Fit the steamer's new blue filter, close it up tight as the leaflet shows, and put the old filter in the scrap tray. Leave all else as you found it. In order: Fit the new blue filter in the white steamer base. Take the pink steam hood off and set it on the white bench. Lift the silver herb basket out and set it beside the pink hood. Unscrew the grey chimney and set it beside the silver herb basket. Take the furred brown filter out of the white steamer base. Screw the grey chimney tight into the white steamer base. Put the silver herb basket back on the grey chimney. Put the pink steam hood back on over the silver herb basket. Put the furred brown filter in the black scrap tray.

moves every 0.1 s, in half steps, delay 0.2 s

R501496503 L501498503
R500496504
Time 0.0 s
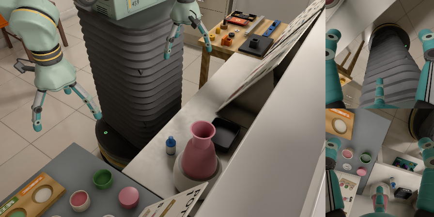C543 R437613368500600500570500571142t500418647i571541647m429541647e383531408 L516609440500600500429500429142t500582647i571459647m429459647e568547486

R497496505
R492498505500502500500
R489498507501504498500
R483500509502506497500e482518503
R481500512504508498500e476524505
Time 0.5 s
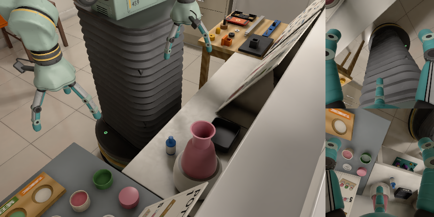C543 R436613369500600501571499570142t500418647i571541647m429541647e382531409 L516609440500600500429500429142t500582647i571459647m429459647e568547486

R477502515504510498500e472530504
R478504517506510497500e471532506
R477508519508510495500e468536507
R480510523508510495500e472542504
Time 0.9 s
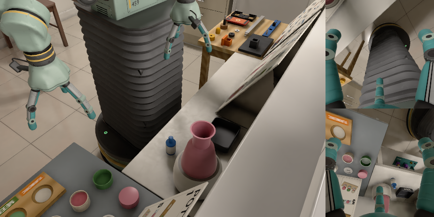C543 R432613371503600503575496566142t500418647i571541647m429541647e376536410 L516609440500600500429500429142t500582647i571459647m429459647e568547486

R483512525508510495500e469548505
R488516528509508493500e470556503
R495518527510506494500e475560499
R502520529510504494500e480566495
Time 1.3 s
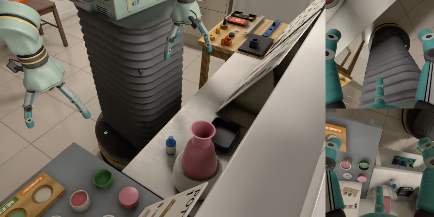C543 R429616375507599508579490561142t500418647i571541647m429541647e370544412 L516609440500600500429500429142t500582647i571459647m429459647e568547486

R509520528510502494500e487568490
R518520529510500494500e495570485
R526518527510496494500e502572480
R533516527509494496500e509568477
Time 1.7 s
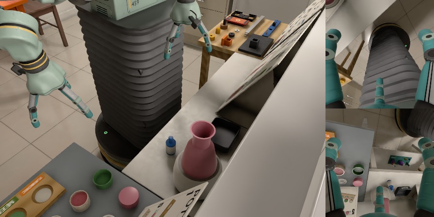C543 R431620380511598515579482558142t500418647i571541647m429541647e366555412 L516609440500600500429500429142t500582647i571459647m429459647e568547486

R537512524506492497500e519562472
R542508523504490498500e523558469
R547502519501488498500
R551498516500486500500
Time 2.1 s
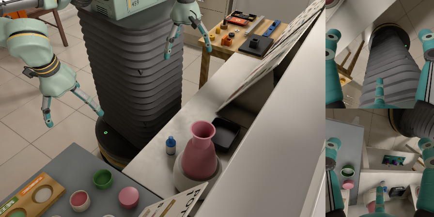C543 R437623384513597520576478561142t500418647i571541647m429541647e369566407 L516609440500600500429500429142t500582647i571459647m429459647e568547486

R550492513497484501500e545538464 Le498500499
R549488511494482503500e546528462
R549482508491482504500e549514464 Le499502497
R550480506491482504500e553510462
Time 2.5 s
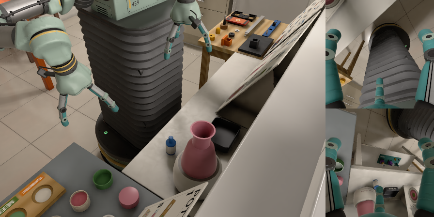C543 R446623386510598520570479568142t500418647i571541647m429541647e376573401 L516609439500600500429500429142t500582647i571459647m429459647e568547486

R545476503488484505500e547504467
R541474501488486505500e546496469
R535472500485488505500e541490473
R531472499486488504500e539486477
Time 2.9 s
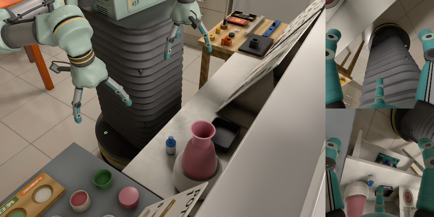C543 R455619386506599513562486577142t500418647i571541647m429541647e385574395 L516609440500600500429500429142t500582647i571459647m429459647e568547486

R528472500488490505500e538488478
R523474500488490505500e535488481
R519476500488492505500e530486485 Le498500499
R514480499491494504500
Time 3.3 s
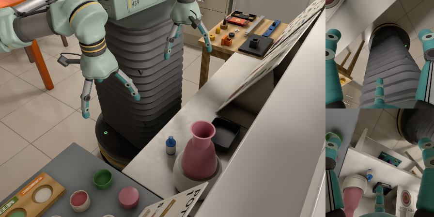C543 R460615385502600506557494582142t500418647i571541647m429541647e391572392 L516609440500600500429500429142t500582647i571459647m429459647e568547486

R512484500494496503500
R509488501495498501500
hold
R501494503
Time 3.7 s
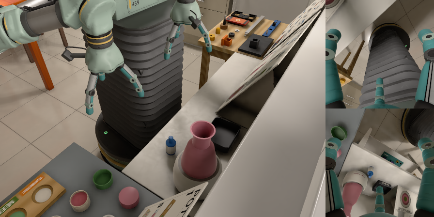C543 R463612385500600501555500584142t500418647i571541647m429541647e395570390 L516609440500600500429500429142t500582647i571459647m429459647e568547486

hold
hold
hold
hold
hold
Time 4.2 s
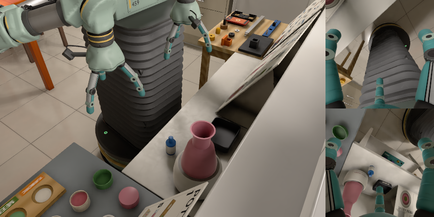C543 R463612385500600500555500584142t500418647i571541647m429541647e395569390 L516609440500600500429500429142t500582647i571459647m429459647e568547486

R500494504
hold
hold
R500496504
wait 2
R521496519500494500500t500503500i497499500m503499500 L518498520500504500500t500497500i497502500m503502500
R543496537500490500500t500512500i490494500m510494500 L537498540500508500500t500488500i490506500m510506500
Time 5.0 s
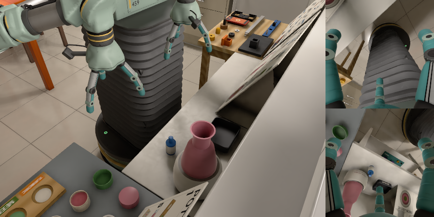C543 R463611385500600500555500584142t500418647i571541647m429541647e395569390 L516609440500600500429500429142t500582647i571459647m429459647e568547486

R570496558500484500500i490494500m510494500 L561496562500514500500t500488500i490506500m510506500
R585496569500480500500t500510499i491495499m509495499 L576496575500518500500t500490500i490505500m510505500
R593496574500478500500t500507499i491495499m509495499 L584496582500520500500t500493500i491505500m510505500
R592498575500478500500t500506500i490495500m510495500 L586498583500520500500t500494500i490506500m510506500
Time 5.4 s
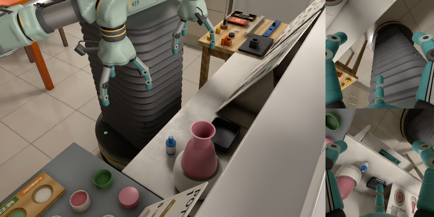C543 R474611393500600500547500588123t500430647i560535647m440535647e406568386 L525609449500600500424500435123t500570647i560465647m440465647e577547496

R592496575501480498500t500505500i490494500m510494500 L584498582500520500500t500495500i491506500m509506500
R592496575501480498500t500506500i489494500m511494500 L584498582500518500500t500494500i490506500m509506500
R593496574500478500500t500507500i490494500m510494500 L583498584500518500500t500493500i490506500m510506500
R595498575500478500500t500508500i490494500m510494500 L585498585501520498500t500492500i490506500m510506500
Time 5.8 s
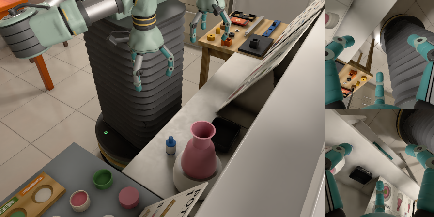C543 R491611407500600500534500594100t500438646i548528647m452528647e427566383 L541609464500600500416500445101t500562647i549472647m451472647e589546516

R594498576500478500500t500509500i490494500m510494500 L585498585501520498500t500492500i491505500m509505500
R594498576501478498500t500509500i490494500m510494500e625508520 L586496583500520500500t500492500i496502500m504502500
R592496575501478498500t500509500i490494500m510494500 L584498582500518500500t500492500i496502500m503502500
R593496574499478497500t500511500i490494500m510494500 L580498577501518498500t500491500i498501500m502501500
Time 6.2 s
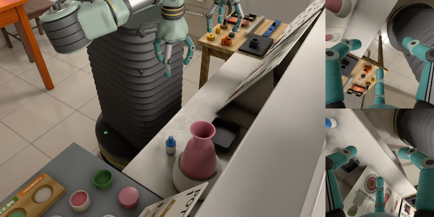C543 R509611421499600500520500598075t500448646i537521647m463521647e451564385 L558609479500600499410500456079t500552647i539478647m461478647e595546539

R592498575499478497500t500512500i490494500m510494500 L567498567501516498500t500497500i494504499m506504499
R589502573501478498500t500512500i490494500m510494500 L553496552503514499500t500488497i483510495m518510495
R583522568501476498500t500512500i491495500m509495500e597536548 L530496532t500497499i497502499m503502499
R571546556501474498500t500512500i495497500m505497500e583560544 Lt500499500i505497501m495497501
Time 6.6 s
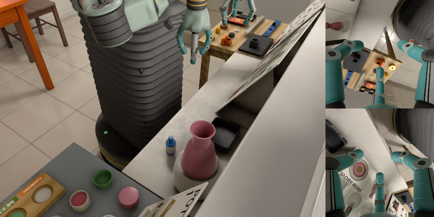C543 R527611435500600500506500600048t500462647i525514647m475514647e473564392 L571609492500600500406500466063t500544647i532482646m468482646e596548558

R546576536501476498500t500512500i497498500m503498500e552586533
R520590517499478497500t500503499i494497498m506497498e525596521
R501582505499484497500t500510496i483490492m517490492e503590511
R496562502499488497500t500502500i497498499m503498499
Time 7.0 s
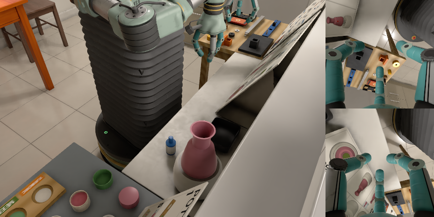C543 R537624443500600500490500600030t500475646i519511646m481511646e484578399 L573609494500600500405500467068t500543646i536479647m464479647e596548560

R497534501500492500500t500510497i492495496m508495496
R497514501500496500500t500498502i509505504m491505504
Rt500498501
Rt500496503
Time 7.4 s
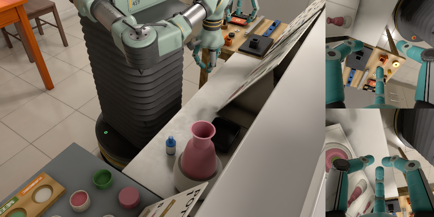C543 R537632443500600500484500599012t500482644i511506643m489506643e483586400 L573609494500600500405500467069t500543646i537479647m463479647e596548560

Rt500499501
hold
hold
R497496498 L496496500
R495496497
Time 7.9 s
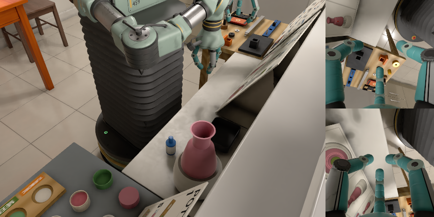C543 R537632443500600500484500599027t500478646i518510646m482511646e483587400 L573609494500600500405500467069t500543646i537479647m463479647e596548560

L496494500
hold
hold
hold
hold
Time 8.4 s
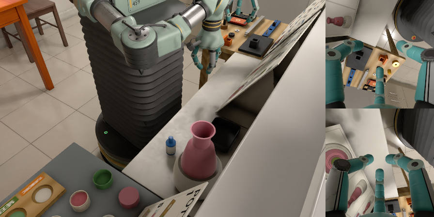C543 R537632443500600500484500599027t500478646i518511646m482511646e483586400 L573608494500600500405500467069t500543646i537479647m463479647e596547560

B504494497
B510484491
L495498492500500500500 B517473484
B524464479
B529455475
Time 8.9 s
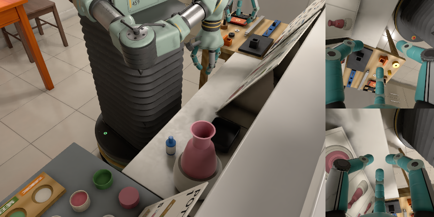C543 R535632438500600500486500599027t500478646i518511646m482511646e478587392 L571608488500600500405500469069t500543646i537479647m463479647e595547549

B532449471
B534447469
B534447469
B532449471
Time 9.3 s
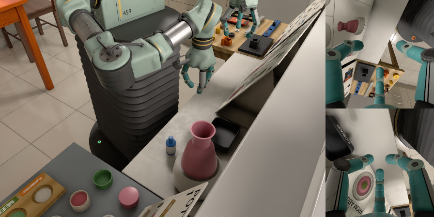C543 R522633408500600500494500600027t500478646i518511646m482511646e462587367 L563609455500600500403500477069t500543646i537479647m463479647e592548514

B529454473
B525461477
B519470483
B512481489
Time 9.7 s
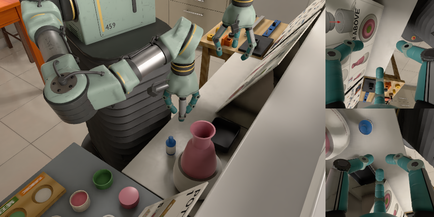C543 R507632379500600501502499600027t500478646i518511646m482511646e444586345 L551608423500600500401500485069t500543646i537479647m463479647e585548481

hold
hold
hold
hold
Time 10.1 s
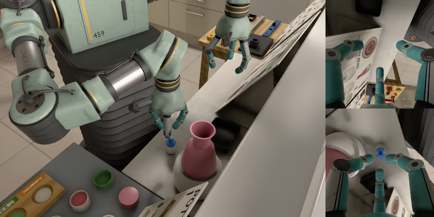C543 R501632370501600501505499600027t500478646i518511646m482511646e440586340 L546608412500600500401500488069t500543646i537479647m463479647e583548473

hold
hold
hold
hold
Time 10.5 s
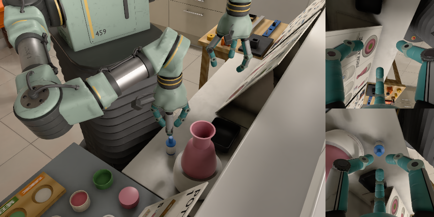C543 R502632370500600500505500600027t500478646i518511646m482511646e440586340 L547608413500600500401500488069t500543646i537479647m463479647e583548473

hold
R500510504
R502526504
R501542505
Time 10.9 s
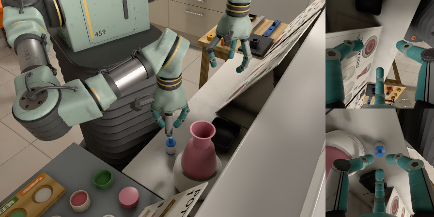C543 R502632371500600500505500600027t500478646i518511646m482511646e440587340 L547608413500600500401500488069t500543646i537479647m463479647e583548473

R501546503
R498546503
R497538501
R497522501
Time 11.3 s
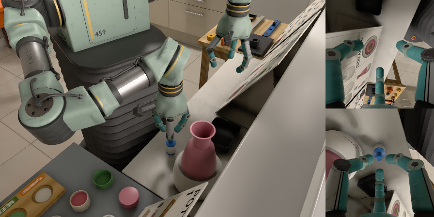C543 R502640371500600500505500600027t500478646i518511646m482511646e440594341 L547608413500600500401500488069t500543646i537479647m463479647e583548473

R497508501
hold
hold
Rt500504500i497498500m503498500
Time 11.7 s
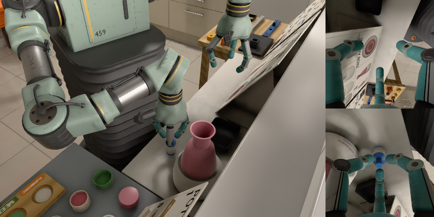C543 R502645371500600500505500600027t500478646i518511646m482511646e439597342 L547608413500600500401500488069t500543646i537479647m463479647e583548473

Rt500505500i496498500m504498500
Ri496498500m504498500
Rt500505500i496498500m504498500
Rt500505500i496498500m504498500
Rt500505500i496498500m504498500
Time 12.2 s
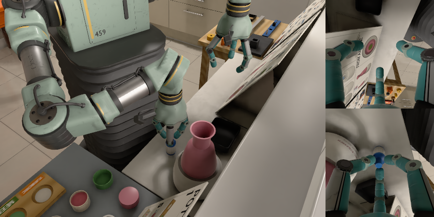C543 R502645371500600500505500600019t500483646i515509646m485509646e439597342 L547608413500600500401500488069t500543646i537479647m463479647e583548473

Rt500505500i496498500m504498500
Rt500499500i496497500m500499500
R497494501t500502499i497498499m503498499
R497480501t500507496i492495495m509494495
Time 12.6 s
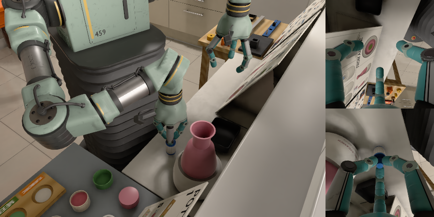C543 R502644371500600500505500600011t500488647i511507647m488508647e439597342 L547608413500600500401500488069t500543646i537479647m463479647e583548473

R497460501t500511495i489494493m513493493e503478495
R497446501
R497446501
R497464501m512493493
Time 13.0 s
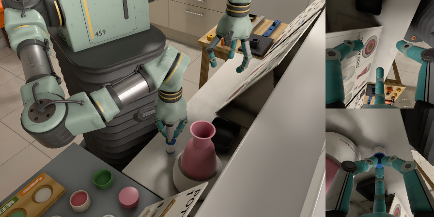C543 R502640371500600500505500600008t500488646i510506646m489507647e440593341 L547608413500600500401500488069t500543646i537479647m463479647e583548473

R497482501
hold
hold
hold
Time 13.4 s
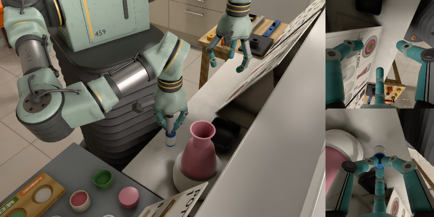C543 R502634371500600500505500600008t500488646i510506646m489507647e440588340 L547608413500600500401500488069t500543646i537479647m463479647e583548473

R497476501500496500500 L496476500500504500500
R496450500500492500500 L494456494500508500500
R486422492500488500500 L483450467500514500500
R471412483500484500500 L470462433500518500500
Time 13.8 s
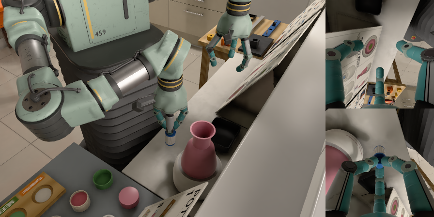C543 R502631371500600500503500600008t500488646i510506646m489507647e441585340 L547605413500600500401500490069t500543646i537479647m463479647e583546473

R442432464500482500500e447456476 L458478406501520498500
R415462447500480500500e415488471 L452490393501520498500
R398488437500480500500m512492492e390514470 L451498390500520500500
R394494435500480500500m512493493e384518476 L451496390498520499500
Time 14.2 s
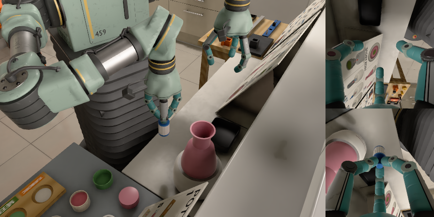C543 R493619365500600500492500600008t500488646i510506646m489507647e432576335 L541601398500600501400500502069t500543646i537479647m463479647e578541457

R394498435500482500500 L453498391498520499500
R393498437500482500500 L452500393498520499500
R394496435499482502500e379502496 L453498391497520501500
R396498436499482502500e384500504 L453498391497520501500
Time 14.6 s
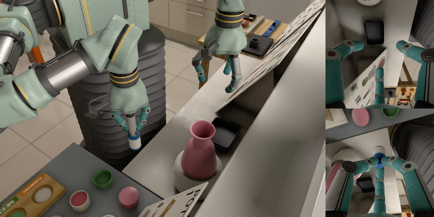C543 R474618353501600500480500598008t500488646i510506646m489507646e409579332 L532600377500600501401500515069t500543646i537479647m463479647e568539436

R396498436499482502500e389506511 L454498394498520499500
R398498437500482500500e389512518 L455498399500518500500
R398498437500482500500e398502523 L462498415498516499500
R401498439499484502500 L471498434497512501500
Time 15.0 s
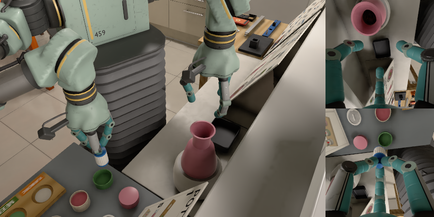C543 R454618340501600500468500595008t500488646i510506646m489507646e387579333 L523601356500600501404500527069t500543646i537479647m463479647e554540419

R416498450499486502500 L486498464
R435496461499488502500
R464496479 L502498501
hold
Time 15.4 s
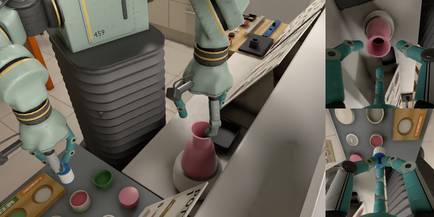C543 R438619330501600500459500591008t500488646i510506646m489507646e371579338 L520601347500600501405500532069t500543646i537479647m463479647e546541412

hold
hold
R499496502
hold
L501498505
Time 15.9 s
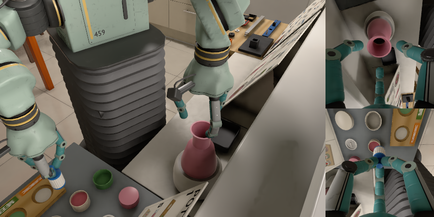C543 R436619328500600500458500591008t500488646i510506646m489507646e369579339 L520601347500600500405500532069t500543646i537479647m463479647e546541412

hold
hold
hold
Rm511492493 L502514504
L502532504
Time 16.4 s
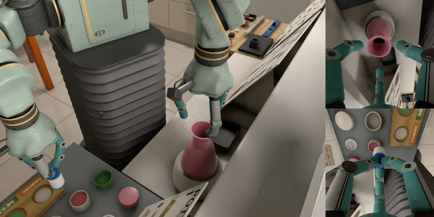C543 R436619328500600500458500591008t500488646i510506646m489507646e369579339 L520601347500600500405500532069t500543646i537479647m463479647e547541413

L502550504
L502558504
L502556504
L501548503
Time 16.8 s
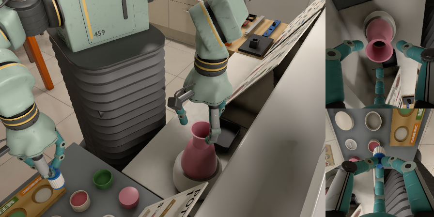C543 R436619328500600500458500591008t500488646i510506646m489506646e369579339 L520609347500600500405500532069t500543646i537479647m463479647e548546412

L500528504
L500512504
hold
Lt500496500i496502500m504502500
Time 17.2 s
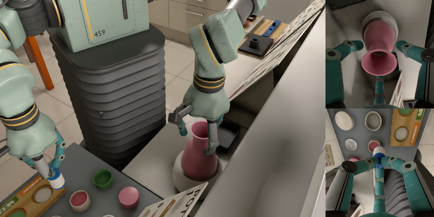C543 R436619328500600500458500591008t500488646i510506646m489506646e369579339 L520616347500600500405500532069t500543646i537479647m463479647e549550411

Lt500495500
Lt500495500i495502500m505502500
Lt500495500i495503500m505503500
Lt500495500i495503500m505503500
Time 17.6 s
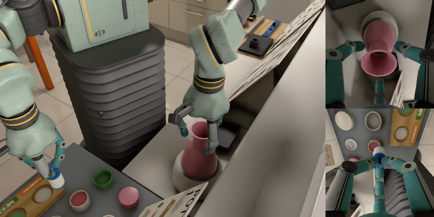C543 R436619328500600500458500591008t500488646i510506646m489506646e369579339 L520616347500600500405500532062t500538647i534481647m466481647e549550411

Lt500495500i495503500m505503500
Lt500495500i495503500m505503500
Lt500495500i495503500m505503500
Lt500495500i495503500m505503500
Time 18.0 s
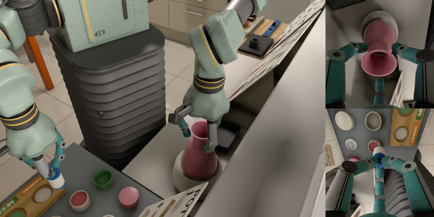C543 R436619328500600500458500591008t500488646i510506646m489506646e369579339 L520616347500600500405500532049t500533647i528484647m472484647e549550411

Lt500495500i495503500m505503500
Lt500495500i499500500m505503500
Lt500495500m505503500
L501494503t500496499i493504498m506503498
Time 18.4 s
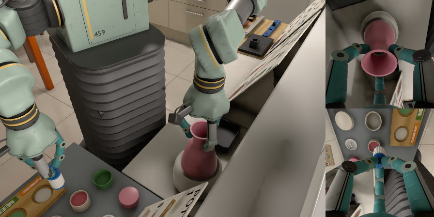C543 R436619328500600500458500591008t500488646i510506646m489506646e369579339 L520616347500600500405500532039t500527647i525486647m477487647e549550411

L501478503t500488495i482511492m516509492
L501456503t500482491i474516486m523514486
L501426503t500479489i472517483m526515483
L500410504t500482492i475514487m523513487
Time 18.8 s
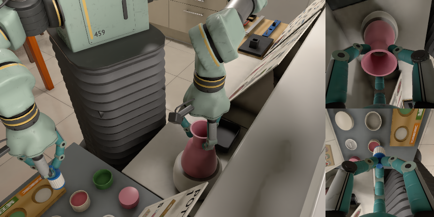C543 R436619328500600500458500591008t500488646i510506646m489506646e369579339 L520613347500600500405500532035t500525646i523487647m479488646e549548412

L498412503t500481491i474515485m524514486
L501430503t500478490i471516483m526515484
L501460503t500476488i468518480m529517481
L501482503t500475487i467519478m531518479
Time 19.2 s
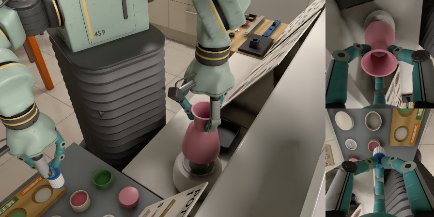C543 R436618329500600500458500591008t500488646i510506646m489506646e369579339 L520598347500600500405500532034t500525646i523487646m480488646e546539413

hold
Li467519479
hold
L500494504
L490482508500502500500
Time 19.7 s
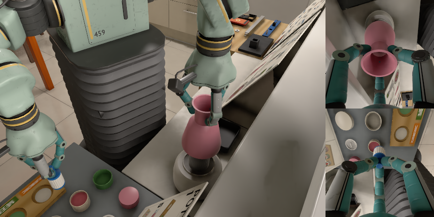C543 R436619328500600500458500591008t500488646i510506646m489506646e369579339 L520596347500600500405500532034t500525646i523487646m480488646e545538413

L477472512500506500500
L443474522500508500500
L411486533500510500500
L390500542500510500500
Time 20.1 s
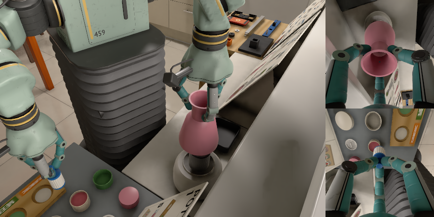C543 R436619328500600500458500591008t500488646i510506646m489506646e369579339 L516592348500600500406500535034t500525646i523487646m480488646e544535413

L387512542500510500500
L398538539500512500500
L415566534500514500500
L445594523501514503500e496568467
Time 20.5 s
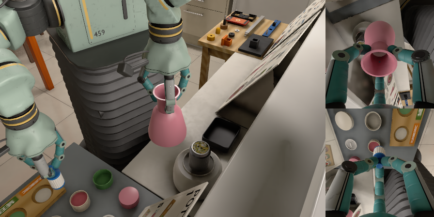C543 R435619328500600500458500591008t500488646i510506646m489506646e369579339 L495595355501600500409501541034t500525646i523487646m480488646e539535410

L471612513501512503500
Rt499509495i491494494m512493493 L491620507499510502500
L499618506500510500500
L500602504500508500500
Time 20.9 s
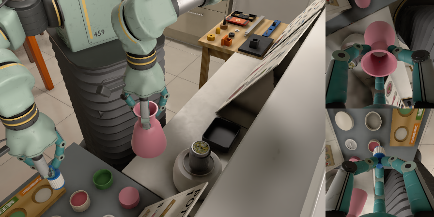C543 R436619328500600500458500591008t500488646i510506646m489506646e369579339 L488615358500600501413500549034t500525646i523487646m480488646e539548405

L500584504500508500500
L501560503
L502540504t500481491i475515486m524513486
L502520504t500493498i491506497m509505497
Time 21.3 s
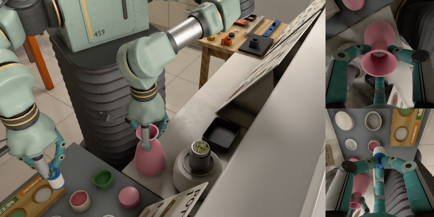C543 R436619328500600500458500591008t500488646i510506646m489507646e369579339 L488632358500600501415500553034t500525646i523487646m480488646e540558403

Lt500501500i501500500m499500500
Lt500502500i502499500m498499500
Lt500503500i502498500m498499500
Lt500504500i503498500m497498500
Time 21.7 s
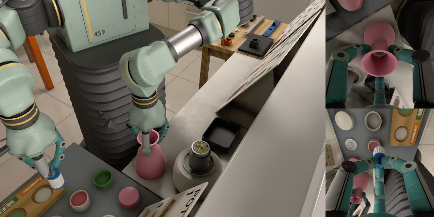C543 R436618329500600500458500591008t500488646i510506646m489507646e369579339 L488635358500600500415500553038t500527646i525486647m478487646e540560403

Lt500513500i510494500m488493500
Lt500513500i511494500m487492500
Rt499509496i491495495m512492493
hold
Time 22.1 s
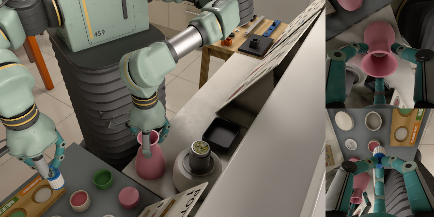C543 R436619328500600500458500591008t500488646i510506646m489507646e369579339 L488635358500600501415500553059t500538646i532481647m469482647e540560403

Lt500502500
hold
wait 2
L499478502500502500500
L501456503500506500500
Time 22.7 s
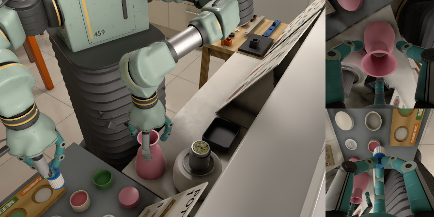C543 R436619328500600500458500591008t500488646i510506646m489507646e369579339 L488635358500600501415500553069t500543646i537479647m464479647e540560403

L504428500500508500500
L513414498500512500500t500496500i496502500m503502500
L539420488500514500500i496503500m504503500
L568440480500516500500t500496500i496503500
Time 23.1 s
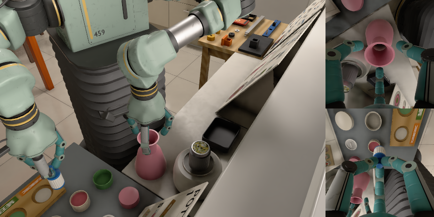C543 R436619328500600500458500591008t500488646i510506646m489507646e369579339 L489624358500600501418500557068t500542646i536479647m464479647e540553404

L592466473500516500500t500499500i498501500m501501500
L602484469500514500500t500493499i491505498m509505498
L600494468500514500500t500498500i498501500m502501500
L594498470500512500500t500495499i493504498m507504498
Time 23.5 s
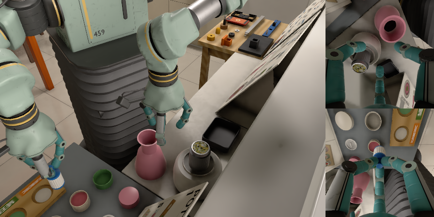C543 R436619328500600500458500591008t500488646i510506646m489507646e369579339 L503617353500600501424500565058t500538646i531482647m468482646e545547409

L577498476498510499500t500501501i503498501m498499501
L559498483498508499500
L532498493
L514498499
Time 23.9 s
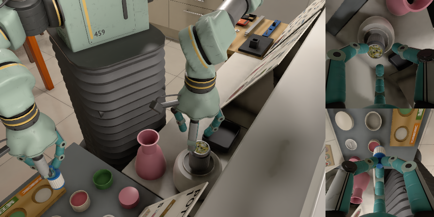C543 R436619328500600500458500591008t500488646i510506646m489507646e369579339 L518617348500600501429500570053t500535646i529483646m471483646e548548411

Lm499499500
hold
hold
L501514503
L499532502
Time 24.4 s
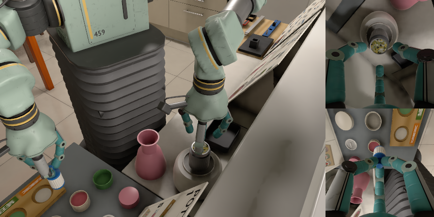C543 R436619328500600500458500591008t500488646i510506646m489507646e369579339 L520617347500600500430500571056t500536647i531482647m469482647e549548411

L499546502e502542489
L499544502
L501528503
hold
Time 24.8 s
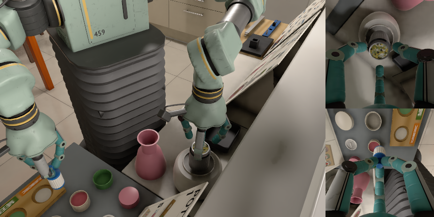C543 R436619328500600500458500591008t500488646i510506646m489507646e369579339 L520624347500600501430500571056t500536647i531482647m469482647e549554410

hold
L500498504t500495500i496502500m504502500
Rt499509495i492495495m512491492 Li495503500m504503500
Rt499509495 Lt500495500m504503500
Rt499509495 Lt500495500i495503500m504503500
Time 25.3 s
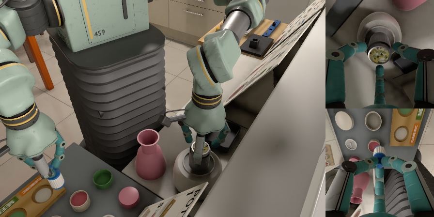C543 R436619328500600500458500591008t500488646i510506646m489507646e369579339 L520626347500600500430500571052t500534647i530483647m470483647e549555410

Rt499509496 Lt500495500i495503500m504502500
Lt500495500i495503500m504502500
Lt500499500i499501500m505502500
Lt500495498i493504497m506503498
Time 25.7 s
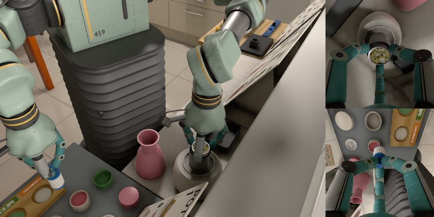C543 R436619328500600500458500591008t500488646i510506646m489506646e369579339 L520626347500600500430500571042t500528647i525485647m475486647e549555410

Lt500490496i487508494m512507495
Lt500488495i484509492m514508493
L501496503t500491497i487507495m511507495
Rt499509496i492496496 L500482504
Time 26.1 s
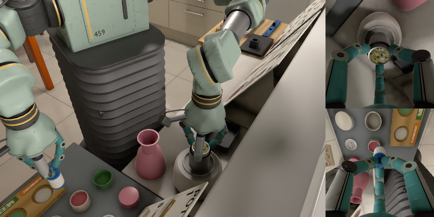C543 R436619328500600500458500591008t500488646i510506646m489506646e369579339 L520626347500600500430500571039t500527646i524486647m476486647e550555410

Rt499509495 L500468504
Rt499509495 L501458503
Rt499509496 L501460503
Rt499509496 L501472503
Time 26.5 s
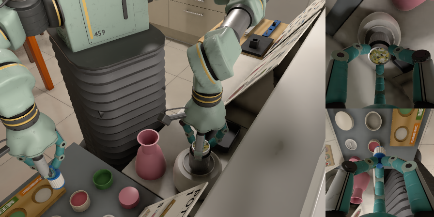C543 R436619328500600500458500591008t500488646i510506646m489506646e369579339 L520622347500600500430500571039t500527646i524486647m476487646e549552411

Rt499509496
Rt499509496
Rt499509496
Rt499509495
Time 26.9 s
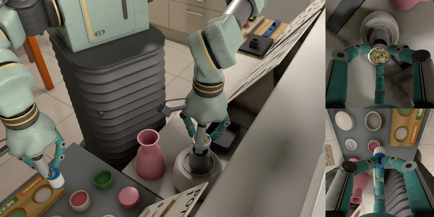C543 R436619328500600500458500591008t500488646i510506646m489506646e369579339 L520618347500600500430500571039t500527646i524486647m476487646e549550411

Rt499509495 L500494504
Rt499509495 L495482513500498500500
L488470528500496500500
L473474561500494500500
L460486592500492500500
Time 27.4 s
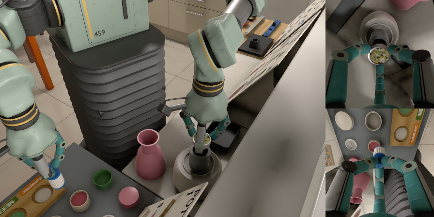C543 R436619328500600500458500591008t500488646i510506646m489506646e369579339 L520617348500600501429500571039t500527646i524486647m476487646e550548412

L450498612500490500500
L449504618500490500500t500489496i487508494m513507494
L450522612502488501500t500488496i485509494m515507494
L453548603502488501500t500487495i483510493m516508493
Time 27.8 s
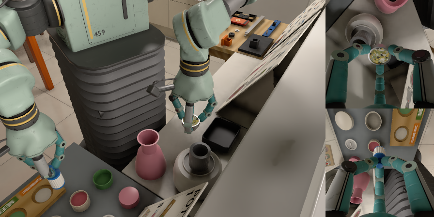C543 R436618329500600500458500591008t500488646i510506646m489506646e369579339 L512615364501600500425501567039t500527646i524486646m476487646e557545419

L466580577502488501500
L478604552502488501500t500491497i488507495m511506496
L491618527501490503500
L496622514499490502500e502596485
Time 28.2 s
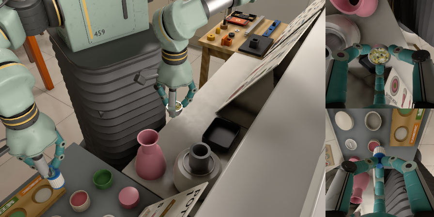C543 R436619328500600500458500591008t500488646i510506646m489506646e369579339 L504625381501600500421500561038t500526646i524487647m476486646e560554420

L500608504500492500500i487507495m512507495e500588488
L501590503500494500500t500489496i485508494m514508494
L501564503t500488495i484509493m515509493
L500540504498498499500t500492497i490506496m510505496
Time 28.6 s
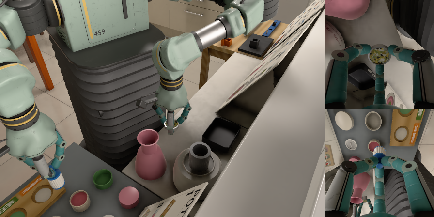C543 R436619328500600500458500591008t500488646i510506646m489506646e369579339 L504647383500600501417500556039t500526647i524486647m476486646e561569418

L501520503t500497499i497502499m503502499
Lt500501500i501500500m499500500
Lt500502500i502499500m498499500
Lt500503500i503499500m497498500
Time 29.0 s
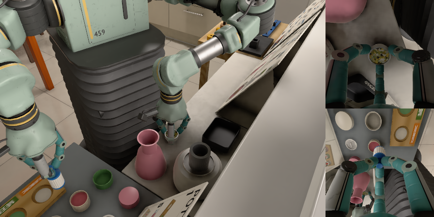C543 R436619328500600500458500591008t500488646i510506646m489506646e369579339 L504655383501600501416500555040t500527646i524486647m475486646e560573417

Lt500504500i503498500m497498500
Lt500507500i505497500m495497500
hold
hold
hold
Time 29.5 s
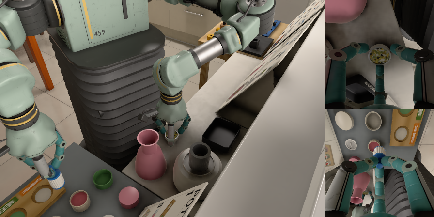C543 R436619328500600500458500591008t500488646i510506646m489506646e369579339 L504655383501600501416500555051t500533647i529483647m471483646e560573417

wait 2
L499474502499506502500
L499446502499514502500
L499414502500522500500
L502396501500526500500
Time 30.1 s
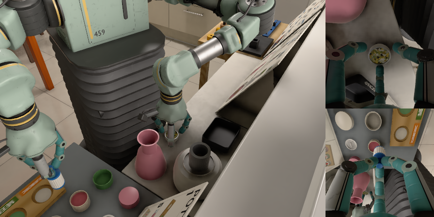C543 R436619328500600500458500591008t500488646i510506646m489506646e369579339 L503653383500600500418500557056t500536647i531482647m469482646e561570418

L505384491500532500500
L510384478500536500500t500503500i502498500m498498500
L523402453500538500500
L534426430502538501500
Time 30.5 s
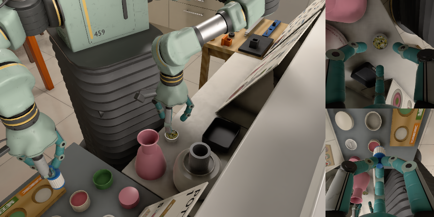C543 R436619328500600500458500591008t500488646i510506646m489506646e369579339 L504634382500600500429500571056t500536647i531482647m469482646e560555420

L544456410502538501500
L548478398500536500500i501500500
L550494395498532499500
L548498398498530499500
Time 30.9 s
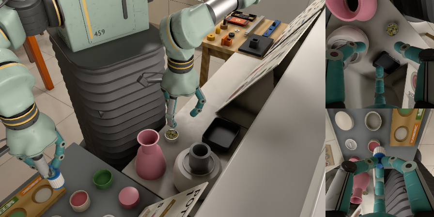C543 R436619328500600500458500591008t500488646i510506646m489506646e369579339 L510621368500600501448499586061t500539647i533481647m467481647e556548418

L540498417498526499500
L529498438498520499500
L518498466
hold
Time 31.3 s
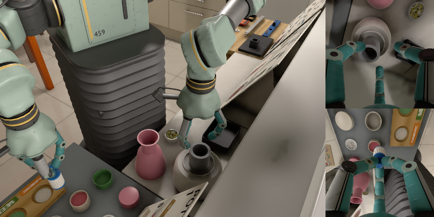C543 R436619328500600500458500591008t500488646i510506646m489506646e369579339 L519621350500600501465499594061t500539647i533481647m467481647e549549411

hold
hold
L501514503
L499532502
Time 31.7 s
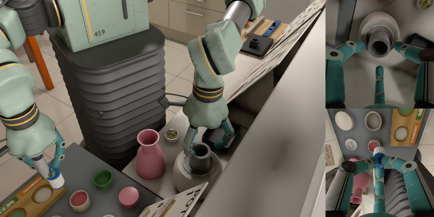C543 R436619328500600500458500591008t500488646i510506646m489506646e369579339 L520621347500600501467500595061t500539647i533481647m467481647e548550411

L499550502
L499558502
L500556504
L500548504
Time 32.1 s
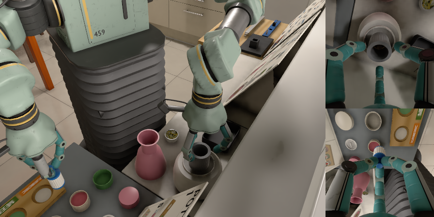C543 R436619328500600500458500591008t500488646i510506646m489506646e369579339 L520628347500600500467500595061t500539647i533481647m467481647e549555409

L501528505
L501510503
L501500503
Lt500496500i496502500m503502500
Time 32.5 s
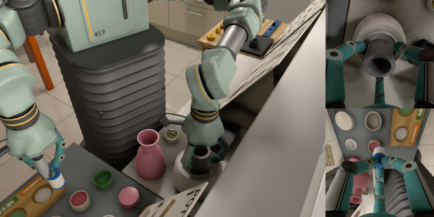C543 R436619328500600500458500591008t500488646i510506646m489506646e369579339 L520636347500600500467500595061t500539647i533481647m467481647e549559409

Lt500495500i495503500m504503500
Lt500495500
Lt500495500i495503500m504503500
Lt500495500i495503500m504502500
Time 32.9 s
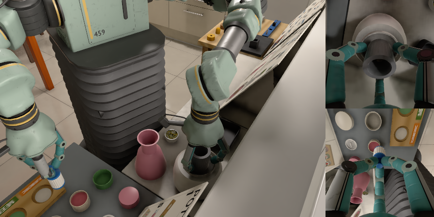C543 R436619328500600500458500591008t500488646i510506646m489506646e369579339 L520636347500600500467500595053t500534647i529483647m470483646e549559409

Lt500495500i499500500m504502500
Lt500495499i493504498m506503499
L501502503t500485494i480512491m519511492
L501504503500494500500t500475489i468519482m530518483
L501504503500458500500t500472486i465520478m534520479
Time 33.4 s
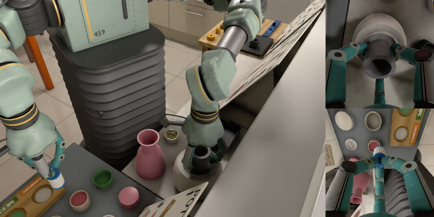C543 R436619328500600500458500591008t500488646i510506646m489506646e369579339 L520636347500600500467500595047t500531647i527484647m473484647e549559409

Rt499509496m512492493 L501502503500416500500t500473487i466519479m533519480
Rt499509496 L501502503500388500500i464517480m531521481e501520498
Rt499509496 L501500503500378500500t500474488i463515480
Rt499509496 L501500503498376499500m529523482
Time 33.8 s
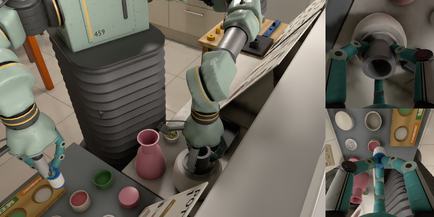C543 R436618329500600500458500591008t500488646i511506646m489506646e369579339 L520637347500600501432500573044t500529646i529487646m476483646e549560409

Rt499509496 L501500503498376499500
Rt499509495 L502498504500378500500
Rt499509495 L502498504500378500500m531521480
L502498504500376500500
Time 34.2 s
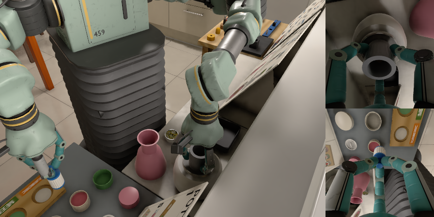C543 R436619328500600500458500591008t500488646i511506646m489507646e369579339 L520636347500600500400500504044t500529646i527485646m474484646e550563409

L502498504500376500500e501522498
L501498505500378500500
L501498505500380500500
L501496505501380498500
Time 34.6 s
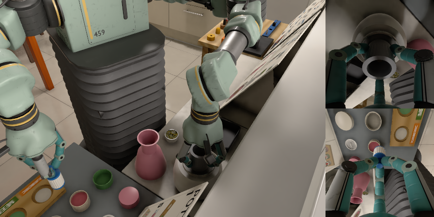C543 R436619328500600500458500591008t500488646i511506646m489507646e369579339 L520636347500600500427500432044t500529646i527485646m474485646e551565409

L501496505501378498500
L500496504500378500500
L500496504500378500500e499528497
L500496504500378500500
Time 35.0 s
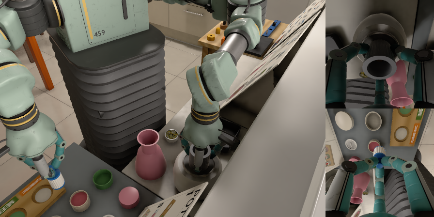C543 R436619328500600500458500591008t500488646i511506646m489507646e369579339 L520636347500600500496500400044t500530646i526485646m474485646e551568410

L500496504500378500500
L500496504501380498500
L500496504501380498500
L500496504500380500500
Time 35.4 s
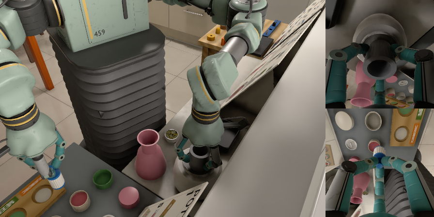C543 R436619328500600500458500591008t500488646i511506646m489507646e369579339 L520636347500600500568500427044t500530646i526485646m473485646e552572410

L500496504500386500500t500480492i473513487m526515487
L500496504500422500500t500493498i490505497m510506497
Lt500501500i501500500m499500500
Lt500502500i502500500m499499500
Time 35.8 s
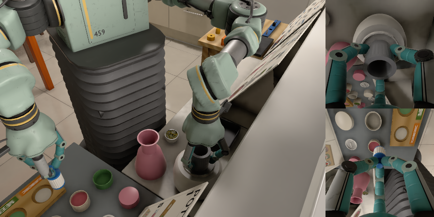C543 R436619328500600500458500591008t500488646i511506646m489507646e369579339 L520636347500600500599500487045t500530646i526484646m472485646e552576410

L501498503500498500500t500503500i503499500m498499500
Lt500503500i503498500m497498500
Lt500506500i505497500m496497500
Lt500504500
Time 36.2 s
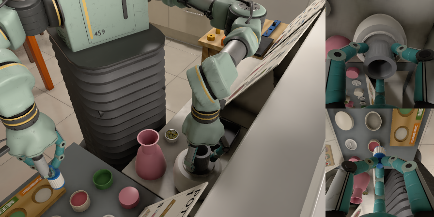C543 R436619328500600500458500591008t500488646i511506646m489507646e369579339 L520636347500600501600500491052t500534646i529483647m470484646e552576410

Lt500503500
hold
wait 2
L499498502500544500500
L499498502500590500500
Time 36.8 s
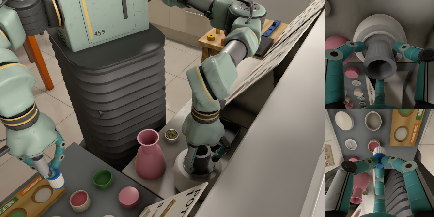C543 R436619328500600500458500591008t500488646i511506646m489507646e369579339 L520636347500600501600500491061t500538646i533481647m466481646e552576410

L501496503500618500500
L500496504500622500500
L500498504499624502500
L501498503499624502500e497486498
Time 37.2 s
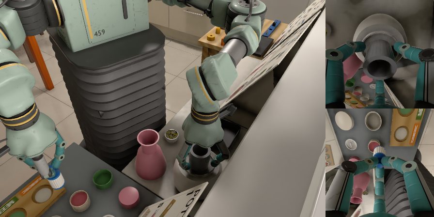C543 R436619328500600500458500591008t500488646i511506646m489507646e369579339 L520636347500600501581500441061t500538646i533481647m466481646e551572410

L501498503499624502500
L501496503500624500500
L501496503500624500500
L501496503500622500500
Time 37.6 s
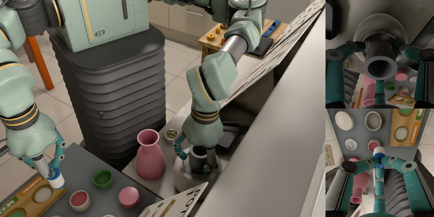C543 R436619328500600500458500591008t500488646i511506646m489507646e369579339 L520636347500600500513500401061t500538646i533481647m466481646e551568410

L501498503500622500500
L500498504499624502500
L501498503499624502500
L501496503500624500500
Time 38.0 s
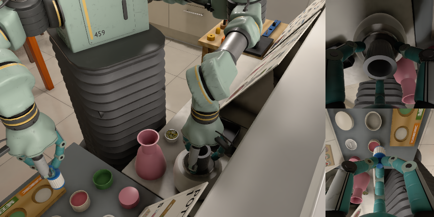C543 R436619328500600500458500591008t500488646i511506646m489507646e369579339 L520636347501600501439501421061t500538646i533481647m466481646e550565409

L501498503500622500500e495496497
L501498503500622500500
L501498503502624501500
L501498503500616500500
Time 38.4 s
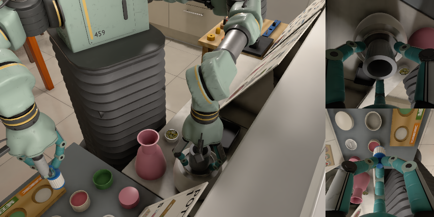C543 R436619328500600500458500591008t500488646i511506646m489507646e369579339 L520636347500600500401501489061t500538646i533481647m466481646e550563409

L501496503500580500500
hold
hold
hold
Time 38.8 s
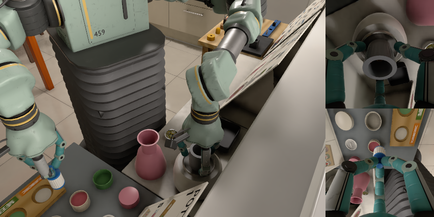C543 R436619328500600500458500591008t500488646i511506646m489507646e369579339 L520636347500600500414500550061t500538646i533481647m466481646e550561409

L500498504500500500500t500496500i496502500m504501500
Li495503500m504502500
Lt500496500m504502500
L501498503t500496500i495503500m504502500
Lt500496500i499500500m504502500
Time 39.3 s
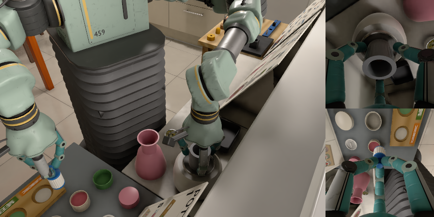C543 R436619328500600500458500591008t500488646i511506646m489507646e369579339 L520636347500600501414500552054t500535646i530483647m469482646e550561409

Lt500496500m504502500
L501498503500492500500t500501500m504502500
L501498503500456500500t500495499i491506497m507504498
L501500503500416500500t500484494i477513490m519512491
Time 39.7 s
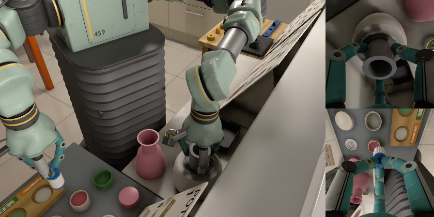C543 R436619328500600500458500591008t500488646i511506646m489507646e369579339 L520636347500600501414500551049t500532647i529483647m472484647e549561409

L501500503500390500500t500473488i466519481m530518482
L500498504498380499500t500472487i465519479m532520480
L500498504498378499500
Rt499509496i491496496 L500496504498378499500i466518480e503524499
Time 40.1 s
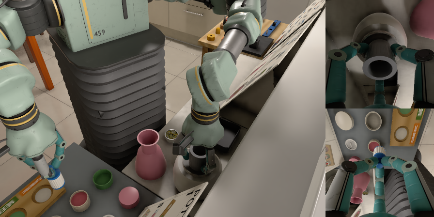C543 R436619328500600500458500591008t500488646i511506646m489507646e369579339 L520636347500600501400500501045t500530646i527485646m475484646e550563409

L501496503500380500500t500474488
L501496503500380500500
L501496503500380500500
L500496504498378499500
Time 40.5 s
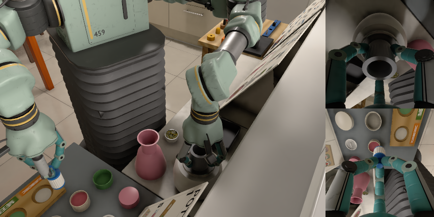C543 R436619328500600500458500591008t500488646i510506646m489507646e369579339 L520636347500600501428501430045t500530646i527485646m475485646e551566409

L500496504498378499500
L500496504500378500500
L500496504500380500500
L500496504500380500500
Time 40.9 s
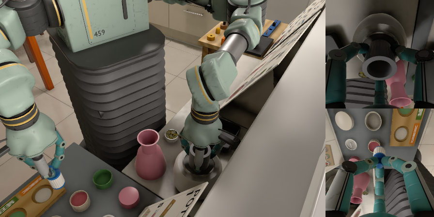C543 R436619328500600500458500591008t500488646i510506646m489507646e369579339 L520636347500600500498500400045t500530646i527485646m474485646e551569410

L500496504501380498500
L500496504500378500500
L500496504500378500500
L500496504500378500500e495532497
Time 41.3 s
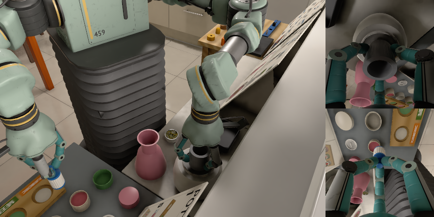C543 R436619328500600500458500591008t500488646i510506646m489507646e369579339 L520636347500600500569500428045t500530646i526485646m474485646e552572410

L501496503501380498500
L500496504501380498500
L500498504500380500500
L500496504500386500500t500480492i474514487m525516487
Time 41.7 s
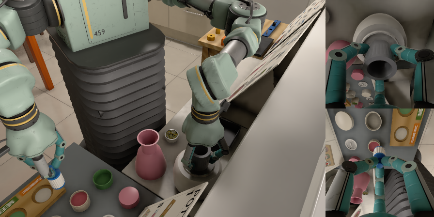C543 R436619328500600500458500591008t500488646i510506646m489507646e369579339 L520636347500600500600500497045t500530646i526485646m474485646e551577410

L500498504500422500500t500493498i490505497m509506497
Lt500501500i501500500m499500500
Lt500502500i502499500m499499500
L501498503500498500500t500503500i503499500m498499500
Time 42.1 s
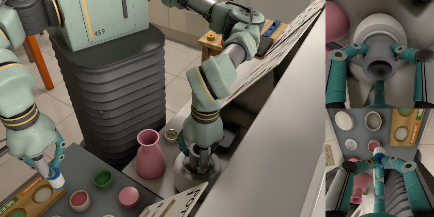C543 R436619328500600500458500591008t500488646i510506646m489507646e369579339 L520636347500600500583500556046t500531646i527484646m473485646e551580410

Lt500504500i503498500m498498500
L501498503500500500500t500505500i505498500m495497500
Li504498500
Lm497499500
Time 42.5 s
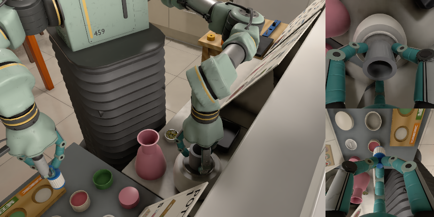C543 R436619328500600500458500591008t500488646i510506646m489507646e369579339 L520636347500600500582500558054t500535646i530483646m470483646e551580410

Li501499500
L501496503500508500500
L501496503500544500500
L501496503500586500500
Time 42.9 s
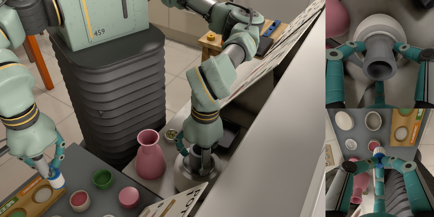C543 R436619328500600500458500591008t500488646i510506646m489507646e369579339 L520636347500600501583500556061t500538646i533481646m467481646e551580410

L501496503500614500500
L501498503500622500500
L501498503499622502500
L501498503499624502500
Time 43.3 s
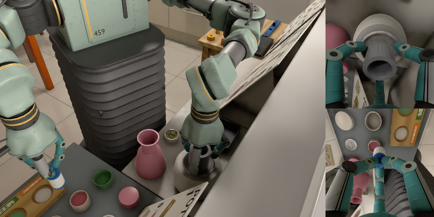C543 R436619328500600500458500591008t500488646i510506646m489507646e369579339 L520636347501600501600499496061t500538646i533481646m467481646e551576410

L501498503500624500500
L500496504500624500500
L500496504500622500500
L501496503499622502500e496492495
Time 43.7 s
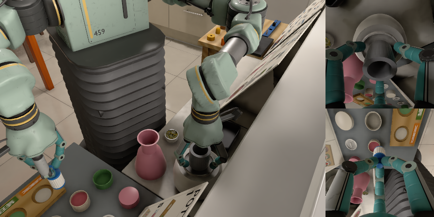C543 R436619328500600500458500591008t500488646i510506646m489507646e369579339 L520636347500600501567500426061t500538646i533481646m467481646e551571410

L501498503500624500500
L501498503500624500500
L501496503500624500500
L498498503502624501500
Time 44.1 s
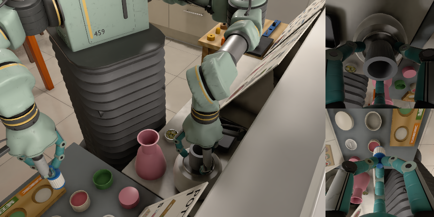C543 R436619328500600500458500591008t500488646i510506646m489507646e369579339 L520636347501600500494500400061t500538646i533481646m467481646e551568410

L501498503500624500500
L501498503499622502500
L501498503499622502500
L501496503502616501500
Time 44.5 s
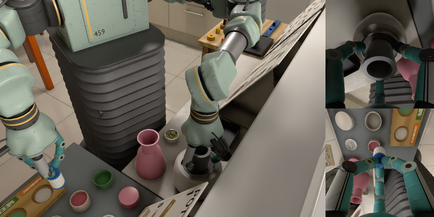C543 R436619328500600500458500591008t500488646i510506646m489507646e369579339 L520636347501600500424501435061t500538646i533481646m467481646e551565409

Rt499509495i491495494 L501496503500580500500
L501498503500538500500
hold
hold
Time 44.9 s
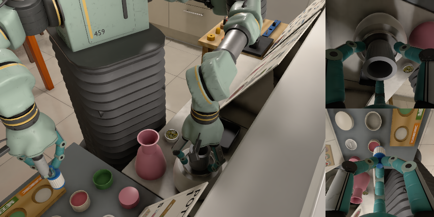C543 R436619328500600500458500591008t500488646i510506646m489507646e369579339 L520636347500600500401500484061t500538646i533481646m467481646e550562409

hold
Lt500496500i496502500m504502500
hold
Li496502500
Lt500497500i496502500m504502500
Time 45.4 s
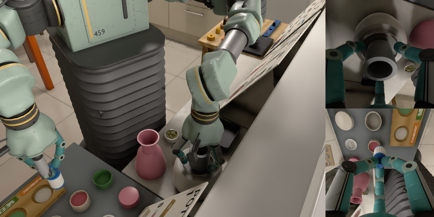C543 R436619328500600500458500591008t500488646i510506646m489507646e369579339 L520636347500600501401500484057t500536646i532482646m468482646e550563409

Lt500497500i496502500
Lt500497500i496502500m504502500
Lt500501501i501500500
Lt500496499i493504498m507504498
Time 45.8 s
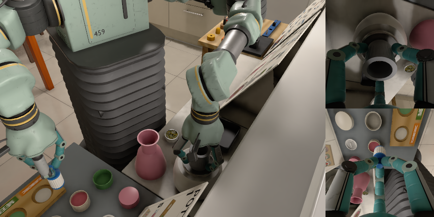C543 R436619328500600500458500591008t500488646i510506646m489507646e369579339 L520636347500600501401500484049t500533646i529484647m473484646e550563409

Lt500484495i479512491m519511492
Lt500474489i468519482m531518483
L500496504500476500500t500473488i466519480m533519480
L500498504500434500500
L500498504500400500500
L501498503498384499500m531519481e501526498
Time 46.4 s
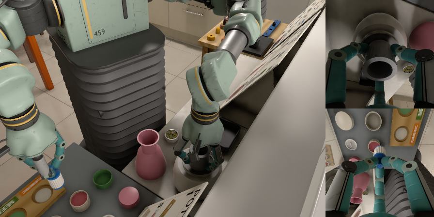C543 R436619328500600500458500591008t500488646i510506646m489507646e369579339 L520636347500600501405500468045t500530646i527485646m475485646e550563409

L501498503498380499500t500475489
L501498503500378500500
L501498503500378500500
Rt499509496i491496496 L501498503500378500500
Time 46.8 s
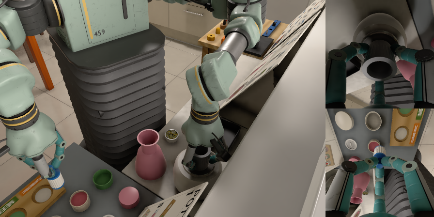C543 R436619328500600500458500591008t500488646i510506646m489507646e369579339 L520636347500600500453500412045t500530646i527485646m475485646e551567409

L500498504498380499500
L500498504500380500500
L500498504500380500500
L501496503500378500500i466517481
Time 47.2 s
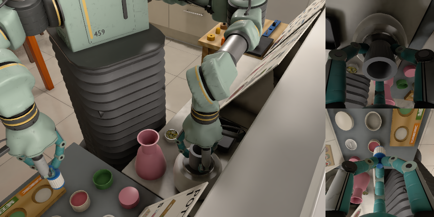C543 R436619328500600500458500591008t500488646i510506646m489507646e369579339 L520636347500600500529500404045t500530646i527485646m474485646e552570410

L501498503501378498500
L500498504501378498500
L500498504500380500500
L500498504500380500500
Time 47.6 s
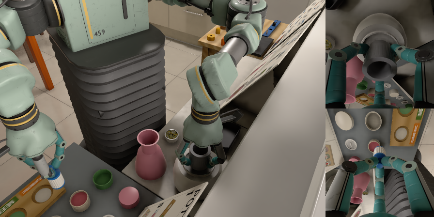C543 R436619328500600500458500591008t500488646i510506646m489507646e369579339 L520636347500600501588500453045t500530646i526485646m474485646e551573410

L500498504500380500500e495530497
L500496504501378498500
L500498504501378498500
L501496503500380500500
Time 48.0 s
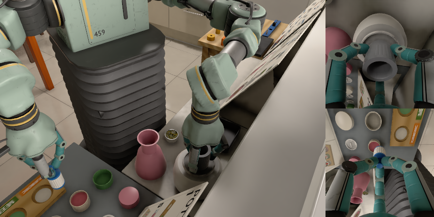C543 R436619328500600500458500591008t500488646i510506646m489507646e369579339 L520636347500600500596500528045t500530646i526485646m474485646e552578410

L501498503500380500500
L500498504500380500500
L500494504501402498500
L500488504500444500500
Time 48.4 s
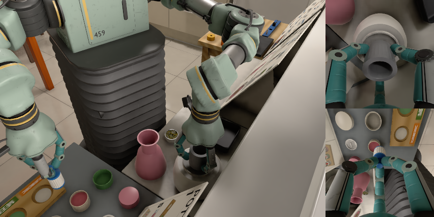C543 R436618328500600500458500591008t500488646i510506646m489507646e369579339 L520636347500600500549500587045t500530646i526485646m474485646e551582410

L501484503500480500500
hold
hold
hold
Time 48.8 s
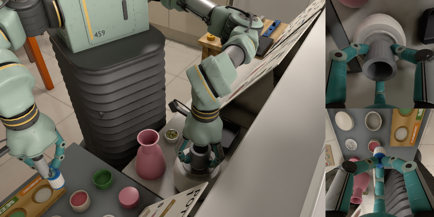C543 R436619328500600500458500591008t500488646i510506646m489507646e369579339 L520634347500600501525500597045t500530646i526484646m474485646e551582410

L501474503500504500500
L500450504500510500500m533518480
L498424520500518500500
L494418541500524500500e519452511
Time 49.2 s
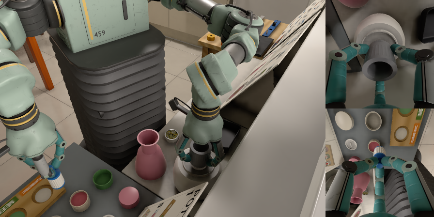C543 R436619328500600500458500591008t500488646i510506646m489507646e369579339 L520631347500600501528499596045t500530646i526484646m474485646e551579410

L493436575500526500500e541476533
L489466601500526500500e553498548
L488490618500524500500e556512554
L485496624502524501500e552512554
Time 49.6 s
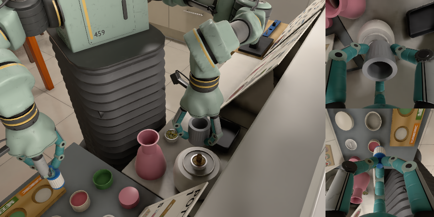C543 R436619328500600500458500591008t500488646i510506646m489507646e369579339 L519619358501600500543500590045t500530646i526485646m474485646e558574415

L485500624502524501500
L485504624502526501500
L486522617502528501500
L488544607502530501500
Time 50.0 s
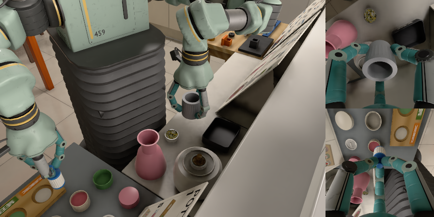C543 R436619328500600500458500591008t500488646i510506646m489507646e369579339 L516619381501600500557500582045t500530646i526485646m474485646e567576426

L491574583502532501500
L494598554502530501500
Rt499509495i491495495 L497612528502528501500
L500612512502524501500
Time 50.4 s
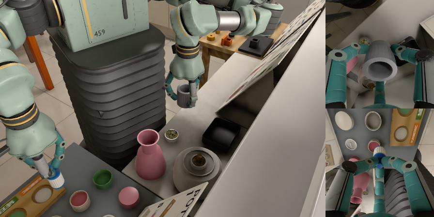C543 R436618329500600500458500591008t500488646i510506646m489507646e369579339 L514632397500600500572500570045t500530646i526485646m474485646e572585434

L500598504500520500500
L500580504500516500500
L500556504500510500500
L501538503t500481492i474514487m526514487
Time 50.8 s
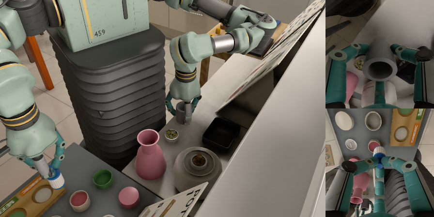C543 R436619328500600500458500591008t500488646i510506646m489507646e369579339 L514651398500600501581499559045t500530646i526485646m474485646e571597437

L502518501t500493498i491505497m510505497
L501506503t500501500i501500500m499500500
Lt500502500i502499500m498499500
Lt500503500i502498500m497499500
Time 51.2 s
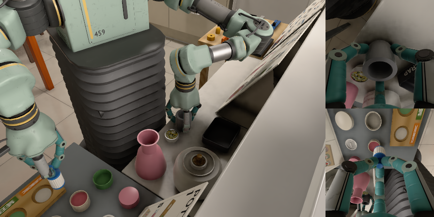C543 R436619328500600500458500591008t500488646i510506646m489507646e369579339 L514656398500600501582499557047t500532646i527484646m473485646e571600438

Lt500503500i503498500m497498500
Lt500505500i505497500m495497500
Li504498500m496497500
hold
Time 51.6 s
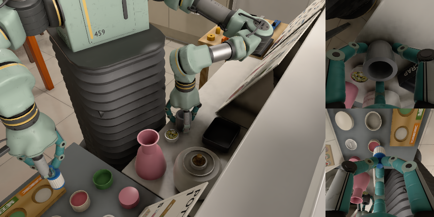C543 R436619328500600500458500591008t500488646i510506646m489507646e369579339 L514656398500600501582499557055t500536646i531482646m469483646e571600439

hold
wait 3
L500474500
L500450500
L500418500
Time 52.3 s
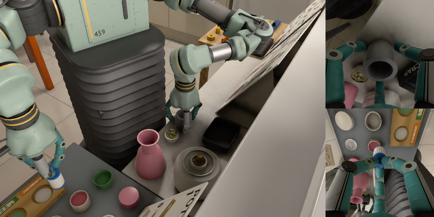C543 R436619328500600500458500591008t500488646i510506646m489507646e369579339 L514655398500600501582499557061t500538646i533481646m466481646e571599438

L500398500
L501386491
L503388476t500497500i497502500m503502500
L505406447t500489500i490506500m510506500
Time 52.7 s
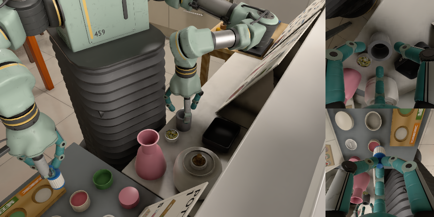C543 R436619328500600500458500591008t500488646i510506646m489507646e369579339 L514638397500600500582500557061t500538646i533481646m466481646e572588435

L510430420
L513460399t500489500i490506500m510506500
Rt499509496 L515482388t500498500i497502499m503502499
L514494385t500490496i486508494m514508494
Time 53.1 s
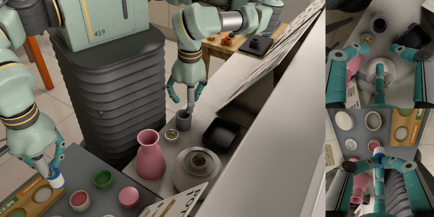C543 R436619328500600500458500591008t500488646i510506646m489507646e369579339 L516624384500600501582499557040t500527646i524486647m476486646e569577427

L514498385t500496500i497502500m504502500
L513498387t500498501m501501501
L515498393i504498503m496497503
L513498408t500492497i489506495m510506495
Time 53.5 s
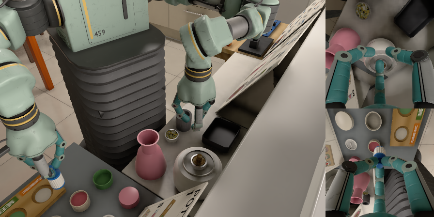C543 R436619328500600500458500591008t500488646i510506646m489507646e369579339 L518624362500600502582499557026t500522645i518490645m482490645e560573417

L510500432t500499501i500500501m500500501
L506500462t500495498i493504497m507504497
Lt500504502i506497503m495497503
hold
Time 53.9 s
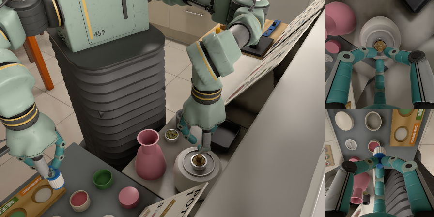C543 R436619328500600500458500591008t500488646i510506646m489507646e369579339 L520624347500600502582499557020t500519646i514492645m485491645e551571410

hold
L501498503
L501500503i501499500
L499510502
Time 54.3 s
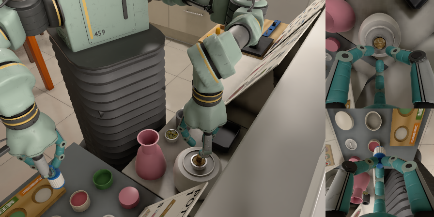C543 R436618329500600500458500591008t500488646i510506646m489507646e369579339 L520624347500600501582499557027t500521646i518490647m482490646e551571410

L499524502
L501536503
L501544503
L501542503
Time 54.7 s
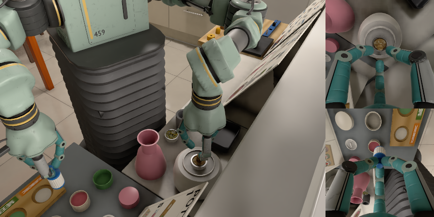C543 R436619328500600500458500591008t500488646i510506646m489507646e369579339 L520628347500600501582499557027t500522646i519489646m482489646e551574410

L501536503
L501520503
hold
hold
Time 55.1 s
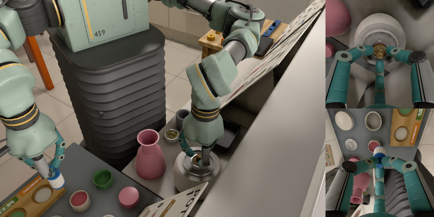C543 R436619328500600500458500591008t500488646i510506646m489507646e369579339 L520635347500600501582499557027t500522646i519489647m482489646e551578410

Lt500496500i497502500m503502500
Lt500495500i496502500m504502500
Lt500495500i496502500m504502500
Lt500495500i496503500m504502500
Lt500495500i496503500m504502500
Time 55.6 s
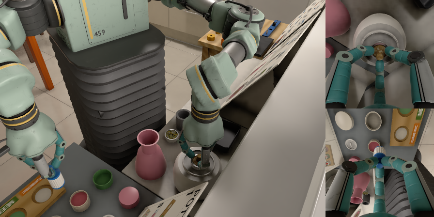C543 R436619328500600500458500591008t500488646i510506646m489507646e369579339 L520635347500600501582499557021t500518647i516490647m484491647e551578410

Lt500495500i496503500m504503500
Lt500495500i495502500m504503500
Lt500500499i499500500m502501500
Lt500496497i494503496m506503496
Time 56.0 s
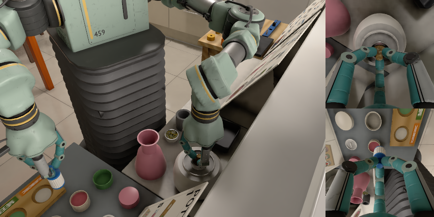C543 R436619328500600500458500591008t500488646i510506646m489507646e369579339 L520635347500600501582499557012t500513647i513493647m488493647e551578410

Lt500491495i488507492m512507492
L501496503t500487493i483510489m516509489
L500482504
L500464504t500488494i485509491m515508491
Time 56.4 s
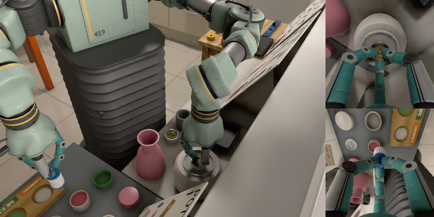C543 R436619328500600500458500591008t500488646i510506646m489507646e369579339 L520635347500600501582499557009t500512646i511494646m489494646e551578410

L501442503
L501430503
Rt499509495 L499434502
L499446502
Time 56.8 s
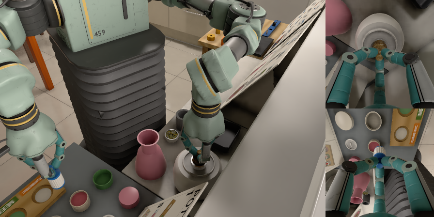C543 R436619328500600500458500591008t500488646i510506646m489507646e369579339 L520628347500600501582499557008t500511646i511494646m490494646e551573410

L499466502
hold
hold
hold
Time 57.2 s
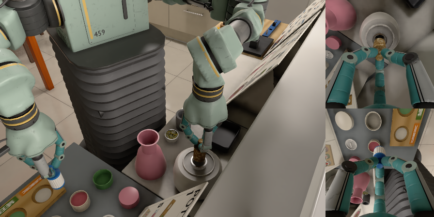C543 R436619328500600500458500591008t500488646i510506646m489507646e369579339 L520620347500600501582499557008t500511646i511494646m490494646e551568409

R525496508500496500500 L501476503
R554496515500490500500 L502456508
R585496522500486500500 L509440531
R601496525500484500500 L518444560
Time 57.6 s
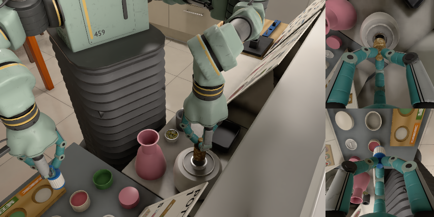C543 R438619329500600500457500590008t500488646i510506646m489507646e373579337 L520618346500600501582499557008t500511646i511494646m490494646e551565409

R614496528498482499500 L526460590
R615496529498480499500 L531480609
R615496529500480500500 L533494617
R615496529500482500500 L532498619
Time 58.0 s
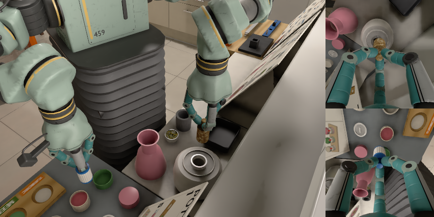C543 R457619333500600500447500585008t500488646i510506646m489507646e393579333 L523609358500600500582500557008t500511646i511494646m490494646e561561419

R615498529500482500500 L535498618e564518584
R614496528499482497500 L539498616
R614496528499482497500 L547498614
R614496528499482497500t499510495m512491492 L551498611
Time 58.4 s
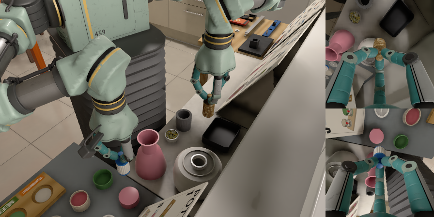C543 R479618338499600501437499578008t500488646i510506646m489507646e415579332 L530609379500600500582500557008t500511646i511494646m490494646e574564436

R614498528498480499500t499511494i489494493m514490491 L557498608
R614498528498480499500t499512494i487493492m515489490 L562498604
R609496527498482499500t499513494i486492492 L567496600
R601496525498484499500t499513493 L571496596
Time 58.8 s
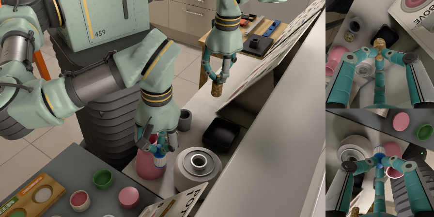C543 R500618343500600501428499569008t500489646i510506646m489507646e436579337 L540609400500600500582500557008t500511646i511494646m490494646e583565456

R577502520499486497500t499513493m516489489 L575496593
R548508512499488497500t499512493 L577496590
R520508505t499512493m516489490 L577496585
Rt499509496i492496496m511492494 L573496580
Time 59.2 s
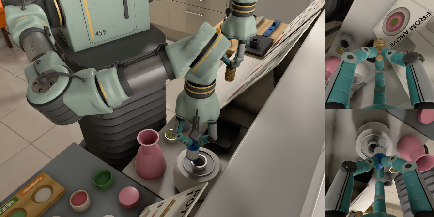C543 R518619347500600500421499562008t500489646i510506646m489506646e451580345 L554609418500600500582500557008t500511646i511494646m490494646e587565481

Rt499509496 L562496569
R497498501t499509496m512491493 L546496552
Rt499509495m512491492 L527498530
Li485510490
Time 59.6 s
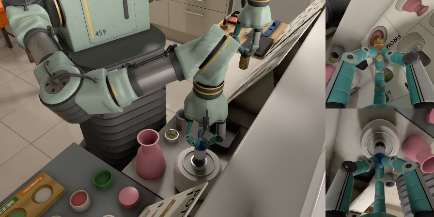C543 R520620347500600500420500560008t500489646i510506646m489507647e452581345 L568608432500600500582500557008t500511646i511494646m490494646e585565499

hold
hold
hold
hold
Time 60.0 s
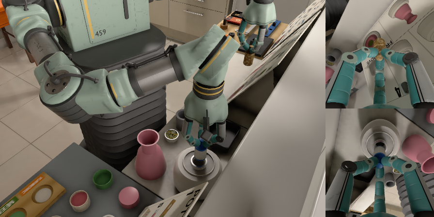C543 R520620347500600500420500560008t500488646i510506646m489506646e452581345 L570609434500600501582500557008t500511646i511494646m490494646e585566501

hold
L496496500
L495496497
Rt499509496m512492493
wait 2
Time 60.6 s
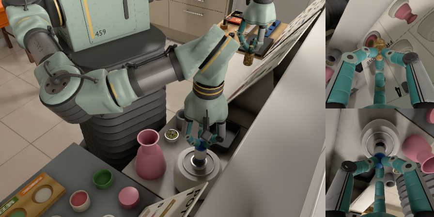C543 R520620347500600500420500560008t500488646i510506646m489506646e452581345 L570609434500600501582500557008t500511646i511494646m490494646e585565500

R496508495
R495518492t499509495i492495495
R495528492
R496530495 L497496501
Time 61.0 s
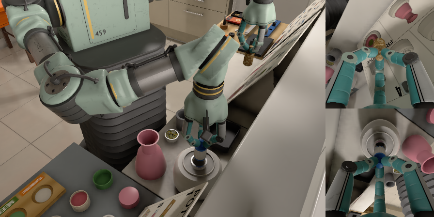C543 R520621347500600500420500560008t500488646i510506646m489506646e452582345 L570609434500600501582500557008t500511646i511494646m490494646e585565500

R497532498
R497532501e506536510
R497532501e503538511
R497530501
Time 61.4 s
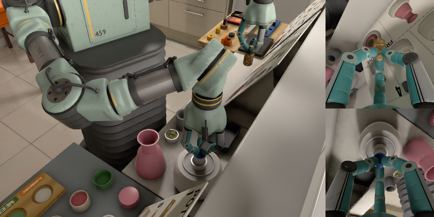C543 R520627346500600500420500560008t500488646i510506646m489507646e452588346 L570608434500600501582500557008t500511646i511494646m490494646e585565500

R497530501
R497528501t499507497i494497497m509494495
R497518501t500502499i498499499m503498498
Rt500499500i501500500m499500500
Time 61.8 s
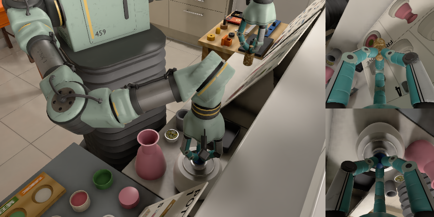C543 R520634346500600500420500560008t500488646i510506646m489507646e452593347 L570608434500600501582500557008t500511646i511494646m490494646e585565500

Rt500497500i502501500m498501500
Rt500496500i503501500m498501500
Rt500495500i504502500m497502500
Rt500493500i506503500m494503500
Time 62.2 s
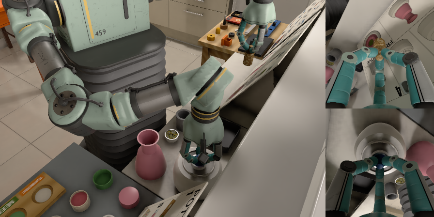C543 R520635346500600500420500560013t500486646i512507646m487508647e452594348 L570608434500600501582500557008t500511646i511494646m490494646e585565500

Ri505503500m494503500
Rm497502500
hold
Ri501501501
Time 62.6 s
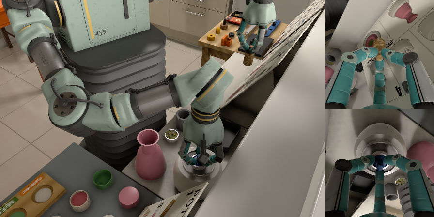C543 R520635346500600500420500560025t500479646i517510646m481511647e452594348 L570608434500600501582500557008t500511646i511494646m490494646e585565500

Rt500499500
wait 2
R497482505500488500500t500491501i508504500m493504500
R496470514500476500500t500483501i515508500m486508500
R492472533500464500500t500485500
R490486552500460500500m491505500
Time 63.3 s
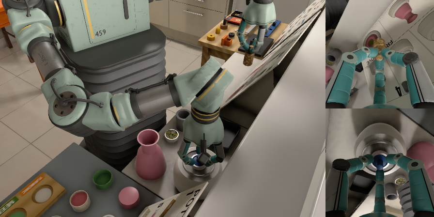C543 R520634346500600500418500557035t500474647i522513647m478513647e452593347 L570608434500600501582500557008t500511646i511494646m490494646e585565500

R490494564500458500500
R491496567500458500500e503498502
R490498568500458500500
R489496566500458500500
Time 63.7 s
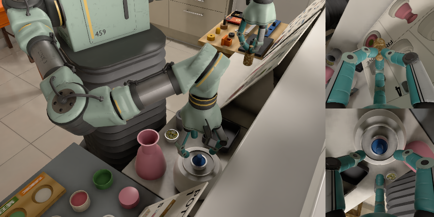C543 R519632356500600500406500534060t500462646i533519647m467519647e452592347 L570608434500600501582500557008t500511646i511494646m490494646e585565500

R488498567502458501500
R489498566502458501500
R491498567500458500500
R491496567500458500500e516496509
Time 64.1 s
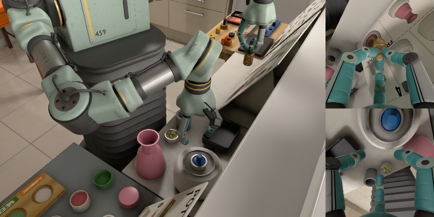C543 R517632368500600500400500507061t500461646i534519647m467519647e453592348 L570608434500600501582500557008t500511646i511494646m490494646e585565500

R491496567500458500500e517494510
R489496566500458500500
R488498567500458500500
R489498566502460501500
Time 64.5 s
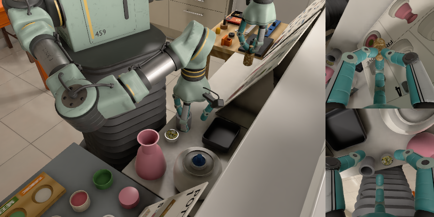C543 R516631380500600500402500480061t500461646i534519647m467519647e456592350 L570608434500600501582500557008t500511646i511494646m490494646e585565500

R492500565502460501500
R492504560500458500500
R492518549501458498500e515520518
R493530531501458498500
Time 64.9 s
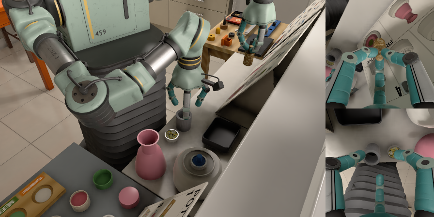C543 R515632393500600500411500454061t500461646i534519647m467519647e461593354 L570608434500600501582500557008t500511646i511494646m490494646e585565500

R495540516500462500500
R496542507500468500500
R497530501500480500500
hold
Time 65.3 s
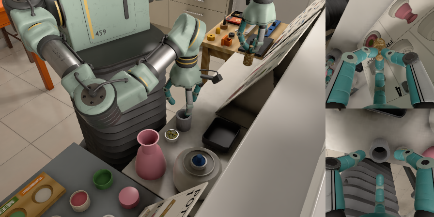C543 R514638398500600500426500433061t500461646i534519647m467519647e461600357 L570608434500600501582500557008t500511646i511494646m490494646e585565500

hold
hold
R497514501
R497532501 Lt501489494i484510490m514508492
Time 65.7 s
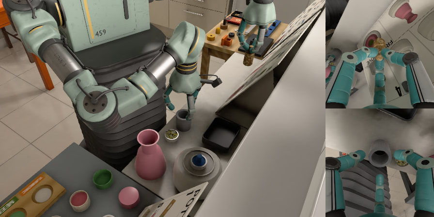C543 R514641398500600500430500428061t500461646i534519647m467519647e461602357 L570608434500600501582500557008t500511646i511494646m490494646e585565500

R497550501
R498558499
R497558501
R497548501
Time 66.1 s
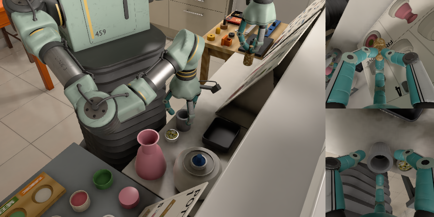C543 R514649398500600500430500428061t500461646i534519647m467519647e459610360 L570608434500600501582500557008t500511646i511494646m490494646e585565500

R497528501
hold
hold
Rt500504500i495498500m504498500
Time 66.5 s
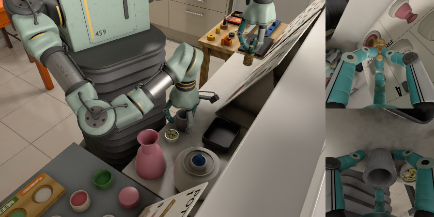C543 R514656398500600500430500428061t500461646i534519647m467519647e457616362 L570608434500600501582500557008t500511646i511494646m490494646e585565500

Rt500505500m504497500
Ri495497500m504497500
Rt500505500i495497500m504497500
Rt500505500i495497500m504497500
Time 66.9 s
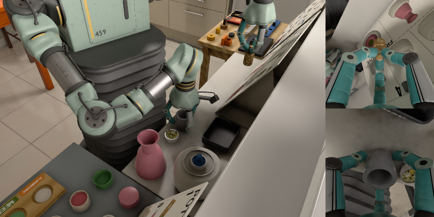C543 R514656398500600500430500428052t500466646i529517647m470517647e457616362 L570608434500600501582500557008t500511646i511494646m490494646e585565500

Ri498499500m505498500
Rt500505498i492495497m508496497
Rt500516494i478488490m521488491
Rt500525488i467481480m531481481
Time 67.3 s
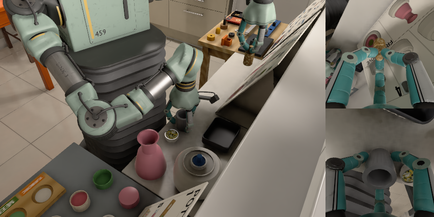C543 R514656398500600500430500428048t500468647i528516647m473516647e457616362 L570608434500600501582500557008t500511646i511494646m490494646e585565500

Rt500528488i465480479m533481480
R497494501t500527488i467480480m533481480
R497478501
R497460501
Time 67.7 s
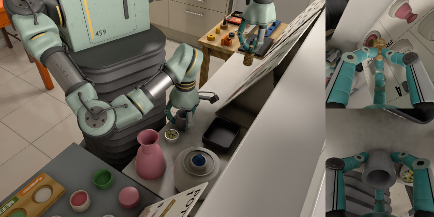C543 R514656398500600500430500428044t500470646i526515646m474515646e457616362 L570608434500600501582500557008t500511646i511494646m490494646e585565500

R499446502
R499446502
R497462501
hold
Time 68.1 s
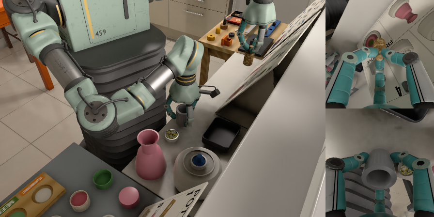C543 R514648398500600500430500428044t500470646i526515646m474515646e459608359 L570608434500600501582500557008t500511646i511494646m490494646e585565500

hold
hold
R497474501500508500500
R498448499500518500500
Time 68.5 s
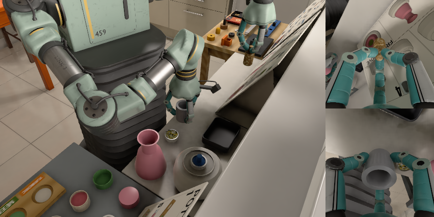C543 R514646398500600500430500428044t500470646i526515646m474515646e459606358 L570608434500600501582500557008t500511646i511494646m490494646e585565500

R499418497500528500500
R500404493500536500500
R501408475500540500500e503410476
R502426453500542500500
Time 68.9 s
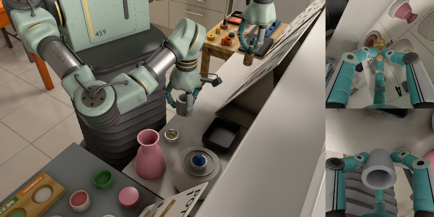C543 R514634397500600500420500440044t500470646i526515646m474515646e462592354 L570608434500600501582500557008t500511646i511494646m490494646e585565500

R505454424502544501500
R509476403500544500500m532480481
R509490389500542500500
R511494383500542500500
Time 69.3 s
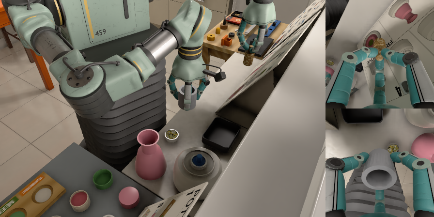C543 R516624385500600500406500465044t500470646i526515646m474515646e458582349 L570608434500600501582500557008t500511646i511494646m490494646e585565500

R509496382500542500500
R511498383498542499500e483506490
R510498385498540499500e491508495
R509500394498540499500
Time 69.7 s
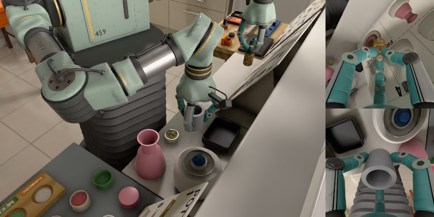C543 R518624363500600501400500492044t500469646i526515646m474515646e452581345 L570608434500600501582500557008t500511646i511494646m490494646e585565500

R506512422498534499500
R502522457498524499500
R499520486498514499500
hold
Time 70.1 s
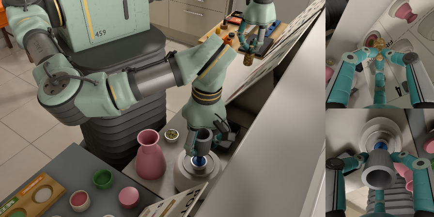C543 R520626347500600501401500514044t500469646i526515646m474515646e451583345 L570608434500600501582500557008t500511646i511494646m490494646e585566500

hold
R496498502
hold
R497500501
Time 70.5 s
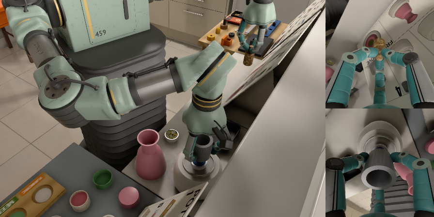C543 R520627347500600500401500516044t500469646i526515646m474515646e451584345 L570608434500600501582500557008t500511646i511494646m490494646e585566500

R497510501
R496520502
R496528502
R497528501
R497530501
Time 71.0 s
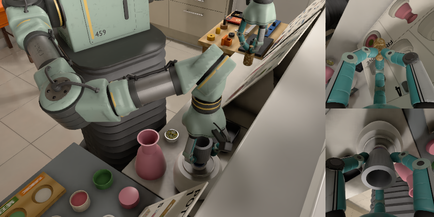C543 R520630347500600500401500516044t500469646i526515646m474515646e451586345 L570608434500600501582500557008t500511646i511494646m490494646e585566500

R497526501500506500500
R497516501501544498500i468479480m531480480
R497504501501586498500
R496500502500614500500
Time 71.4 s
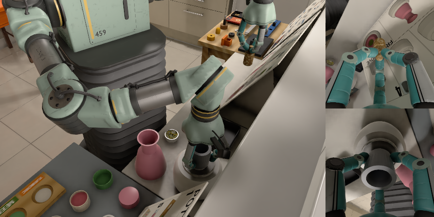C543 R520636347500600500402500519044t500470646i526515646m474515646e450590346 L570608434500600501582500557008t500511646i511494646m490494646e585566500

R497500501500622500500
R497500501500622500500e502476497
R497500501502622501500
R497500501502622501500
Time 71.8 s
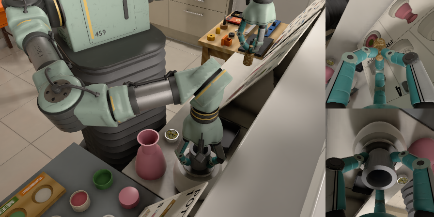C543 R520636347501600500438501579044t500469646i526514646m475515646e449584344 L570608434500600501582500557008t500511646i511494646m490494646e585566500

R497500501502622501500i467480480m530479481
R497500501501622498500
R496500500501624498500
R496500500501624498500
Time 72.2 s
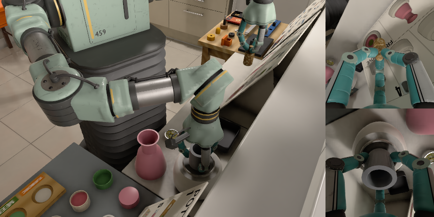C543 R520636347500600500512500599044t500469646i526514646m474515646e449578343 L570608434500600501582500557008t500511646i511494646m490494646e585565500

R497500501502622501500
R497500501502622501500
R497500501500622500500
R496500500501622498500
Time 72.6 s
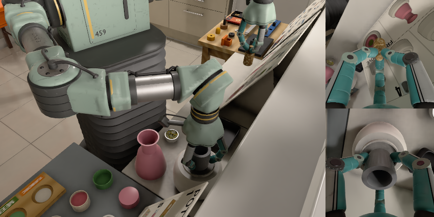C543 R520636347500600500579500561044t500469646i526515646m474515646e450572343 L570608434500600501582500557008t500511646i511494646m490494646e585565500

R495500501501622498500
R495500501501624498500
R496500502500622500500
R496500502500622500500
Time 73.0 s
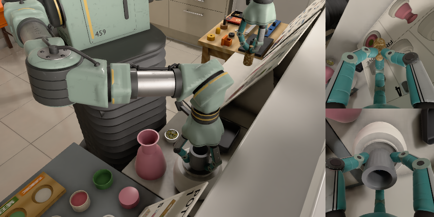C543 R520636347500600500599500487044t500470646i526515646m474515646e450566344 L570608434500600501582500557008t500511646i511494646m490494646e585565500

R496500502500622500500
R496500502501622498500
R496500502501616498500t500521491i475484487m524483487
R496500502500578500500t500507498i491494497m509494497
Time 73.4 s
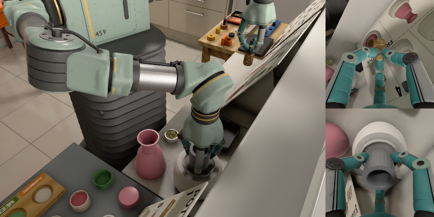C543 R520637347500600500560500420044t500470646i526515646m474515646e452559345 L570608434500600501582500557008t500511646i511494646m490494646e585565500

R496500502500538500500t500499500i501500500m499500500
Rt500498500i501501500m498501500
Rt500497500i502502500m497501500
R496500502500498500500t500496500i503502500m497501500
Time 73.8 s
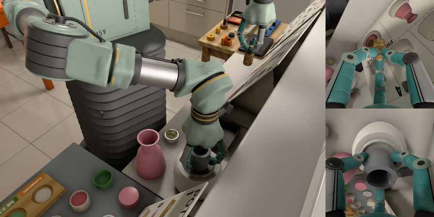C543 R520637347500600500519500402048t500468646i528516646m473517646e452556346 L570608434500600501582500557008t500511646i511494646m490494646e585565500

Rt500495500i505503500m495502500
R497496501
hold
Rt500499501
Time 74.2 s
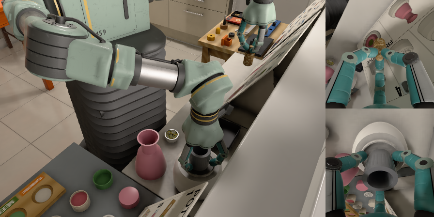C543 R520637347500600500519500402057t500463646i532518647m469518646e452557346 L570608434500600501582500557008t500511646i511494646m490494646e585565500

hold
hold
R497496501500456500500
R497496501500412500500
R497498501500382500500
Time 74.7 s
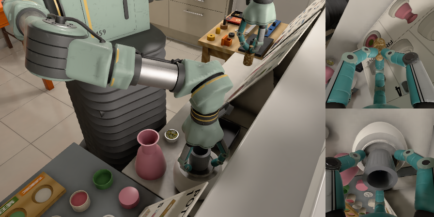C543 R520637347500600500521500402061t500462647i534519647m467519646e452557346 L570608434500600501582500557008t500511646i511494646m490494646e585565500

R497496501498378499500
R497496501498378499500
R497496501500378500500
R497496501500376500500
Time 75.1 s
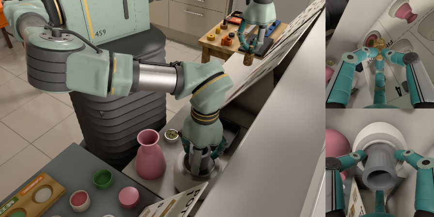C543 R520637347500600500581500441061t500462647i534519647m467519646e450564344 L570608434500600501582500557008t500511646i511494646m490494646e585565500

R497498501500376500500
R497498501500378500500
R497496501500378500500
R496496502498378499500
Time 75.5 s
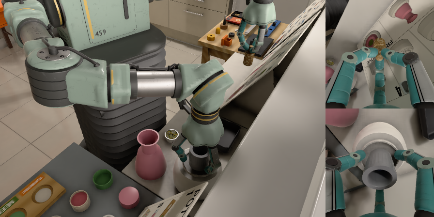C543 R520636347500600500599500517061t500462647i534519647m467519646e450571343 L570608434500600501582500557008t500511646i511494646m490494646e585565500

R496496502498378499500
R497496501500378500500
R497496501500376500500
R499496502500376500500
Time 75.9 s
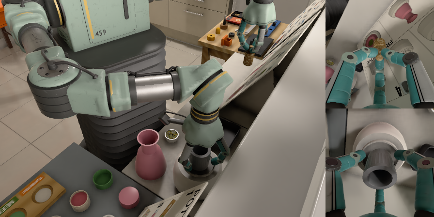C543 R520636347500600500558500582061t500462647i534519647m467519646e449577343 L570608434500600501582500557008t500511646i511494646m490494646e585565500

R497496501498378499500
R497496501498378499500
R497496501500378500500
R496496502500376500500
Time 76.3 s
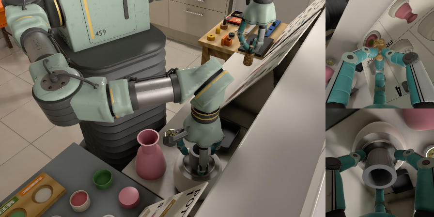C543 R520636347500600500482500598061t500462647i534519647m467519646e449583344 L570608434500600501582500557008t500511646i511494646m490494646e585565500

R496496502500384500500
R497498501498422499500
R497498501500464500500
hold
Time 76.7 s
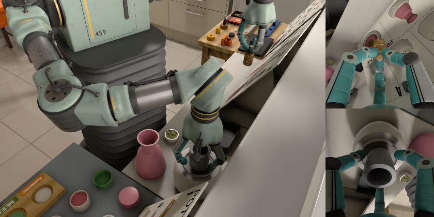C543 R520636347500600500419500559061t500462647i534519647m467519646e450587345 L570608434500600501582500557008t500511646i511494646m490494646e585565500

hold
hold
Rt500506500i496498500m504498501
hold
Rt500506500i496498500
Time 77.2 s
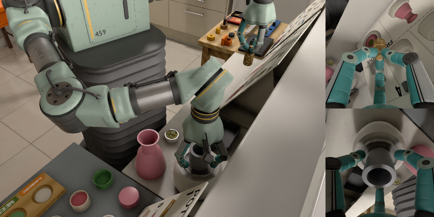C543 R520636347500600500414500552061t500462647i534519647m467519646e450588345 L570608434500600501582500557008t500511646i511494646m490494646e585565500

Rt500506500i496497500m505497500
Rt500501500i496497500m505497500 Lt501489495m514509492
Ri496497500m505497499
Rt500503499i499500500m501499499
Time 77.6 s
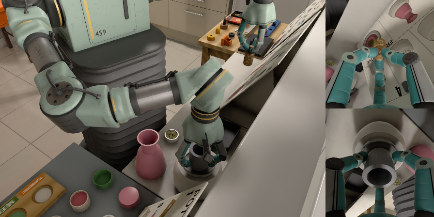C543 R520636347500600500414500552050t500468647i529517647m472516647e450587345 L570608434500600501582500557008t500511646i511494646m489494646e585565500

Rt500514495i487493495m514492494 Lt501488494
Rt500525490i475486487m526485486
Rt500531486i466481480m535480479
R497496501501522498500
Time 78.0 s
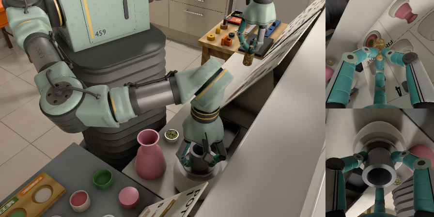C543 R520636347500600500414500552046t500469647i527515646m473516646e450588345 L570608434500600501582500557008t500511646i511494646m489494646e585565500

R497496501500564500500i468481481m533479480
R497498501500602500500
R497498501500620500500
R497498501500622500500
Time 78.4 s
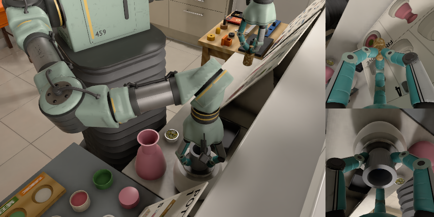C543 R520636347500600500429500571044t500470646i526515646m475516646e450585344 L570608434500600501582500557008t500511646i511494646m489494646e585565500

R497498501500622500500
R496498502500622500500e501474498
R495498501500622500500
R496498502500622500500
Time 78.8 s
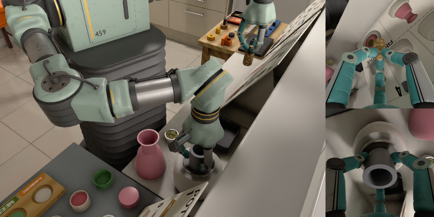C543 R520636347500600500500500600044t500470646i526515646m475516646e449579343 L570608434500600501582500557008t500511646i511494646m489494646e585565500

R497498501500622500500
R496498502501622498500
R496498502501624498500
R496498502503624499500i468480481m532478480
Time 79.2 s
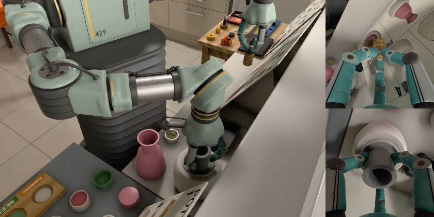C543 R520636347500600500571500570044t500470646i526515646m475516646e449573343 L570608434500600501582500557008t500511646i511494646m489494646e585565500

R496498502502622501500
R496498502500622500500
R496498502500622500500
R496498502500622500500
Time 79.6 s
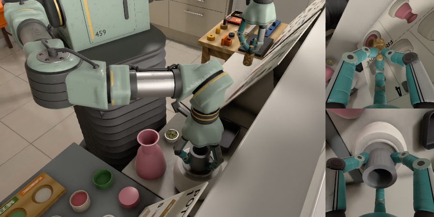C543 R520636347500600500600500498044t500470646i526516646m474516646e450566343 L570608434500600501582500557008t500511646i511494646m489494646e585565500

R496498502501622498500
R496498502500622500500
R496498502500622500500
R496498502500622500500
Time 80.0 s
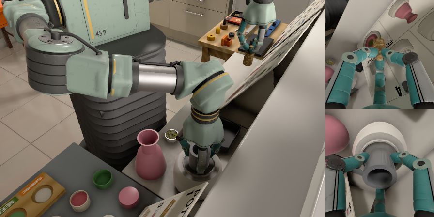C543 R520636347500600500569500428044t500470646i526516646m474516646e451560345 L570608434500600501582500557008t500511646i511494646m489494646e585565500

R496498502501622498500
R497498501501600498500t500515495i483489493m517488493
R497498501500556500500t500501500i499500500m500500501
R497498501500520500500t500499500i501501500m499501500
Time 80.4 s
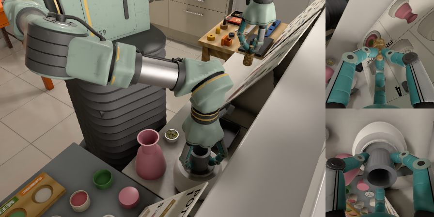C543 R520637347500600500498500400044t500470646i526515646m474516646e453554347 L570608434500600501582500557008t500511646i511494646m489494646e585565500

R497498501t500498500i502501500m498501500
R497498501t500497500i502501500m497501500
Rt500494500i505503500m495502500
Rt500494500m495502500
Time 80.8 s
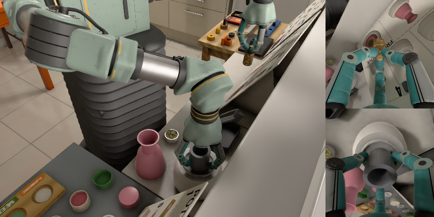C543 R520636347500600500482500402050t500467647i529517646m472518647e453553347 L570608434500600501582500557008t500511646i511494646m489494646e585566500

Rt500496500i503502500m496501500
hold
hold
R497498501500476500500i501500500
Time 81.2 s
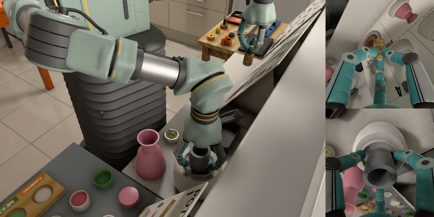C543 R520637347500600500482500402061t500461647i533519646m467519647e453553347 L570608434500600501582500557008t500511646i511494646m489494646e585566500

R497496501500434500500 Lt501488493i485511490m514507491
R497496501500398500500
R497498501500382500500
R497498501498378499500
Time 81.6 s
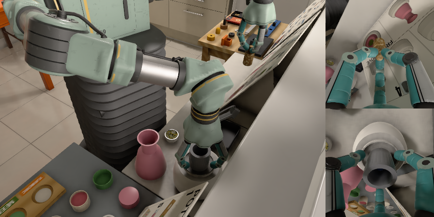C543 R520636347500600500517500401061t500461647i533519646m467519647e452556346 L570608434500600501582500557008t500511646i511495646m490494646e585565500

R497498501500378500500
R496496502500378500500
R497496501500378500500
R497496501500376500500
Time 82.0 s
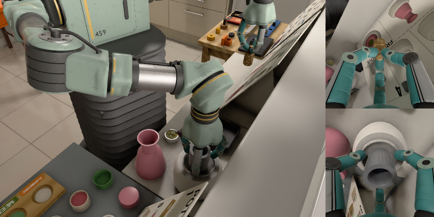C543 R520636347500600500582500443061t500461647i533519646m467519647e451563344 L570608434500600501582500557008t500511646i511495646m490494646e585566500

R497498501500376500500
R497498501500378500500 Lt501488494i485510490
R497496501499378497500
R497496501498378499500
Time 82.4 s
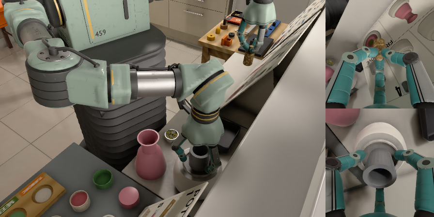C543 R520636347500600500598500519061t500461647i533519646m467519647e450570343 L570608434500600501582500557008t500511646i511495646m490494646e585566500

R497496501500378500500
R496496502500378500500
R496498502500376500500
R497498501498376499500
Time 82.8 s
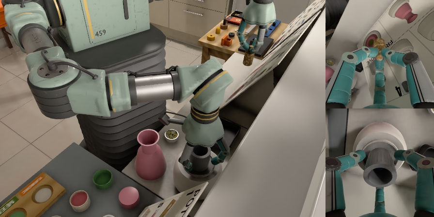C543 R520636347500600501556500583061t500461647i533519646m467519647e449576343 L570608434500600501582500557008t500511646i511495646m490494646e585566500

R499498502498376499500
R499496502500378500500
R497496501500378500500
R497496501500402500500 Lt501488494m513508492
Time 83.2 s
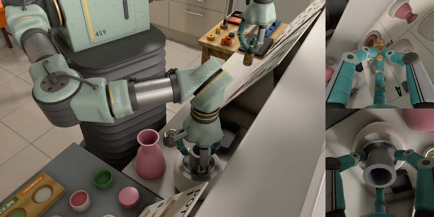C543 R520636347500600500480500598061t500461647i533519646m467519647e450582344 L570608434500600501582500557008t500511646i511495646m490494646e585566500

R497498501498444499500 Lt501488494
R497498501498480499500 Lt501488494
Lt501488494
Lt501488494
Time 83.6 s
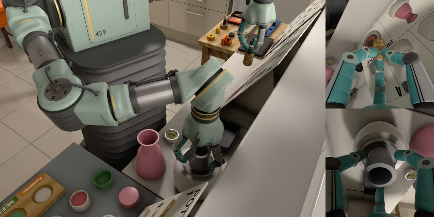C543 R520636347500600500439500579061t500461647i533519646m467519647e450585344 L570608434500600501582500557008t500511646i511495646m490494646e585566500

Lt501488493
Rt500505500i496498500m504497500 Lt501488493
Lt501488493
Rt500506500i496498500m504497500 Lt501488494
Rt500506500i496498500m504498500 Lt501488494
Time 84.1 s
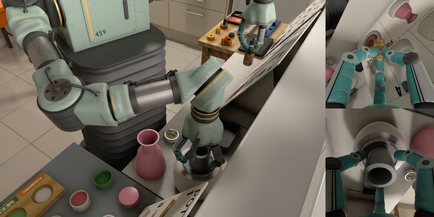C543 R520636347500600500439500580055t500465647i531518646m469518647e450585344 L570608434500600501582500557008t500511646i511495646m490494646e585566500

Rt500506500i496498500m504498500 Lt501488494
Rt500501500i496498500m505498500 Lt501488494i484509490
R496496502500522500500t500502499i500499500m501499499 Lt501488494
R496498502500564500500t500513495i487492495m514492494 Lt501488494
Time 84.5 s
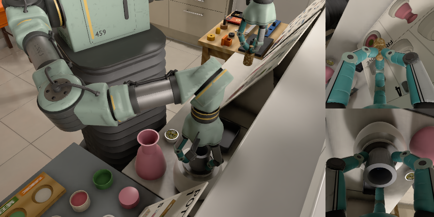C543 R520636347500600500439500580048t500468647i528517647m472516647e450585344 L570608434500600501582500557008t500511646i511495646m490494646e585565500

R497500501500602500500t500524490i474486487m526485486 Lt501488494
R497498501501620498500t500531486i466482480m533480480 Lt501488494
R495498501501622498500 Lt501488494
R496498502503622499500i467481481 Lt501488494
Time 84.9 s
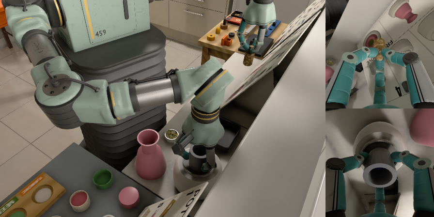C543 R520636347500600500489500599045t500470646i527515646m474515646e449581344 L570609434500600501582500557008t500511646i511494646m490494646e585565500

R496496502502622501500t500528487i468481481 Lt501488494i485510490
R496496502502622501500 Lt501488494
R496498502500622500500 Lt501488494
R496496502501622498500 Lt501488493
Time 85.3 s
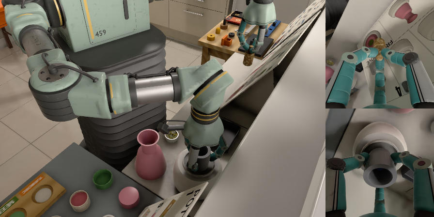C543 R520636347500600500563500578044t500470646i526516646m474515646e449575343 L570608434500600501582500557008t500511646i511494646m490494646e585565500

R496498502501622498500 Lt501488493
R498498503500622500500 Lt501488493
R498498503500624500500 Lt501488494
R499500502500624500500 Lt501488494
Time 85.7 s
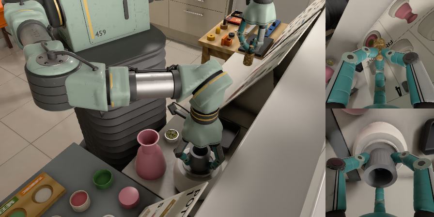C543 R520636347500600500599500510044t500471646i526516645m474515646e450568343 L570608434500600501582500557008t500511646i511494646m490494646e585565500

R499500502501622498500 Lt501488494
R497500501501622498500 Lt501488494
R497502501501622498500 Lt501488494
R497502501500622500500 Lt501488494
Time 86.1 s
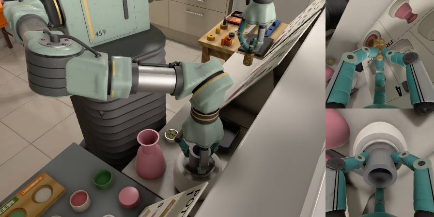C543 R520637347500600500577500436044t500471646i526516645m474515646e451562344 L570608434500600501582500557008t500511646i511494646m490494646e585566500

R497502501500622500500 Lt501488494
R497502501500622500500 Lt501488493
R497502501500622500500 Lt501488493
R497502501500622500500 Lt501488493
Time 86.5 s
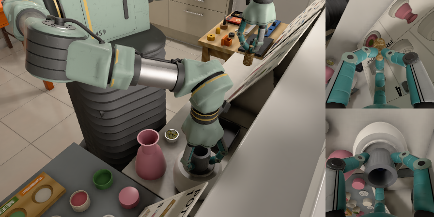C543 R520637347500600500509500400044t500471646i527515645m474516645e452556346 L570608434500600501582500557008t500511646i511495646m490494646e585566500

R498502499500600500500 Lt501488494i484510490
R498502499500560500500i465484481m528477482 Lt501488494
Ri462490481m525472482 Lt501488494
Ri460493481m522469482 Lt501488494
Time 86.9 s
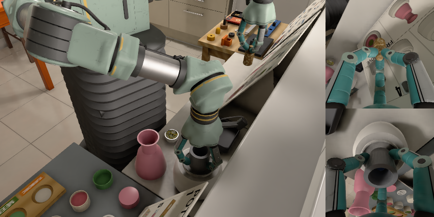C543 R520637347500600500450500414044t500471646i531508645m481522645e454551349 L570608434500600501582500557008t500511646i511494646m490494646e585566500

Ri459495481m521467482 Lt501488494
Lt501488494
R498498499i459497481m520465482 Lt501488494
R498494499 Lt501488494
R498492499t500515495i479493492m515483492 Lt501488493
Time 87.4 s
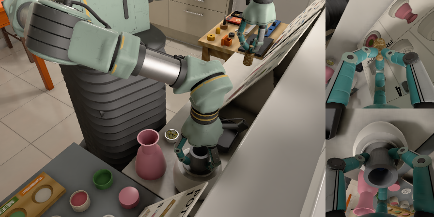C543 R520637347500600500448500414044t500471646i531508645m480522645e454551349 L570608434500600501582500557008t500511646i511495646m490494646e585566500

Rt500501500i501498500m502501500 Lt501488493
Rt500499500i503499500m502502499 Lt501488493
Rt500498499i503500500m500502499 Lt501488494
Rt500497499i503501499m499501499 Lt501488494
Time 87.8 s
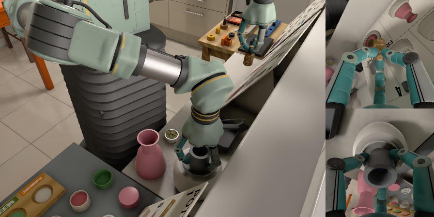C543 R520636347500600500448500415047t500469647i531509646m478522646e455550349 L570608434500600501582500557008t500511645i511494646m490494646e585566500

Rt500494500i504504500m494501500 Lt501488494
Ri502507501m492500501 Lt501488494
Ri500507501m491497501 Lt501488494
Rt500498500i499506501m494496501 Lt501488494
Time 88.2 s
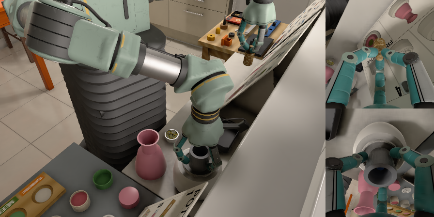C543 R520636347500600500447500415055t500465646i535511645m474524645e455550349 L570608434500600501582500557008t500511646i511495646m490494646e585565500

Lt501488494
R496486500500494500500i499502500 Lt501488494
R496464500500482500500 Lt501488494
R496440502501470498500i500501500 Lt501488494
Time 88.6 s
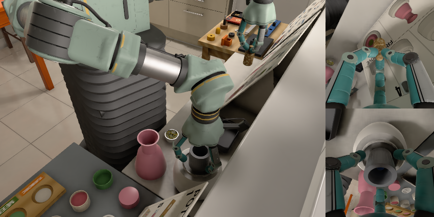C543 R520636347500600500447500415061t500462646i534518646m467520647e454550349 L570608434500600501582500557008t500511646i511495646m490494646e585566500

R497426505501462498500 Lt502488494
R494424510500458500500t500501500i498499500m502498500 Lt502488494
R490434517500458500500t500507499i490495498m510494498 Lt502488494
R483448532500458500500t500502500i497498500m503498500 Lt502487494
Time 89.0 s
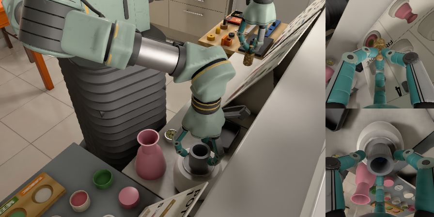C543 R520625347500600501465501406061t500462646i533519646m467520647e452545349 L570608434500600501582500557008t500511646i511495646m490494646e585565500

R476464544500456500500t500509498i489494497m511494497 Lt502487494
R470478559500456500500t500498501i504502501m496502501 Lt502488493
R467488568500456500500 Lt502488493
R465496575500458500500 Lt502488493
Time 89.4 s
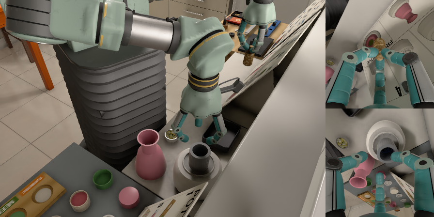C543 R517617353500600500492500400044t500468645i525515645m475515645e448540348 L570608434500600501582500557008t500511646i511494646m490494646e585566500

R464496576500458500500i503502501 Lt502488494
R465500575500458500500 Lt502488494
R466504573500456500500 Lt502488494
R469512565502456501500 Lt502488494
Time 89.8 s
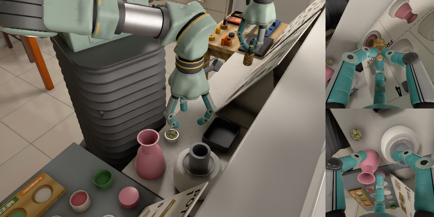C543 R511616367500600500520500402056t500464647i531518646m469518647e445537348 L570608434500600501582500557008t500511646i511494646m490494646e585566500

R473520558502456501500 Lt502488494
R477530547502458501500 Lt502488494
R480542537500458500500 Lt502487494
R486554527500458500500 Lt502487493
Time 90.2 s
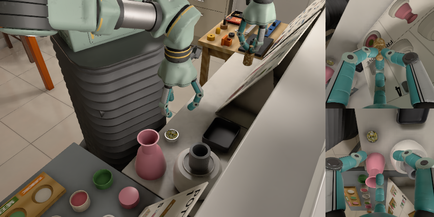C543 R506619379500600500547500412056t500464647i531518647m469518647e446540348 L570608434500600501582500557008t500511646i511494646m490494646e585566500

R490564517500456500500 Lt502487493
R495572509500456500500 Lt502488493
R495578504500456500500 Lt502488493
R497574501501460498500 Lt502488493
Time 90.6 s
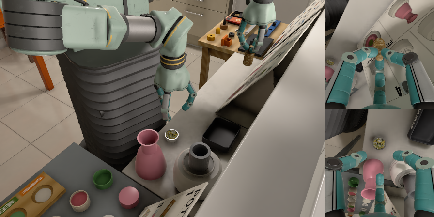C543 R504630383500600500570500428056t500464647i531518647m469518647e449550346 L570608434500600501582500557008t500511646i511494646m490494646e585566500

R497568501501464498500 Lt502488494
R497548501500474500500 Lt502488494
R497526501 Lt502488494
R497506501498496499500 Lt502488494m513507493
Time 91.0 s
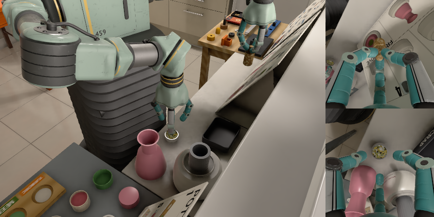C543 R504644384500600501586500448056t500464647i531518647m469518647e450563344 L570608434500600501582500557008t500511646i511494646m490494646e585566500

Lt502487494
R497496501 Lt502487493
Re500508500 Lt502488493m513508492
Lt502488493
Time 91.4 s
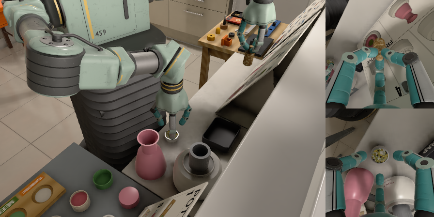C543 R504646384500600500587500451056t500464647i531518647m469518647e450563344 L570608434500600501582500557008t500511646i511494646m489494646e585565500

Lt502488493
Lt502488494
R497506501 Lt502488494
R497524501 Lt502488494
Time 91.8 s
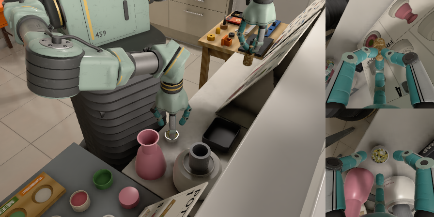C543 R504646383500600500587500451056t500464647i531518647m469518647e450564344 L570608434500600501582500557008t500511646i511494646m489494646e585566500

R497540501 Lt502488493
R497546501 Lt502488493
R497536501 Lt502488493
Lt502488494
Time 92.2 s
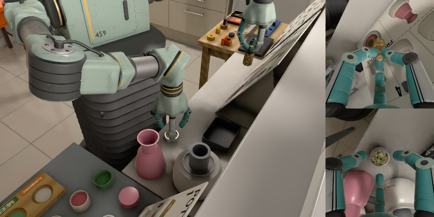C543 R504651383500600500587500451056t500464647i531518647m469518647e451569344 L570608434500600501582500557008t500511646i511494646m489494646e585566500

Lt502488494
Lt502488494
R499498502t500505500i496497500m504497500 Lt502488493
Lt502488493
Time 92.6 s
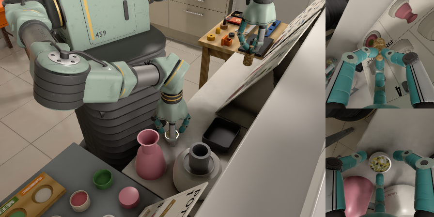C543 R504655383500600500587500451056t500464647i531518647m469518647e451571344 L570608434500600501582500557008t500511646i511494646m489494646e585566500

Rt500505500i495497500m505498500 Lt502488493
Rt500505500i495498500m505498500 Lt502488494
Rt500505500i495498500m505498500 Lt502488494
Rt500505500i495498500m504497500 Lt502488494
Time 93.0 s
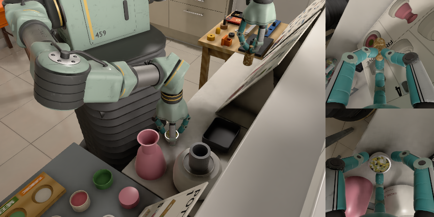C543 R504655384500600500587500451046t500469647i527515647m473516647e451571344 L570608434500600501582500557008t500511646i511494646m489494646e585566500

Rt500500499i495497500m500499500 Lt502488494
Rt500505498i494496497m506496497 Lt502488494
Rt500510496i489493494m513492494 Lt502488493
Ri489494495 Lt502488493
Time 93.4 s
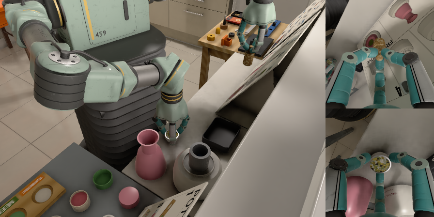C543 R504655384500600500587500451041t500472647i524514647m474515647e451571344 L570608434500600501582500557008t500511646i511494646m489494646e585566500

R497488501t500511496i489494495m513493495 Lt502488493
R497468501t500512496i488493495m514492494 Lt502488494
R497450501t500513495i486492494m516491493 Lt502488494
R497444501t500514495i485491494m517490493 Lt502488494
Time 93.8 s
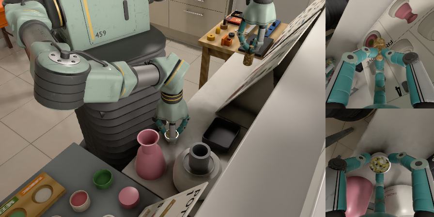C543 R504654384500600500587500451038t500473646i523513646m476514646e451569344 L570608434500600501582500557008t500511646i511494646m489494646e585566500

R497454501 Lt502488494
Lt502488494
R497490501t500511496i488492494m514491494 Lt502488494
Rt500509497i490494496m511492496 Lt502488493
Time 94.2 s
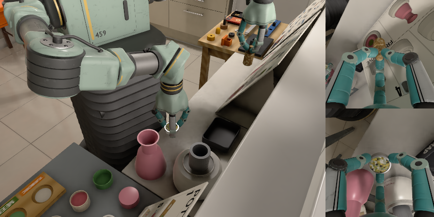C543 R504645384500600500587500451038t500473646i523513646m476514646e450563344 L570608434500600501582500557008t500511646i511494646m489494646e585566500

Lt502488493
Lt502488493
R497484501 Lt502488494
R497462501 Lt501488494
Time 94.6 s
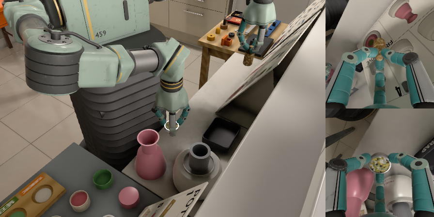C543 R504645384500600500587500451038t500473646i523514646m476514646e450563344 L570608434500600501582500557008t500511646i511494646m489494646e585566500

R498432499e489460498 Lt501488494m514507492
R498404499 Lt501488494
R502388489 Lt501488494
R509388473 Lt502488494
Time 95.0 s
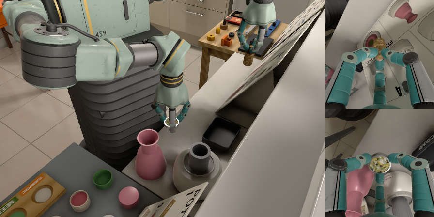C543 R504637384500600500587500451038t500473646i523514646m476514646e449555344 L570608434500600501582500557008t500511646i511494646m489494646e585565500

R523406446 Lt502488493
R535436421 Lt502488493
R543466400 Lt502488493i485510490
R546486390 Lt502488494m514508492
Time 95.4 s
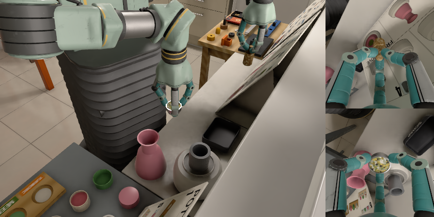C543 R507618377500600500587499451038t500473646i523514646m476514646e445544345 L570608434500600501582500557008t500511646i511494646m489494646e585565500

R547494389500500500500 Lt502488494
R544498394t500511496i489492495m514491494 Lt502488494
R535506414t500512495i487491494m515490493 Lt502488493
R523520446t500513495i485490493m517490492 Lt502488493
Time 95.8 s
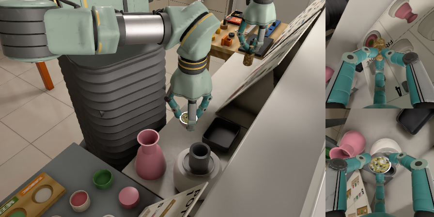C543 R516615357500600501587501451038t500473646i523514646m476514646e447549345 L570609434500600501582500557008t500511646i511494646m489494646e585565500

R510524476i485491493 Lt502488493
Rt500511496i488492495m514491494 Lt502488494
Rt500509497i490494496m511492496 Lt502488494
R497498501 Lt502488494
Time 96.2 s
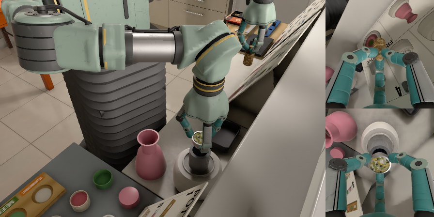C543 R520619347500600501587501451038t500473646i523513646m476514646e450553345 L570609434500600501582500557008t500511646i511494646m489494646e585565500

Lt502488493
Lt502488493
R497504501 Lt502488493
R495518501 Lt502488494
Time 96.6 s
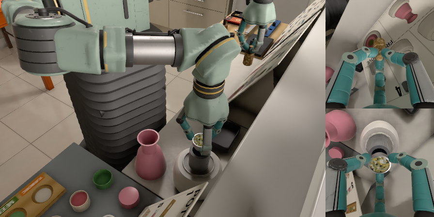C543 R520619347500600500587500451038t500473646i523513646m476514646e450553345 L570608434500600501582500557008t500511646i511494646m489494646e585565500

R495528501 Lt502488494
R496532500 Lt502488494m514508491
R497526501t500505499i495497499m506496498 Lt502488493
Rt500501500i499500500m501500500 Lt502488493
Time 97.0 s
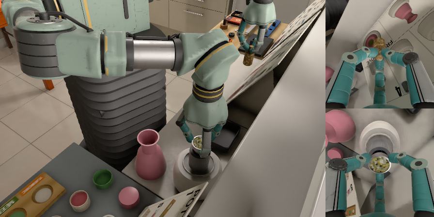C543 R520623347500600500587500451038t500473646i523513646m476514646e450556345 L570608434500600501582500557008t500511646i511494646m489494646e585565500

Rt500499500i501501500m499501500 Lt502488494
R497498501t500497500i502501500m498501500 Lt502488494
Rt500496500i503502500m497502500 Lt502488494
R497498501t500493500i506503500m494503500 Lt502488494m513508492
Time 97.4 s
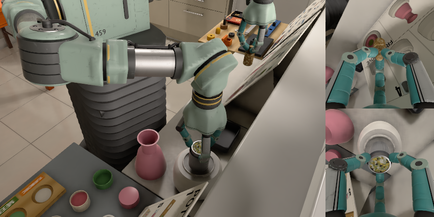C543 R520626347500600500587500451042t500471647i524514647m475515647e450558344 L570608434500600501582500557008t500511646i511494646m490494646e585565500

Lt502488494
Ri504502500 Lt502488494
Lt502488494
Lt502488494
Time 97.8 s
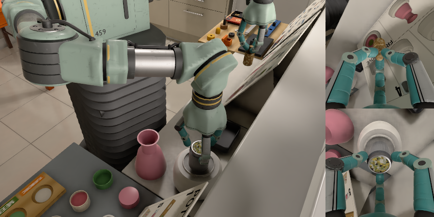C543 R520626347500600500587500451054t500465647i530517647m469518647e450558344 L570608434500600501582500557008t500511646i511494646m490494646e585565500

Lt502488494
Lt502488494
Lt502488494
Lt502488494
Lt502488494
Lt502488494
R497486501 Lt502488494
R497462501 Lt502488494
R477446507t500493500i506504500m495503500 Lt502488494
R445446519 Lt502488493
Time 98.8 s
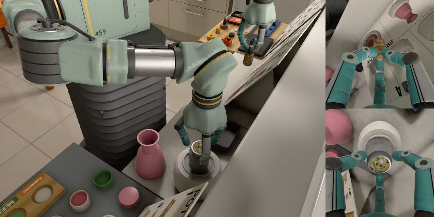C543 R520625347500600500587500451056t500464647i531518647m468519647e450556345 L570608434500600501582500557008t500511646i511494646m490494646e585565500

R410462530e422470470 Lt502488493
R390480537 Lt502488493
R382492539 Lt502488494
R382498539i501500500 Lt502488494
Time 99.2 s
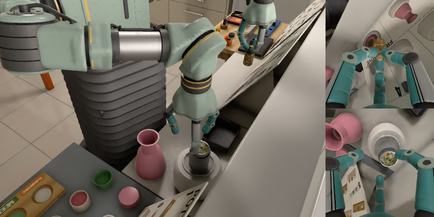C543 R509616350501600500587499451068t500458647i536521647m464521647e437549340 L570609434500600501582500557008t500511646i511494646m490494646e585565500

R404506534 Lt502488494
R436520522 Lt502488494
R468524511 Lt502488494
Lt502488494
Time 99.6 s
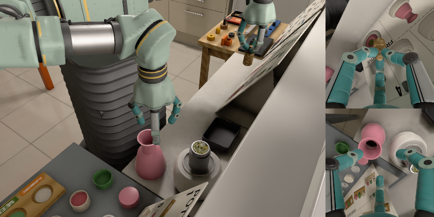C543 R490617357501600500587499451069t500457647i537521647m464521647e422547336 L570608434500600501582500557008t500511646i511494646m490494646e585565500

R495504501 Lt502488494
Lt502488493
Lt502488493
R497498501 Lt502488493
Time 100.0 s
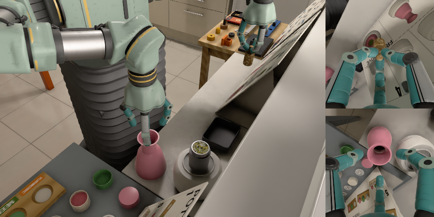C543 R488620358500600500587500451069t500457647i537521647m464521647e421549336 L570609434500600501582500557008t500511646i511494646m490494646e585565500

R497508501 Lt502488494
R499524502 Lt502488494
R498542503 Lt502488494
R498554503 Lt502488494
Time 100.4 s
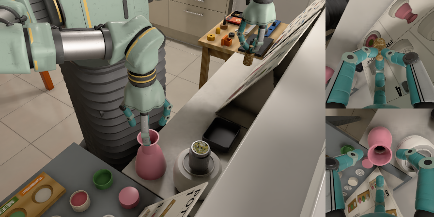C543 R487621358500600500587500451069t500457647i537521647m464521647e422550336 L570608434500600501582500557008t500511646i511494646m490494646e585565500

R496558502 Lt502488494
R497554501 Lt502488494
R497538501 Lt502488493
R497518501 Lt502487493
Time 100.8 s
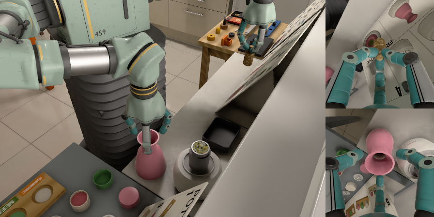C543 R487631358500600500587500451069t500457647i537521647m464521647e423557334 L570608434500600501582500557008t500511646i511494646m489494646e585565500

R497504501 Lt502488493
Lt502488494
Rt500505500i496497500m505497500 Lt502488494
Lt502488494
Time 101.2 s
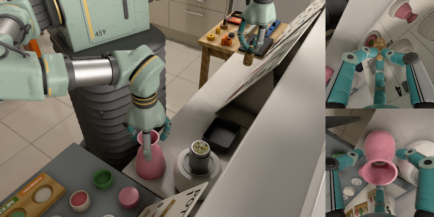C543 R487635358500600500587500451069t500457647i537521647m464521647e423559334 L570608434500600501582500557008t500511646i511494646m490494646e585565500

Rt500506500i495498500 Lt502488494
Rt500506500i495498500m505497500 Lt502488493
Rt500506500i495498500m505497500 Lt502488493
Rt500506500i496497500m505497500 Lt502488493
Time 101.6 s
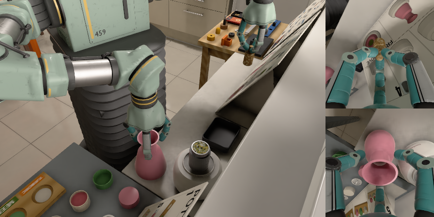C543 R487635358500600500587500451059t500463647i533519647m468519647e423559334 L570608434500600501582500557008t500511646i511494646m490494646e585565500

Rt500506500i496497500m505497500 Lt502488494
Rt500506500i496497500m505497500 Lt502488494i484509490
Rt500506500i495497500m505497500 Lt502488494
Rt500506500i495498500m505497500 Lt502488494
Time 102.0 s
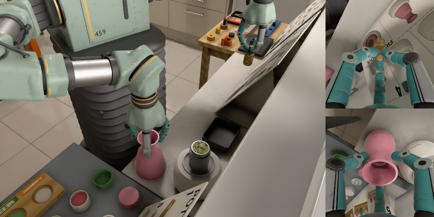C543 R487635358500600500587500451045t500470647i528516647m474515647e423559334 L570608434500600501582500557008t500511646i511494646m490494646e585565500

Rt500501500i495498500m501499500 Lt502488494i484510490
Rt500502499i499499499m502498499 Lt502488494
Rt500512495i487492494m515491493 Lt502488494
Rt500522490i476486487m526485485 Lt502488493
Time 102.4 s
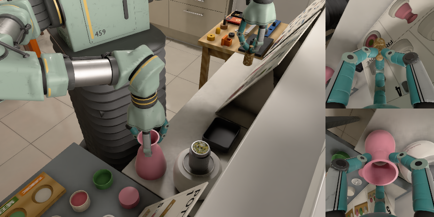C543 R487635358500600500587500451038t500474647i524514647m476514647e423559334 L570608434500600501582500557008t500511646i511494646m489494646e585565500

Rm525485486 Lt502488493
Lt502488493
R497490501 Lt502488494
R497478501 Lt502488494
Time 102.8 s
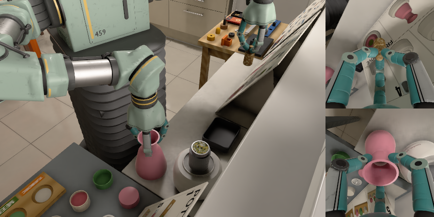C543 R487635358500600500587500451035t500476646i523513646m479514646e423559334 L570608434500600501582500557008t500511646i511494646m489494646e585565500

R497460501m523485487 Lt502488494
R497446501 Lt502488494
R497442501t500520491i475486487m525484486 Lt502488494
R497450501t500523489i472484484m528482483 Lt502488494
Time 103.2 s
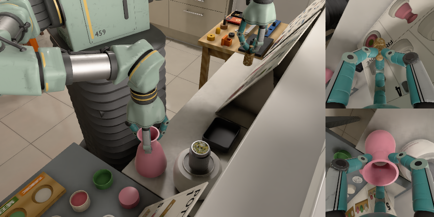C543 R487629358500600500587500451035t500476646i523513646m478514646e423555335 L570608434500600501582500557008t500511646i511494646m489494646e585565500

R497466501t500525487i469483481m530481480e501490503 Lt502488493
R497482501t500526486i468482480m532480479 Lt502488493
Lt502488494
Lt502488494
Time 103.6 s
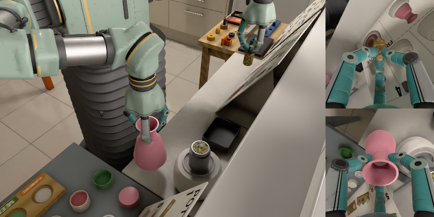C543 R487622358500600500587500451034t500476646i522513646m478513646e422551335 L570608434500600501582500557008t500511646i511494646m489494646e585565500

Lt502488494
Lt502488494
R497486501 Lt502488494
R497464501 Lt502488494
R498436499 Lt502488493
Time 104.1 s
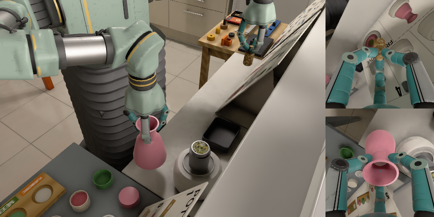C543 R487622358500600500587500451034t500476646i522513646m479513646e422551335 L570608434500600501582500557008t500511646i511494646m489494646e585565500

R497410501 Lt502488493
R505394499 Lt502488493
R517386494 Lt502488494
R540400487 Lt502488494
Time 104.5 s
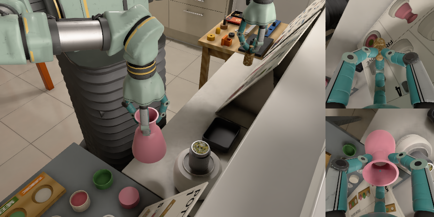C543 R487610358500600500587500451034t500476646i522513646m479513646e420540338 L570608434500600501582500557008t500511646i511494646m489494646e585565500

R568424475 Lt502488494
R591454468 Lt502488494m513507492
R603478463 Lt502488494
R603504463 Lt502488494
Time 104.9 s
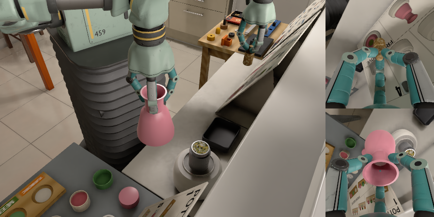C543 R497593355500600500587500451034t500476646i522513646m479513646e429532344 L570608434500600501582500557008t500511646i511494646m489494646e585565500

R595528465 Lt502488494
R572556473 Lt502488493
R541580485 Lt502488493
R515586495 Lt502488494
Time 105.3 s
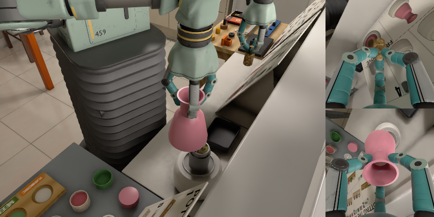C543 R516595348499600501587501451034t500476646i522513646m479513646e447539349 L570609434500600501582500557008t500511646i511494646m489494646e585565500

R500574500 Lt502488494i485510491
R496548500 Lt502488494
Lt502488494i484510490
R497506501 Lt502488494
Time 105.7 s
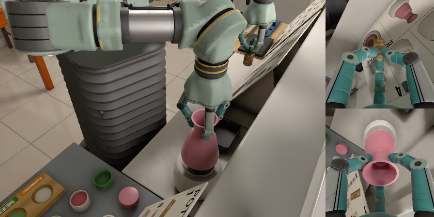C543 R520610347500600500587500451034t500476646i522513646m479513646e449548346 L570608434500600501582500557008t500511646i511494646m489494646e585565500

Lt502488494
Lt502488494
Lt502488494
R497502501 Lt502488494
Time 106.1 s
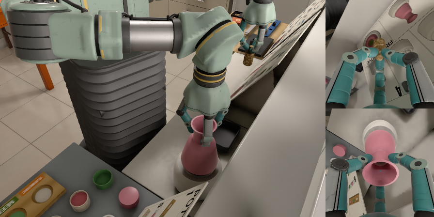C543 R520612347500600500587500451034t500476646i522513646m479513646e449548346 L570608434500600501582500557008t500511646i511494646m489494646e585565500

R496514502 Lt502488494
R496524502t500525487i468482479m531479479 Lt502488494
R495530501 Lt502488494
R496524500 Lt502488493
Lt502488493
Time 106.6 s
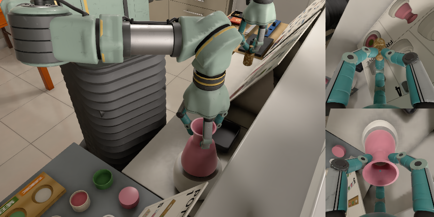C543 R520615347500600500587500451034t500476646i522513646m478513646e449551345 L570608434500600501582500557008t500511646i511494646m489494646e585565500

R497504501 Lt502488493
R498496499 Lt502488494i485510490m513508492
R498494499 Lt502488494
R497494501 Lt502488494
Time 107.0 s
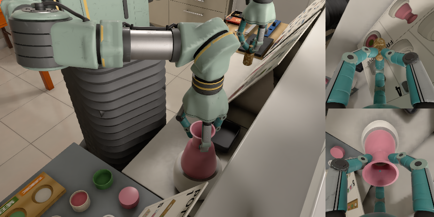C543 R520617347500600500587500451034t500476646i522513646m478513646e449551345 L570608434500600501582500557008t500511646i511494646m489494646e585565500

Lt502488494i484510490
Lt502488494
Lt502488494
Lt502488494
Rt500514495i483490492m517489492 Lt502488493
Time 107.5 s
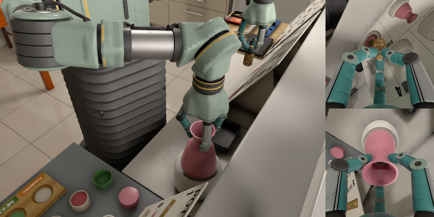C543 R520616347500600500587500451034t500476646i522513646m478513646e449551345 L570608434500600501582500557008t500511646i511494646m489494646e585565500

Rt500501500i499500500m501500500 Lt502488493
Rt500499500i501501500m499501500 Lt502488493
Rt500498500i502501500m498501500 Lt502488494
Rt500497499i502501499m497501499 Lt502488494
Rt500492500i506504500m493503500 Lt502488494
Rt500485500i513507500m488507500 Lt502488494
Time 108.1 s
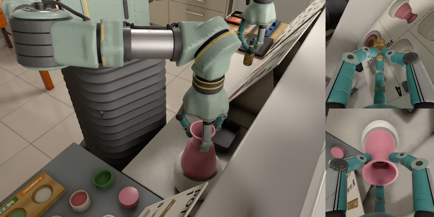C543 R520616347500600500587500451040t500473647i525514646m476514647e449551345 L570608434500600501582500557008t500511646i511494646m489494646e585565500

Ri511506500 Lt502488494
Ri507504500 Lt502488494
Lt502488494
Lt502488494
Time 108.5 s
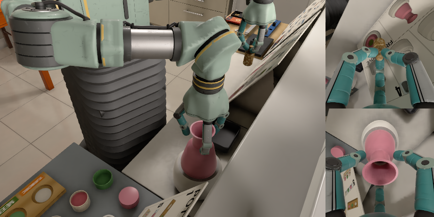C543 R520616347500600500587500451065t500459647i535520646m465520647e449551345 L570608434500600501582500557008t500511646i511494646m489494646e585565500

Lt502488494
Lt502488493
Lt502488493
Lt502488493
Lt502488494
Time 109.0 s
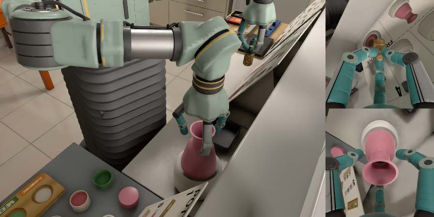C543 R520616347500600500587500451068t500458647i536521646m464521647e449551345 L570608434500600501582500557008t500511646i511494646m489494646e585565500

Lt502488494
Lt502488494
R497484501 L488498493t502488494
R497462501 L470498480t502488494
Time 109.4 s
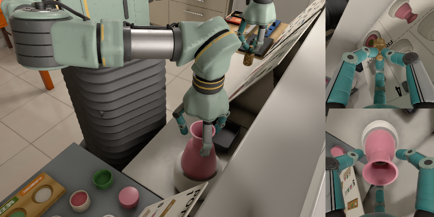C543 R520616347500600500587500451068t500458647i536521646m464521647e449551345 L570608434500600501582500557008t500511646i511494646m489494646e585565500

R489432503t500492500i508504500m493504500 L448496462t502488494
R477410507t500489500i510506500m490506500 L427496447t502488494
R449412516m491505500 L414496433t502488494
R415442529 L411498422t502488494
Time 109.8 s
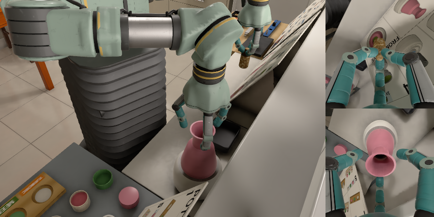C543 R518606347500600500587500451080t500452647i541524646m459524647e447544346 L562609428500600501582499557008t500511646i511494646m489494646e586565491

R391474540 L420498411t502488493
R382492542 L433498400t502488493
R393496539 L451498394t502488494
R413498533e431496483 L466500389t502488494
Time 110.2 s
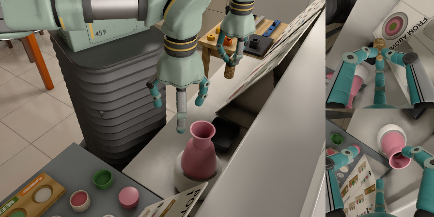C543 R501598353501600500587499451090t500447647i546527646m454527647e431536343 L548608412500600501582499557008t500511646i511494646m489494646e586565467

R443500522 L477510389t502488494
R471500511 L484528393t502488494
L489556412t502488494
R498498503 L493582438t502488494m513507492
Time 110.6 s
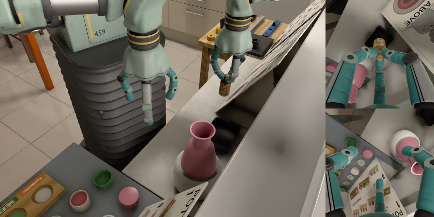C543 R489599357501600500587499451090t500447647i546527646m454527647e421535341 L542611391500600501582499557008t500511646i511494646m489494646e580566448

L495602465t502488494
L496610486t502488493
L498604499t502488493
L498588503t502488493
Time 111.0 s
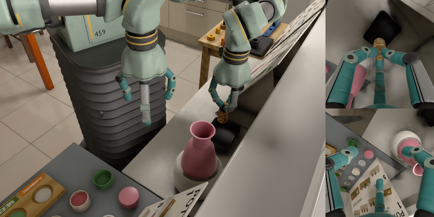C543 R489599357500600500587500451090t500447647i546527646m454527647e421534341 L542629382500600501582499557008t500511646i511494646m489494646e577577441

L501564503t502488494i485510491
L499544502t502488494
L499526502t501494497i492505496m507504496
Lt500500499i499500500m500501500
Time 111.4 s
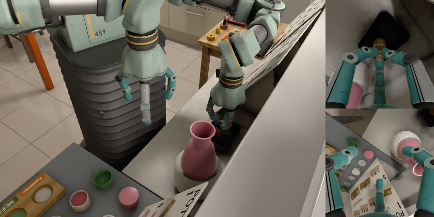C543 R489599358500600500587500451090t500447647i546527646m454527647e421534341 L542643382500600501582499557008t500511646i511494646m489494646e577586442

Lt500501500i501499500m499499500
Lt500502500i502499500m498499500
Lt500503500i503498500m497498500
Lt500507500i506496500m494496500
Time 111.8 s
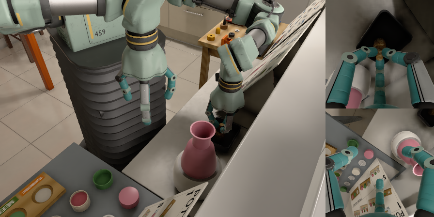C543 R489599358500600500587500451090t500447647i546527646m454527647e421534341 L542644382500600501582500557012t500513646i513493647m488493646e576587442

Lt500507500
hold
Lm498499500
hold
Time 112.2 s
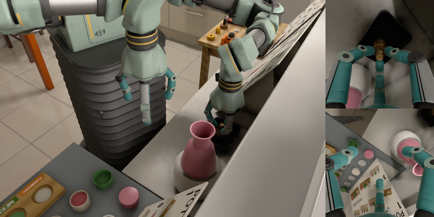C543 R489599358500600500587500451090t500447647i546527646m454527647e421534341 L542644382500600501582500557025t500520646i518490647m482490646e576587443

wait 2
L499476502t500501501
L499450502
L497416501
L492398505t500504500i504498500m496498500
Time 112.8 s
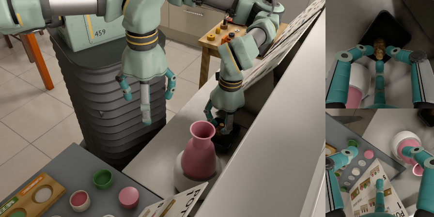C543 R489599358500600500587500451090t500447647i546527646m454527647e421534341 L542641382500600501582500557027t500522647i519489647m482489646e577585442

L475396518t500512500i511494500m489493500
L453408533t500513500i511493500m488493500
L431440550i509495500
L420470557
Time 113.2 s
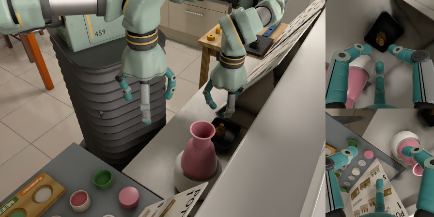C543 R489599358500600500587500451090t500447647i546527646m454527647e421534341 L538623385500600500582500557046t500532647i527485647m474485646e577574441

L428490555
L444496539
L468498523
hold
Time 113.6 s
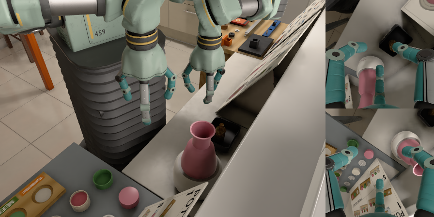C543 R489599358500600500587500451090t500447647i546527646m454527647e421534341 L525619394501600500582499557055t500536647i531483647m469482646e576574439

hold
L499498502
hold
hold
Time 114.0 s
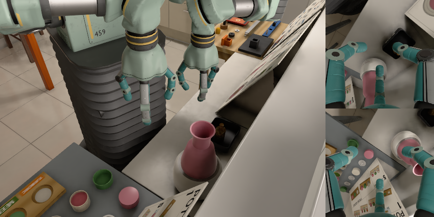C543 R489599358500600500587500451090t500447647i546527646m454527647e421534341 L523619395500600501582499557056t500536647i531482647m469482646e576574438

hold
hold
hold
hold
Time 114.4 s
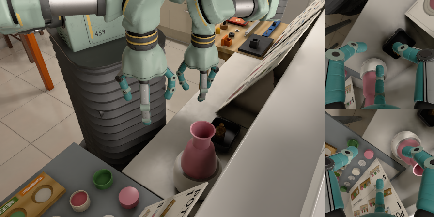C543 R489599358500600500587500451090t500447647i546527646m454527647e421534341 L523619395500600501582499557056t500536647i531482647m469482646e576574438

hold
hold
hold
hold
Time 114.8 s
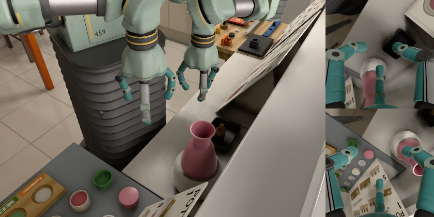C543 R489599358500600500587500451090t500447647i546527646m454527647e421534341 L523619395500600501582499557056t500536647i531482647m469482646e576574438

done
